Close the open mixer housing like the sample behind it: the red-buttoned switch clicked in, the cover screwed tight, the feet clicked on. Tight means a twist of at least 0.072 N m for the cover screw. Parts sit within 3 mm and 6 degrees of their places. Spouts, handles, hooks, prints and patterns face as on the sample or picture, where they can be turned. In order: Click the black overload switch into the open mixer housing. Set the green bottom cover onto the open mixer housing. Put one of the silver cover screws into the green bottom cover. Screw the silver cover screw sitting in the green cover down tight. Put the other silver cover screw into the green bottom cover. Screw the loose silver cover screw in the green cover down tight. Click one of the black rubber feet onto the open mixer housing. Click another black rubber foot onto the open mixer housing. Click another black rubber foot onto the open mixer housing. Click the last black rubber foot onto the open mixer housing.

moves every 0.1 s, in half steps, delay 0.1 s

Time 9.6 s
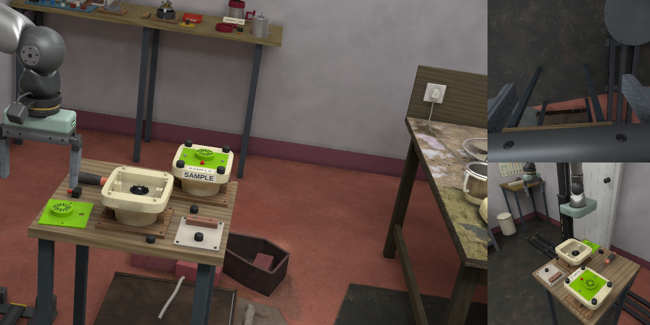C523 R430636523500600500400500505110e344555539

hold
B503500500
B511500500
B522500500
B533500500
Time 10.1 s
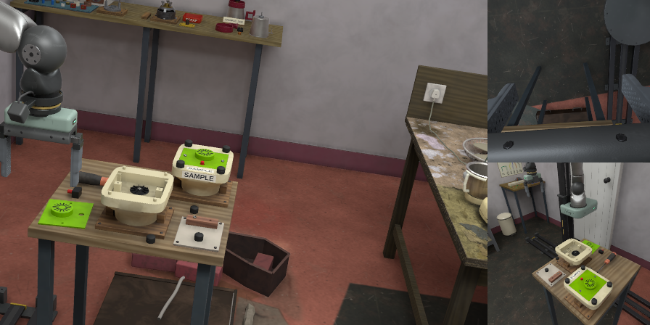C523 R430636526500600500400500505110e344555541

B542500500
B550499500
B557499499
B561500499
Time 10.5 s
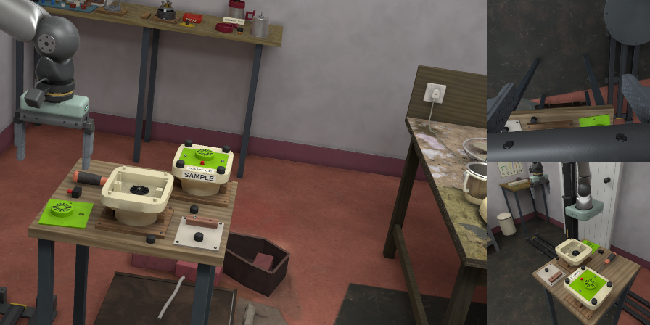C523 R432636546500600500400500505110e345555559

B564500500
B565500500
B564499500
B560499500
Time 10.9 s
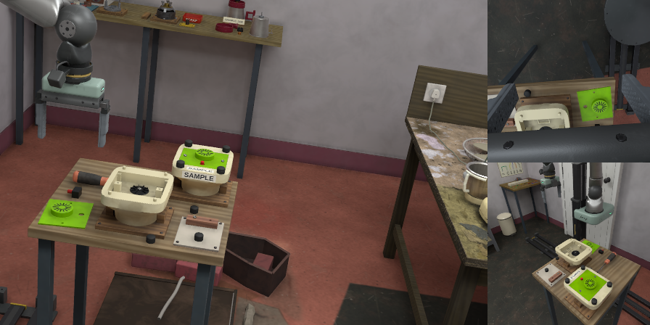C523 R433636575500600500400500505110e347555587

B556500499
B549500499
B542500500
B532500500
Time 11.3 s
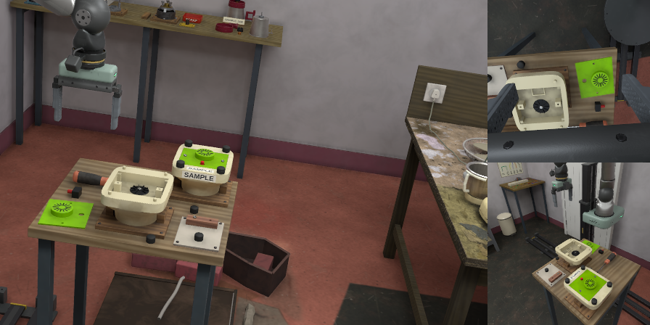C523 R434636598500600500400500505110e348555613

B522500500
B512500500
hold
hold
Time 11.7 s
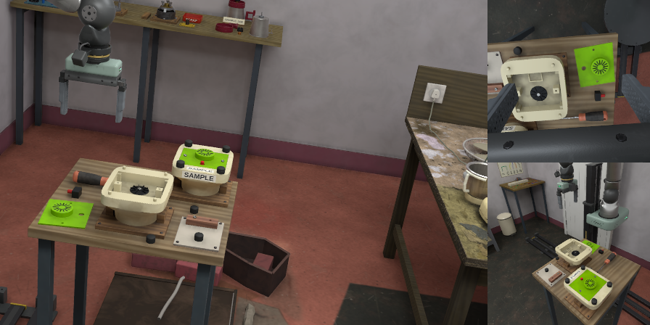C523 R435636607500600500400500505110e349555623

hold
hold
hold
hold
B496500500
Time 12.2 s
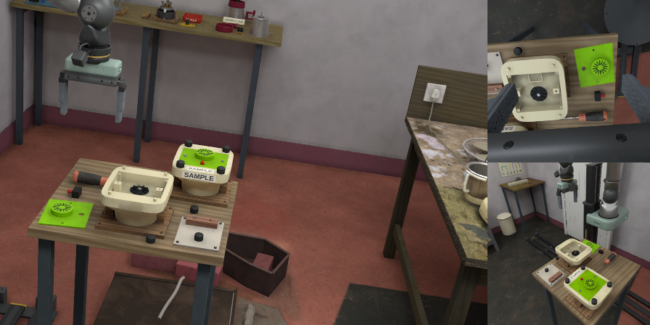C523 R435636606500600500400500505110e349555623

B483500500
B468500500
B456500500
B452500500
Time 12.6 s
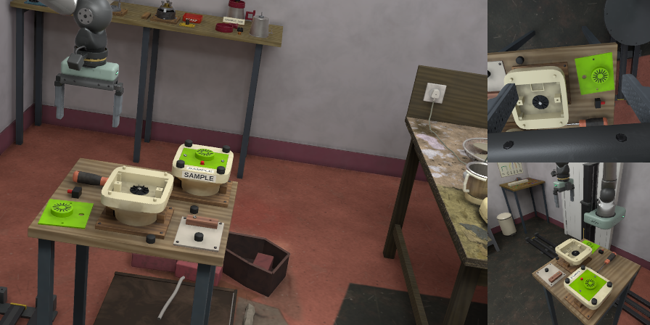C523 R434636597500600500400500505110e348555616

B456500500
B467500500
B484500500
hold
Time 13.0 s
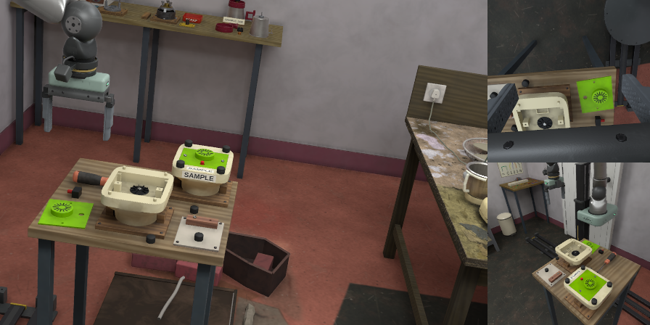C523 R433636579500600500400500505110e347555597

hold
hold
hold
hold
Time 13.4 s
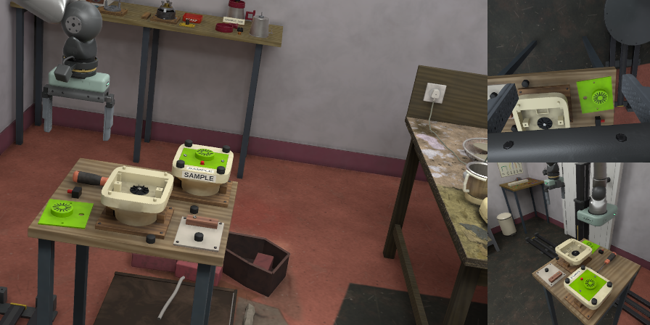C523 R433636580500600500400500505110e347555597

R494512520500510494460
R486526543499522490460
R478538570502534484460
R474548588503544480465
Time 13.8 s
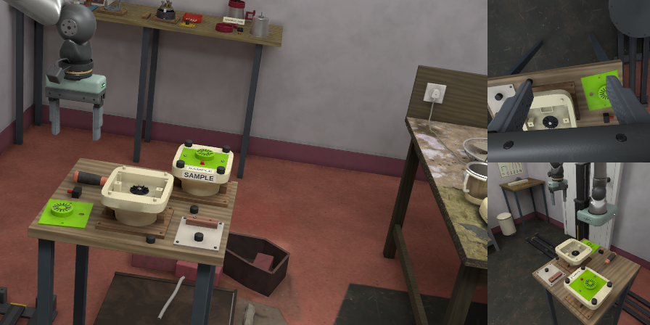C523 R431640586505600499401505516068e344555595

R468552597503548477500
R469554598506548478500
R471556600509548478500
R469554598512548478500
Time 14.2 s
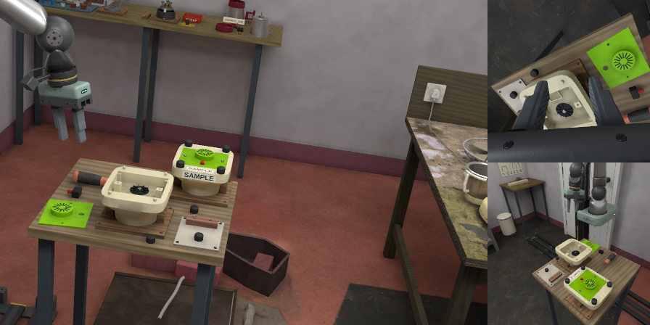C523 R425652608522598498416520550042e334553590

R469550593513544476500
R472548587515542478500
R474546583515540481500
R475542579516536482500
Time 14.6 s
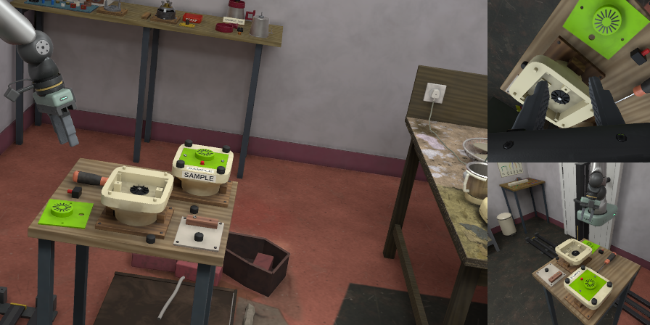C523 R418664628538593497441526576042e334553593

R475540573516534482500
R478540570517534483500
R478544570517534483500
R480548566519532482500
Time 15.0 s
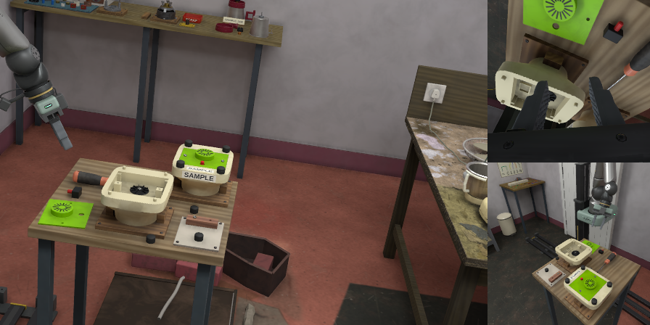C523 R413673644549587497466523591042e338555603

R483556555519530482500
R488564545520530484500
R491568534522530482500
R497570517522528482500
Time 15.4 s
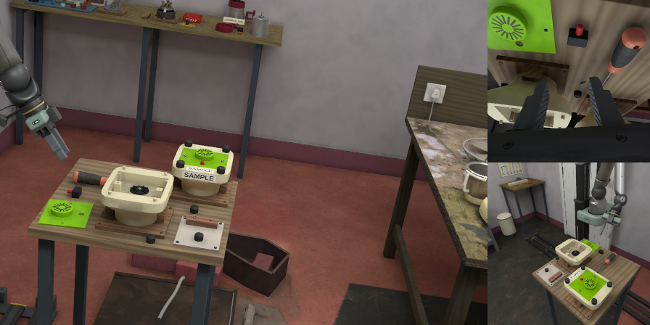C523 R409686656559580496490512599042e341560624

R501572507520524484500e519552590
R503562503514518489500e534544562
R501546501e533532538
R500524500
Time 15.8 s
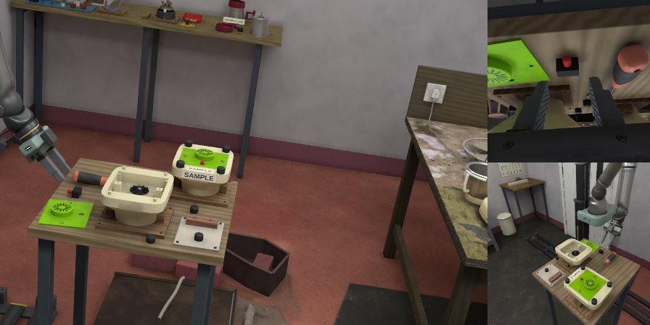C523 R409701658567574495506501600042e345571643

R500508500
hold
hold
R514516498
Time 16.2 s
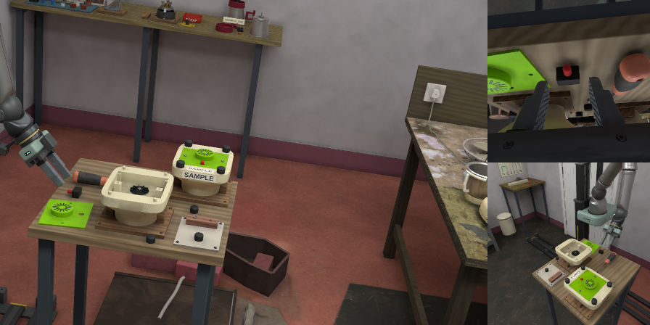C523 R409703658567574495507501600042e347573645

R527530494e558522506
R530532497e577522493
R524524496501500499500e562518490
R511514500e534512495
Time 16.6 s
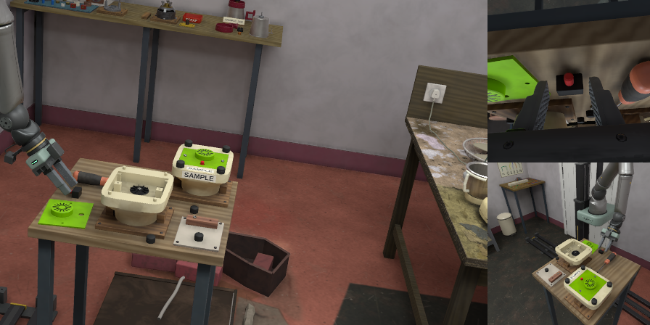C523 R415709657567574495507501600042e357576646

hold
hold
R500500500501500501460
R500500500501500501460
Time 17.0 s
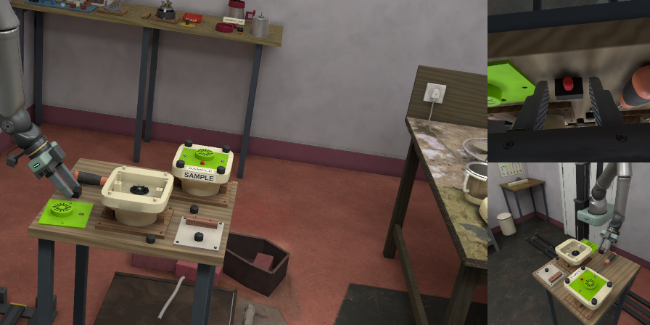C523 R415710657567574496506500600042e361578645

R500500500500500500460
R500500500500500500490
R500500500500500500490
R500500500500500500490
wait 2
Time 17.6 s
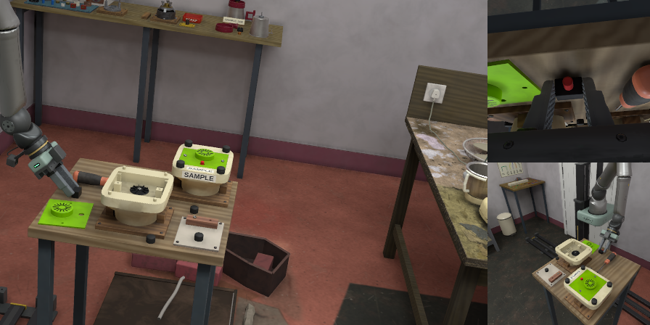C523 R415710657567574496506500600029e362578645

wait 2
R500476500494494500500
R499450499484488501500
R500434497474476505500e446454463
R501430499464464509500
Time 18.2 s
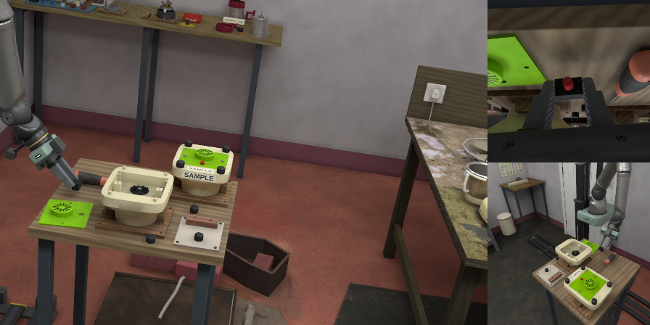C523 R415702657566575495499508600029e358574642

R503428497460458510500
R513436490460460513500
R524448485461464515500
R532452481463466516500e513480444
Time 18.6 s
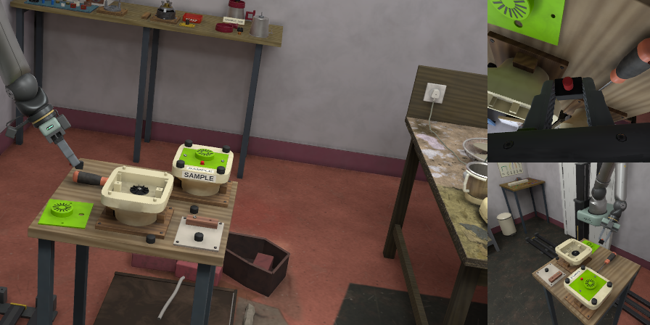C523 R417688655561579492469534589029e348564630

R537458476463466519500e523486448
R547472469463466524500e529498467
R553486466460466527500e539506483
R558490462460468530500
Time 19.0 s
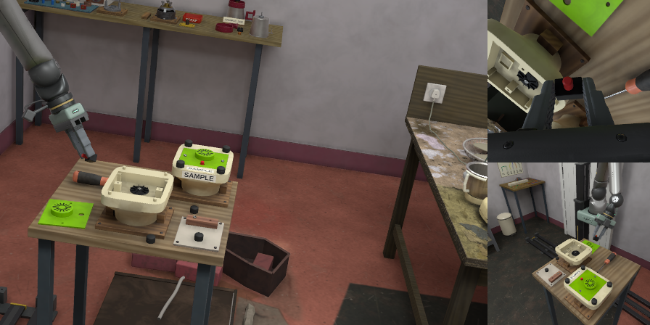C523 R427680649551584483442548565029e353561620

R563490456457468536500
R571492452454468541500
R576494447449470548500
R585492441442472558500
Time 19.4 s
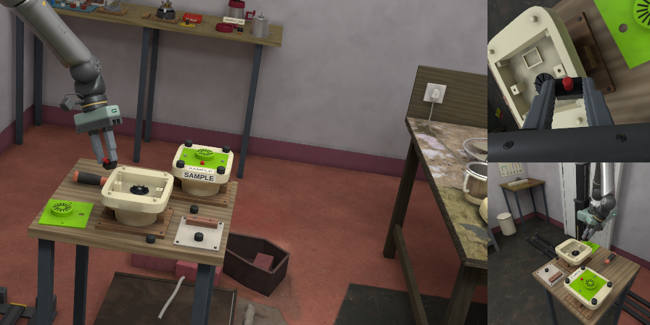C523 R441678639532588463416544532029e366566619

R584502440440476562500
R571522444442484564500
R549536459452490551500
R523540484475496526500
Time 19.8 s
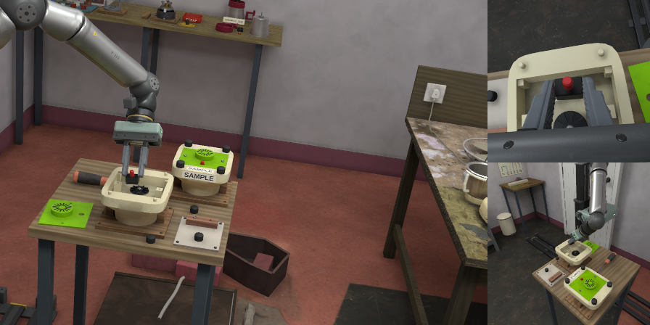C523 R458680627500573431400507507029e390586626

R504530496490498507500e522534509
R499514499
hold
hold
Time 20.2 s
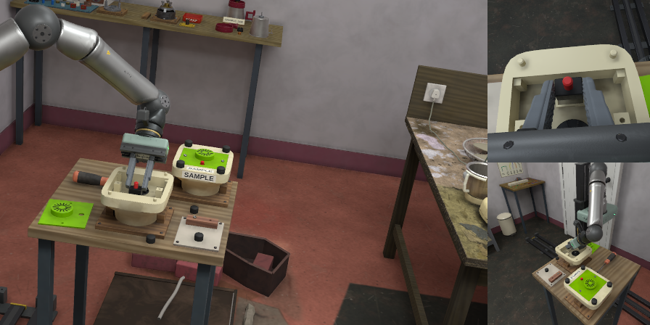C523 R459686626496567426400500506029e398597630

hold
R501510501
R501520501
R501522501
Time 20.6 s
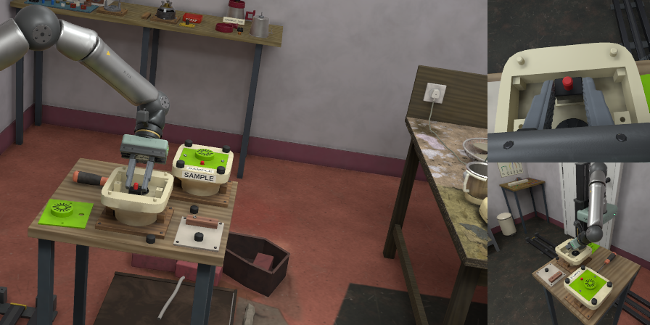C523 R459687626496567426400500505029e398597630

R500518500
R500516500
R500520500
R500526500
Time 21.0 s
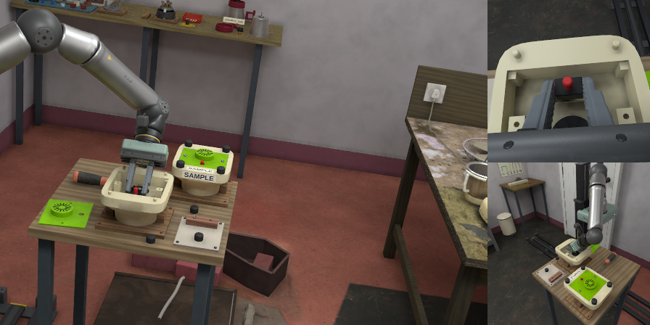C523 R459690626496566425400500506029e399599631

R501532499
hold
hold
R500522500
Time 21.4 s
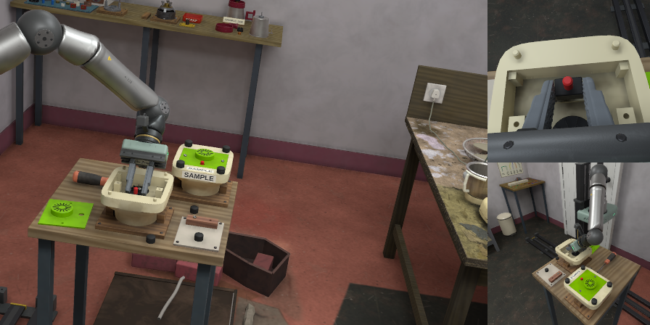C523 R459690626496565424400500506029e399600631

R500512500
R501504499
R501496499
hold
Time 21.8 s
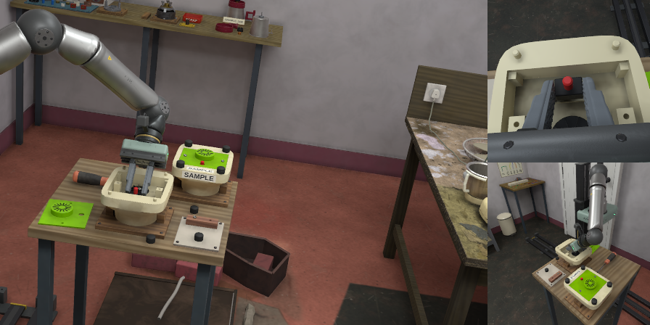C523 R459690626496566425400500506029e399599631

R500494500
hold
hold
hold
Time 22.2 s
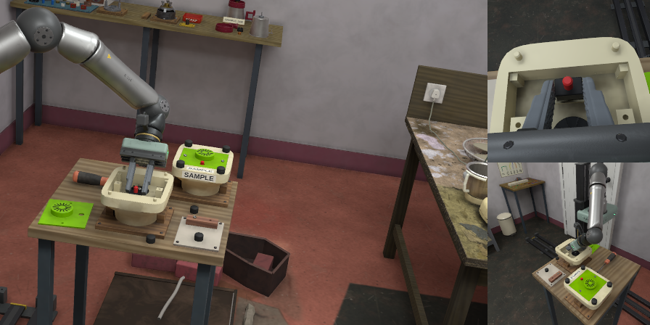C523 R459689626496567426400500505029e398598631

R500502500
R500502500
hold
R501502501
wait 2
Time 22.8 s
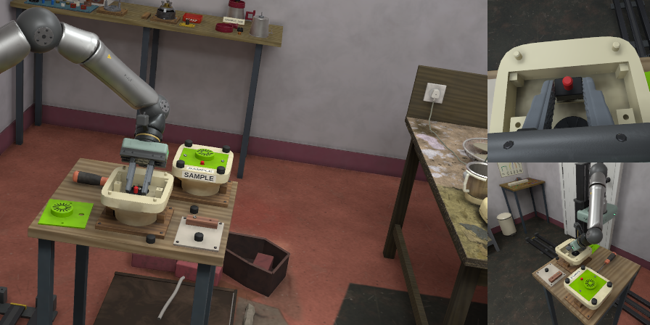C523 R460689626496567426400500506029e398598631

R500500500
R500504500
R500510500
R500514500
R500520500
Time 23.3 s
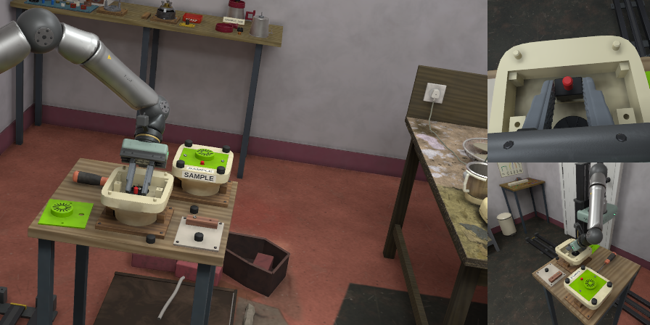C523 R459689626496566425400500506029e399599631

R500526500
R500532500
R500536500
hold
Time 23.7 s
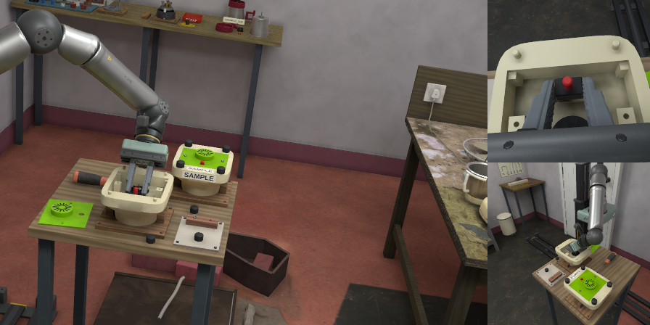C523 R459690626496566425400500506029e399600631

hold
R500524500
R500514500
R500506500
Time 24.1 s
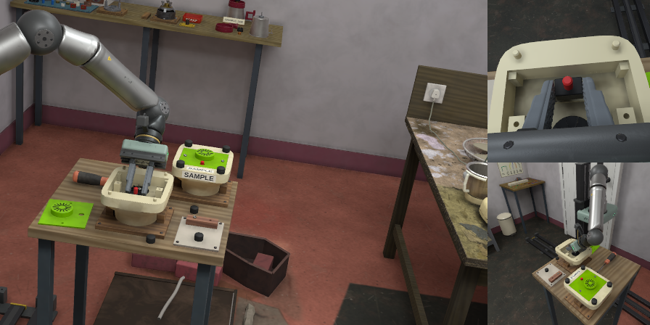C523 R459690626496565424400500506029e399600632

R500498500
R500496500
hold
hold
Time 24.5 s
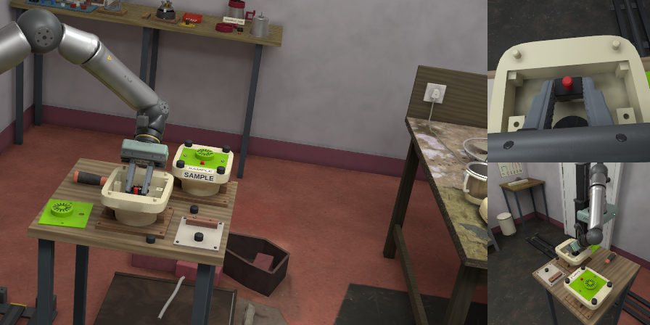C523 R459690626496566425400500505029e398599631

R500500500500500500500
hold
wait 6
R500500500500500500510
hold
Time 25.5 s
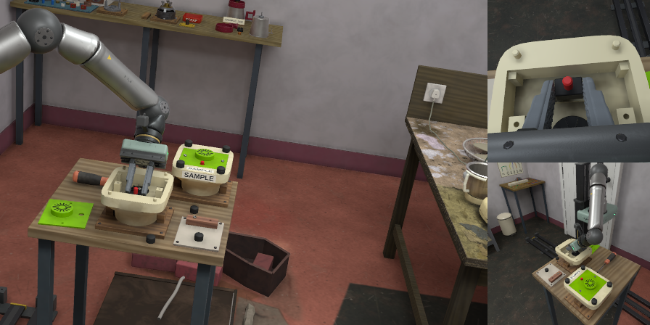C523 R459690626496566425400500505034e398599631

hold
hold
R501478501504498502527
R496458501510494502500
R467456503523482501500
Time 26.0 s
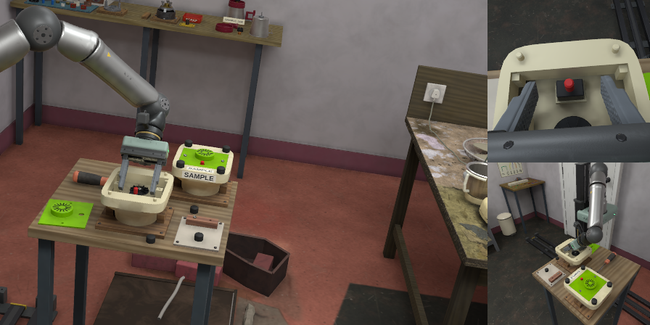C523 R460686626497568427400500504066e398598630

R433466508537470501500
R411484508542464504500
R399504510542464507500
R394516510544464511500
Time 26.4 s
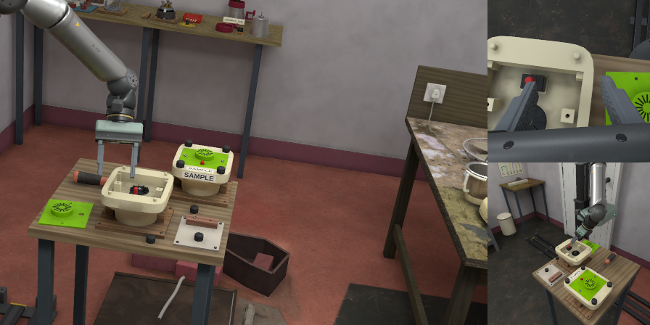C523 R444681628510585448402500481066e383576619

R392520509543464514500
R395532509542464518500
R405546510539464521500
R436566508536466521500
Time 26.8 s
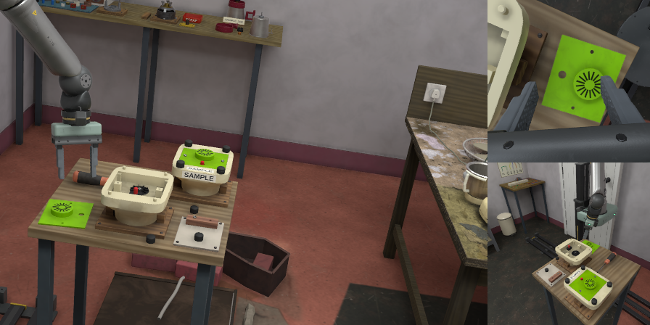C523 R421687630510598481411500454066e367563606

R469578508531470521500e563526459
R490566504518482513500
R499542501
R497520503
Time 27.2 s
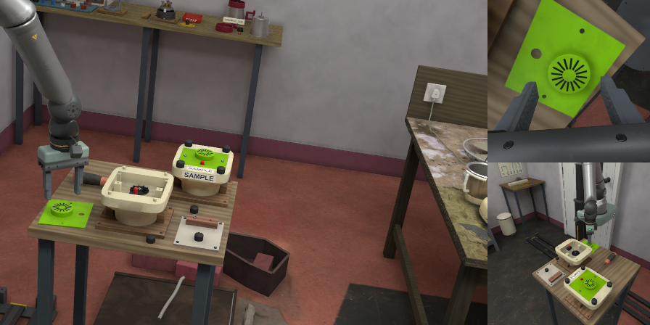C523 R414701631500600500421500439066e375566598

R500506500
hold
hold
hold
hold
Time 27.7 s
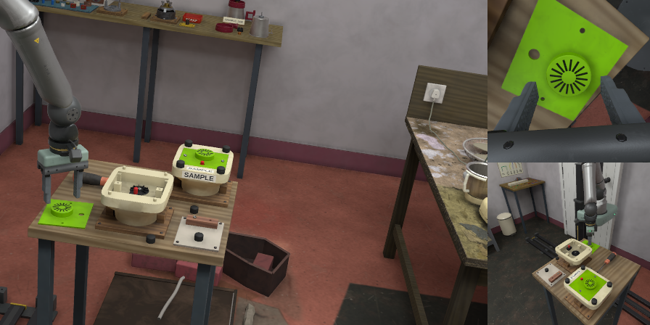C523 R414702631500600500421500439066e377567599

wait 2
R501498499
hold
R500500500
hold
R500504500
R500518500
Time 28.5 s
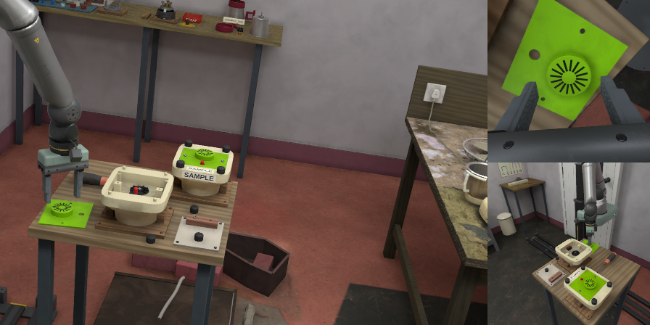C523 R414702631500600500421500439066e377567599

R501534499
R500538500
R500530500
R500516500
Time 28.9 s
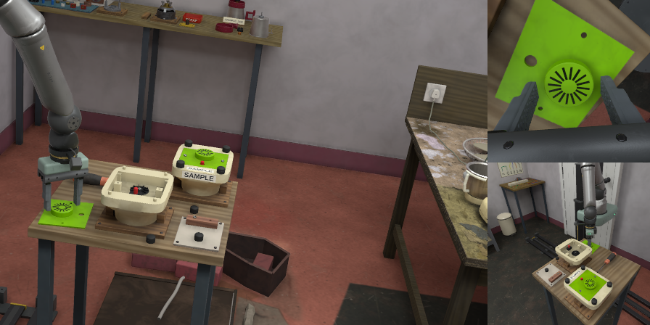C523 R414708631500600500421500439066e382570601

hold
hold
R500500500500500500460
R500500500500500500460
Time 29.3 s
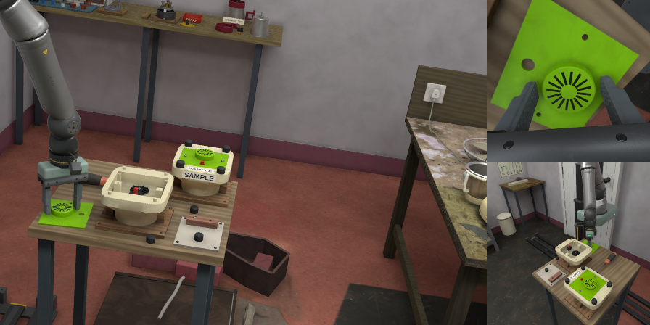C523 R414710631500600500421500439066e383572602

R500500500500500500460
R500500500500500500490
R500500500500500500490
R500500500500500500490
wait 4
R500474500500508500500
R500444500500520500500
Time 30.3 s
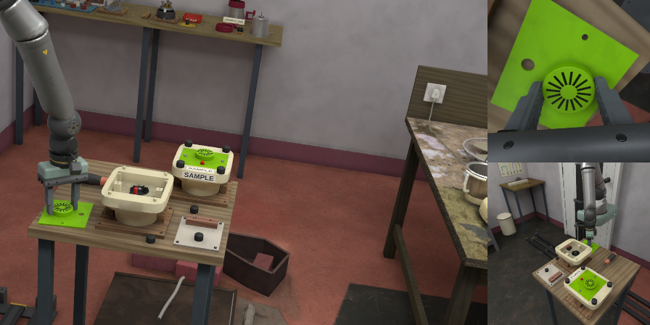C523 R414710631500600500420500440053e383572602

R499412499500544500500
R503390500500568500500
R517382503501580501500
R538394508501582501500
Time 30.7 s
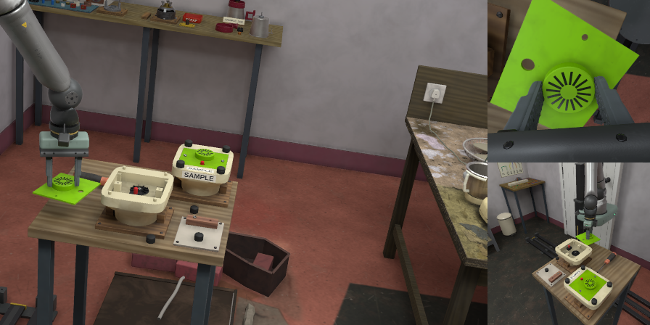C523 R415689631501600500403501476053e368562598

R573430513501582501500
R603468515500580500500
R618500517499580501500
R620514519500582500500e587550528
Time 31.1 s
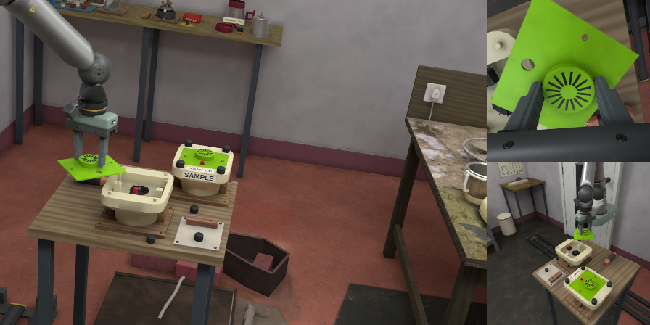C523 R433676634499600500407499538053e366562600

R614520519500578497500e581554528
R603522515500570497500
R573522510500548497500
R542520507500524500500
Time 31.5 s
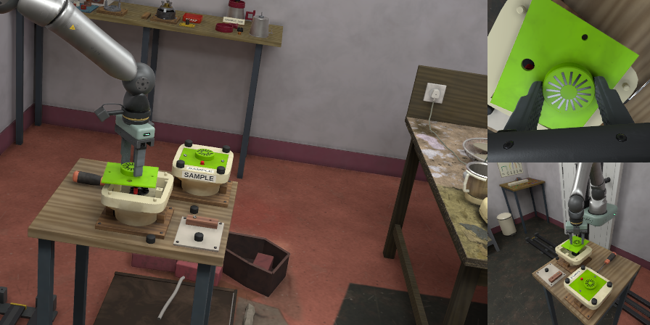C523 R456681638500600500442500581053e384573607

R518512502500510500500
hold
hold
hold
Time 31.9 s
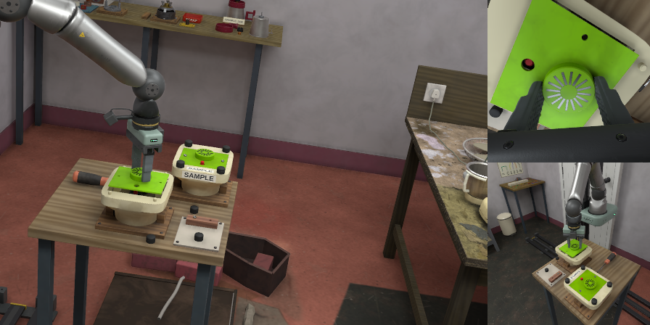C523 R460683638500600500448500585053e389577609

hold
R500504500
R499510499
R499512499
R500510500
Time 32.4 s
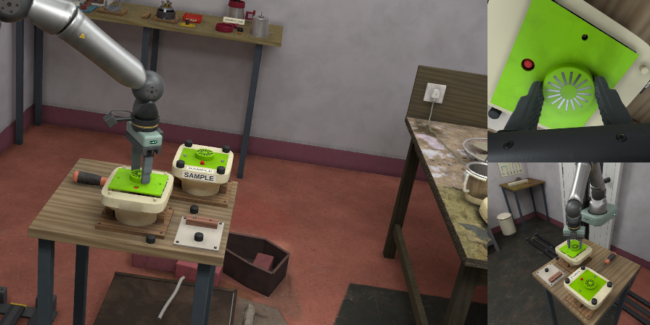C523 R460684638500600500448500585053e389578609

R500510500
R500510500
hold
hold
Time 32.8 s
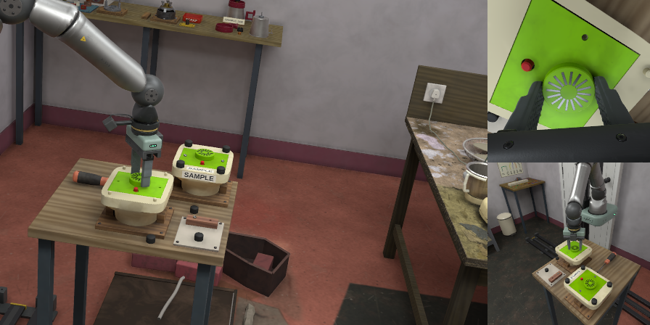C523 R460686638500600500448500585053e390579609

hold
R500502500501500499512
hold
hold
hold
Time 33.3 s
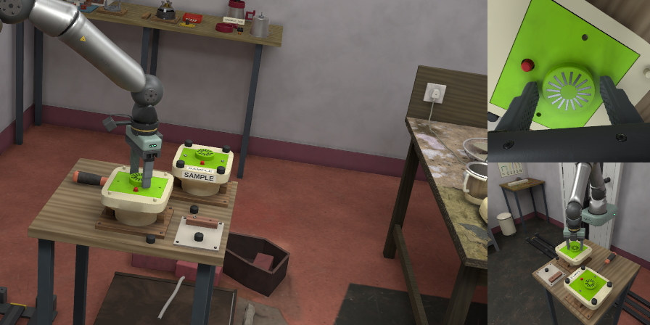C523 R460686638500600500447500585065e390578609

hold
hold
R500476500500496500500
R506456500500488500500
R541458500500468500500
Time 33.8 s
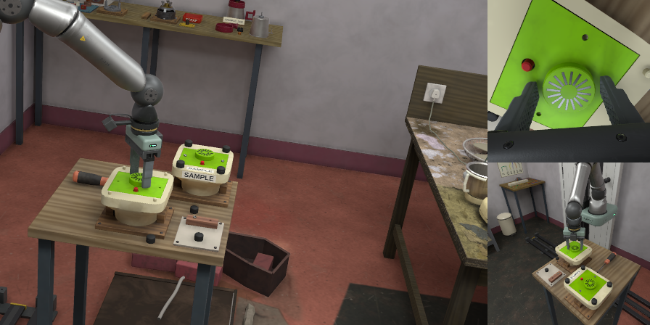C523 R460685638500600500446500584065e389578609

R582474499500448500500
R603498498499440501500
R609518499500438500500
R608538500500438500500
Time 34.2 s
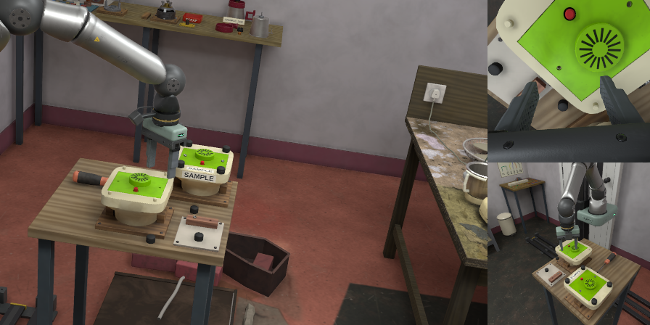C523 R475679638500600500421500561065e397586607

R598552498500440500500
R565572499500442497500
R533584499500448497500
R513568502501470499500
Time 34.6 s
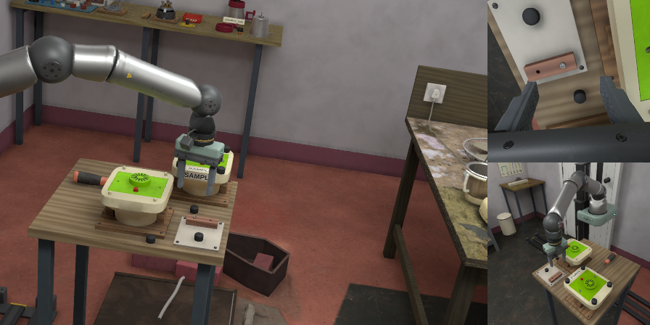C523 R495690638499600500402499519065e413609608

R504546502500490500500
R500520500
R499506501
hold
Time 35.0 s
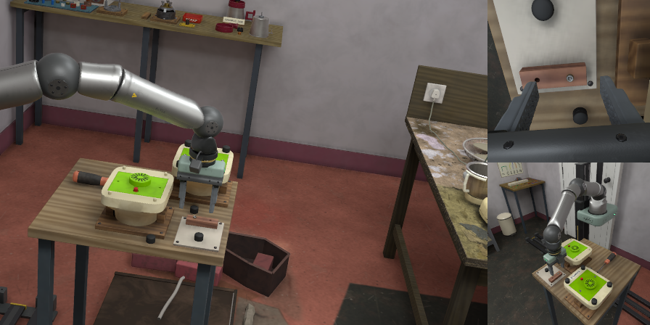C523 R497701638499600500400499505065e416616608

hold
R499514501501500499460
R497528500500500500460
R499528499500500500465
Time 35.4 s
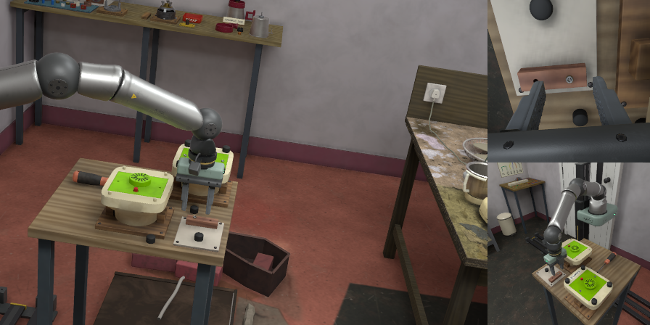C523 R496703638500600500400500505034e416616608

R500520500
hold
hold
R500500500
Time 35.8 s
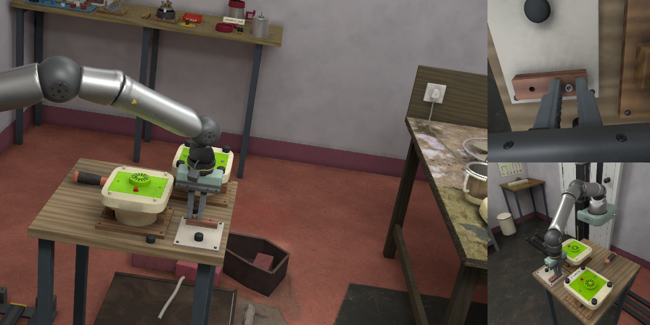C523 R496707638500600500400500505015e416618608

hold
R500500500500500500485
hold
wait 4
R500482500500496500500
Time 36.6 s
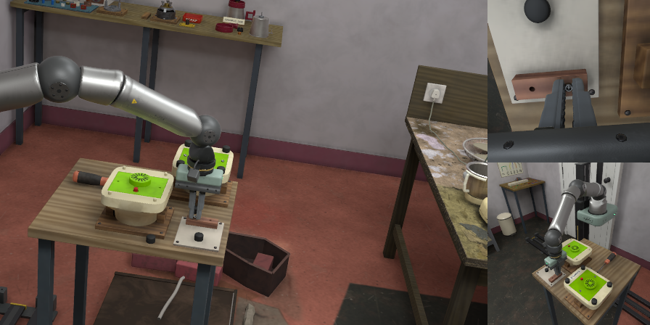C523 R496707638500600500400500505008e416618608

R500462500500486500500
R500444500500460500500
R499434499500434500500
R492430497500420500500
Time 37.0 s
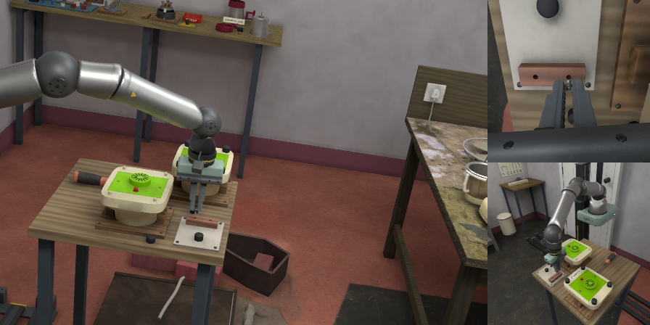C523 R496699638500600500401500490008e415614607

R482432498500416500500
R465442495500416500500e478446465
R449454493499418501500e471438458
R438468493500418500500
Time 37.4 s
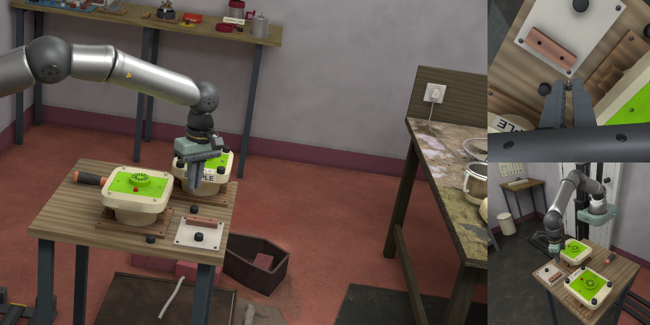C523 R492685637500600500426500433008e411604601

R432482493500418500500
R434492488500424500500
R442500491499434501500
R465514495499460501500
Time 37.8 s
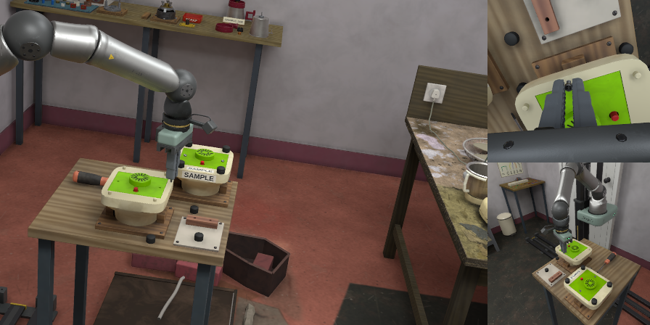C523 R478680635501600500478500402008e404591592

R487524498
R497518500
hold
hold
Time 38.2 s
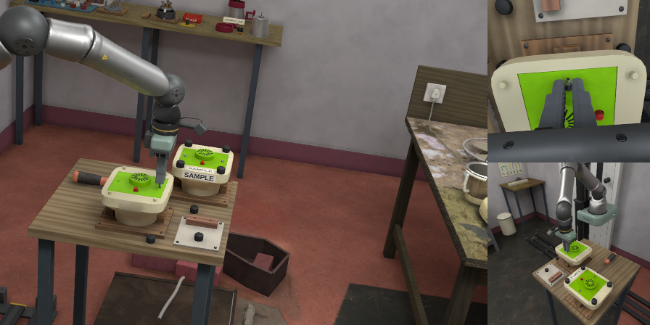C523 R473683634500600500496500400008e402589590

hold
R501504501506500500500
R501508501508500500500
R501510499506500500500
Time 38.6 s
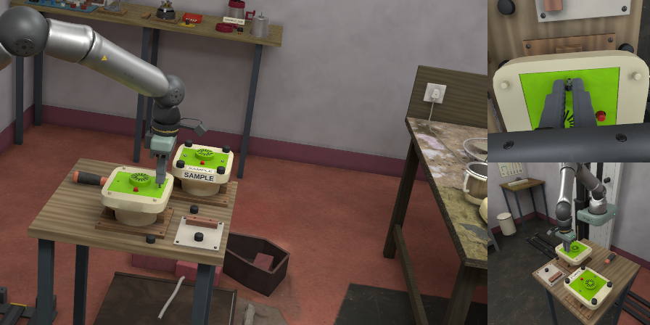C523 R473684635500600502496502400008e402589590

R500510500
R500510500
R500510500
hold
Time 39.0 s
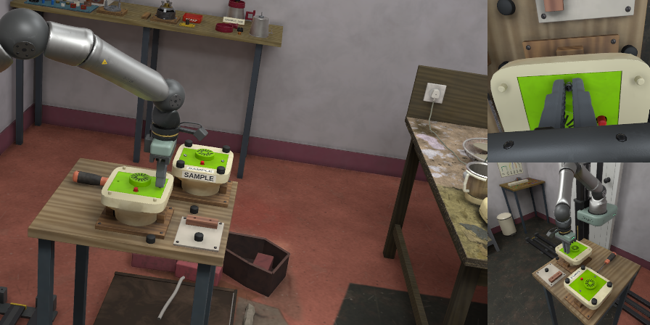C523 R473686635500600504496504400008e403590588

R500502500
hold
hold
R500502500500500500510
R500502500500500500508
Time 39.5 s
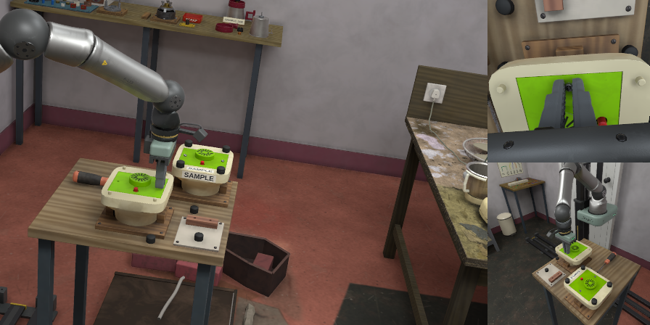C523 R473686635500600504496504400008e403590588

hold
hold
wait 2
R500500500497492500500
R501500499493480498500
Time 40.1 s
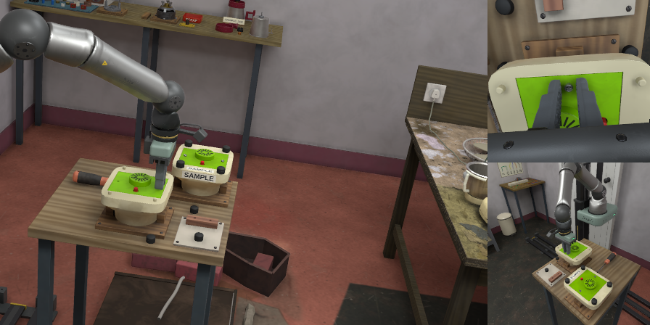C523 R473686634500600503496503400016e403590588

R501500501493470498500
R501500501497464500500
R500500500500466500500
R500500500500474500500
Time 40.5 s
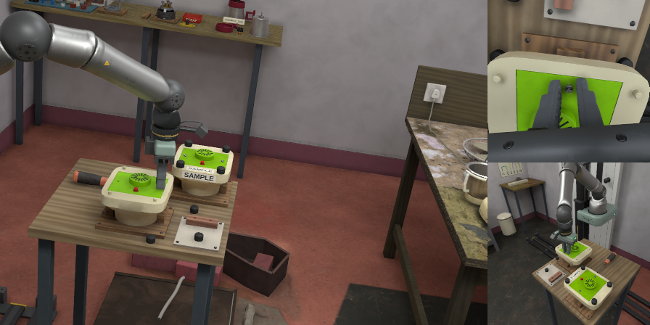C523 R473687635500600500520500402016e404591589

R500500500500486500500
hold
hold
hold
R500500500500500500485
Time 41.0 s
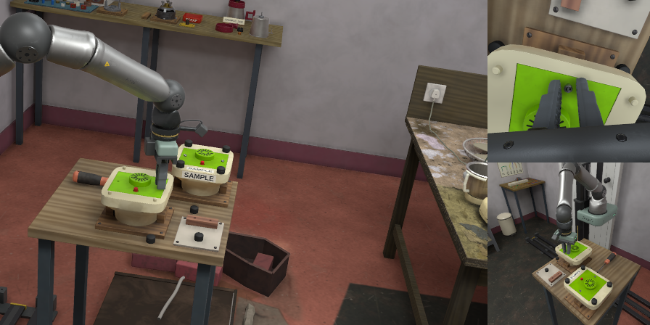C523 R473687634500600500529500404016e404592588

hold
hold
hold
hold
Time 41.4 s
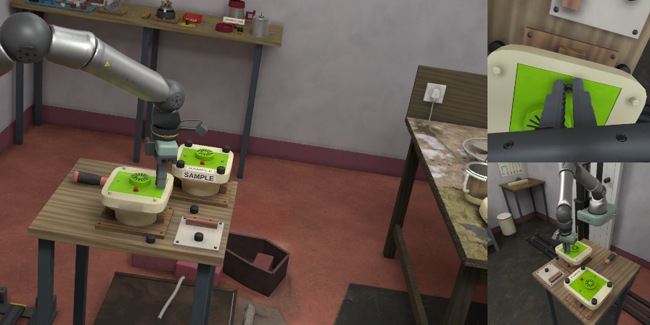C523 R473687635500600500529500404008e404592588

hold
R500500500500550500500
R500500500500600500500
R500500500500616500500
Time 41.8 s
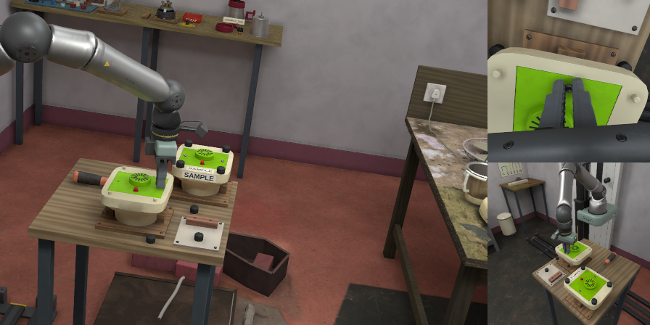C523 R473687635500600500514500401008e404591589

R500500500500616500500e489490527
R500500500500616500500
R500500500500616500500
R499500501500616500500
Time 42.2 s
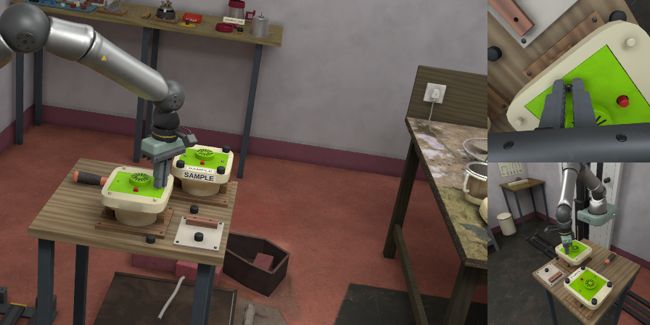C523 R473687634500600500431500427008e401588595

R500500503500616500500
R501500501500616500500
R501500501500616500500
R501500501500616500500
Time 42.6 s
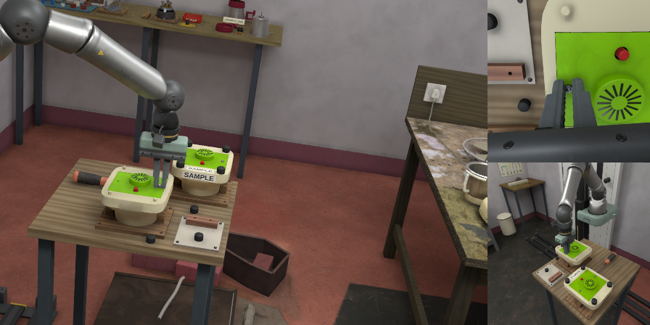C523 R473687634500600500400500508008e399586603

R501500501501616499500
R501500501500616497500e492496527
R501500501499616499500
R501500501500618500500
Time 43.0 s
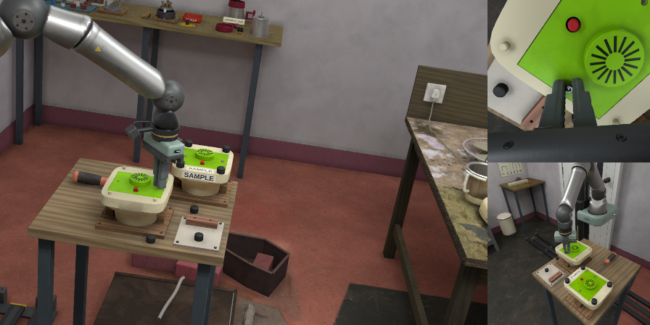C523 R473687634500600500444500583008e397586610

R503500500500618500500
R503500500500616500500
R503500500501616499500
R503500500500616500500
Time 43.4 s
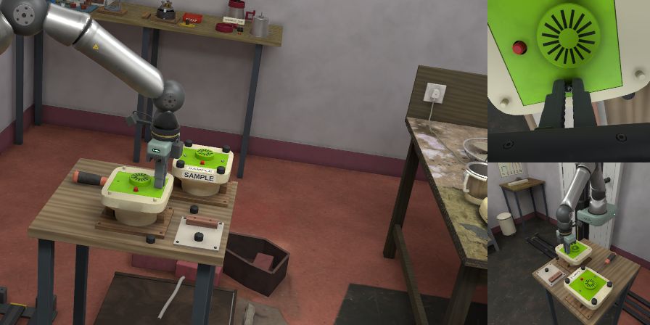C523 R473687635499600500530500595008e395586617

R503500500500616500500
R503500500499616499500
R501500499499616499500
R501500499499618499500
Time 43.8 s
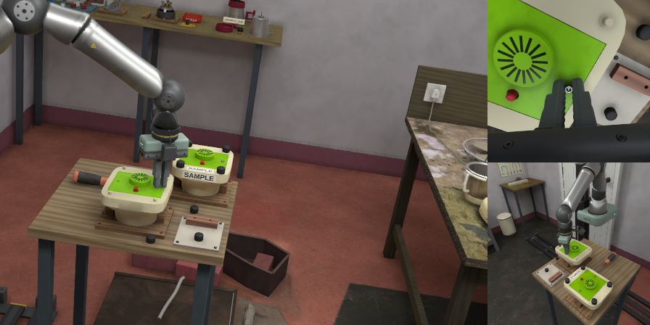C523 R473687635499600500593501536008e393588625

R501500499500618500500e492510527
R501500499500616500500
R501500499500616500500
R500500500500616500500
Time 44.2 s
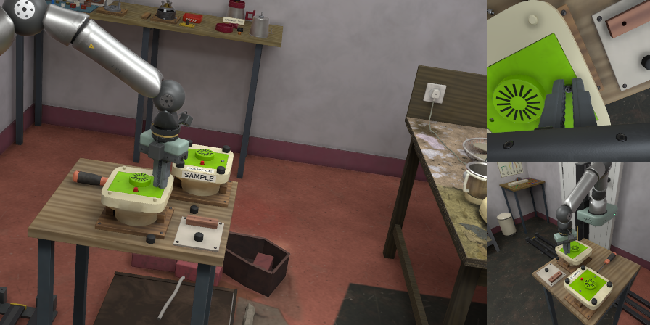C523 R473687635500600500586500449008e391590632

R500500500500608500500
R500500500499566499500
R500500500499522499500
hold
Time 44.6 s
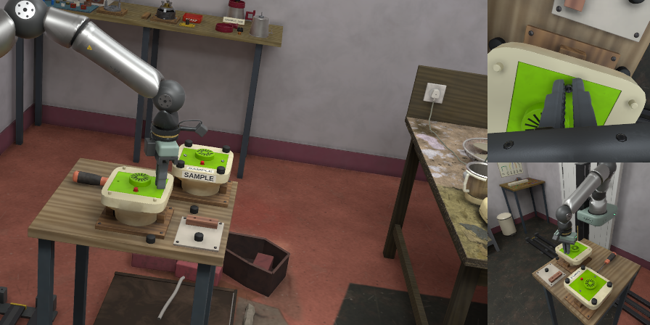C523 R473687634500600500530500405008e390593638

hold
R500500500500500500510
R500500500500500500506
hold
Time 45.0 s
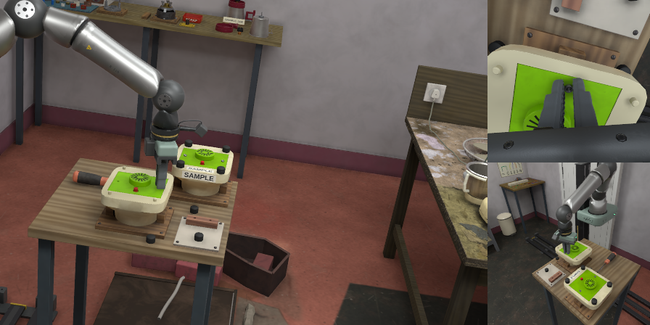C523 R473687635500600500529500404018e389593638

hold
hold
hold
R500500500499450501500
R500500500499400501500
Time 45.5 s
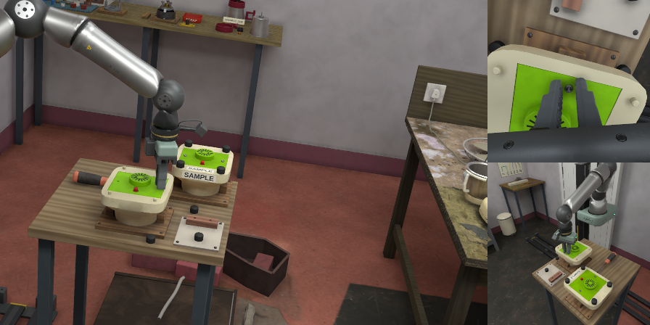C523 R473687635500600500534500406014e389593638

R500500500500386500500
R500500500500384500500
R500498500500384500500
R500500500500384500500
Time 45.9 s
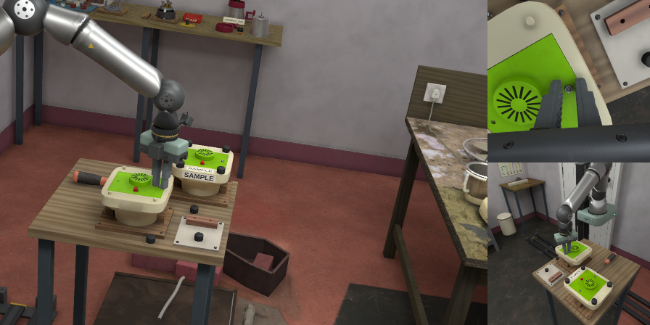C523 R473687635500600500594500466014e391590632

R500500500500384500500
R500500500500384500500
R500500500500384500500e511490459
R500500500500382500500
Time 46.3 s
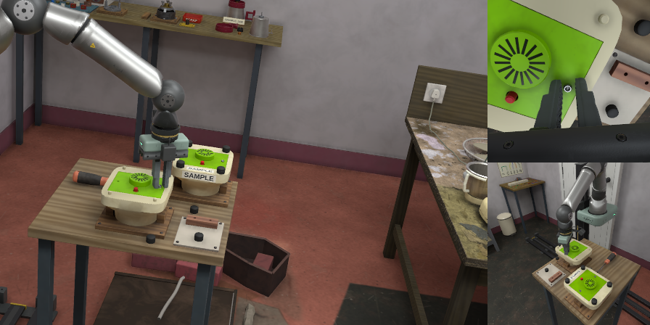C523 R473687635501600500585500552014e392587625

R500500497500384500500
R500500500499384501500
R500500500499384501500
R500500500500384500500
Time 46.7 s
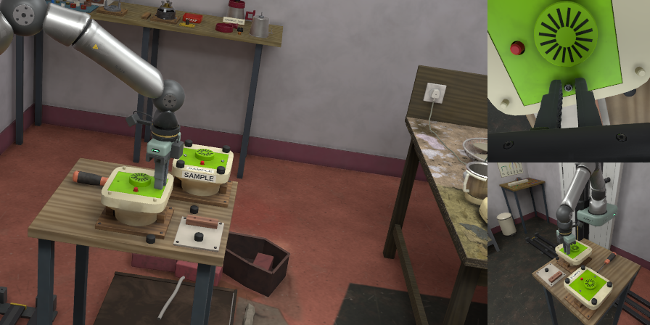C523 R473687635500600500512500599014e395586617

R500498500500384500500
R500500500500384500500
R500502500500384500500
R500500500500382500500
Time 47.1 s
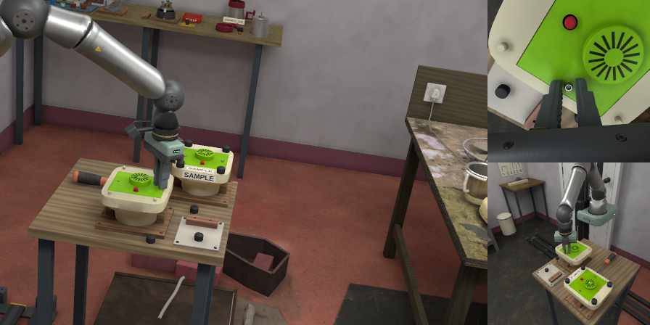C523 R473687635500600500430500571014e397586610

R500500500500382500500
R500500500500384500500e512506464
R500500500500384500500
R500500500500384500500
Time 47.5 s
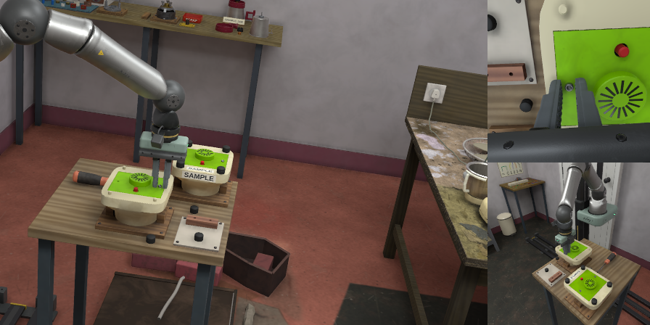C523 R473687635500600500401500489014e399587602

R500500500500384500500
R500500500499384499500
R500500500499384499500
R500500500500384500500e514514462
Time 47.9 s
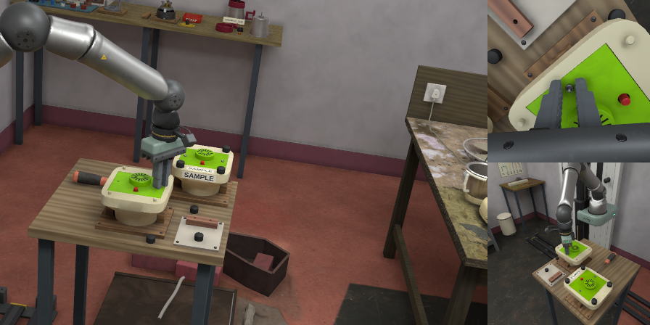C523 R473687635500600500446500416014e401588596

R500502497500384500500
R500500497500392500500
R499500501500434500500
R500500500500478500500
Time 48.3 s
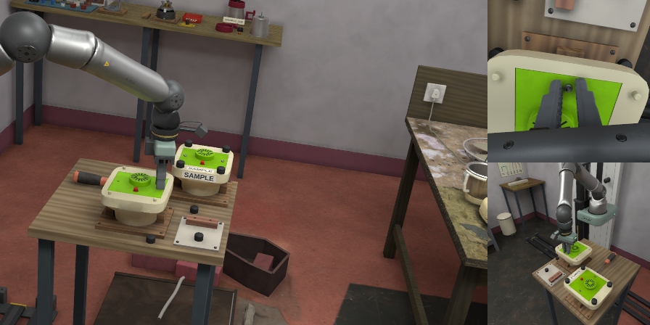C523 R473687634500600500525500403014e404591588

hold
hold
R500500500500500500486
hold
hold
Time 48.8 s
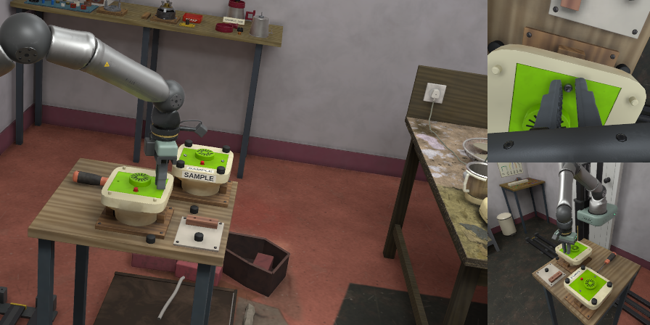C523 R473687634500600500529500404009e404592588

hold
hold
hold
R500500500500550500500
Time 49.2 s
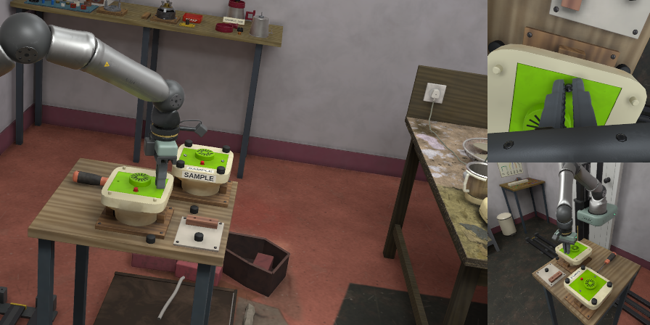C523 R473687635500600500529500404008e404592588

R500500500501600501500
R500502500500616500500
R500502500500616500500
R500502500500616500500
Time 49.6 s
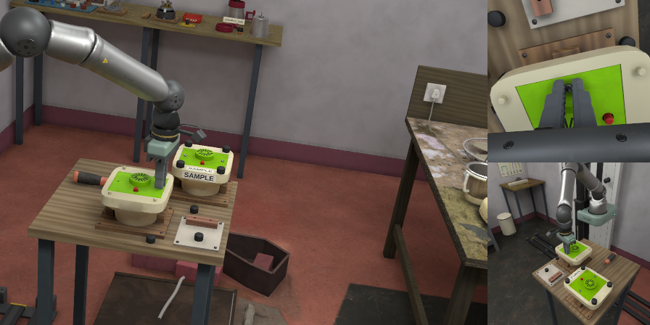C523 R473687634500600500469500405008e403589592

R500502500500616500500
R500502500500616500500e492494527
R501502501500616500500
R501502501500616500500
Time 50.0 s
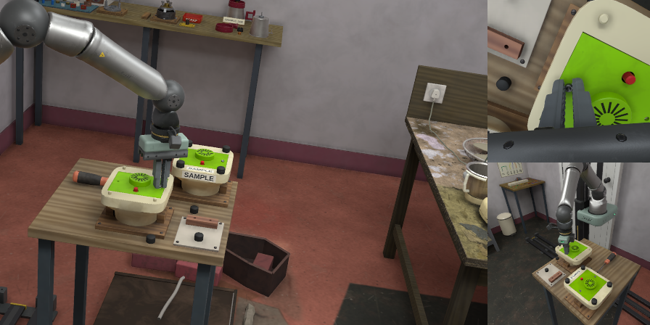C523 R473687634500600500407500464008e400587599

R501502501500616500500
R501502501500616500500
R501502501500616500500
R501500501501616499500
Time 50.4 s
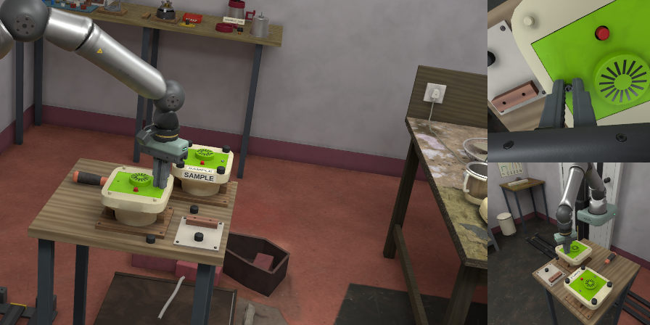C523 R473687634499600500414500551008e398586607

R501500501499616499500
R501500501500616500500
R501500501500616500500
R503500500500618500500e492502527
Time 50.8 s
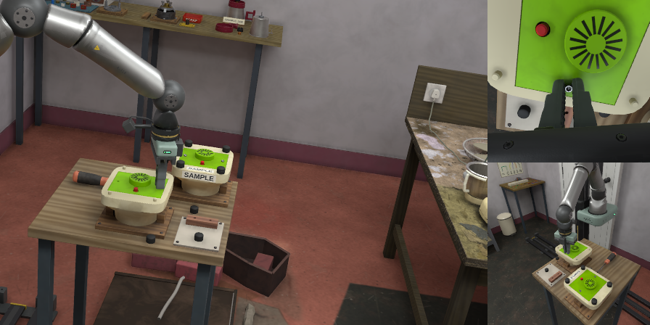C523 R473687634499600500485500599008e396586614

R503500500499618499500
R503500500499616499500
R501500501499616499500
R503500500500616500500
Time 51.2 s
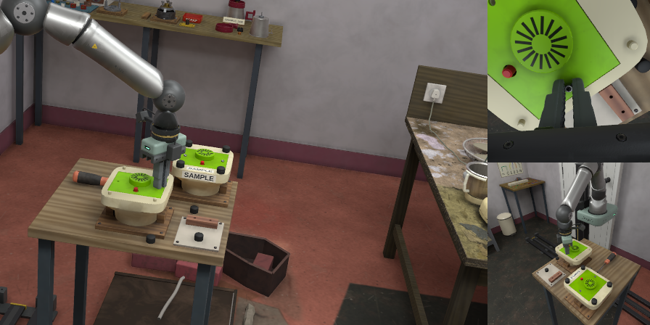C523 R473687634499600500569500573008e394587621

R501500499500616500500
R501500499499616499500
R500500500499616499500
R500500500499616499500
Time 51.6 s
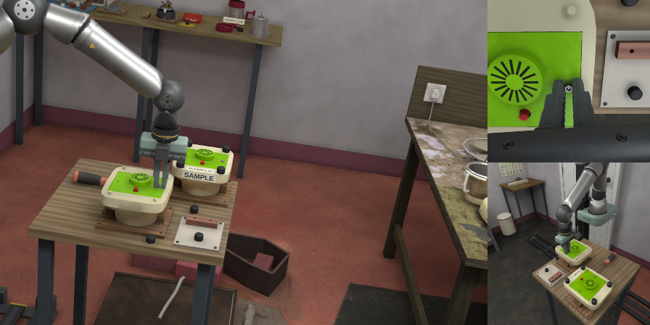C523 R473687635500600500600500492008e392589629

R500500500500616500500
R500500500500616500500e494514525
R500500500500608500500
R500500500500568500500
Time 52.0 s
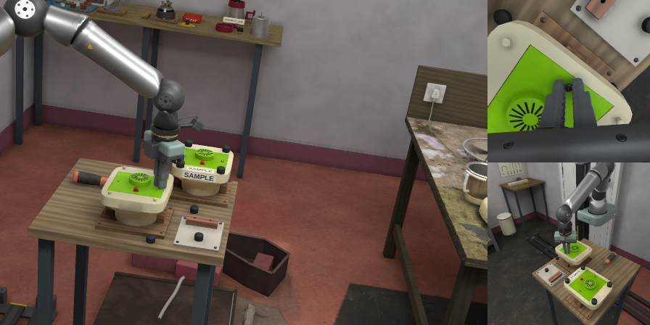C523 R473687634500600500556500417008e390592635

hold
hold
hold
R500500500500500500510
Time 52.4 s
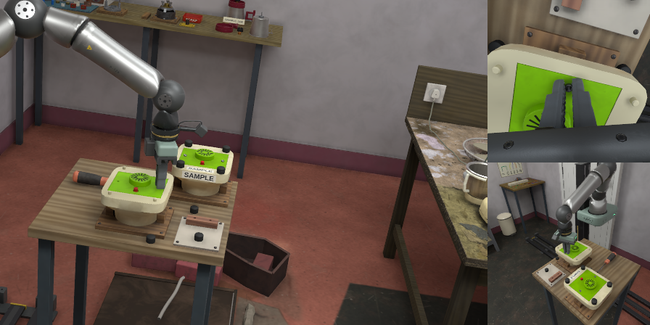C523 R473687634500600500529500404007e390593638

R500500500500500500507
hold
hold
hold
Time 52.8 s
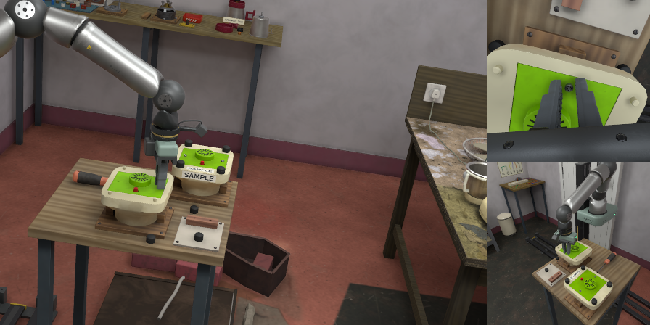C523 R473687634500600500529500404014e390593638

hold
R500500500500450500500
R500500500500402500500
R501500499500386500500
R500500500500384500500
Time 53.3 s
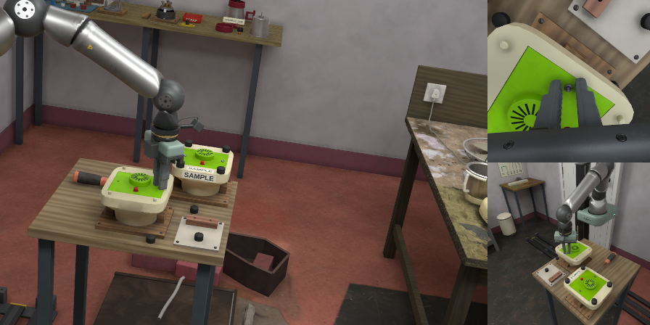C523 R473687634500600500570500429014e390592635

R500500500500384500500
R500500500500382500500
R501500501500382500500
R500500500500384500500
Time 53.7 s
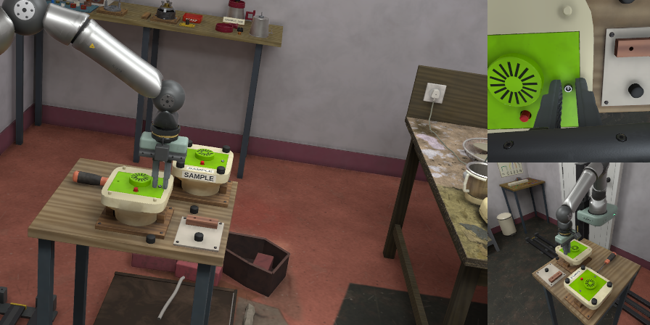C523 R473687634500600500599500511014e392589628

R500500500500384500500
R500498500500384500500
R500500500500384500500
R500500500500384500500e512494461
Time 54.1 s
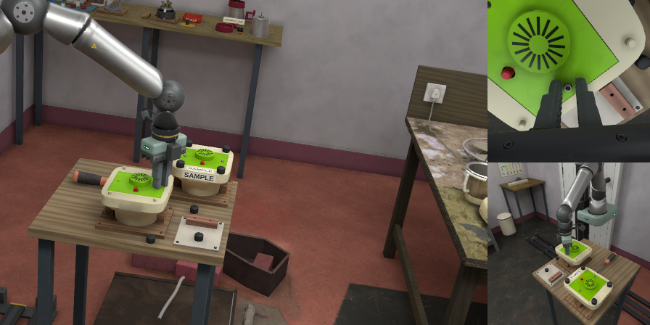C523 R473687635500600500554500584014e394587621

R500500500500384500500
R500500500500384500500
R500500500500384500500
R500500500500384500500
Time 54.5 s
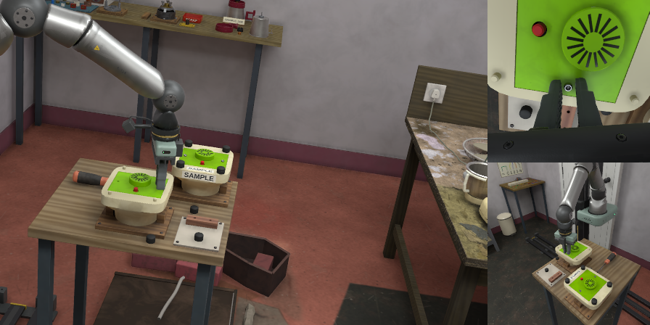C523 R473687635500600500467500595014e396586613

R499500499499384501500
R500500500499384501500
R500500500500384500500
R500500500500384500500
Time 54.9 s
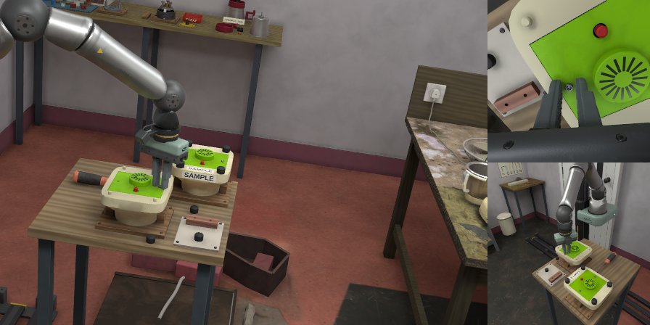C523 R473687635500600500406500534014e398586606

R500500500500384500500
R500502500500384500500e512508461
R499502499500384500500
R501500499500384500500
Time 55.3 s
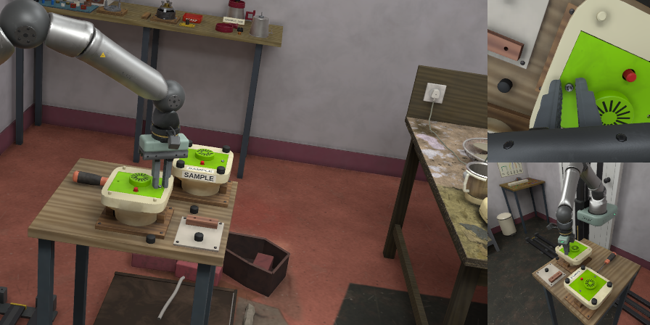C523 R473687635500600500410500457014e401587599

R501500501500384500500
R500500500500384500500
R500500500500382500500
R500500500500392500500
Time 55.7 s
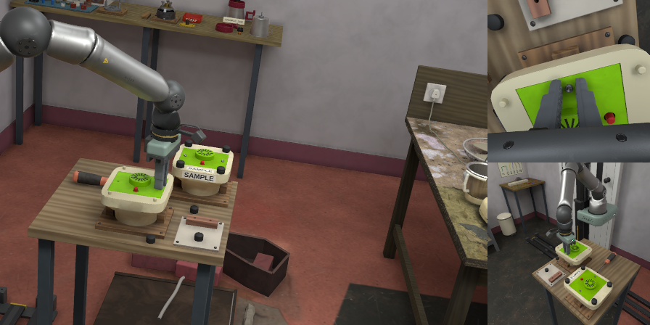C523 R473687634500600500488500401014e403590592

R500500500500434500500
R500500500500478500500
hold
hold
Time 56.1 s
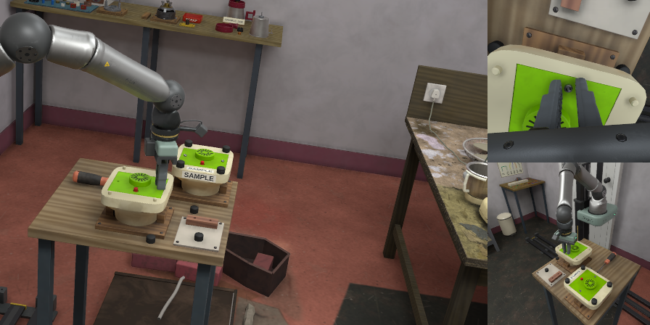C523 R473687634500600500529500404014e404592588

hold
R499498501
hold
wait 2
R501500499500500500486
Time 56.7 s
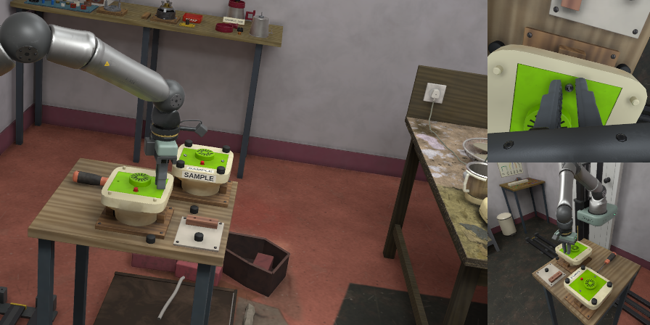C523 R473687635500600500529500404014e404592588

hold
R500500500
hold
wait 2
R500500500500548500500
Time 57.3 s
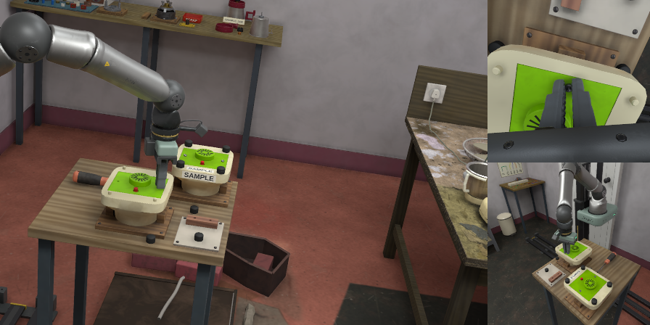C523 R473687635500600500529500404007e404592588

R500502500500598500500
R500502500500616500500e491490525
R500502500500616500500
R500502500500616500500
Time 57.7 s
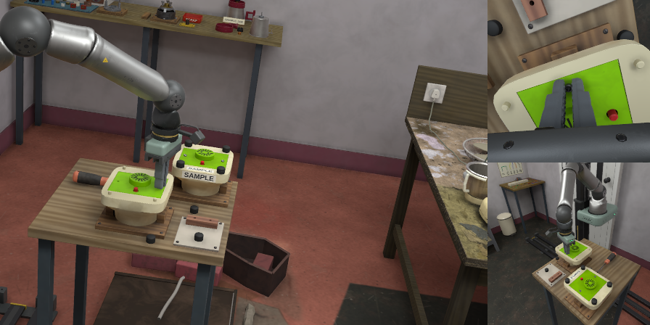C523 R473687634500600500459500409007e403590592

R500502500500616500500
R500502500500616500500
R501502501500618500500
R501502501500618500500
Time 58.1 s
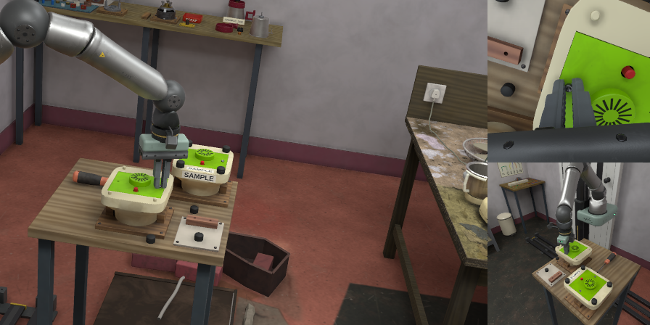C523 R473687634500600500407500464007e400587599

R501502501500616500500
R501502501500616500500
R501500501499616499500
R501500501499616499500
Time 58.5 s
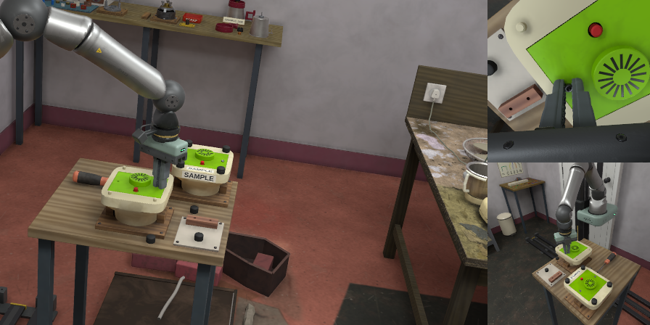C523 R473687634500600500420499560007e398586607

R501500501500616500500e492500527
R503500500500616500500
R503500500500616500500
R503500500499616499500
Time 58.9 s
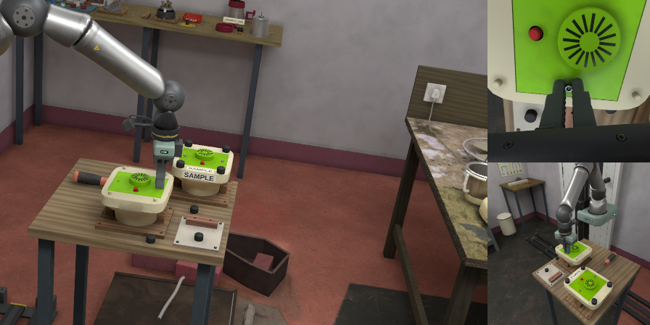C523 R473687634499600500497500600007e396586614

R503500500499616499500
R503500500499616499500
R503500500500616500500
R503500500500618500500
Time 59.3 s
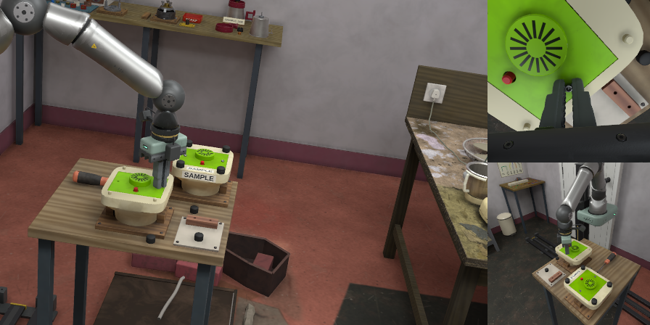C523 R473687635499600500576500565007e394587621

R501500499499616499500
R501500499499616499500e492508527
R501500499499616499500
R501500499500616500500
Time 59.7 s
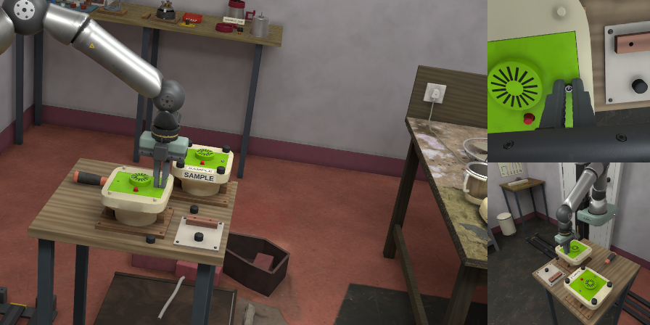C523 R473687635500600500598500481007e392589628

R500500500500618500500
R500500500500616500500
R500500500500608500500
R500500500500566500500
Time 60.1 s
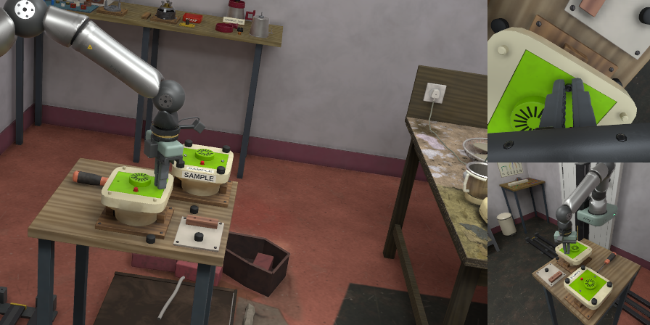C523 R473687635500600501547501412007e390592635

R500500500500522500500
hold
hold
R500500500500500500510
R500500500500500500507
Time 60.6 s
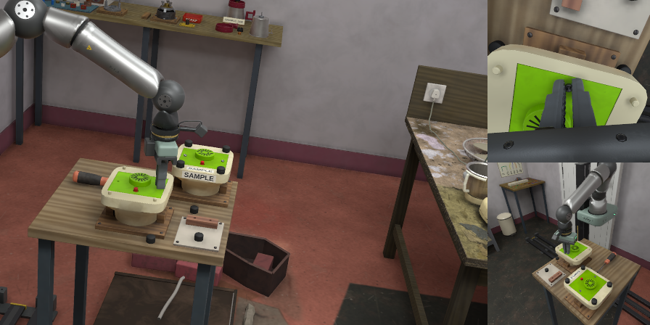C523 R473687634500600500529500404007e390593638

hold
hold
hold
hold
R500500500499450501500
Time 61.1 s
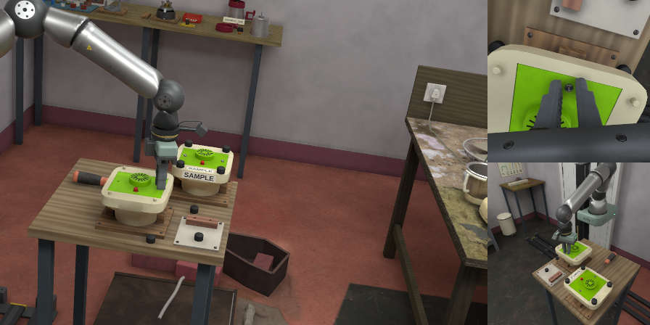C523 R473687635500600500529500404014e390593638

R500500500499400501500
R500500500500386500500
R500500500501384499500
R500500500500382500500
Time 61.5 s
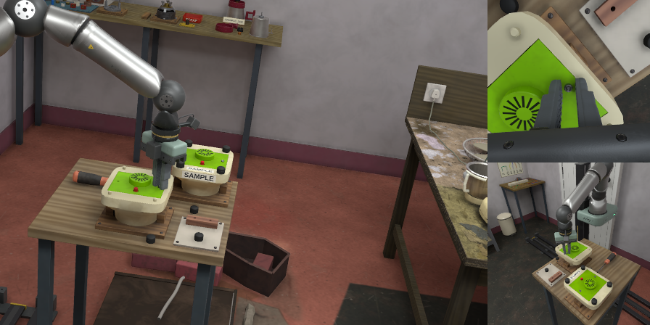C523 R473687635500600500584500446014e391591633

R500500500500384500500
R500498500500384500500
R499500499500384500500
R500500500500384500500
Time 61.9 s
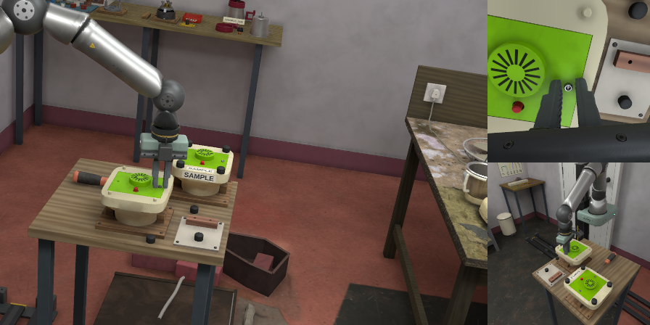C523 R473687634500600500595500533014e392588626

R500500500500384500500e512492461
R500500500500384500500
R500500500500384500500
R500500500500384500500
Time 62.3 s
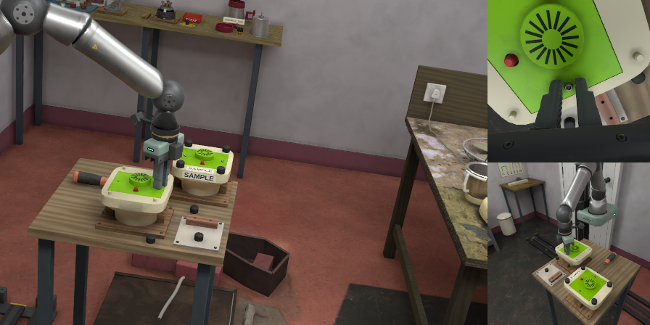C523 R473687634500600500534500594014e394586618

R500500500500384500500
R500500500500382500500
R500500500499382501500
R501500499499384501500
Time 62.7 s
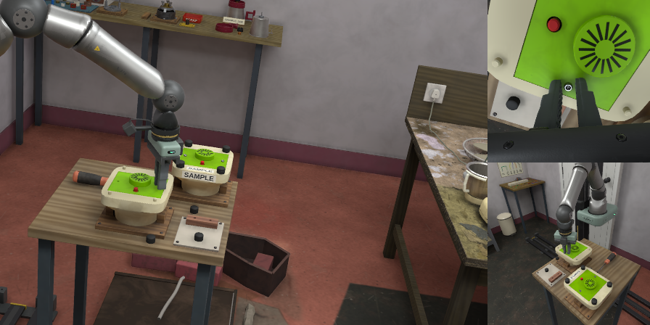C523 R473687635500600500447500585014e396586611

R500500500500384500500
R500500500500384500500
R500500500500384500500e511504462
R500500500500384500500
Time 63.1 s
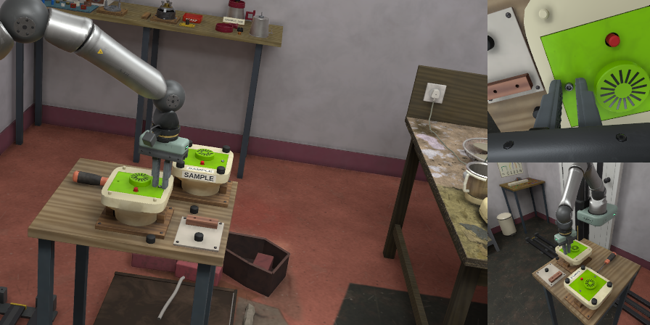C523 R473687635500600500401500512014e399586605

R499500499500384500500
R499502501500384500500
R500500500500384500500
R501500499500384500500
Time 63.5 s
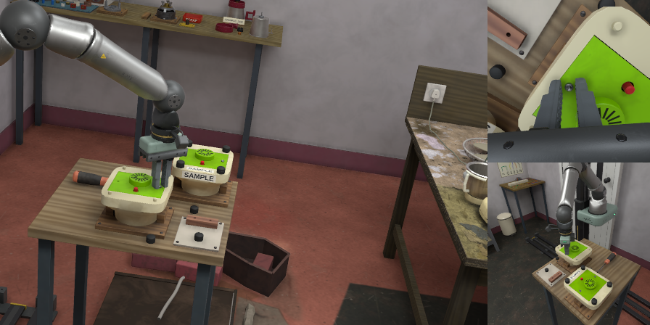C523 R473687635500600500429500430014e401588597

R500500500500384500500
R500502500500384500500
R500500500500392500500e514518465
R500500500500432500500
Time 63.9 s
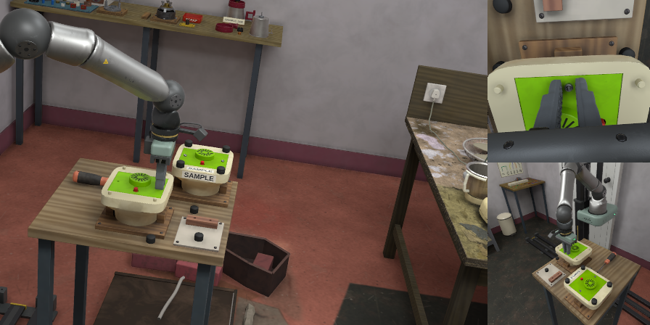C523 R473687635500600500499500400014e403590591

hold
hold
R500502500500500500500
hold
R500500500500500500486
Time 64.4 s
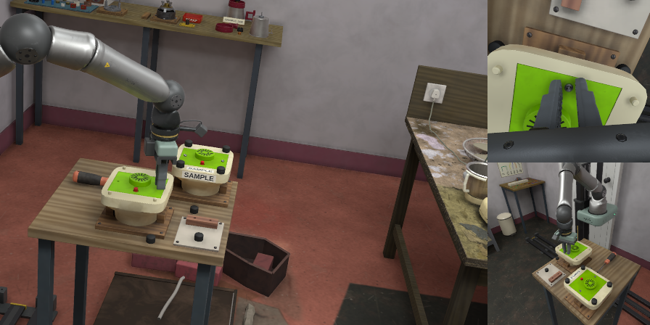C523 R473687635500600500529500404014e404592587

hold
hold
hold
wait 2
R500500500500550500500
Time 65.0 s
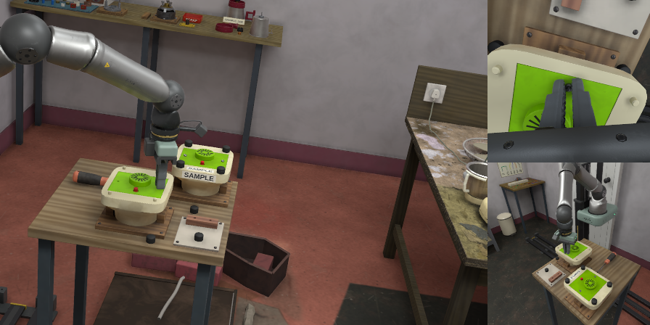C523 R473687635500600500529500404007e404592587

R500500500500600500500
R500500500500616500500
R500500500500616500500
R500500500500616500500
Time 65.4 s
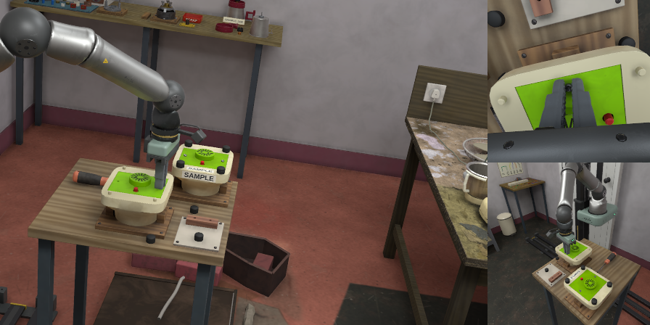C523 R473687634500600500470500405007e403590592

R500500500500616500500
R500498500500616500500
R501498501500616500500
R501498501500616500500
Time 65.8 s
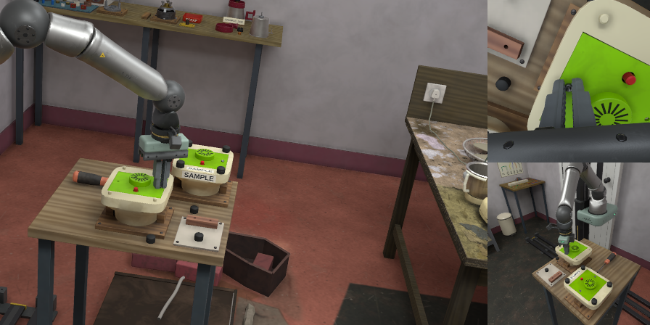C523 R473687634500600500407500464007e400587600

R501498501500616500500e491496525
R501498501500616500500
R501498501500616500500
R501498501500616500500
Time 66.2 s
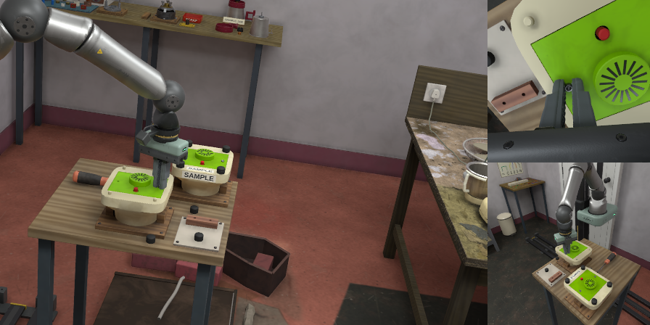C523 R473687634500600500414500551007e398586606

R501498501500616500500
R501498501500618500500
R501498501499618499500
R501498501499616499500
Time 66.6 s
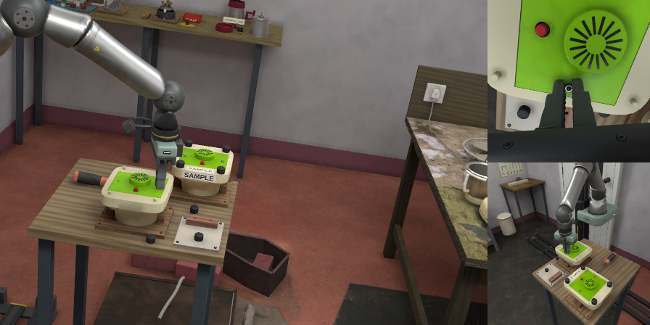C523 R473687634499600500486500599007e396586614

R503498500500616500500
R503498500500616500500
R503498500500616500500
R501498501499616499500e492504527
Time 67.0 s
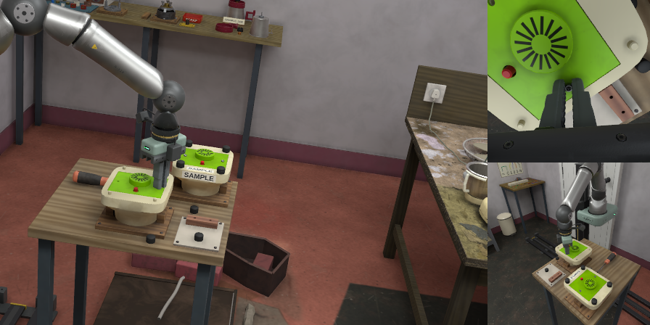C523 R473687634499600500569500573007e394587621

R501498501499616499500
R501498499500616500500
R501498499500616500500
R500498500500616500500
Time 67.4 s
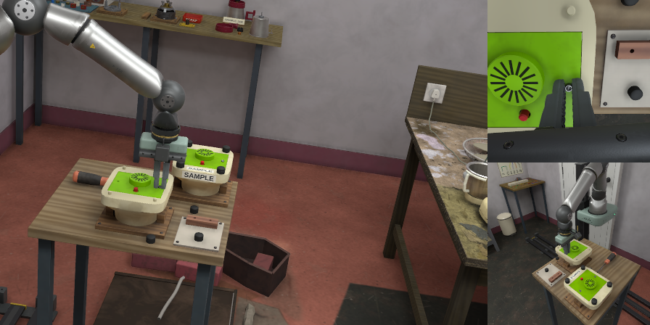C523 R473687635500600500600500492007e392589628

R500498500499616499500
R500498500499616499500
R500498500500608500500
R500498500500566500500
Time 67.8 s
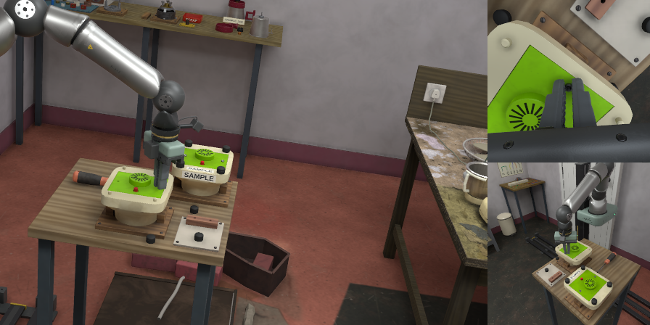C523 R473687634500600500556500417007e390592635

R500498500500524500500
hold
hold
R500498500500500500510
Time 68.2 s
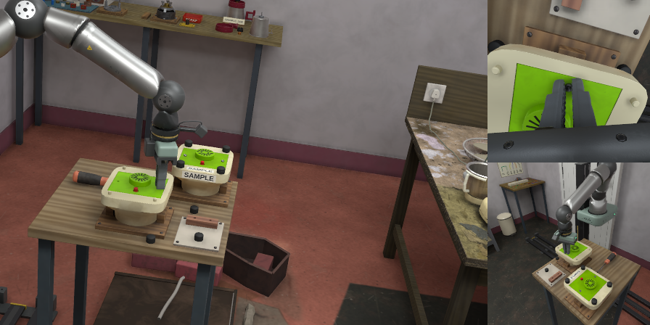C523 R473687634500600500529500404007e390593638

R500498500500500500507
hold
R500500500
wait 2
R500500500500454500500
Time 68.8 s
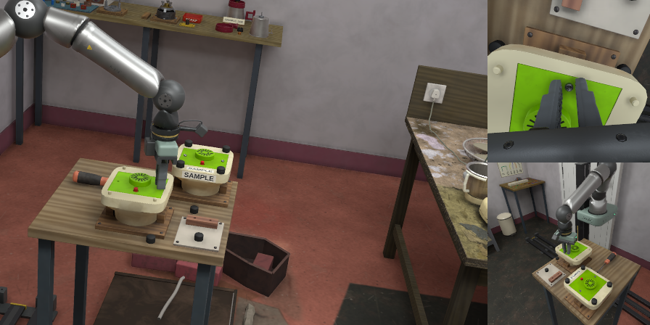C523 R473687635500600500529500404014e390593638

R500500500500408500500
R501500499500394500500
R500500500500394500500
R500500500500392500500
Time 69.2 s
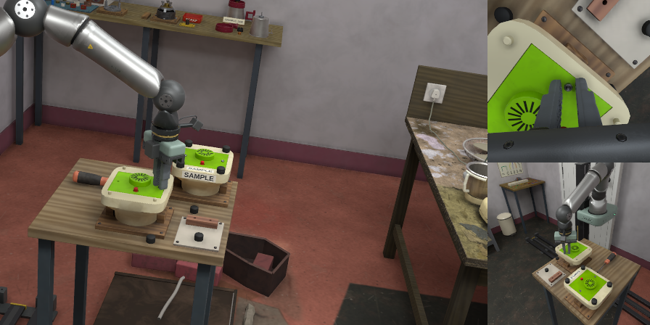C523 R473687634500600500575500434014e391591634

R500500500500392500500
R500500500500394500500
R500500500500394500500
R500500500500392500500
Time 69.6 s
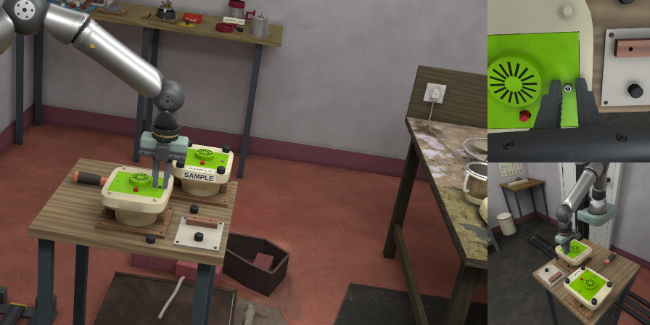C523 R473687634500600500599500510014e392588627

R500500500500392500500
R500500500500394500500e509492463
R500500500500394500500
R500500500500392500500
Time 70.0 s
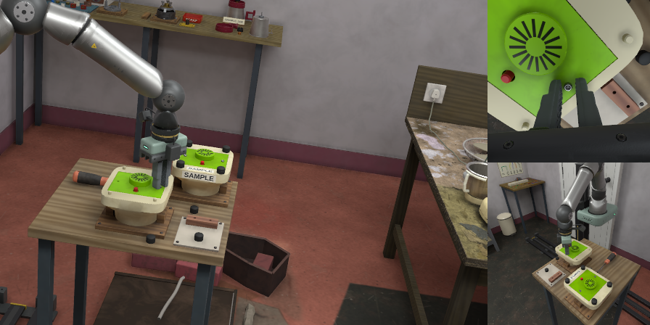C523 R473687635500600500568500574014e394586620

R499500501500400500500
R500500500500440500500
R500500500500480500500
R500500500
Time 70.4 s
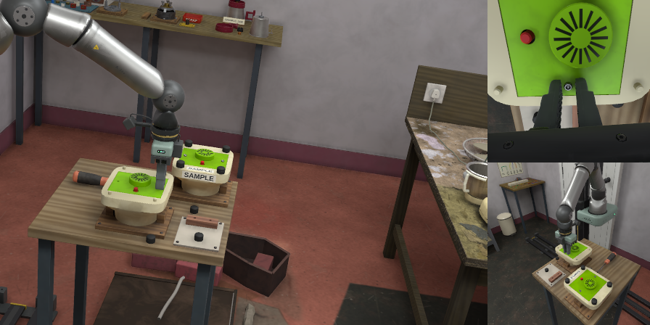C523 R473687635500600500496500600014e395586615

hold
R500500500500500500486
R500500500
hold
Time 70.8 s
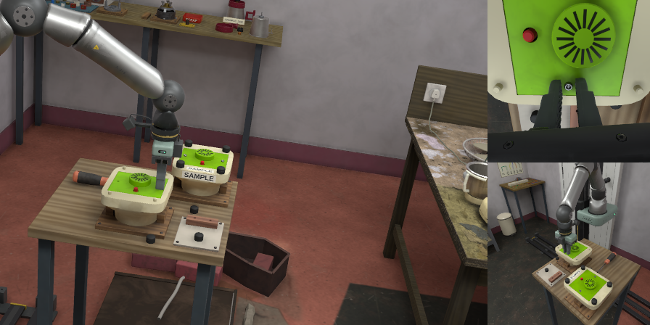C523 R473687635500600500495500600012e395586615

hold
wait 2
R500498500500546500500
R500498500500592500500
R500498500500608500500
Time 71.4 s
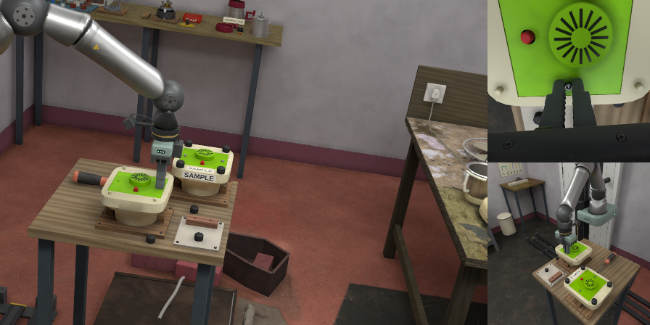C523 R473687634500600500509500600008e395586616

R500496500500610500500
R500496500500608500500
R501496501501608499500
R500496503501610499500
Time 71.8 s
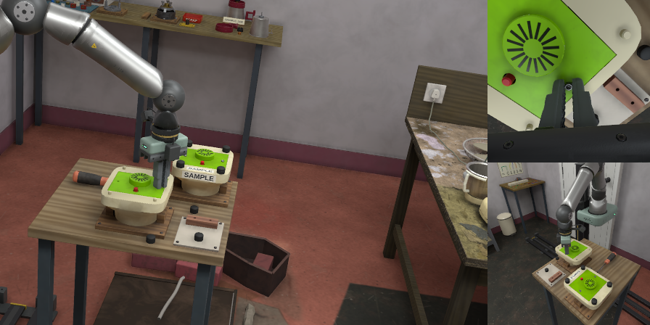C523 R473687634500600500579500561007e393587623

R500496503500608500500e492506524
R501496501500608500500
R501496501501608499500
R500496500501608499500
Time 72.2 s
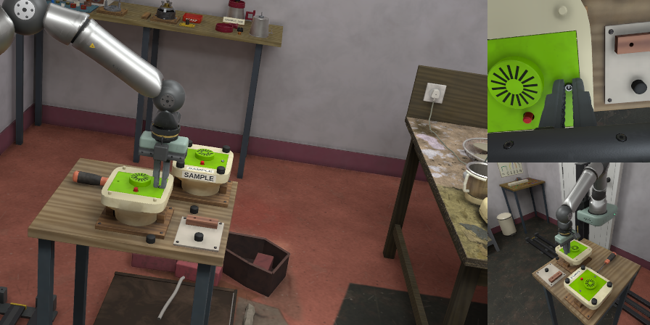C523 R473687635499600500599501483008e392589629

R501498499500610500500
R499498499499608501500
R499498499499600501500
R500498500500562500500
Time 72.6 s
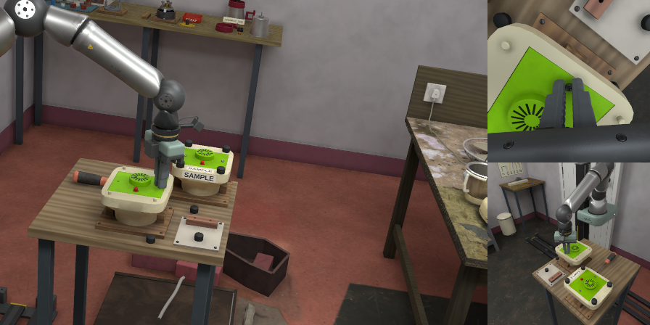C523 R473687635500600500554500416007e390592636

hold
hold
R500500500499500499500
R500500500
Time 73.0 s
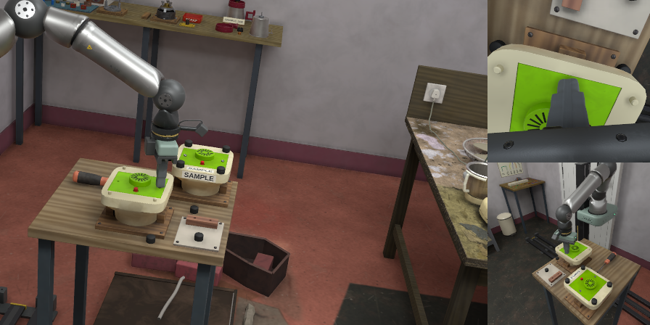C523 R473686635500600500529500404000e390593638

hold
R500500500500500500514
hold
hold
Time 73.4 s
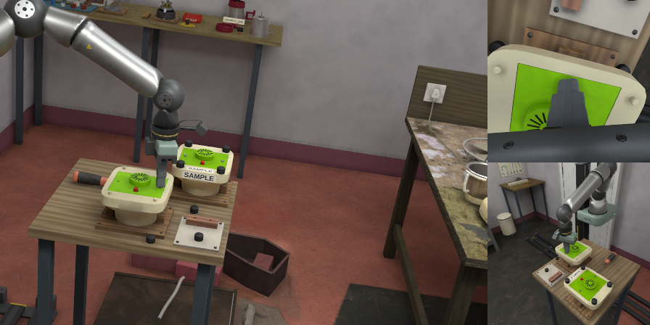C523 R473686635500600500529500404007e389593638

hold
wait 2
R500500500500456500500
R500500500500410500500
R501500499500396500500
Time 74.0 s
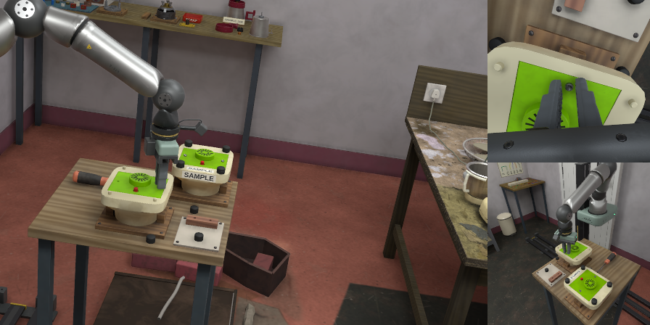C523 R473686635500600500542500409014e390592637

R500502500500396500500
R500500500500396500500
R500500500500396500500
R500500500500396500500
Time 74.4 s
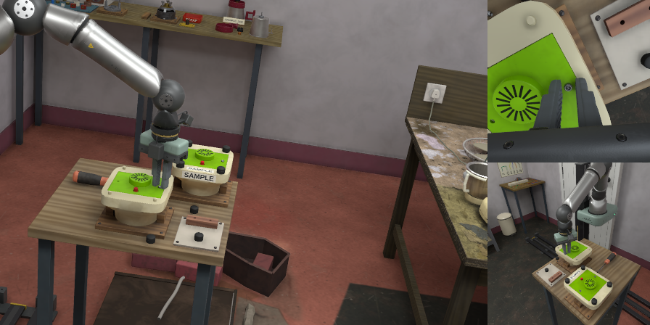C523 R473687634500600500594500467014e391589631

R500500500500396500500
R500500500500396500500
R500500500500396500500
R499500499500396500500
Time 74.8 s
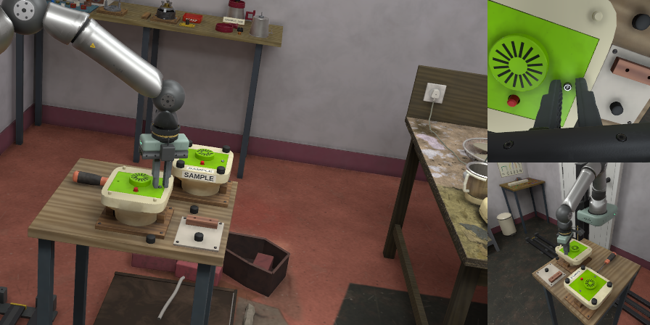C523 R473687635500600500589500545014e393587624

R499502499499398501500
R500502500499398501500
R500500503500396500500
R500500500501396499500e508494465
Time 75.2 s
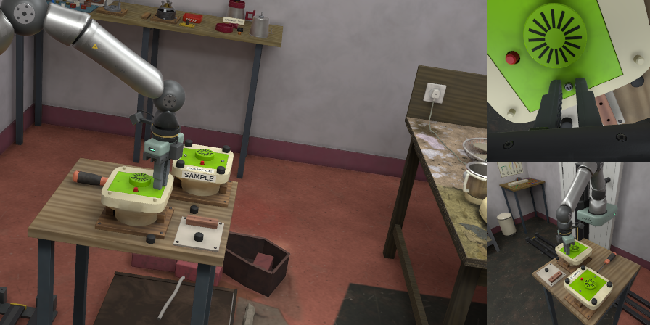C523 R473687634500600500531500595014e395586618

R499500499500396500500
R500500500500396500500
R501500501500402500500
R501500499500440500500
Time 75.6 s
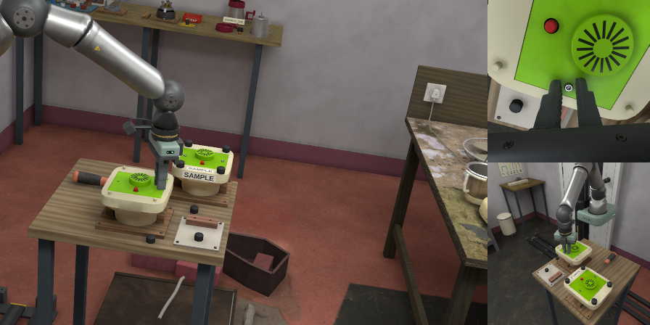C523 R473687634500600500462500592014e396586611

hold
R499500501500498500500
hold
R500500500500500500486
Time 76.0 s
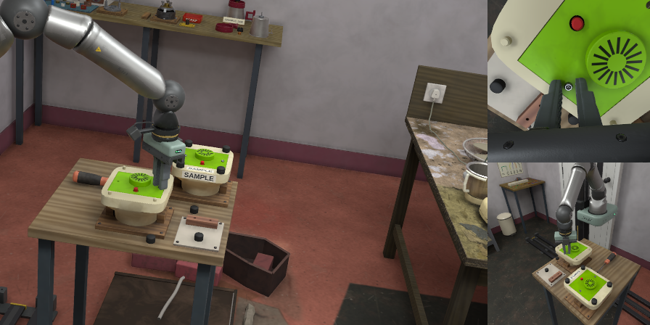C523 R473687635500600500431500572014e397586609

hold
hold
hold
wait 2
R500500500500546500500
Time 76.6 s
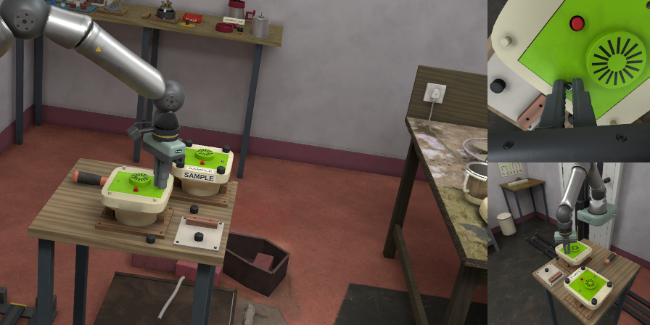C523 R473687635500600500431500572007e397586609

R500500500500590500500
R500500500500604500500
R500500500500604500500
R500500500500604500500e492502524
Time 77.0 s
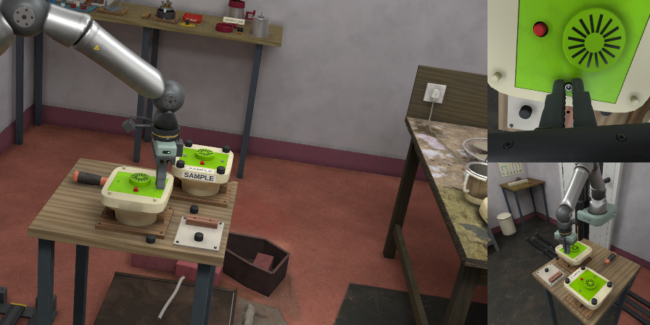C523 R473687634500600500487500599008e396586614

R500500500500606500500
R499500501500606500500
R499500501500606500500
R500500500500606500500
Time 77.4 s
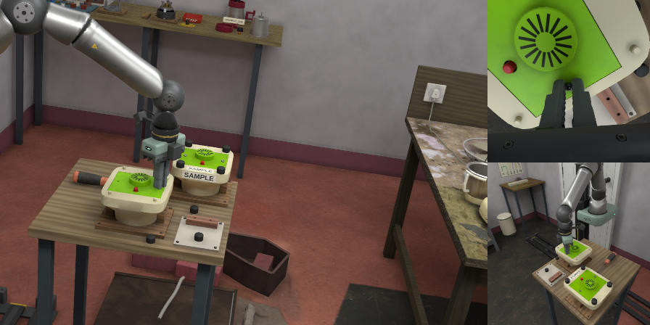C523 R473687634500600500562500578007e394586620

R500500500500606500500
R500500500500606500500
R500500500500604500500
R500500500500604500500
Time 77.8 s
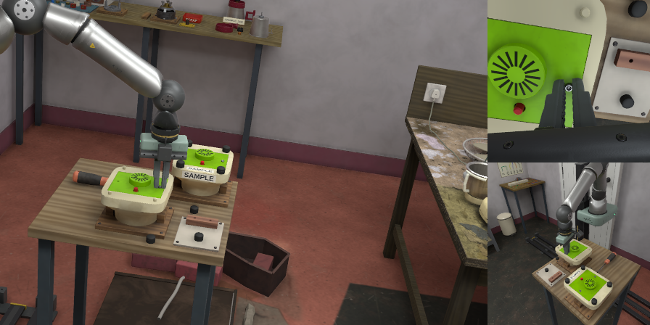C523 R473687635500600500600500510008e392588627

R500500500500606500500
R500500500500606500500
R500500500500606500500e494510522
R500500500500604500500
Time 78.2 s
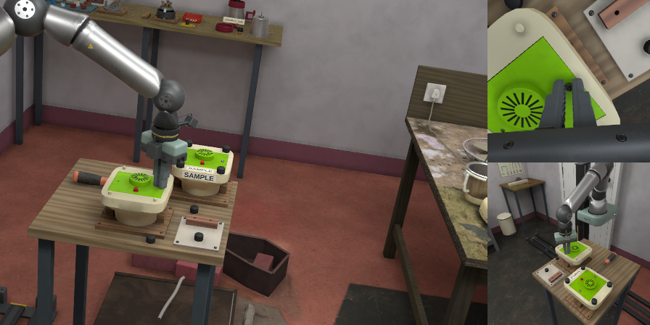C523 R473687635500600500576500435007e391591634

R499500499500598500500
R500500500500562500500
hold
hold
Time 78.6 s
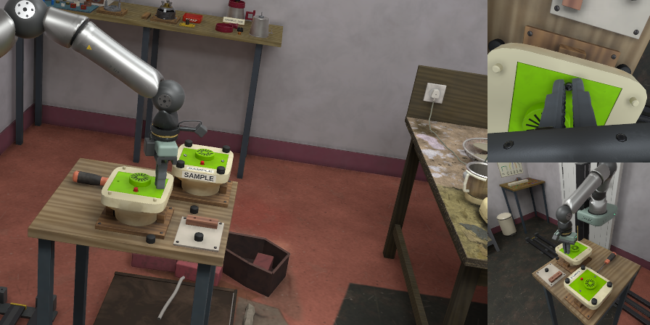C523 R473687634500600500529500404007e390593638

hold
R500500500500500500510
R500500500500500500506
hold
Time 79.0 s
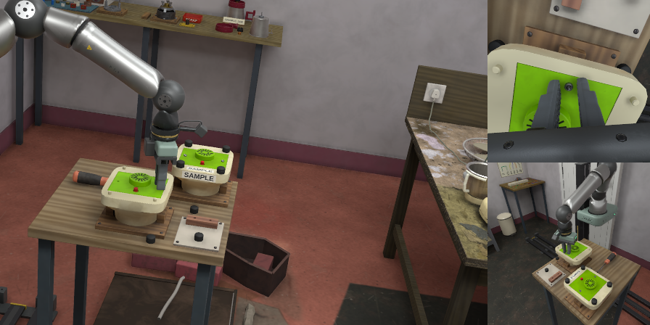C523 R473687634500600500529500404017e390593638

hold
hold
hold
R500480500500492500500
R500462503499478499500
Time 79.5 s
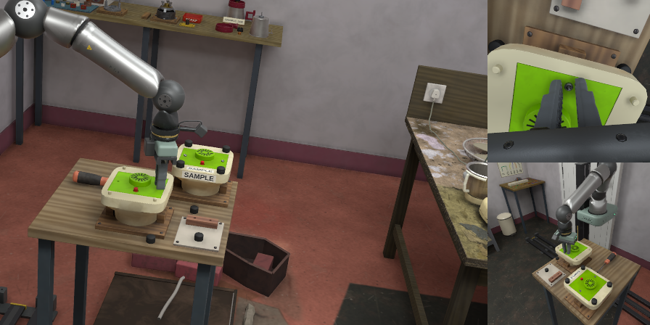C523 R473686634500600500530500404013e390593638

R493458510500450497500
R485468519501422499500
R477480525501408499500
R471492533501406499500
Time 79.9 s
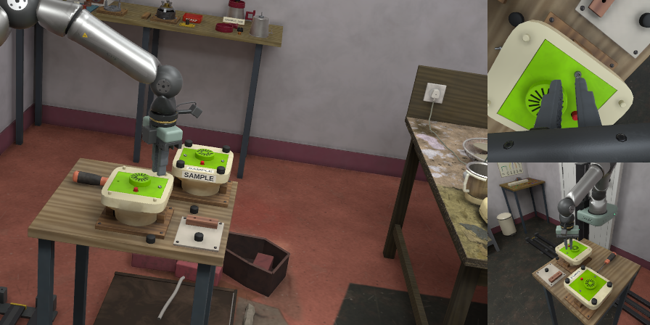C523 R471678637501600501569500427013e386588635

R468500539501406499500
R468504539503408500500
R468508536503406500500
R468508536503406500500
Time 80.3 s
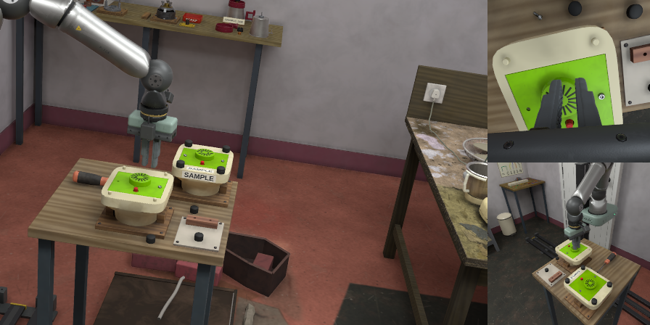C523 R464678646500600503600500491013e383582632

R466510537504406502500
R468510536504406502500
R467510535501406501500
R466510537501408501500
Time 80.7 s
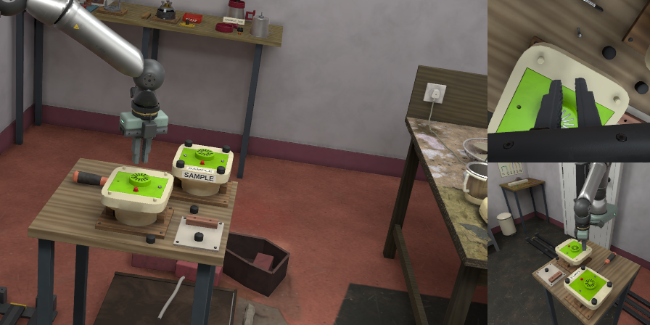C523 R456681654497600505580500560013e382579629

R468510536501408504500
R468510533501406504500
R467510535500406503500e506500492
R468508533500406503500e506502494
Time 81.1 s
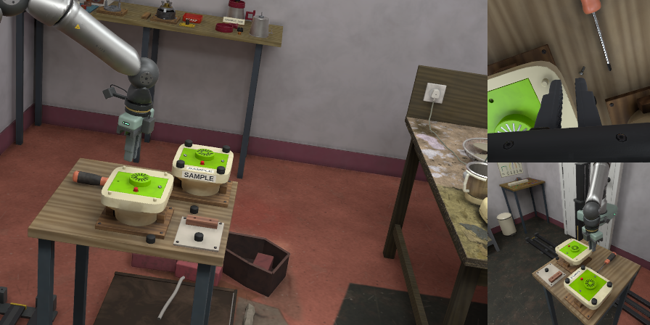C523 R449683662492600501521500598013e382579628

R469510535500406503500
R469512535498408504500
R468512530494410511500
R470516526487410518500
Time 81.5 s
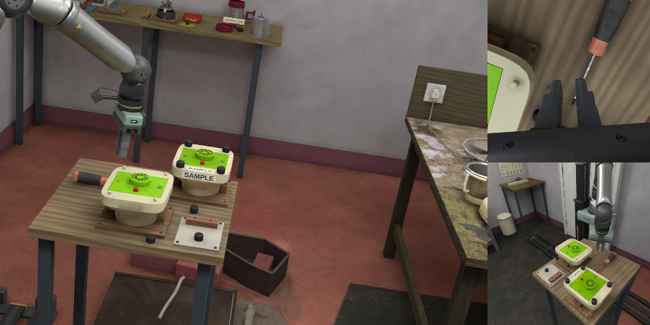C523 R442685669490599494451501587013e383580628

R477524522480410519500
R485530517475412518500
R501536504471414513500
R517538492469412508500
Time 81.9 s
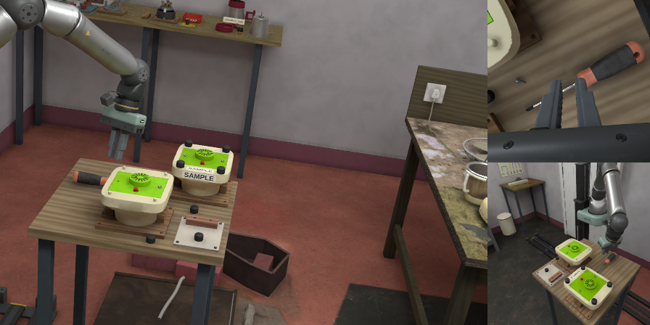C523 R438691673489595470407500536013e386589636

R527536482466412502500
R535530478468412498500
R540528478470412492500
R542526480472414485500e473490518
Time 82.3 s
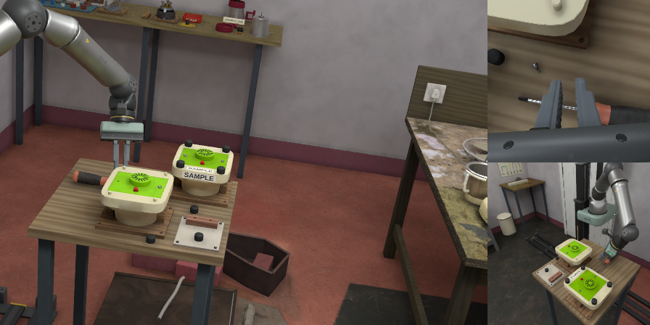C523 R444698669517584448405500469013e386596645

R540524484475416482500
R537524487481426483500
R529524487490454487500
R522522488497480494500
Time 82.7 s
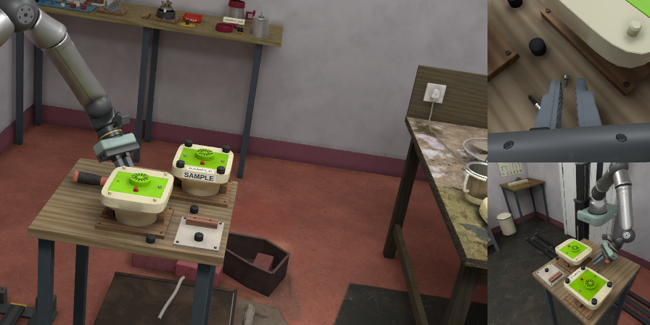C523 R453704666555571456438500421013e379594649

R513514490
hold
hold
hold
R503504497501514501500
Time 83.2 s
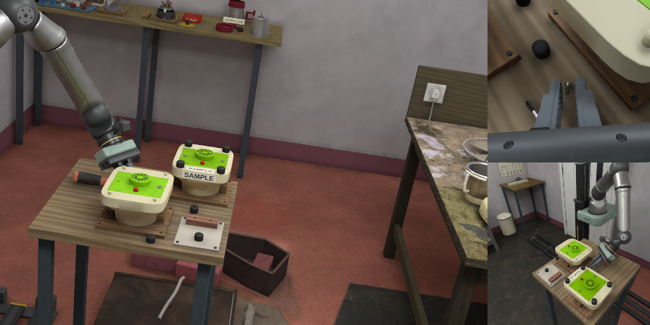C523 R455706665558570459442500419013e379595650

R507506496503526503500
R511512495503530503500
R512514492503528503500
R510516490501518501500
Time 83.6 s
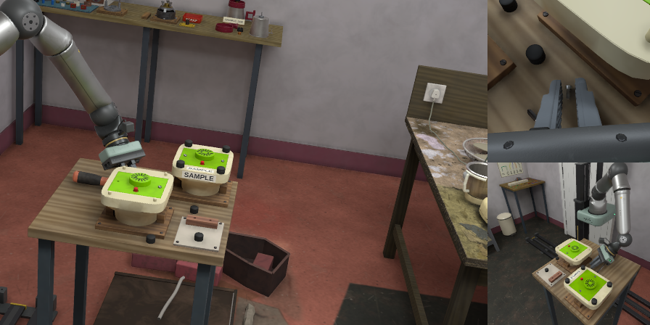C523 R456708664550571451430500429013e383599651

R510514490
R507508493
R503502497
hold
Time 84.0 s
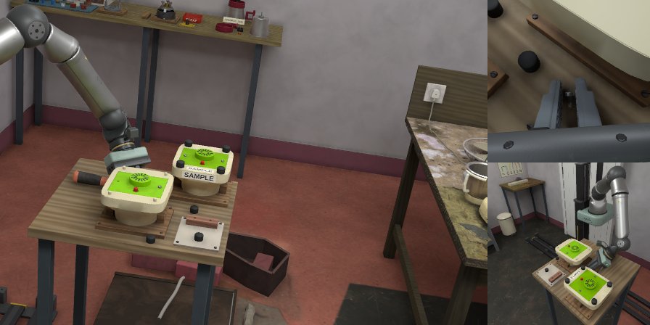C523 R458711662546572448424500435013e386602651

hold
R500500500500500500487
hold
hold
hold
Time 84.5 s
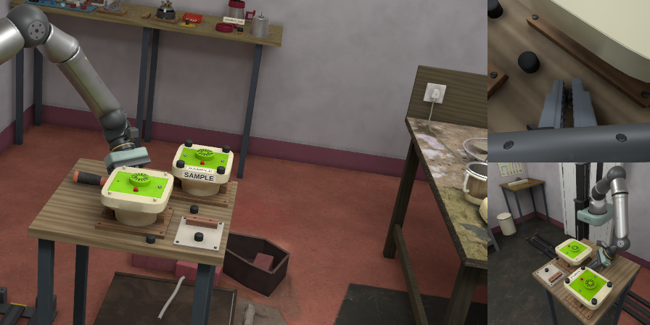C523 R458711662546572448424500435008e386602651

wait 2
R484490498500494500500
R468482498500484500500
R441484498500462500500
R417494499500442500500e431428494
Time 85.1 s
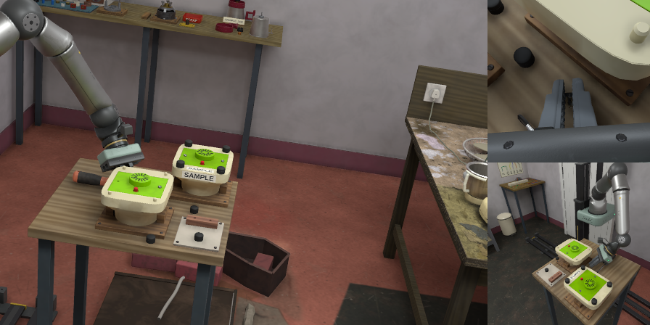C523 R453708661551572452431500427008e383598650

R402496499500436500500e424434495
R407502498500440500500e429450498
R429508498499456501500
R455512499499474501500
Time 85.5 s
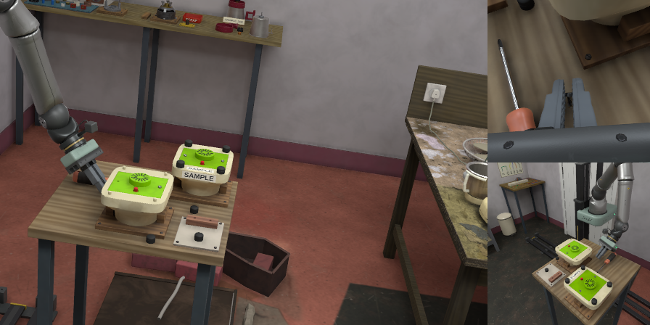C523 R433708661567572480471501404008e367584649

R479514501
R494514500500498500500
hold
hold
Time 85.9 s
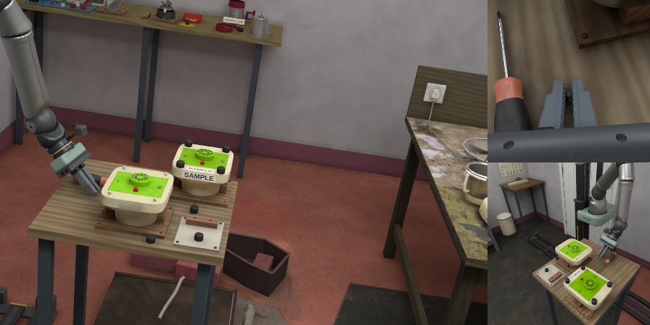C523 R429711661568572485478500402008e364583650

R500502500500500500510
R500502500500500500508
hold
hold
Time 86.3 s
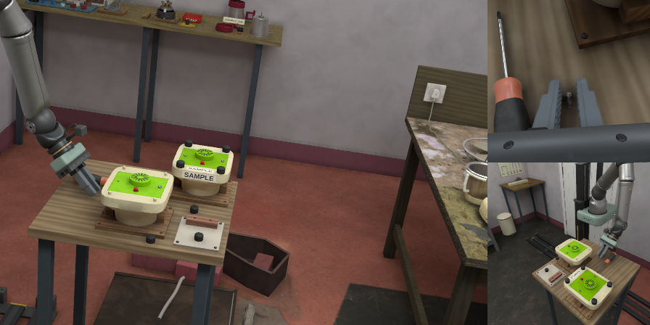C523 R429711661568572485478500402016e364584651

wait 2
R500500500502500514500
R500498500506500530500
R501498499509502538500
R501498499510502543500
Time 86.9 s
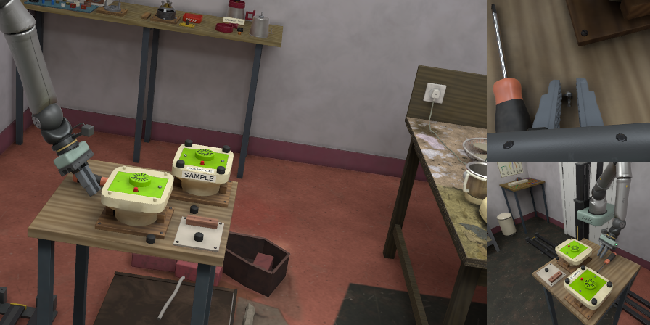C523 R429710661557581487478500403016e366581646

R501500499513502546500
R503502500513502548500e589500396
R500504500513500551500e590516398
R497504500513500551500
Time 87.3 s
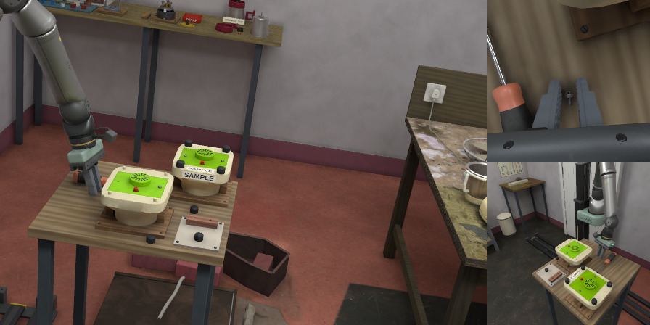C523 R429711661525597494476500403016e380578628

R497504500513500551500e583542413
R500506500510500540500
R499508501506500524500
R497506500503500511500
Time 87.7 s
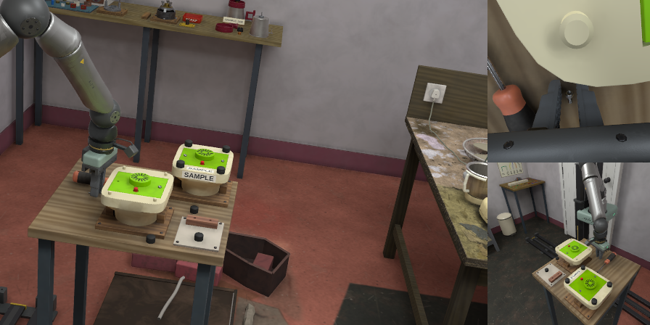C523 R429712661493600502475500403016e397586611

hold
hold
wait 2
R500502500500500500484
hold
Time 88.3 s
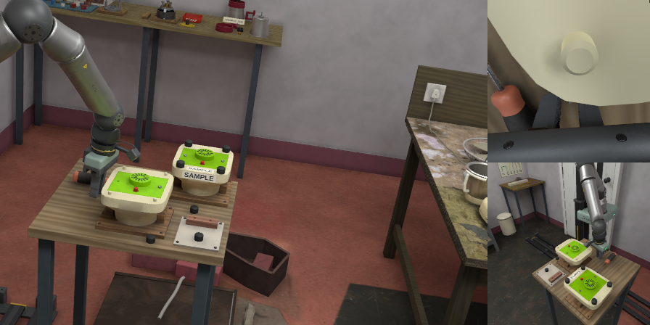C523 R429712661490599503475500403016e399588609

hold
hold
hold
hold
R501480499499500496500
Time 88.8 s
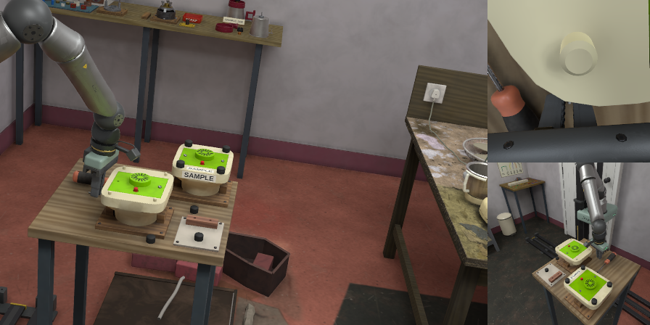C523 R429712661490599503475500403008e399588609

R504456499496498484500
R509436497491494464500
R513424496486492444500
R519414491485490435500
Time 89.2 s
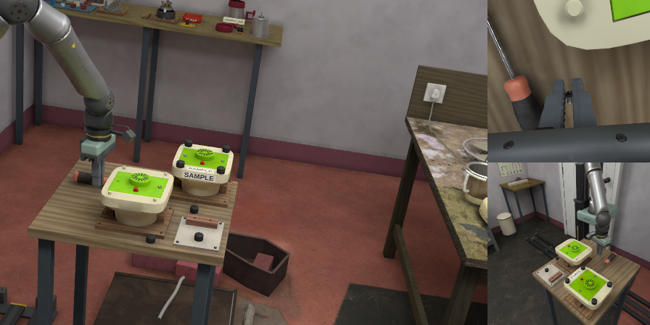C523 R431702660509600498478500402008e390579612

R523412484486490433500
R528428474490492438500e397460534
R529446464492492445500e426478526
R531458457491494450500e450488523
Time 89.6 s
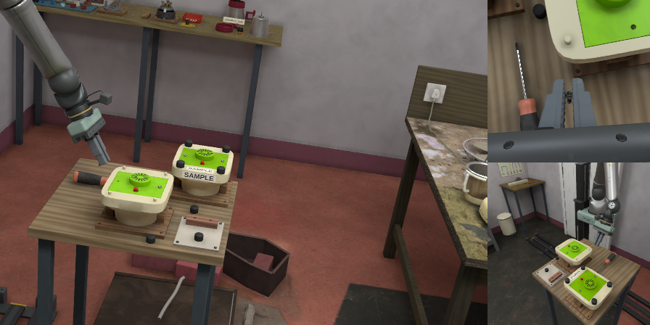C523 R436685656555583492485500401008e364566621

R529470455494494453500
R531484454496494455500
R532490453496494455500
R535490447494492448500
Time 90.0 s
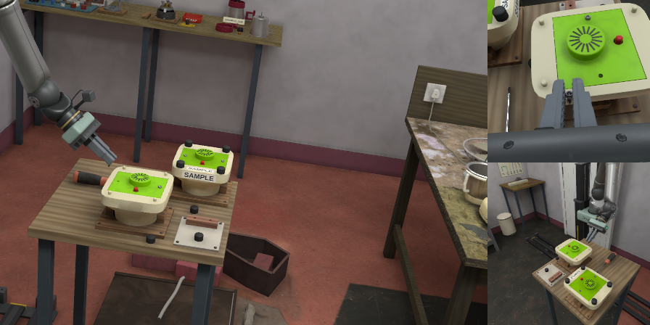C523 R442679645580559492490500401008e358565625

R534496446496490446500
R522512465500492465500
R509522483500498486500
R503516494
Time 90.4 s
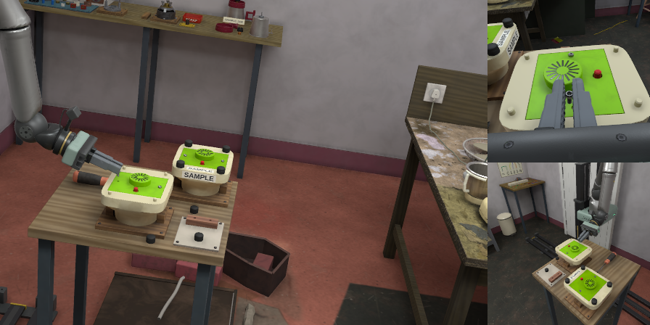C523 R448680636595532496496500400008e369573632

hold
R501500499500500500500
R500500500
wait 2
R500504500494500500500
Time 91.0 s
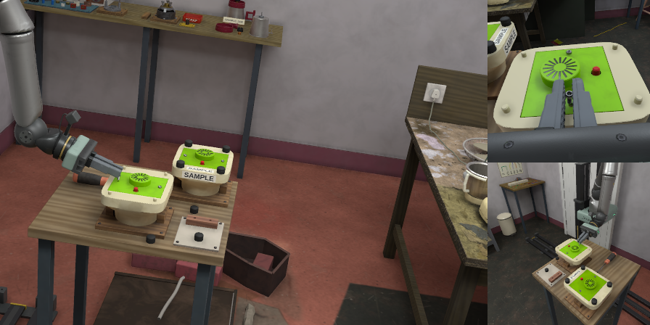C523 R448681636595531496496500400008e371575634

R500506500489500500500
R500508500492500500500
R500510500
R500512500
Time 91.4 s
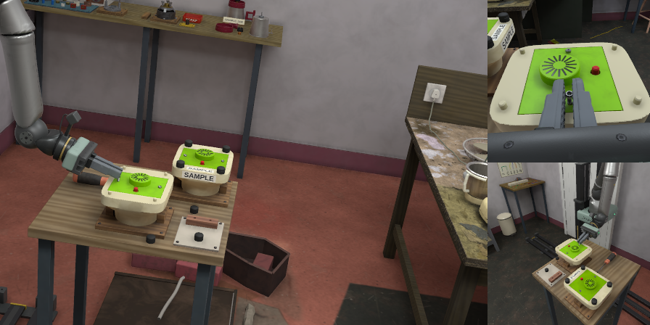C523 R448683636595531494496495400008e371576636

R499510501
R500506500
hold
hold
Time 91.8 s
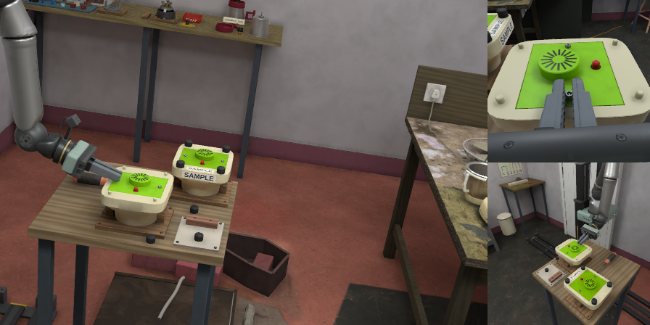C523 R448684636595531494496495400008e372578637

R500500500500500500510
R500500500499500499508
hold
R500500500500500500500
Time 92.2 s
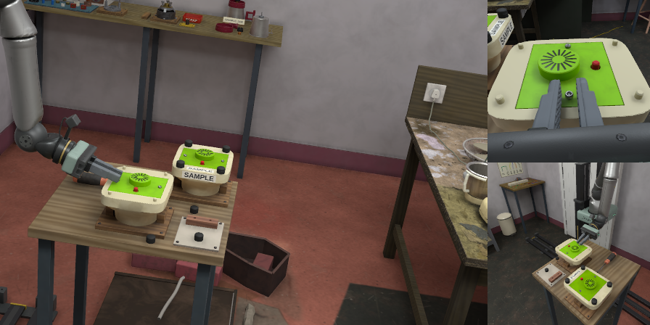C523 R448684636595530494496494400016e373578637

hold
hold
hold
R500496500495502513500
R500492500488502525500
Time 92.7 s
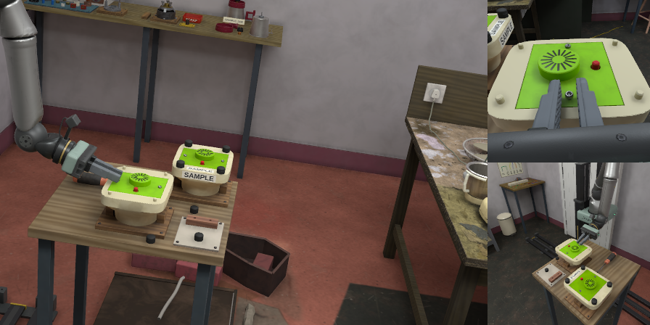C523 R448684636595531494496494400016e373578637

R499490499485502534500
R499492499483502538500
R499494499482504542500
R497498500482504545500
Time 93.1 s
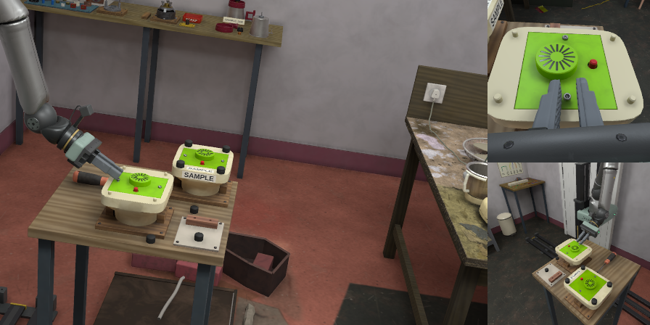C523 R448683635585551488496483402016e365570630

R497500503488502542500
R499500501492500538500e501490477
R500502500493500537500e522494460
R500504497495498541500
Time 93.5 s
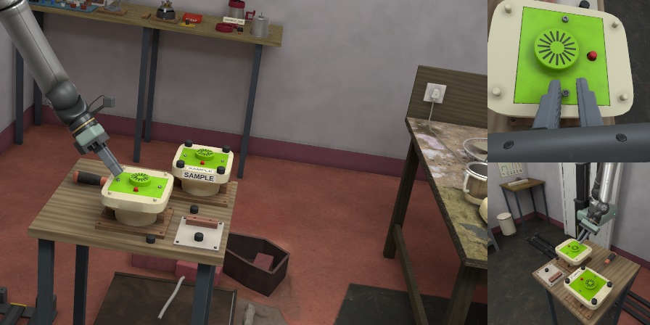C523 R448682636565573480502472404016e360566626

R497504500499496545500
R497506500504494548500
R496508498509490550500e560510432
R494512500513486548500e563516429
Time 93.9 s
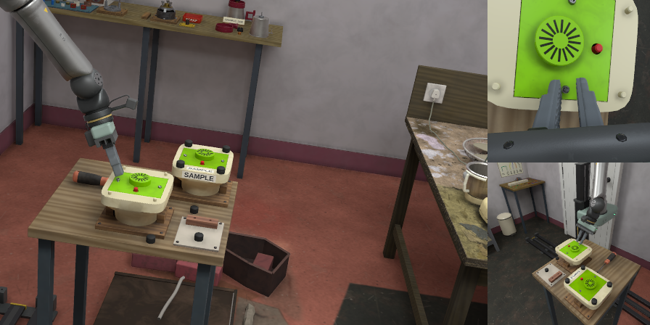C523 R448683636539590481513474404016e369566615

R497514500517484544500
R497516500519482537500
R497514500518482530500
R497508500511488520500e532520464
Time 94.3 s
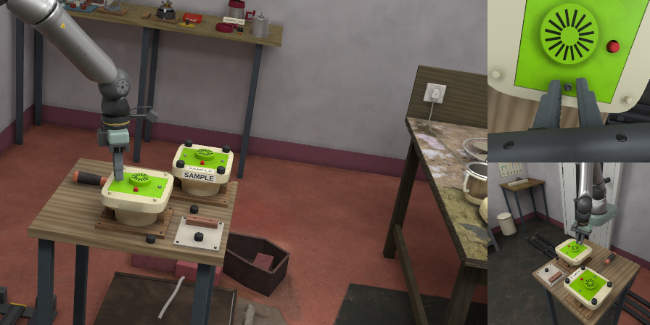C523 R447686636509599495530492405016e382571601

R500504500
hold
hold
R500500500500500500484
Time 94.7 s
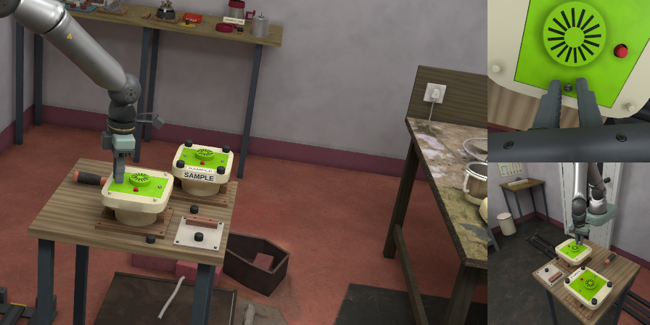C523 R447687636500600500535500406016e386573597

R500500500
hold
hold
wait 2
R500500500500550500500
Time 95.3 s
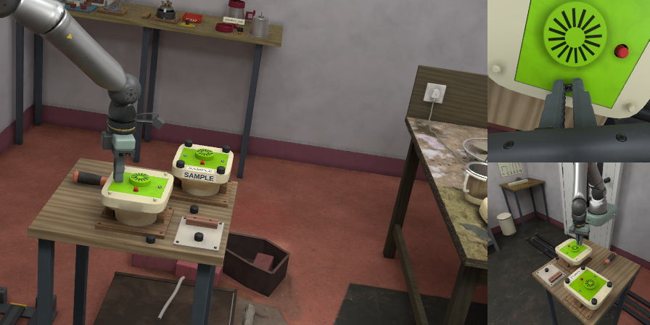C523 R447687636500600500535500406008e386573597

R500500500500600500500
R500502500500616500500
R500502500500616500500
R500502500500616500500
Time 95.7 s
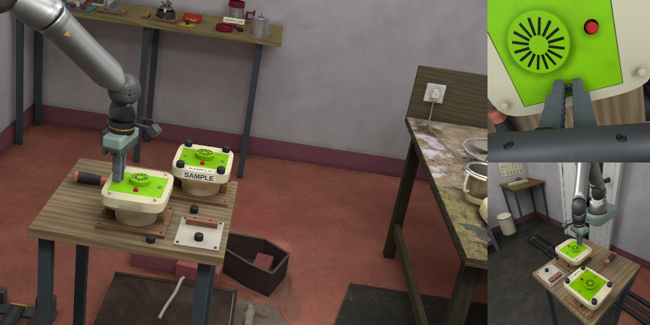C523 R447687636500600500476500403008e384572602

R500502500500616500500
R500502500500616500500
R500502500500616500500
R500502500500616500500
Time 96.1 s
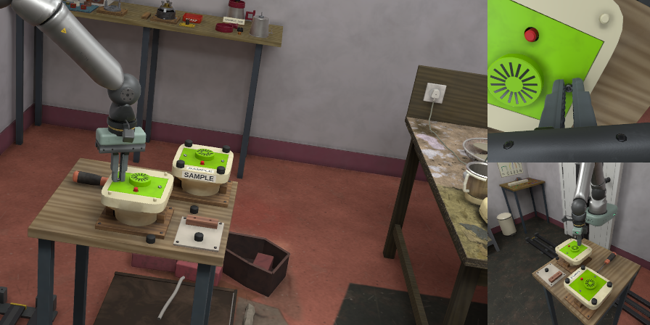C523 R447687636500600500405500468008e382572609

R500502500500616500500
R500502500500618500500
R500502500500618500500
R500502500500616500500
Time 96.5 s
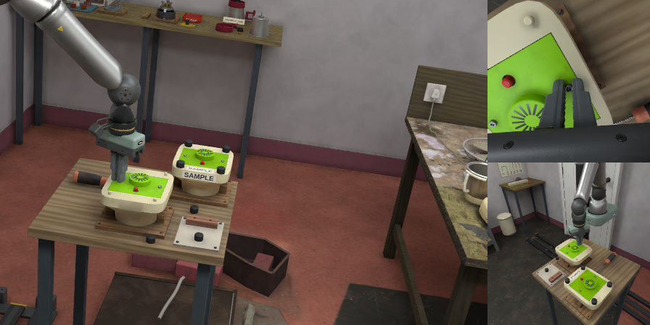C523 R447687636500600500416500555008e379572616

R500502500500616500500
R500502500500616500500
R500502500500616500500
R500500500500616500500
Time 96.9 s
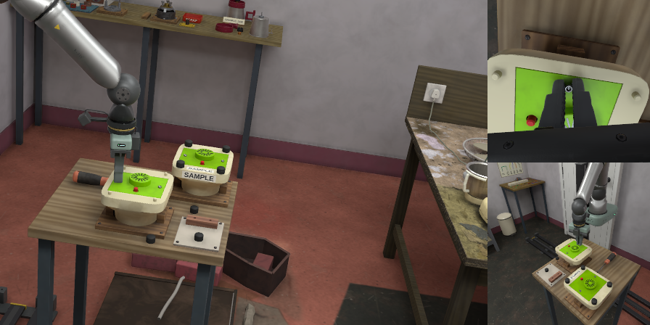C523 R447687636500600500490500600008e376573623

R500500500500616500500
R500500500500616500500
R500500500500616500500
R500500500500616500500
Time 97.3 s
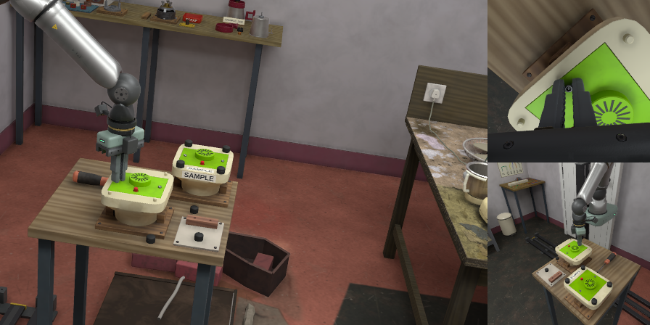C523 R447687636500600500572500570008e374575631

R500500500500616500500
R500500500500616500500
R500500500500616500500
R500500500500616500500
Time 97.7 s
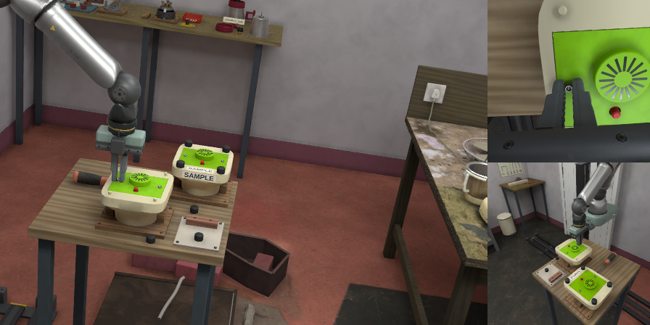C523 R447687636500600500599500487008e371579639

R500500500500616500500
R500500500500618500500
R500500500500608500500
R500500500500566500500
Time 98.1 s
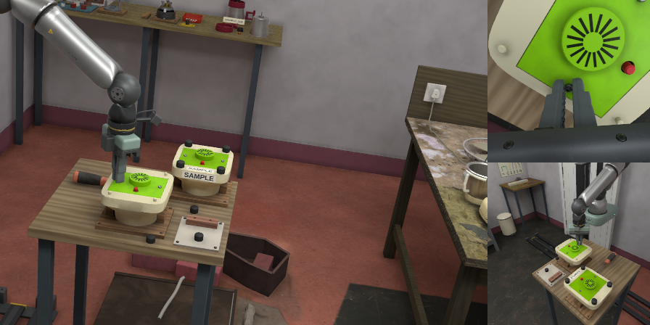C523 R447687636500600500552500415008e369584648

R500500500500522500500
hold
hold
R500500500500500500510
R500500500500500500506
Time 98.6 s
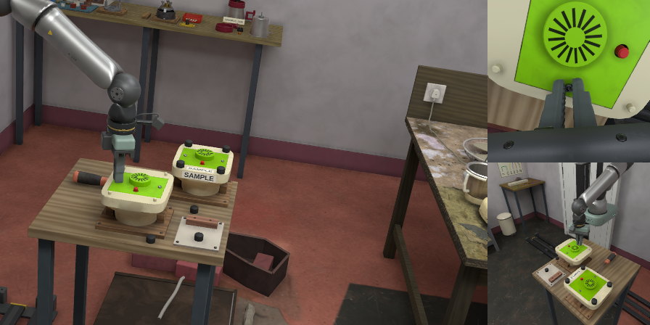C523 R447687636500600500535500406008e368586651

hold
hold
hold
hold
R500500500500450500500
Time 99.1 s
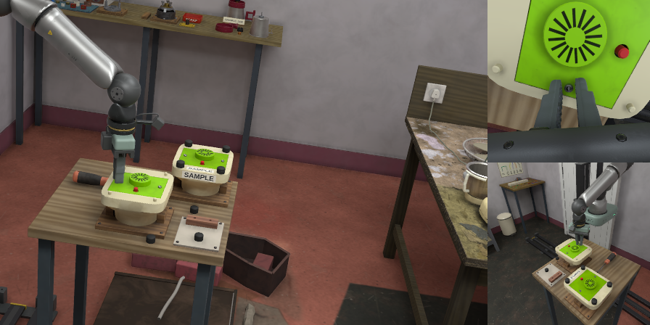C523 R447687636500600500535500406014e368586651

R500500500500400500500
R501500499500386500500
R500500500500384500500
R500498500500382500500
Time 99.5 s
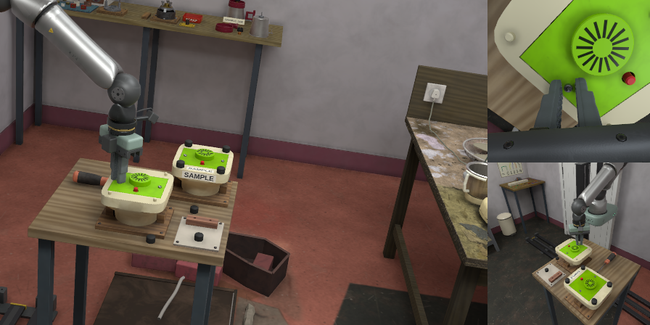C523 R447687636500600500582500442014e370582645

R500498500500384500500
R500500500500384500500
R500500500500384500500
R500500500500384500500
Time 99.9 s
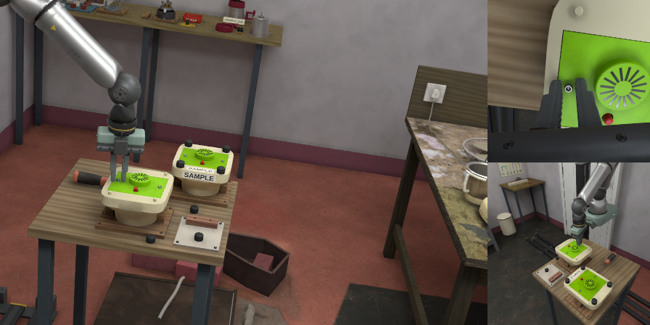C523 R447687636500600500596500528014e372577636

R500500500500384500500
R500500500500384500500
R500500500500384500500
R500498500500384500500
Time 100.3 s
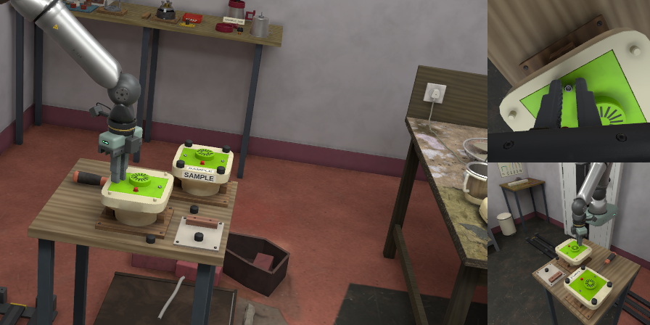C523 R447687636500600500538500593014e375574628

R500500500500384500500
R500500500500382500500
R500500500500384500500
R500500500500384500500
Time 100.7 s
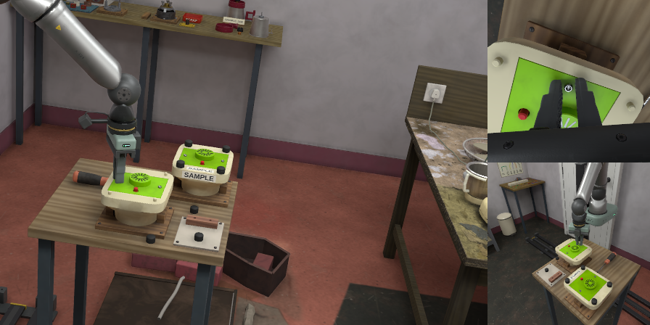C523 R447687636500600500451500587014e377572620

R500500500500384500500
R500498500500384500500
R500500500500384500500
R500500500500384500500
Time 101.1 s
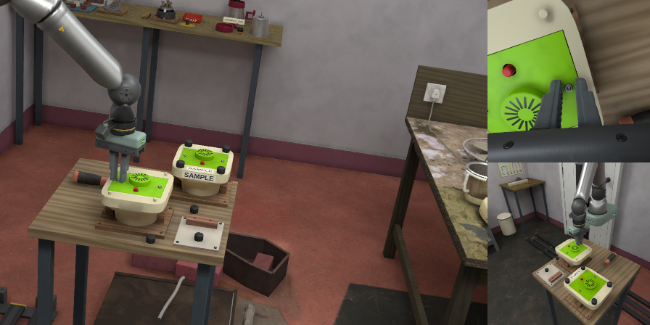C523 R447687636500600500401500516014e380572613

R500500500500384500500
R500500500500384500500
R500500500500382500500
R499500499500384500500
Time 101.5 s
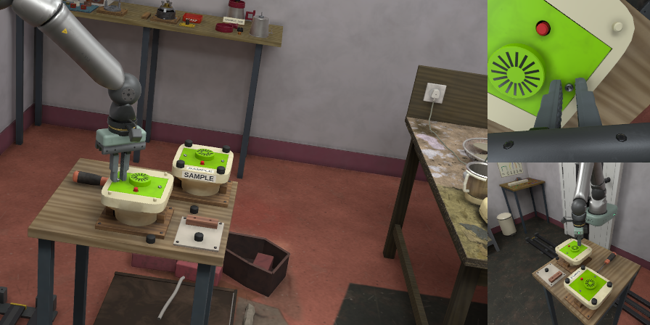C523 R447687636500600500426500433014e383572606

R499500499500384500500
R500500500500384500500
R500500500500392500500e514508462
R500500500500434500500
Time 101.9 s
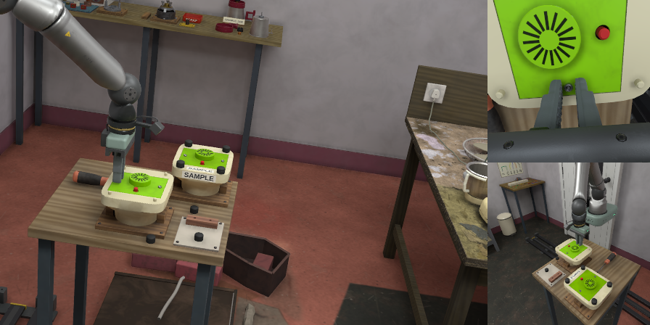C523 R447687636500600500506500400014e385573599

R501500499500478500500
hold
hold
R500500500501500499486
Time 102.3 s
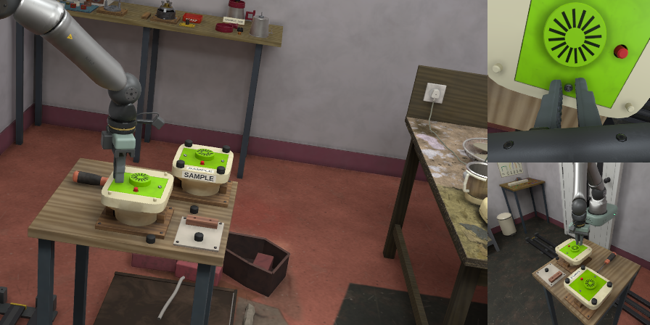C523 R447687636500600499536500407014e386574596

hold
hold
hold
hold
hold
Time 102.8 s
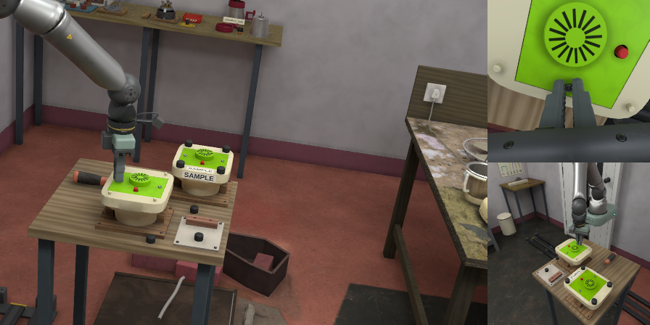C523 R447687636500600500536500407007e386573596

R500500500500550500500
R500500500500600500500
R500500500500616500500
R500502500500616500500
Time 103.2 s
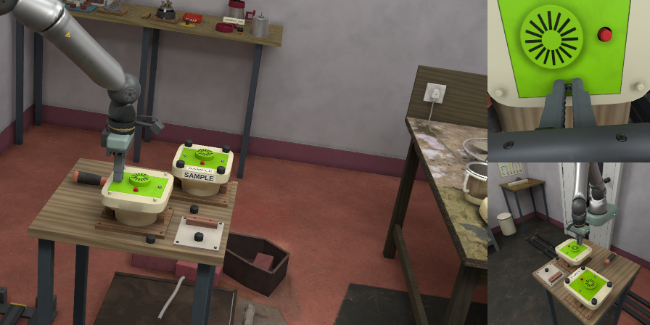C523 R447687636500600500488500401007e385573599

R500502500500616500500
R500502500501616501500
R500502500500616500500
R500500500500616500500
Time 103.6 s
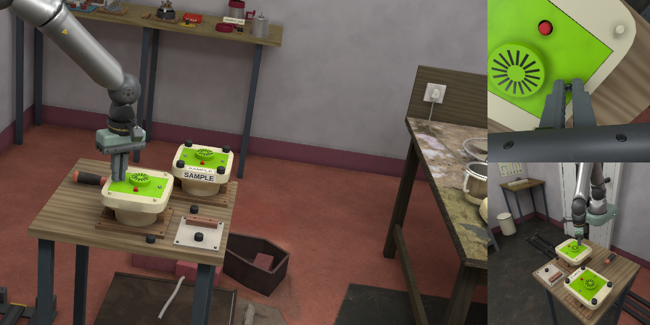C523 R447687636500600500415500448007e382572606

R500500500500618500500
R500500500500616500500
R500500500500616500500
R500500500500616500500
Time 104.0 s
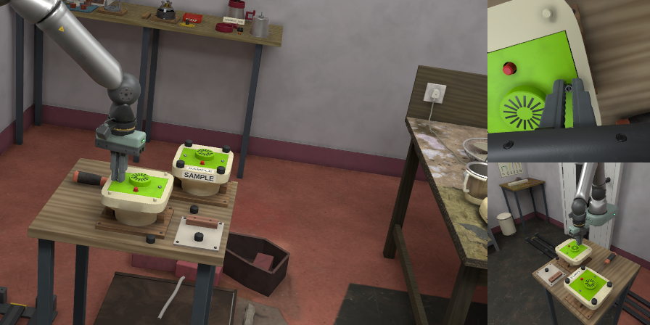C523 R447687636500600500406500534007e380572613

R501500501500616500500
R501500501500616500500
R501500501500616500500
R500500500500616500500
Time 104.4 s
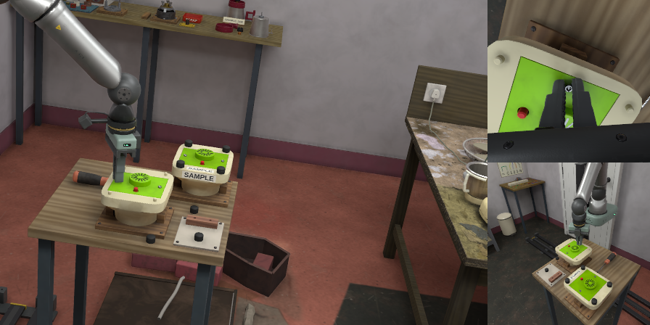C523 R447687636500600500468500595007e377572620

R500500500500616500500
R501500499500618500500
R501500499500618500500
R501500499499616499500
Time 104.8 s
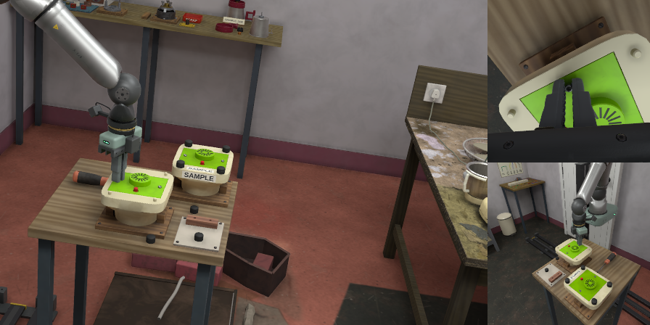C523 R447687636500600500555500584007e375574628

R500500500499616499500
R500500500500616500500
R500500500500616500500
R500500500500616500500
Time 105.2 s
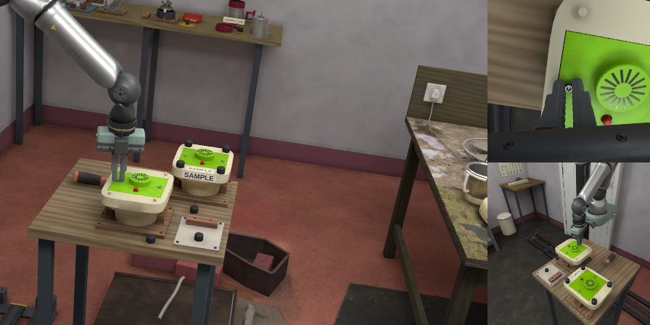C523 R447687636500600500600500510007e372577636

R500500500500616500500
R500500500500616500500
R500500500499616501500
R500500500499608501500
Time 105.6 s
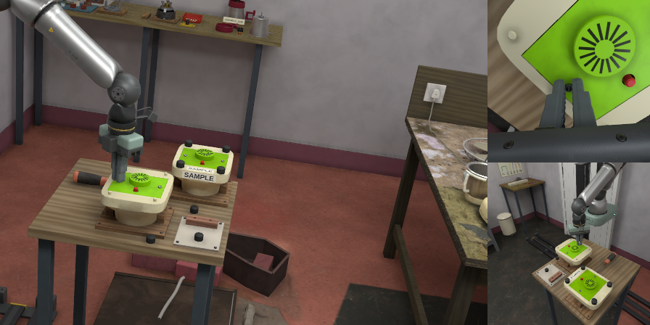C523 R447687636500600500570500428007e369582645

R500500500500566500500
R500500500500522500500
hold
hold
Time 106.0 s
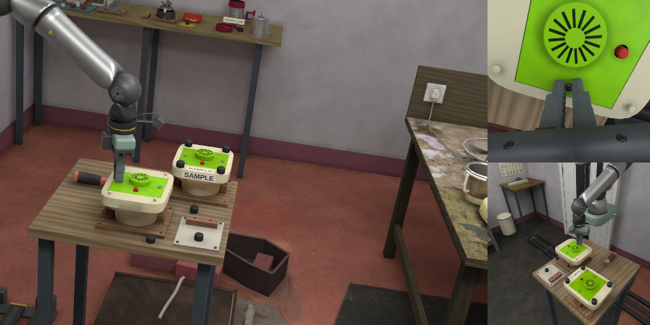C523 R447687636500600500535500406007e368586650

R500500500500500500510
R500500500500500500506
hold
hold
hold
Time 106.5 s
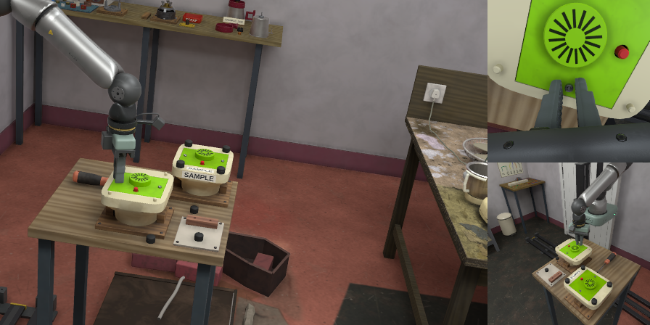C523 R447687636500600500535500406013e368586650

hold
R500500500500450500500
R500500500500400500500
R500498500500384500500
R500500500500384500500
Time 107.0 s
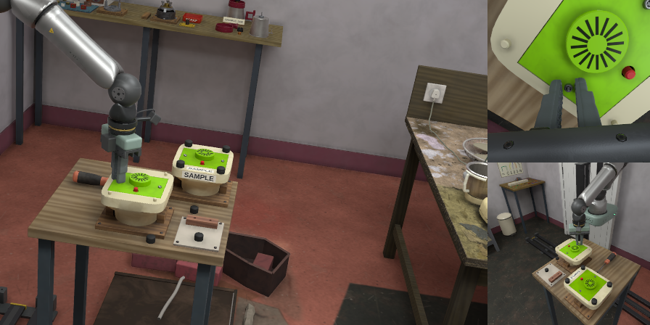C523 R447687636500600500567500426013e369583646

R500500500500384500500
R500500500500384500500
R500500500500384500500
R500500500500384500500
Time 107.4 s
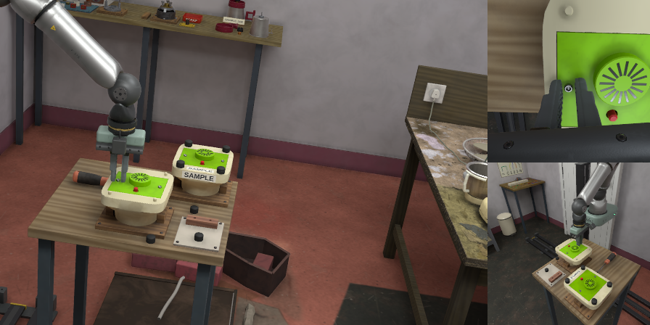C523 R447687636500600500598500517013e372578638

R500498500500384500500
R500498500500384500500
R500500500500384500500
R500500500500382500500
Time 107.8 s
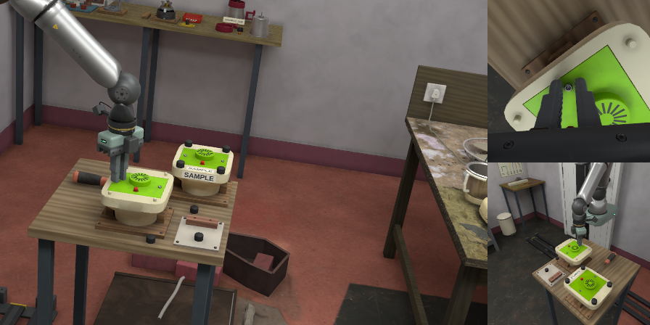C523 R447687636500600500548500588013e374575629

R500500500500384500500
R500500500500384500500
R500500500500384500500
R499500499499384501500
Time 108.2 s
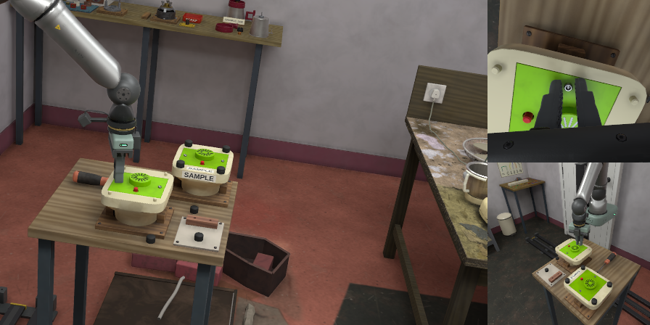C523 R447687636501600500461500592013e377573621

R500500500499384501500
R500500500500384500500
R500500500500384500500
R500500500500382500500
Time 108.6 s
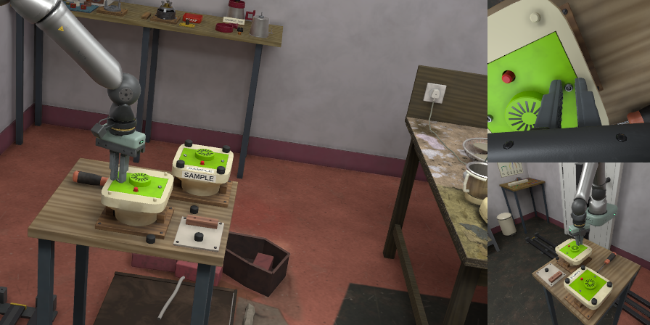C523 R447687636500600500404500527013e379572614

R500500500500382500500
R500500500500384500500
R500500500500384500500
R500500500500384500500
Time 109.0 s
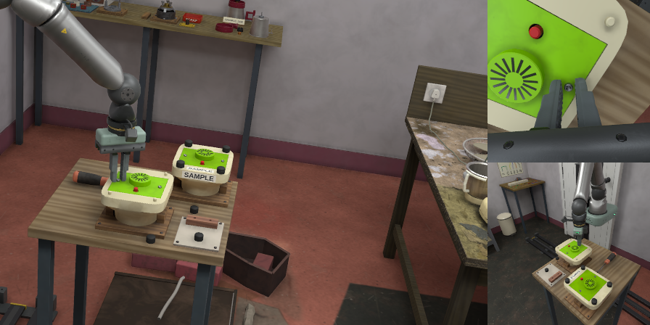C523 R447687636500600500419500441013e382572608

R500500500500384500500
R500500500500384500500
R500500500500384500500
R500500500500392500500
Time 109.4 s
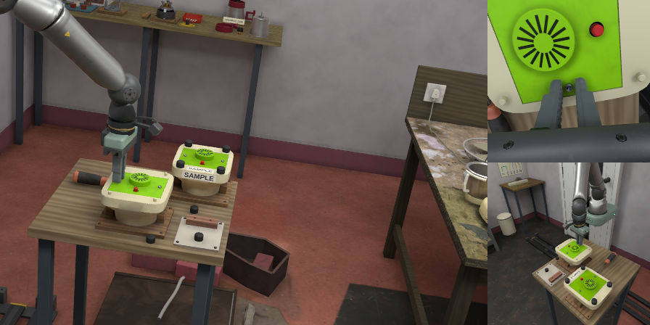C523 R447687636500600500495500400013e384573601

R500500500500434500500
R500500500500478500500
hold
hold
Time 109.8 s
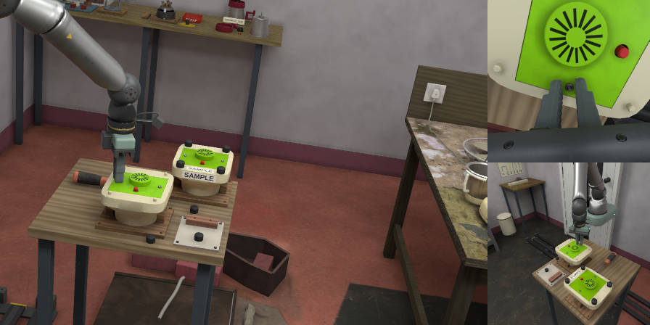C523 R447687636500600500536500407013e386573597

R501500499500502500487
hold
hold
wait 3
R500500500500550500500
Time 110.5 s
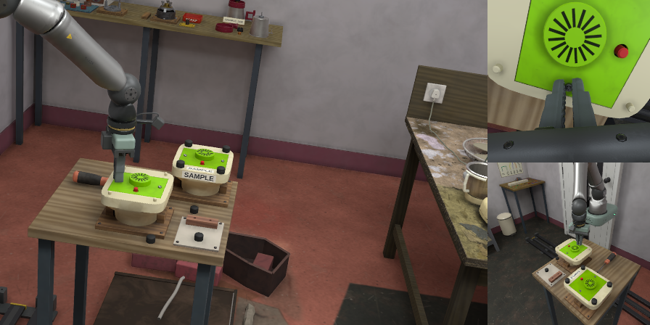C523 R447687636500600500535500406007e386573597

R500502500500600500500
R500502500500614500500
R500502500500616500500
R500502500500616500500
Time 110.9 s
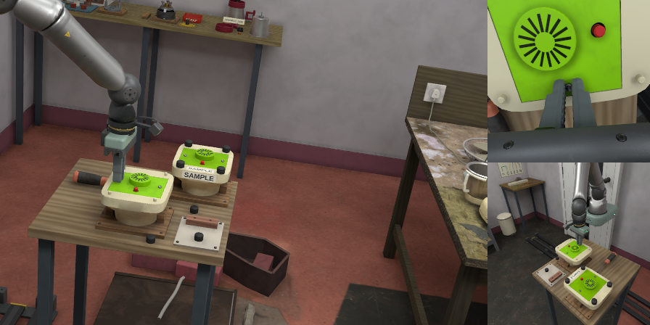C523 R447687636500600500477500403007e384572601

R500502500500616500500
R500502500500616500500
R500502500500616500500
R500502500500616500500
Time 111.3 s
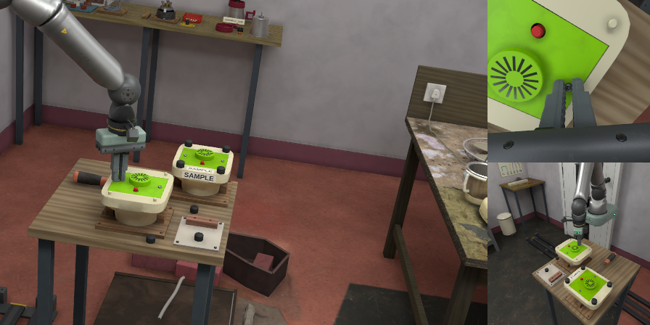C523 R447687636500600500409500458007e381572608

R500502500500616500500
R500502500500616500500
R500500500500618500500
R500500500500616500500
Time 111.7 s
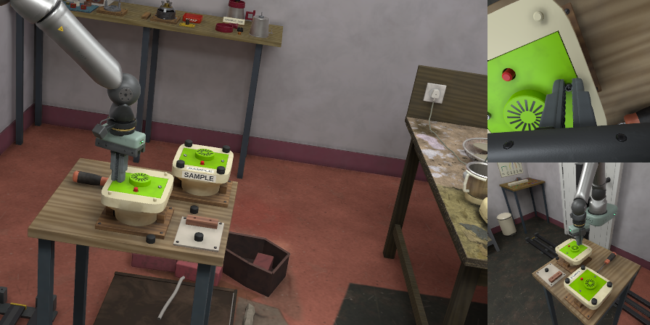C523 R447687636500600500410500544007e379572615

R500500500500616500500
R500500500500616500500e492504527
R500500500500616500500
R500500500500616500500
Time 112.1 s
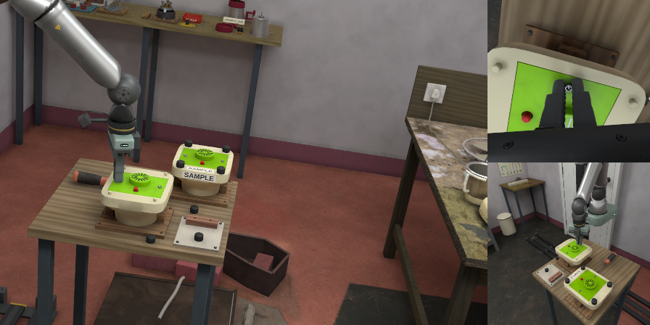C523 R447687636500600500479500598007e376573622

R500500500500616500500
R500500500500616500500
R500500500500618500500
R500500500500616500500
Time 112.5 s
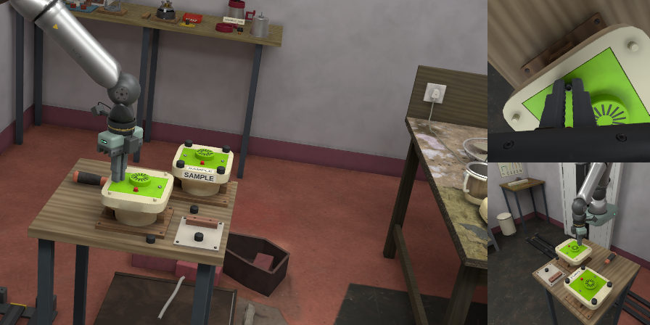C523 R447687636500600500563500577007e374575630

R500500500500616500500
R500500500500616500500
R500500500500616500500
R500500500500616500500
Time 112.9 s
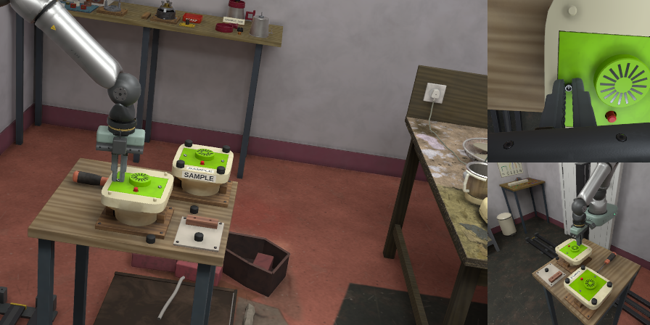C523 R447687636500600500600500499007e372578638

R500500500500616500500
R500500500500616500500
R500500500500608500500
R500500500500568500500
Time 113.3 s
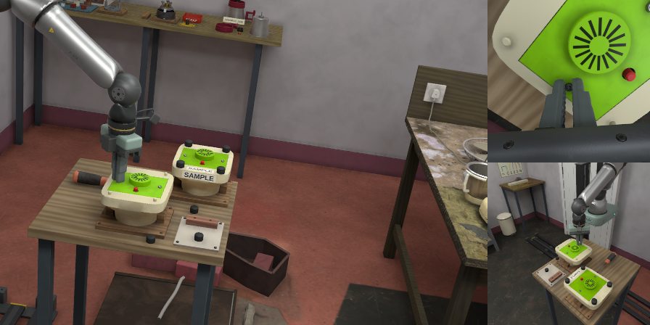C523 R447687636500600500562500421007e369583647

hold
hold
hold
R500500500500500500510
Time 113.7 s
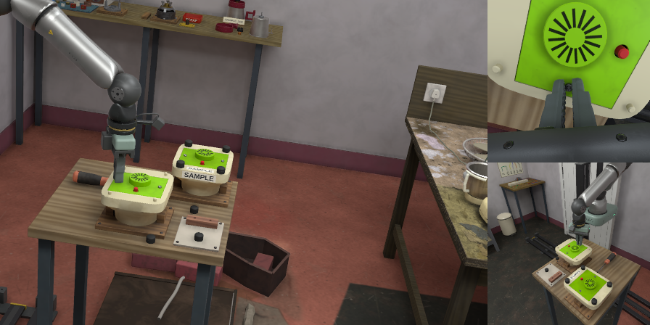C523 R447687636500600500535500406007e369585650

R500500500500500500506
hold
hold
hold
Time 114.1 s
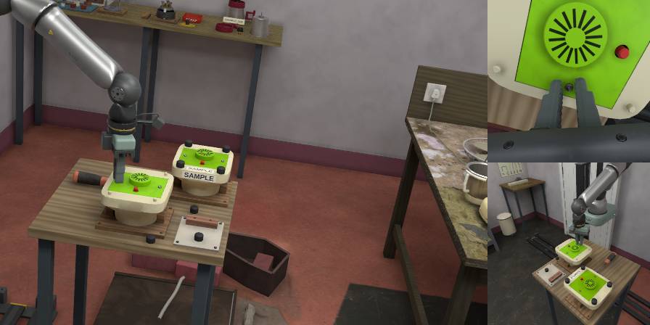C523 R447687636500600500535500406013e369585650

hold
R500500500500450500500
R500500500500400500500
R500500500500384500500
R500500500500384500500
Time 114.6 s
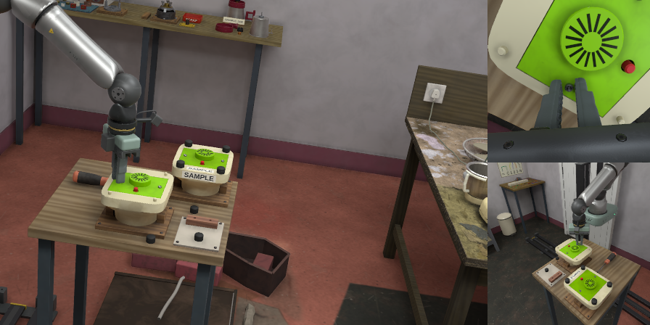C523 R447687636500600500567500426013e370583646

R500500500500384500500
R500498500500384500500
R500498500500384500500
R500500500500384500500
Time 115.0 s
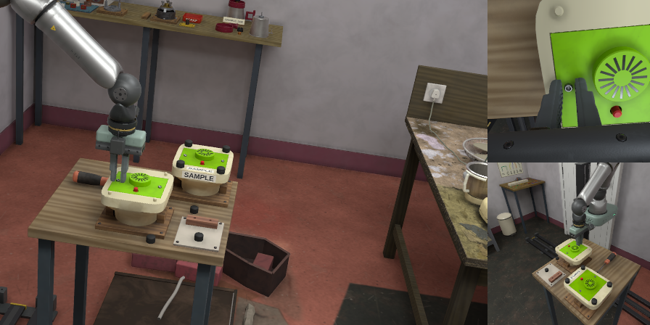C523 R447687636500600500600500506013e372578637

R500500500500384500500
R500500500500384500500
R500500500500384500500
R500500500500384500500
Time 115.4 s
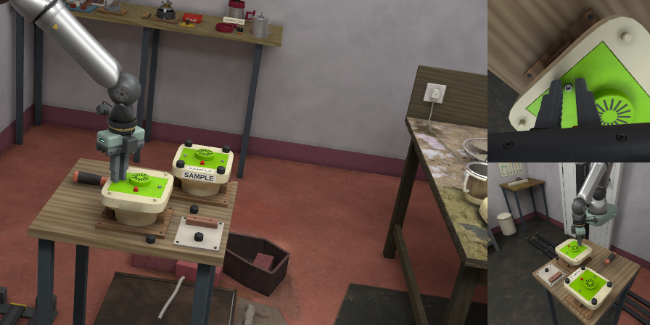C523 R447687636500600500557500582013e374574629

R500500500500384500500
R500500500500384500500
R500500500500384500500
R500500500500384500500
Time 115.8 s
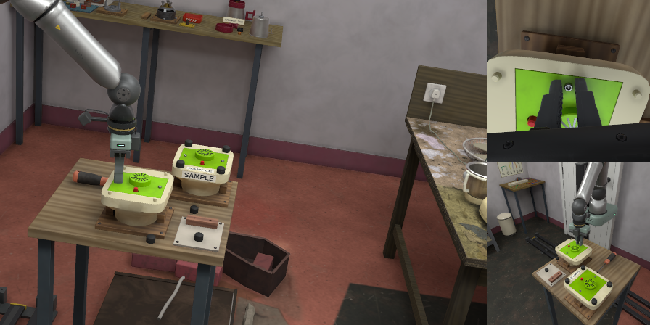C523 R447687636500600500472500596013e377572621

R500500500500384500500
R500500500500384500500
R500500500500384500500
R500500500500384500500
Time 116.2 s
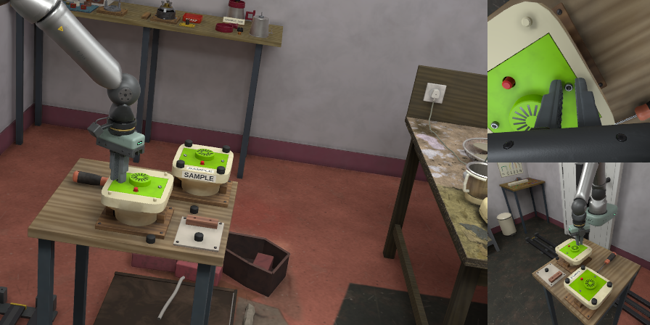C523 R447687636500600500407500538013e379572614

R500500500499382499500
R500500500499384499500
R500500500500384500500
R501500499500384500500
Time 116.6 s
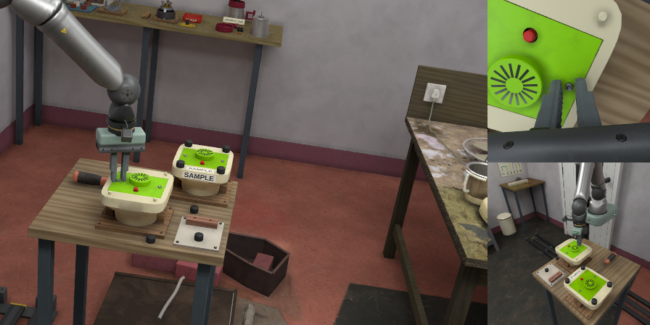C523 R447687636500600500413500451013e382572607

R500500500500384500500
R499500501500384500500
R500500500500384500500
R500500497500392500500
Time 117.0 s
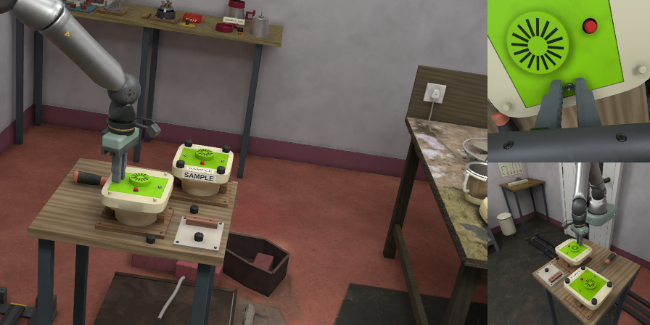C523 R447687636500600500484500401013e385573600

R500500500500434500500
R500500500500478500500
R500500500500496500500
hold
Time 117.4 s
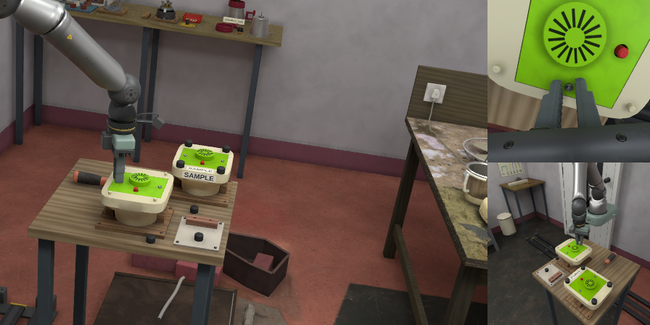C523 R447687636500600500535500406013e386574596

R500500500500500500487
hold
hold
hold
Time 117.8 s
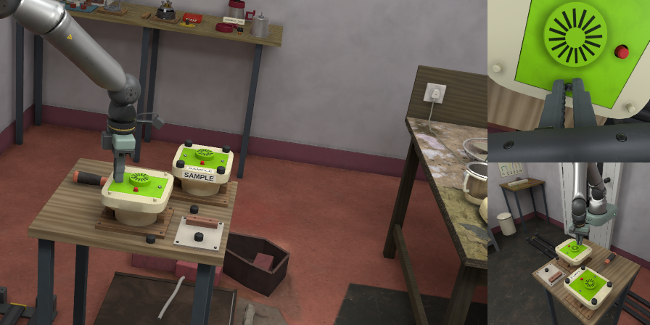C523 R447687636500600500536500407007e386573596

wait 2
R500500500500550500500
R500500500500600500500
R500500500500616500500
R500500500500616500500
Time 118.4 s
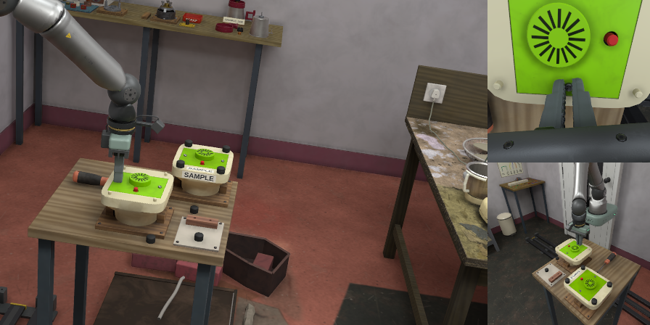C523 R447687636500600500499500400007e385573599

R500500500500616500500
R500500500500616500500
R500500500500618500500
R500498500500616500500
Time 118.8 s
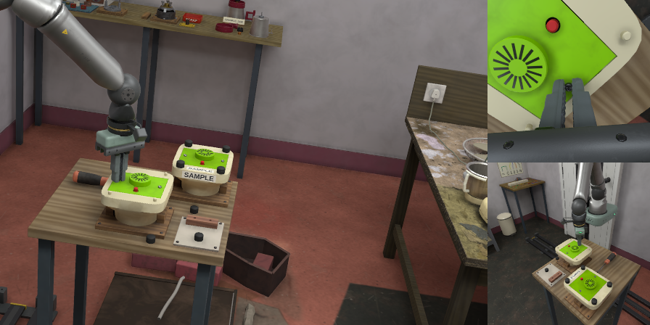C523 R447687636500600500421500439007e382572606

R500498500500616500500
R500498500500616500500
R500498500500616500500
R500498500500616500500
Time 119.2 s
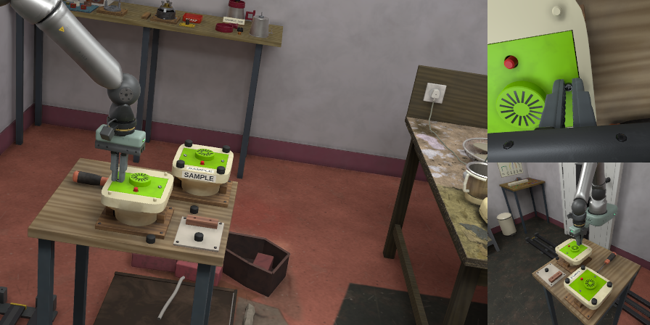C523 R447687636500600500403500523007e380572613

R500498500500616500500
R500498500500616500500
R500498500500616500500
R500498500500616500500
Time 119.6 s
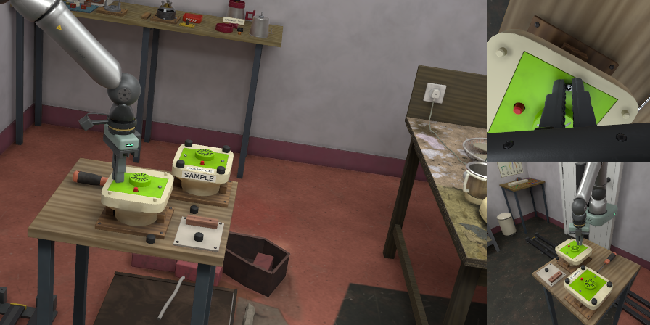C523 R447687636500600500458500591007e377572621

R500498500500616500500
R500498500500616500500
R500498500500616500500
R500498500500616500500
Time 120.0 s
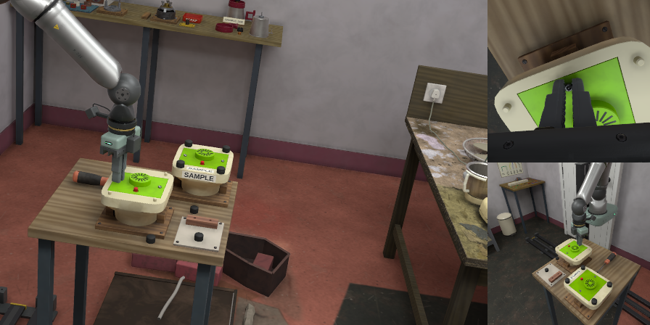C523 R447687636500600500544500590007e375574628

R500498500500618500500
R500498500500618500500
R500498500500616500500
R500498500500616500500
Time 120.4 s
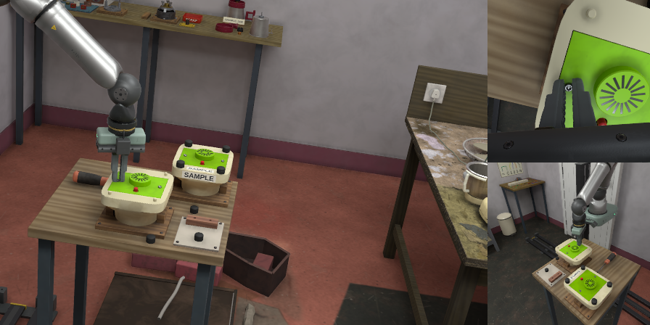C523 R447687636500600500598500521007e372577636

R500498500500616500500
R500498500500616500500
R500498500499616501500
R500498500499608501500
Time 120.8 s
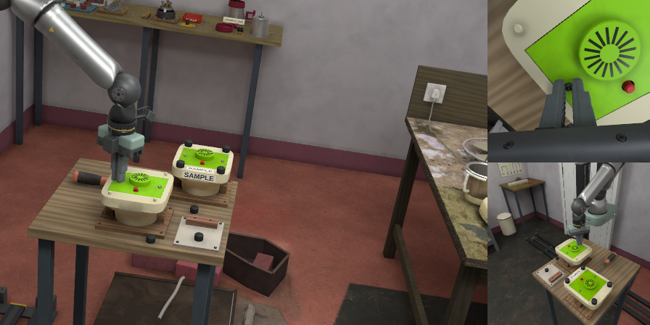C523 R447687636500600501577501436007e370582645

R500498500499566499500
R500498500499522499500
hold
hold
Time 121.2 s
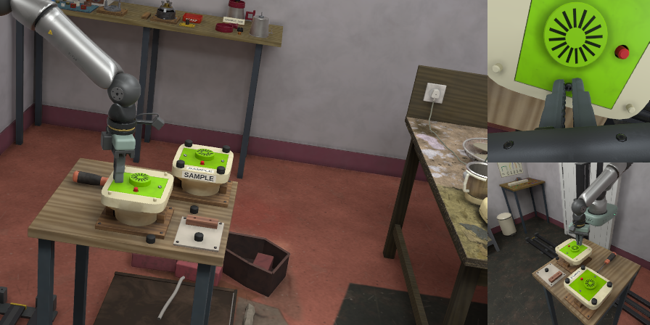C523 R447687636500600500536500407007e368586650

R500498500500500500510
R500498500500500500506
hold
hold
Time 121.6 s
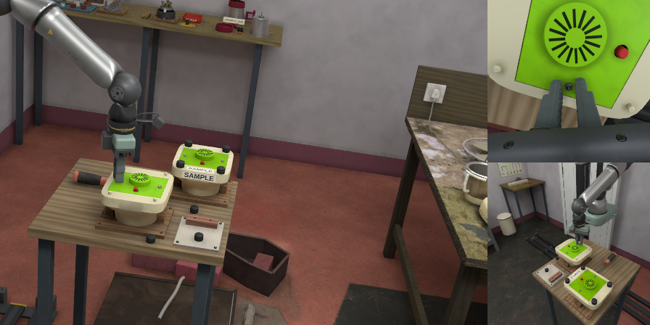C523 R447687636500600500536500407013e368586650

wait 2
R500500500500452500500
R500500500500404500500
R500500500500390500500
R500500500500390500500
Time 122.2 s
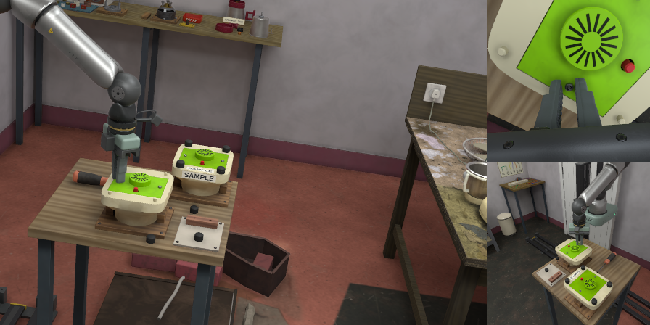C523 R447687636500600500566500425013e369583647

R500500500500388500500
R500500500500388500500
R500500500500388500500
R499500499500388500500
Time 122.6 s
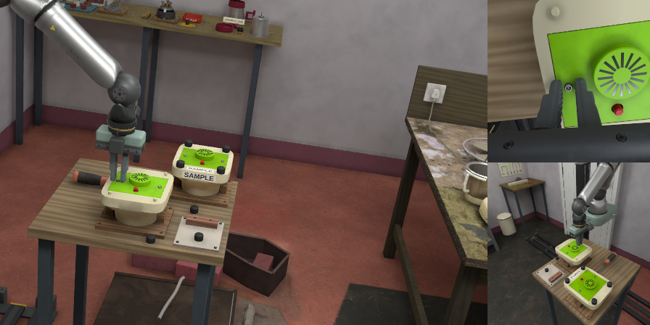C523 R447687636500600500600500501013e371578638

R500500500500388500500
R500500500500390500500
R501500499500390500500
R500500500500396500500
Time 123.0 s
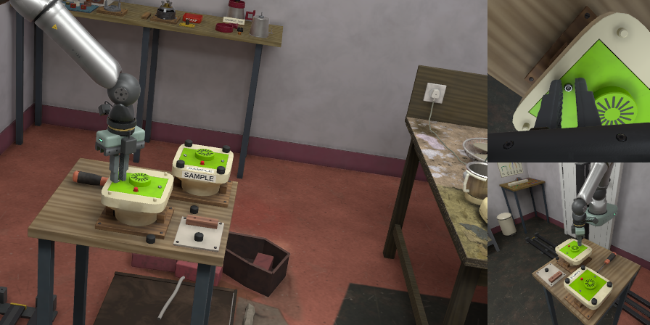C523 R447687636500600500564500577013e374575630

R501500501500436500500
R500500500
hold
R500500500500500500500
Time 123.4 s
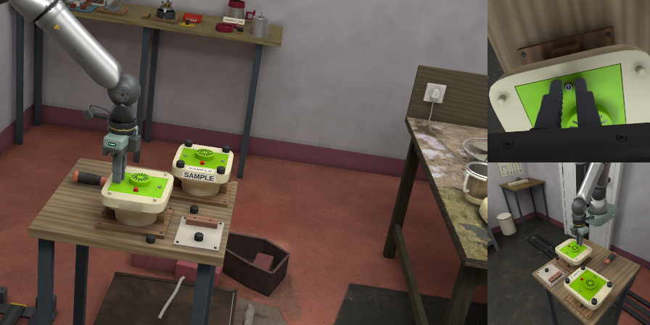C523 R447687636500600500519500598013e375573626

R500500500
R500500500500500500487
hold
hold
hold
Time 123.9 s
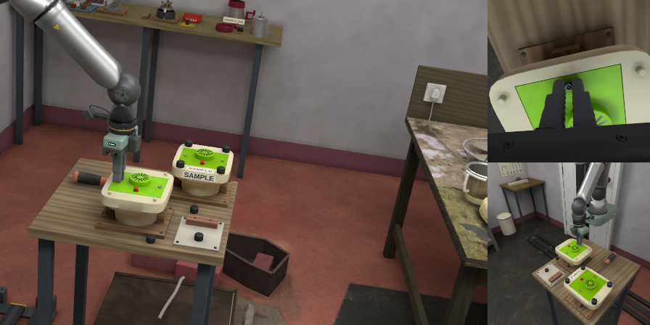C523 R447687636500600500519500598007e375573626

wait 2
R500500500500548500500
R500498500500596500500
R500498500500612500500
R500498500500612500500
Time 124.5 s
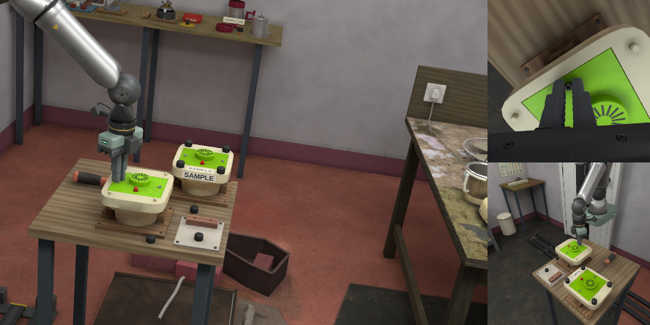C523 R447687636500600500561500579007e374574629

R500498500500614500500
R500498500500614500500
R500498500500612500500
R500498500500612500500
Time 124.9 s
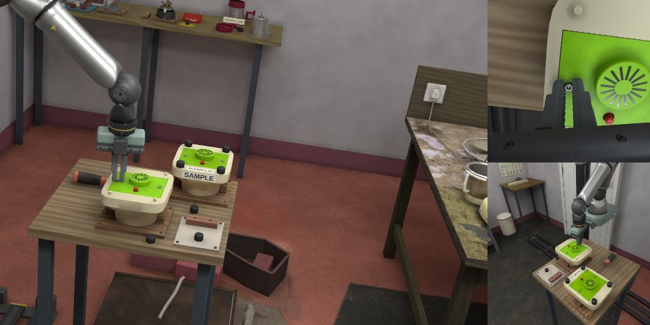C523 R447687636500600500600500505008e372578637

R500498500500614500500
R500498500500614500500
R500498500500612500500
R500498500499604499500
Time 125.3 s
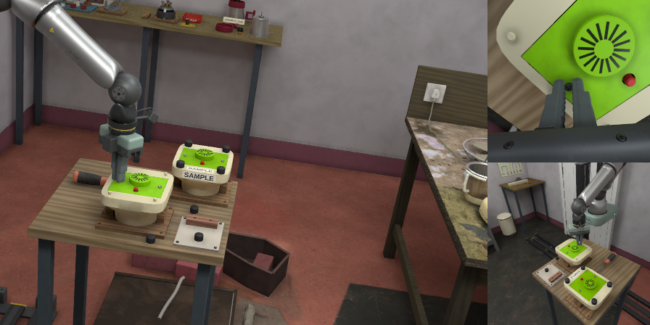C523 R447687636499600500569501428008e370582645

R500498500499566499500
hold
R500498500500502500500
R500498500500500500500
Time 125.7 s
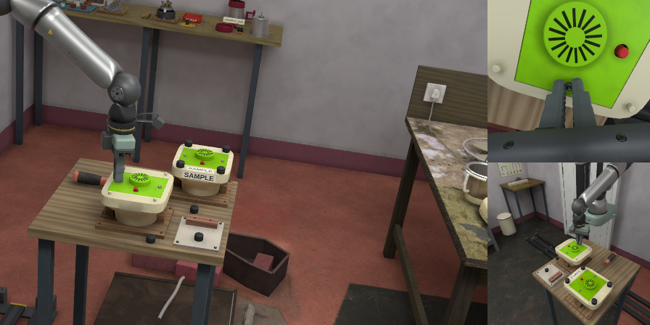C523 R447687636500600500535500406007e368586650

hold
R500498500500500500510
R500498500500500500506
R500500500
hold
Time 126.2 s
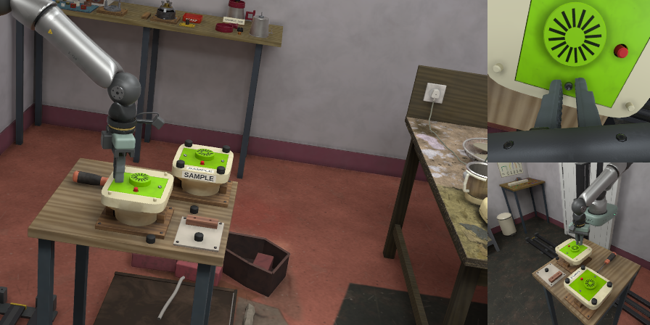C523 R447686636500600500535500406013e368586650

hold
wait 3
R500476500501496499519
R504454493503488494500
R522456462507474487500
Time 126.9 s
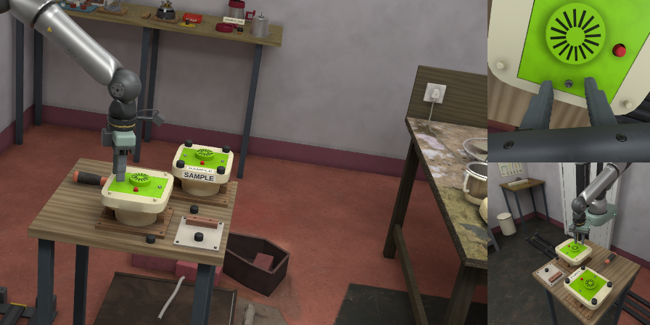C523 R447683636501600501538500407032e367585650

R541472428510458482500
R552492407513452479500
R552508404518450478500
R555518404519450479500
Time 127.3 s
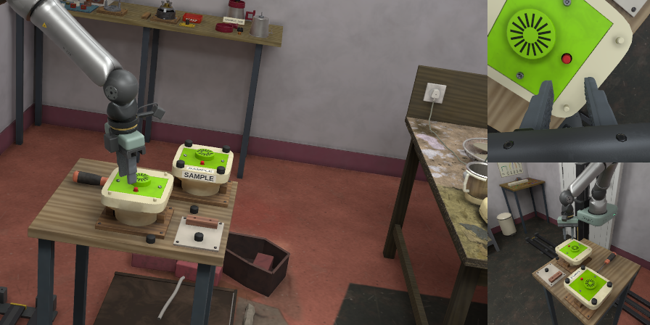C523 R456679620513598512565501424032e371577636

R552524407519450482500
R550542428522448485500
R548564452523448486500
R533580494524452488500
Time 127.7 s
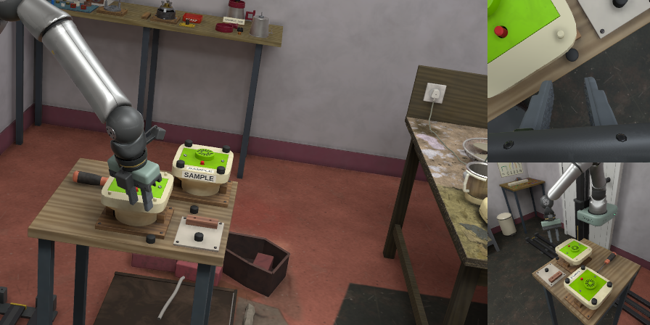C523 R468687602516593533589501454032e388579615

R516580532521458491500
R508562537513474493500
R504540524
R500518511500498500500
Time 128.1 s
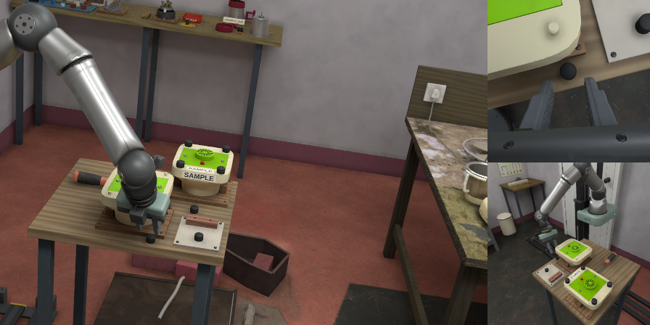C523 R472702606511587549598500478032e402591606

R500506506
hold
hold
R503516509
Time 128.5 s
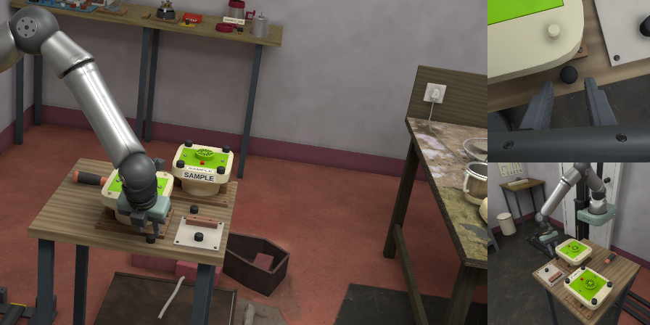C523 R472703607511587548598500479032e403592606

R504532516
R505534517
R505524514
R503514509
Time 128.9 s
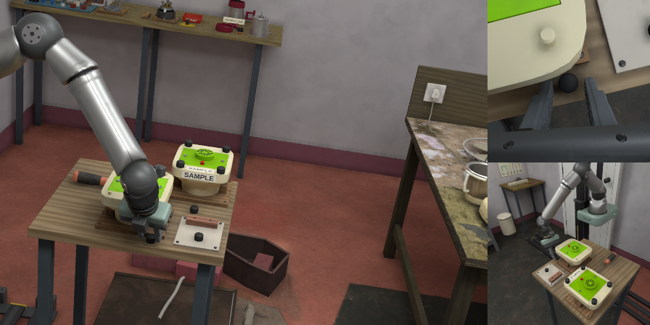C523 R473709610511587548598500479032e405596607

hold
hold
R500500500500500500482
hold
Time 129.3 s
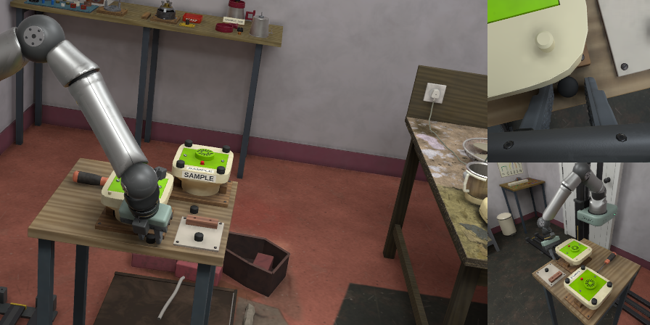C523 R473710611511587548598500479032e406597608

hold
hold
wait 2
R496478487500498500500
R492454474500494500500
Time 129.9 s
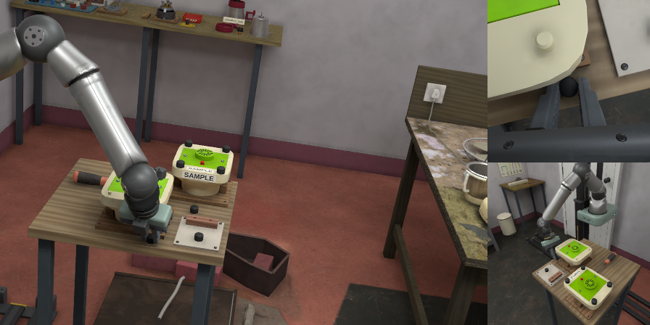C523 R473710611511587548598500479019e406597608

R488426461500484500500
R488408456500476500500
R491398476501472501500
R497400508501470501500
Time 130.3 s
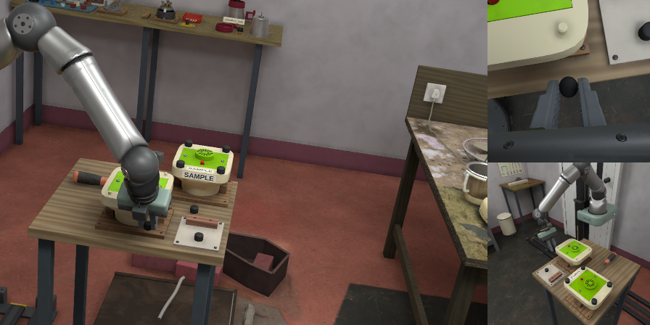C523 R471695604506587549599499490019e401589604

R507426551500472500500
R514460575500476500500
R511498561500484500500
R506520527
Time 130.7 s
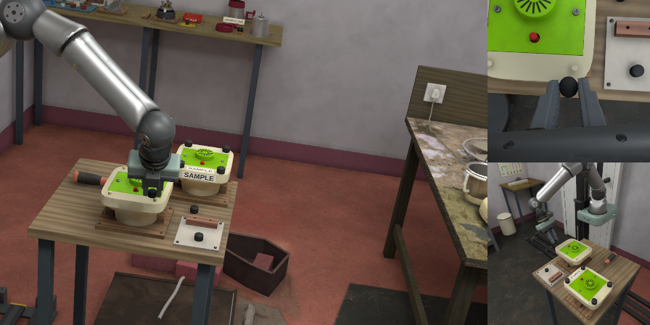C523 R472679612495587550599500511019e398586606

R501518507
hold
hold
hold
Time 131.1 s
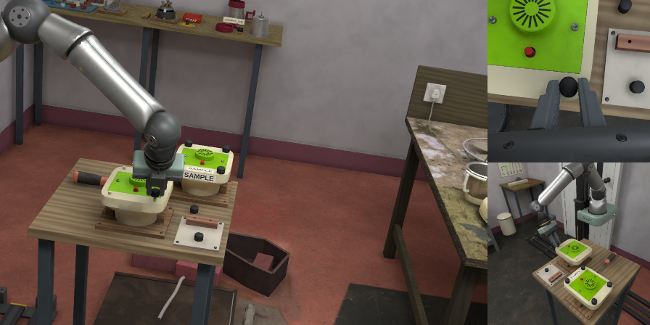C523 R472682616494587549599500513019e399587608

R501510501
R503520500
R501524499
R500522500
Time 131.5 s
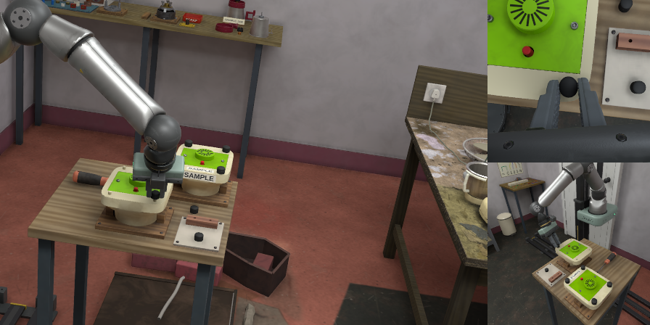C523 R473684616494587550599500513019e400589608

R500522500
R500528500
hold
R500528500
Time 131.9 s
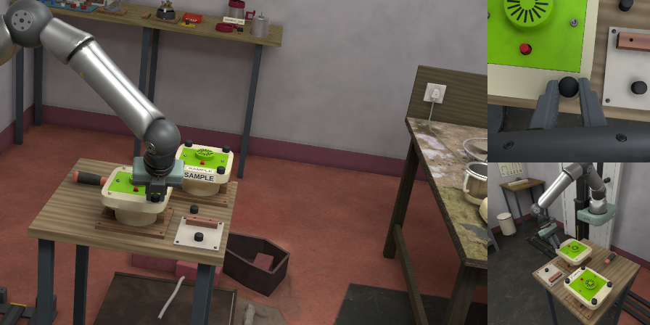C523 R473685616494586551599499513020e401589607

hold
hold
R500518500
R500510500
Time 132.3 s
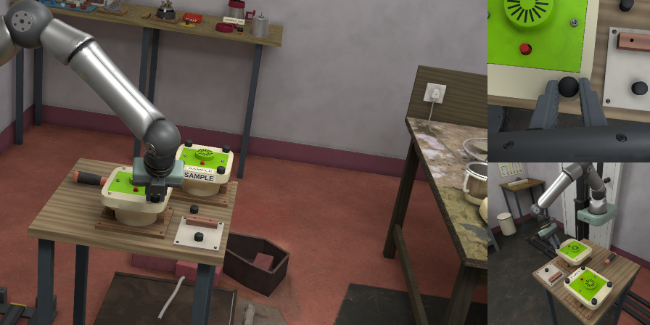C523 R472685616494586551599499513021e401590607

R500502500
R500496500
hold
hold
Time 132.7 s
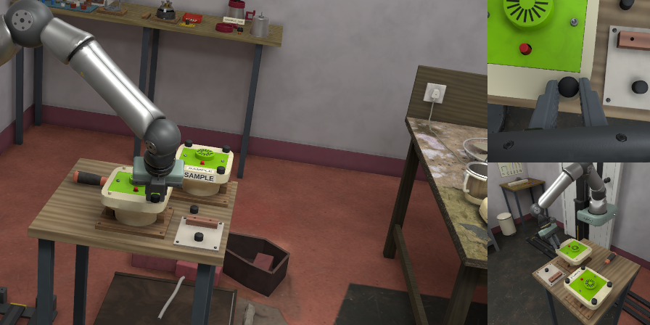C523 R472685616494587550599500513021e400589608

R500500500
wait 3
R500500500500500500511
hold
hold
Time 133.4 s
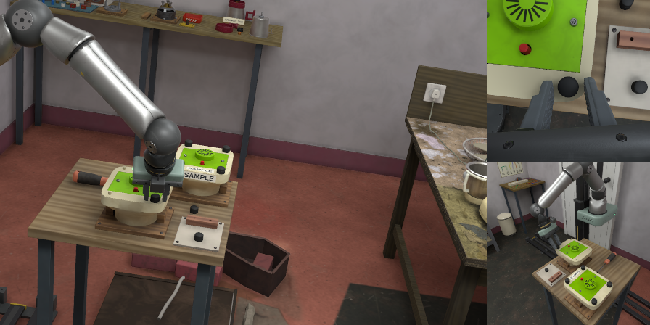C523 R472685616494587550599499513032e400589608

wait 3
R500478500499500501500
R504456504497500500500
R520456530492498500500
R538474558484496498500
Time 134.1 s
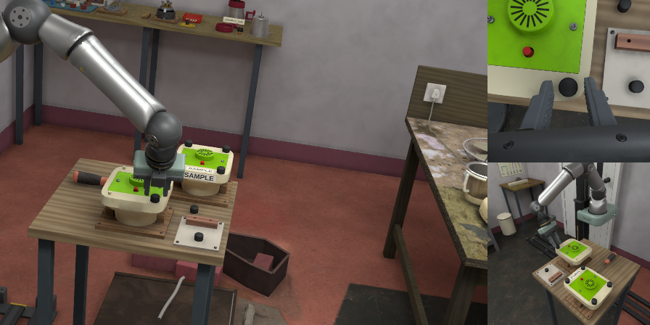C523 R473680616494587549599500513032e399587608

R549498578482494498500
R554518583483494497500
R557530586483496497500
R553534585482496495500
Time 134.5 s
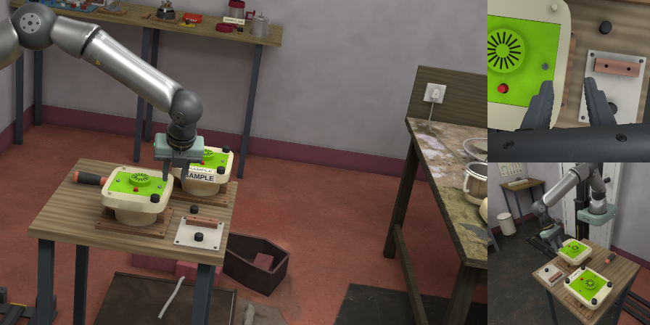C523 R483679632493593537599500517032e402595618

R549544580482496495500
R546556572483496497500
R528572550485496495500
R511578529487498495500
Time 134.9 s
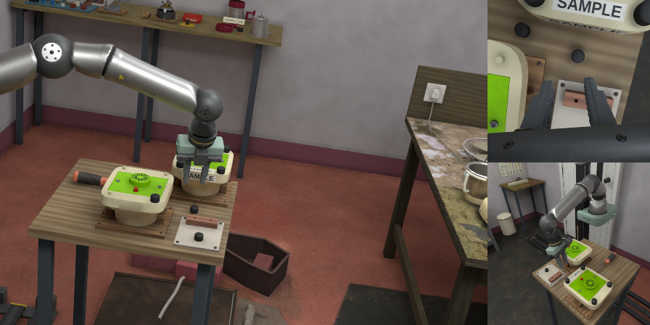C523 R494689650494597523598501520032e409614627

R502562514492498497500
R501540507
R500518503
hold
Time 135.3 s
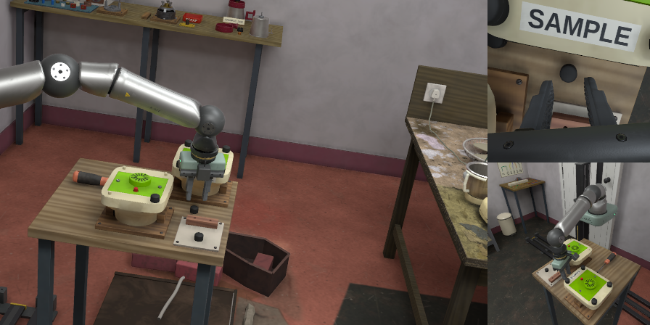C523 R495702654496599516598500522032e411623630

hold
hold
R500518503
R498536504
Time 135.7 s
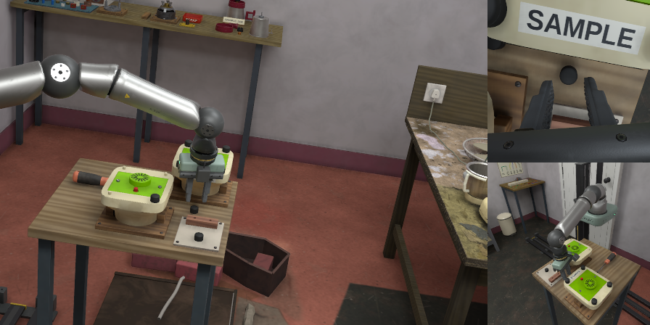C523 R495703654496599517598500522032e411623631

R498538507
R497530506
R500518503
hold
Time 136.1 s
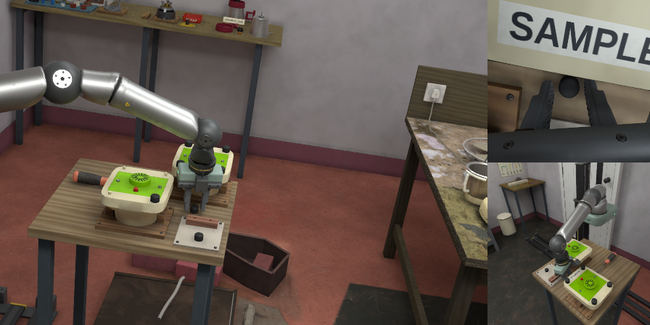C523 R495711655496599517598500522032e411627631

hold
hold
R500500500500500500483
hold
hold
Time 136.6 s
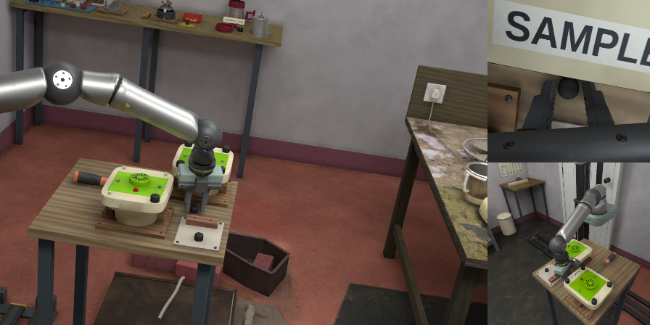C523 R495711655496599517598500522021e412628631

hold
hold
R500500500500500500495
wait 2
R499478499500496500500
R499456499500488500500
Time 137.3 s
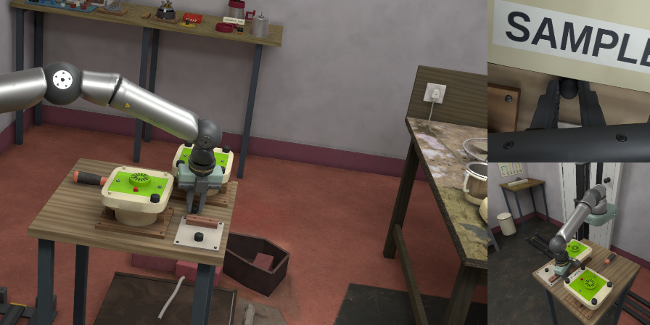C523 R495710655496599517597500522019e412628631

R499434499500466500500
R494424500500444500500
R483418497500434500500
R469420496500432500500
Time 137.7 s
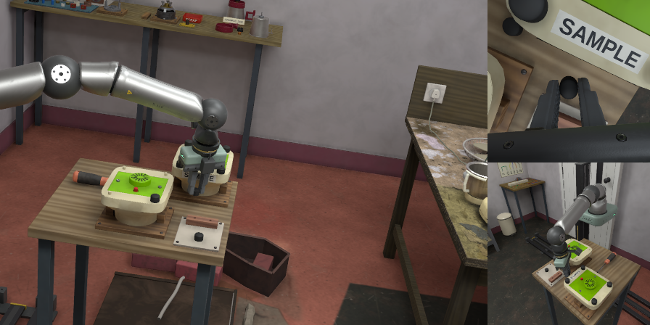C523 R494695655492599515586500551019e411623629

R451434494499432501500
R436446494499434501500e456426523
R429460493499438501500
R434476491500444500500
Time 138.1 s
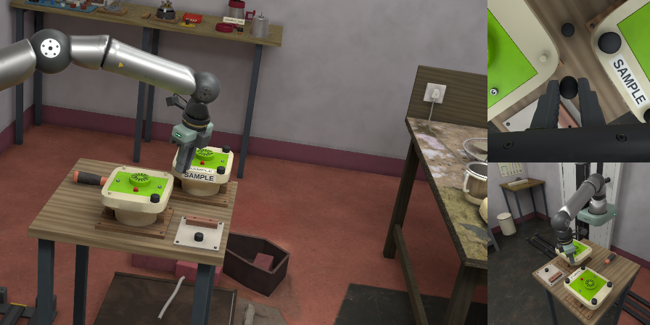C523 R482681654485599509549500587019e405610631

R456500495500466500500
R480518499499488501500
R496518498
R499506499
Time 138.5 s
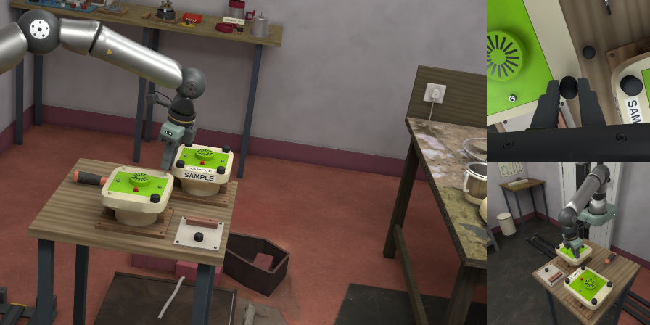C523 R474682653483599505530500596019e398600633

hold
hold
R501510501
R501518501
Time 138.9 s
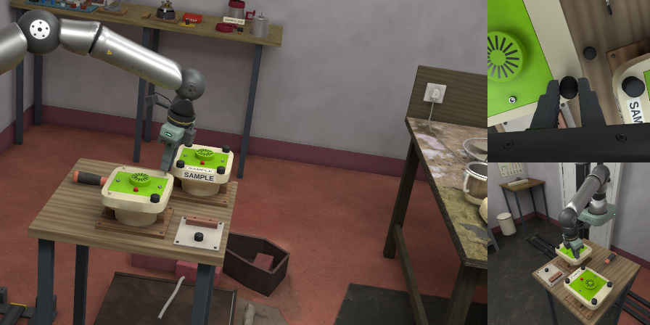C523 R474682653484599505530500595019e398600634

R501520501
R501518501
R500518500
R500522500
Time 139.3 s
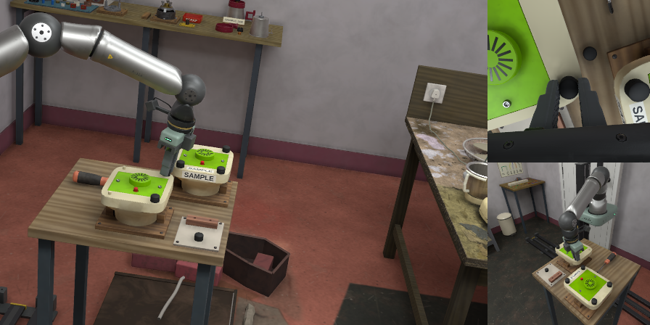C523 R474686653484599505530500595020e399602634

R500528500
R500532500
R500532500
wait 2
R500522500
R500512500
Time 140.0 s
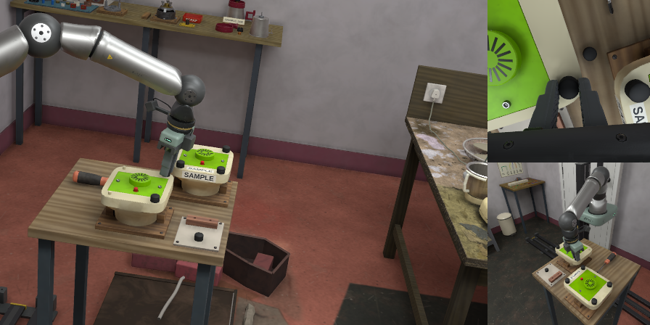C523 R474686653484599505530500596021e399602634

R500502500
R500496500
R500494500500500500504
hold
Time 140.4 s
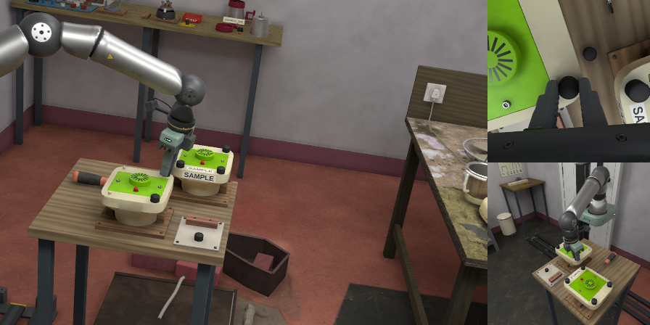C523 R474686653484599505530500595021e399602634

hold
hold
hold
R500500500
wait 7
R500500500500500500511
hold
hold
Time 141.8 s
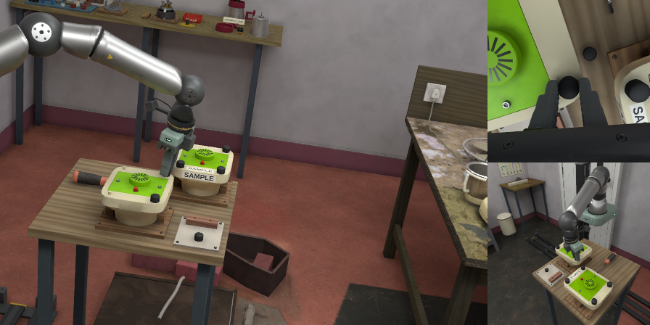C523 R474686653484599505530500595023e399602634

hold
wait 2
R500476500500496500500
R504454493499486499500
R525466465499462493500
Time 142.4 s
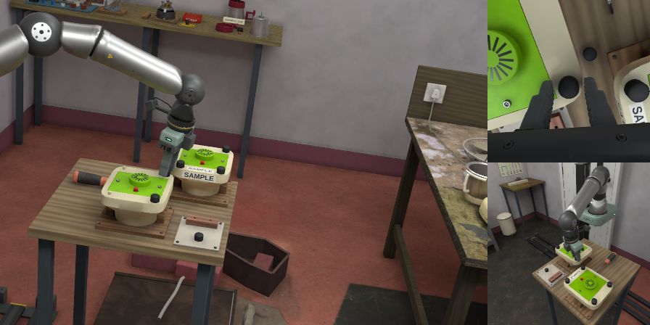C523 R474684653484599505529500596032e398601634

R548496435499440490500
R560524418499430490500
R562544417502428490500
R563552418503426489500
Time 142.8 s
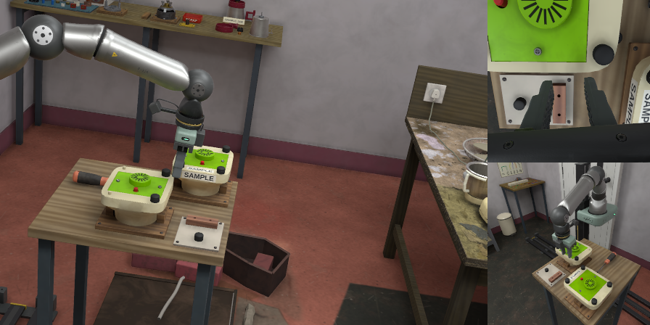C523 R483682641489599499489500599032e403602628

R562554420503426489500
R556552428504432490500
R548554438506440492500
R529546461503464494500
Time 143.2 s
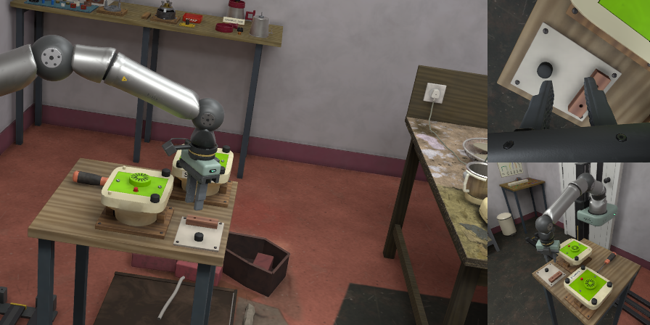C523 R497693623497600498438500579032e411610617

R512534486501488499500
R503518500
hold
hold
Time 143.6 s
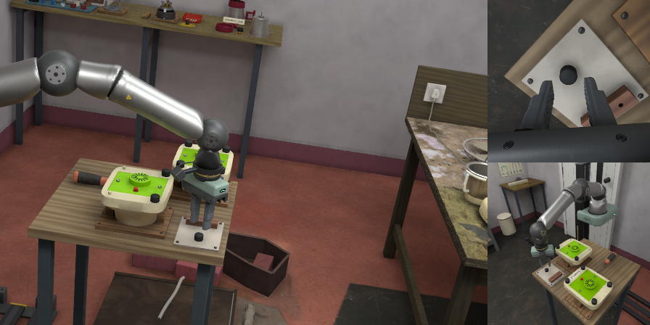C523 R501701618499600500426500567032e415616612

hold
hold
R500518500
R500536500
R500540500
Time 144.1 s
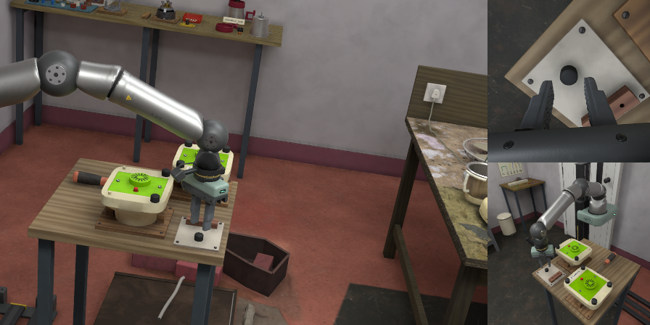C523 R501703618500600500426500568032e415616612

R500530500
R500518500
hold
hold
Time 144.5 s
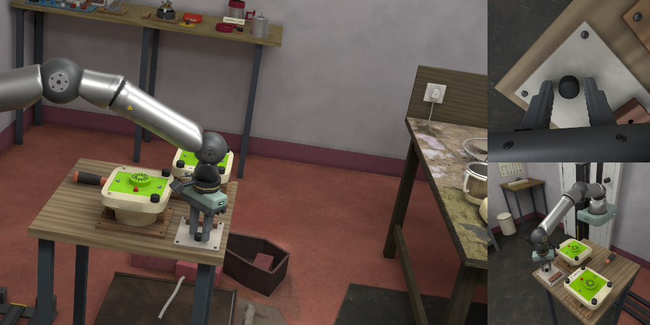C523 R501709618500600500426500568032e416620613

hold
R500500500500500500482
hold
hold
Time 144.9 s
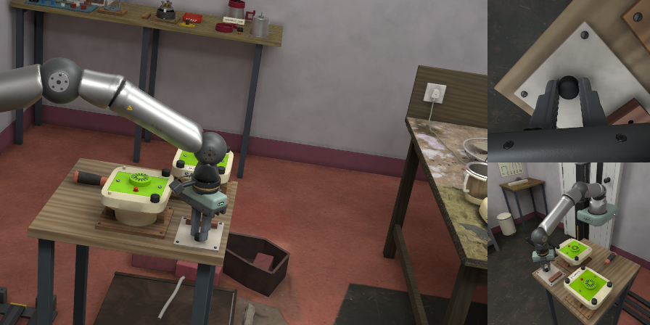C523 R501709618500600500426500568020e416620613

hold
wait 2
R500478500500496500500
R500452500500490500500
R500420500500478500500
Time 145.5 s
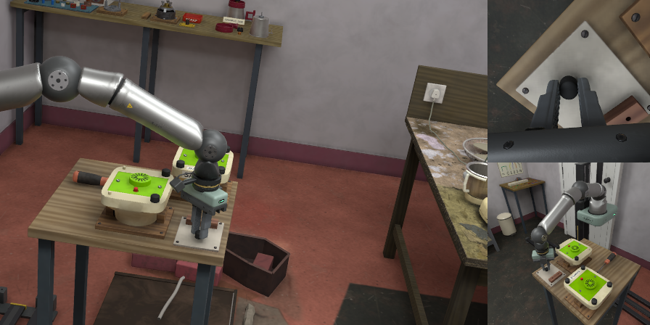C523 R501706618500600500425500566019e416619612

R494402500500464500500
R475398499500456500500
R449410499500454500500
R421438501500454500500
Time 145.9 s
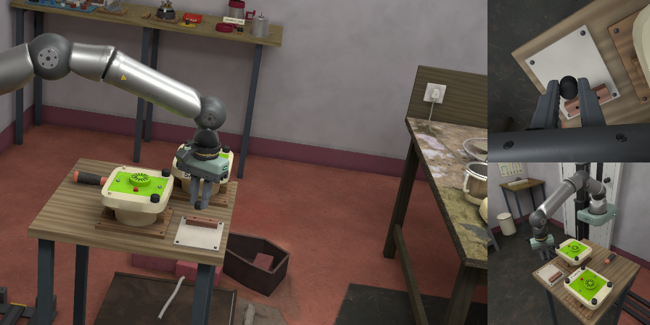C523 R497685618500600500410500543019e411607611

R400466499500456500500
R390484497499456501500
R387492497499456501500
R387496500499454501500
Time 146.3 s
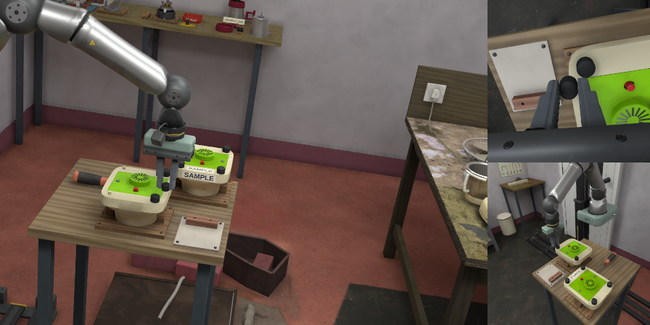C523 R475678618501600500400501509019e395583609

R388498499500456503500
R395504497500460503500
R410510498500464500500
R443518501500478500500
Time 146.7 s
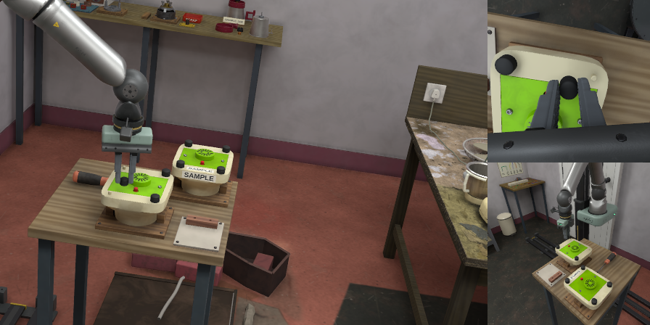C523 R451678617500600500403500476019e379569605

R476524501
R496518501
R500506500
R501500499500500500500
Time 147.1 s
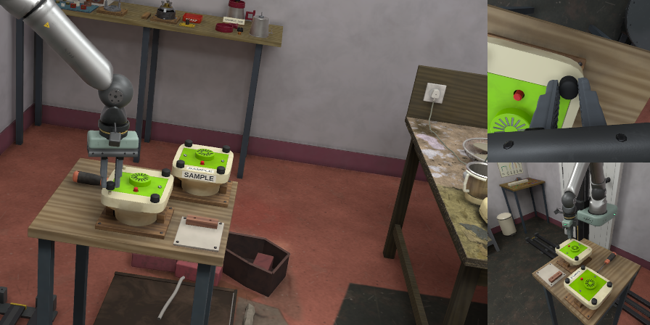C523 R445682617500600500405500470020e375567604

hold
R500500500
hold
R500502500
R500510500
R499518501
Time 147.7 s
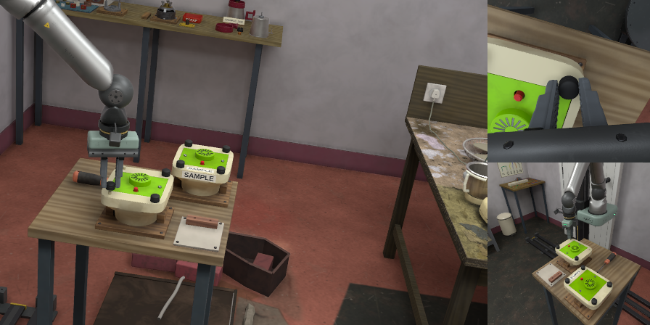C523 R446682617500600500405500470021e376567604

R499520501
R500516500
R500516500
R500522500
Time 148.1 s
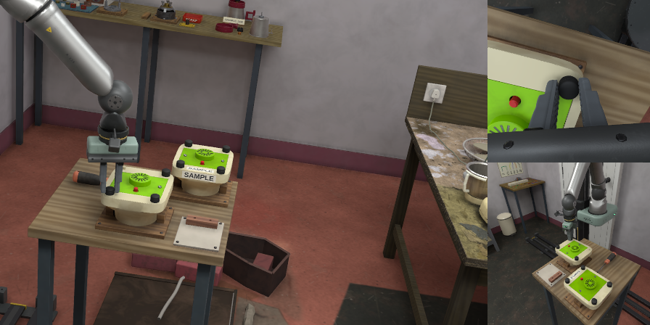C523 R445686617500600500405500470021e377568605

R500528500500500500504
R500532500
hold
hold
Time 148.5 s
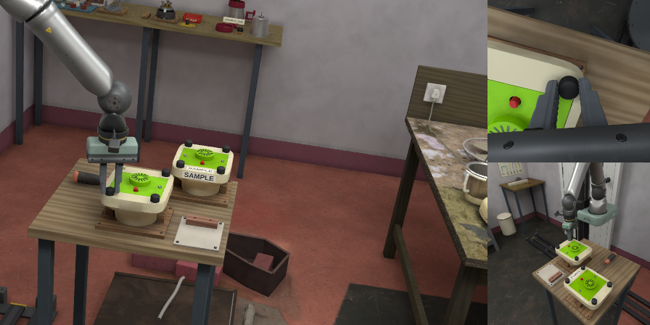C523 R445686617501600500405501470021e378568605

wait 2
R500522500
R500512500
R500504500
R500496500
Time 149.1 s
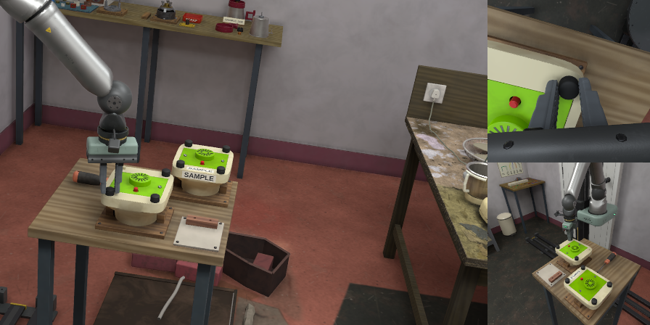C523 R445686617501600500405501470021e377568605

hold
hold
R500500500500500500500
hold
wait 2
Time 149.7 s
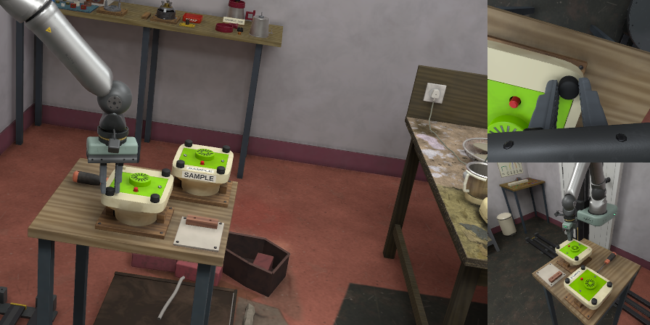C523 R445686617501600500405501470021e377568605

R500500500500500500511
hold
hold
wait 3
R500474500497498500495
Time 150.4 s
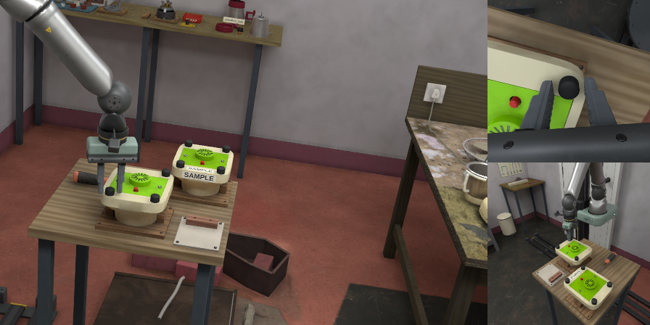C523 R445686617501600500405501470032e377568605

R500452506494496500500
R502454540485492495500
R507474577473486492500
R509496602468484489500
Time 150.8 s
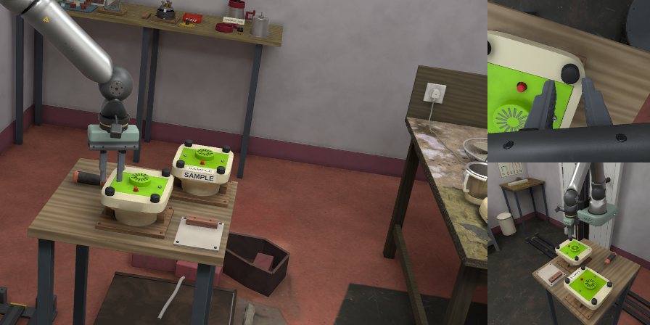C523 R446678621502600495406500467027e373566607

R509514608468484486500
R509520608469482485500
R509520608471482484500
R510520606472484482500
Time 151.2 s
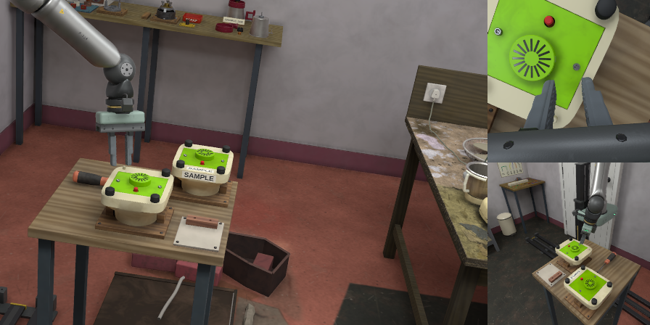C523 R447679644514595472411500455027e373572626

R510522609472484482500
R514526608472482482500
R522532598472482482500
R541550558472484479500
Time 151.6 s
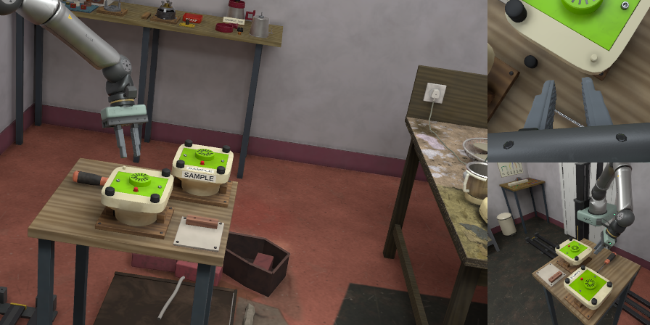C523 R450684668531584455418500443027e372586647

R561568511474484478500
R566568471478484480500
R561558451482484481500
R545544454489490488500
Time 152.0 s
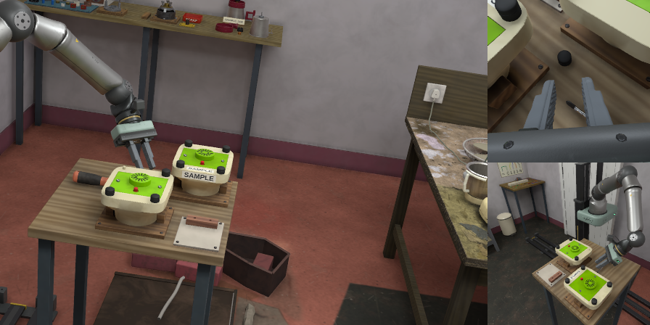C523 R461697673549567444425499434027e374604661

R528530468496496496500
R513512482
R503504494
hold
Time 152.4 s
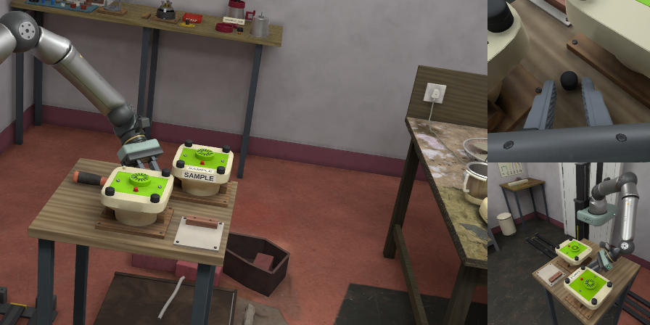C523 R468704666555562443428500430027e376610663

hold
R512514486
R522526477
R523524478
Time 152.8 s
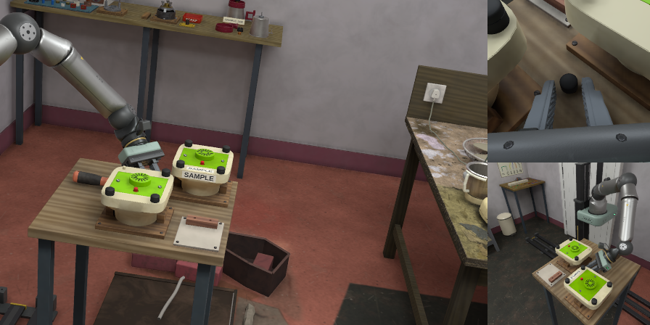C523 R470706664555562443428500430027e377611663

R515514486
R507508493
hold
hold
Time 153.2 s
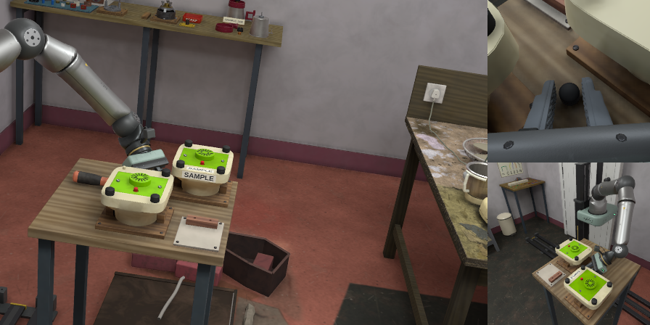C523 R473709662555562444428500430027e380614662

hold
R500500500500500500488
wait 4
R500500500500500500495
hold
hold
R487486512
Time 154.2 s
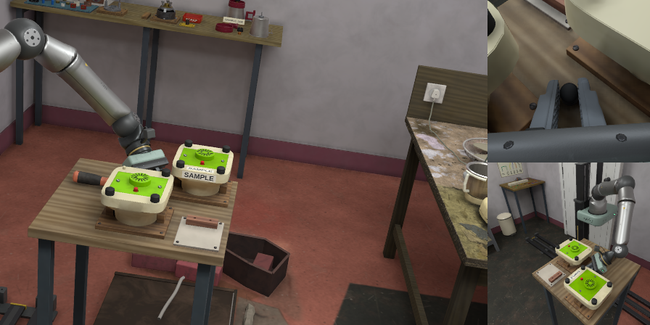C523 R473709662555562444428500430019e380614662

R474470528
R456452544
R445440550
R438424537
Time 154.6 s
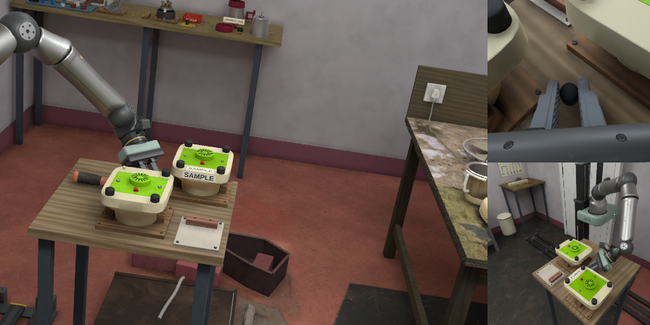C523 R467703667555562444428500430019e376609663

R439420508
R447424468
R459434434
R470448419
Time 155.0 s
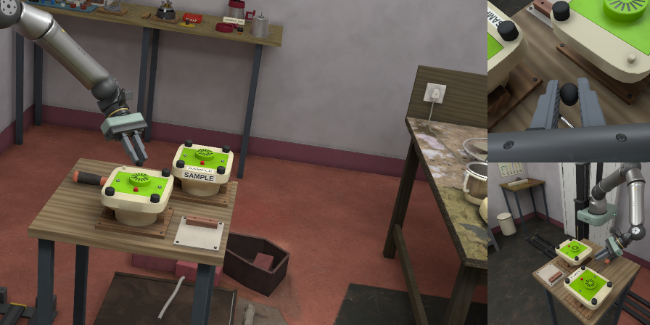C523 R454686669555562444428500430019e365594660

R474464423
R483492450
R493514479
R500516494
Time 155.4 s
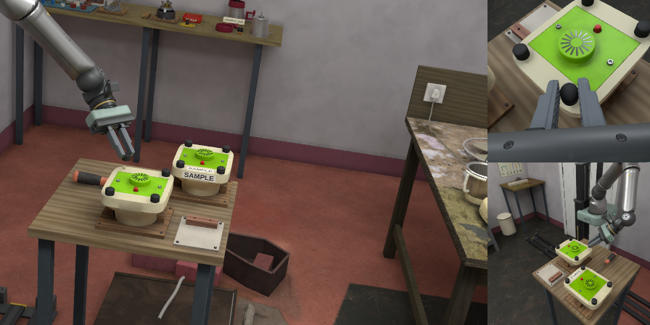C523 R449678654555562444428500430019e359582651

hold
hold
hold
R500510500
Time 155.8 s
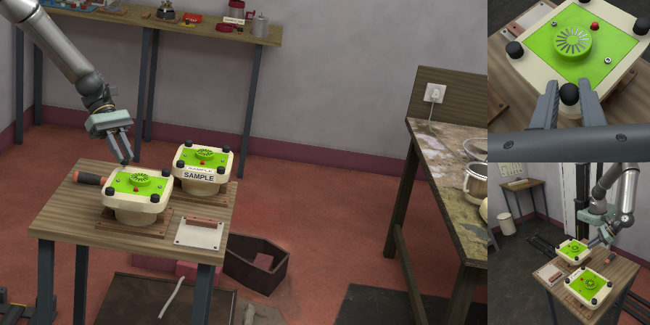C523 R449680653555562444428500430020e359583652

R499522501
R499524501
R500520500
R500520500
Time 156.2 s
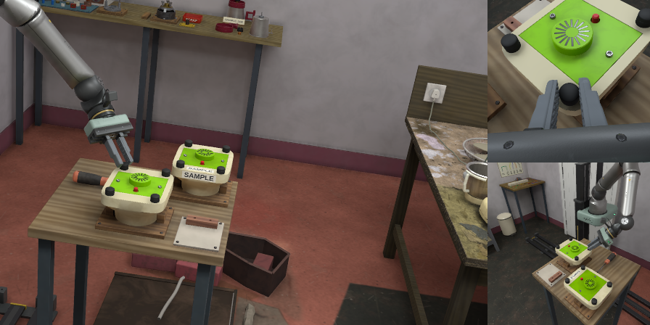C523 R448684653555562443428500430021e360584654

R500526500
R500526500
hold
hold
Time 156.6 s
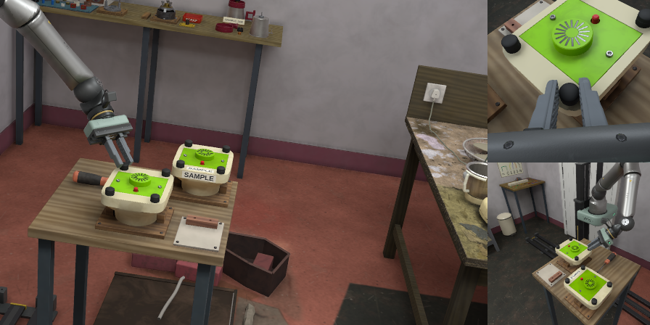C523 R448684653556560443428501431021e360586655

R500512500
R500498500
R500496500
hold
R500494500
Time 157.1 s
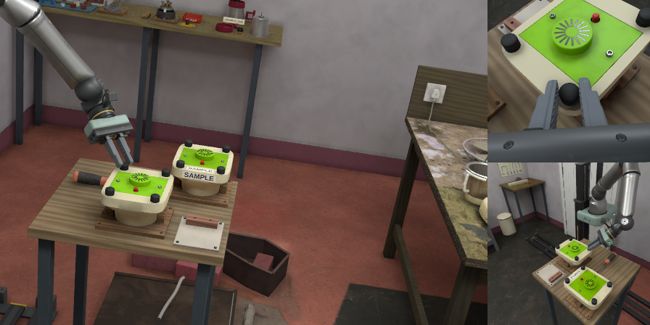C523 R448684653555562444428500431021e360585654

hold
R500500500
hold
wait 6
R500500500500500500511
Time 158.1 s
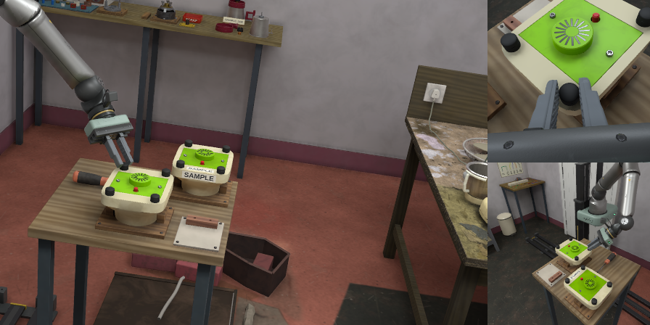C523 R448684653555562444428500431021e360584654

hold
hold
hold
R499472499
R494440497
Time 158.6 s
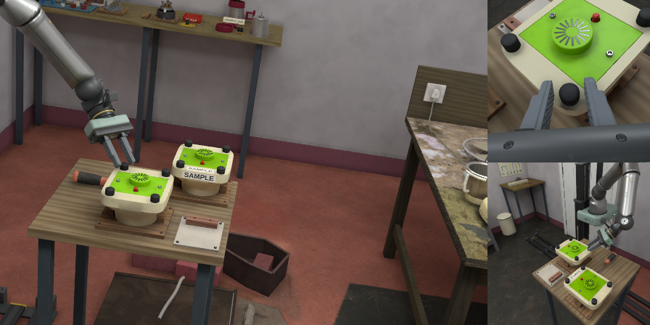C523 R448684653555562444428500431032e360584654

R485416490
R475410485
R476426487
R483452491
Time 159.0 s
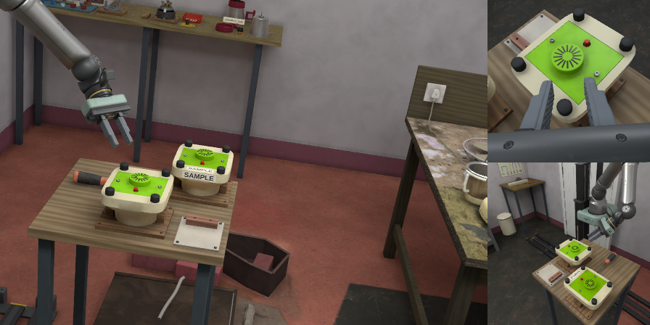C523 R445667651555562444428500430032e354574645

R493478496
hold
hold
hold
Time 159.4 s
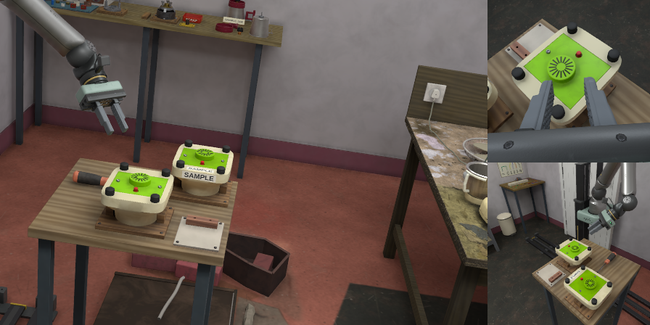C523 R443661650555562444428500430032e352571640

R500500500
hold
hold
hold
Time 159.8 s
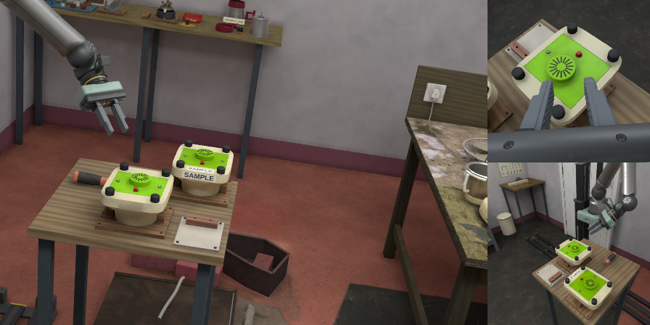C523 R443661650555562444428500431032e352571640

hold
hold
hold
hold
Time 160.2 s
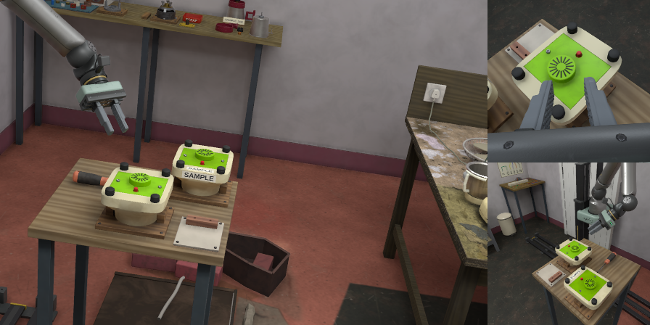C523 R443661650555562444428500431032e352571640

done
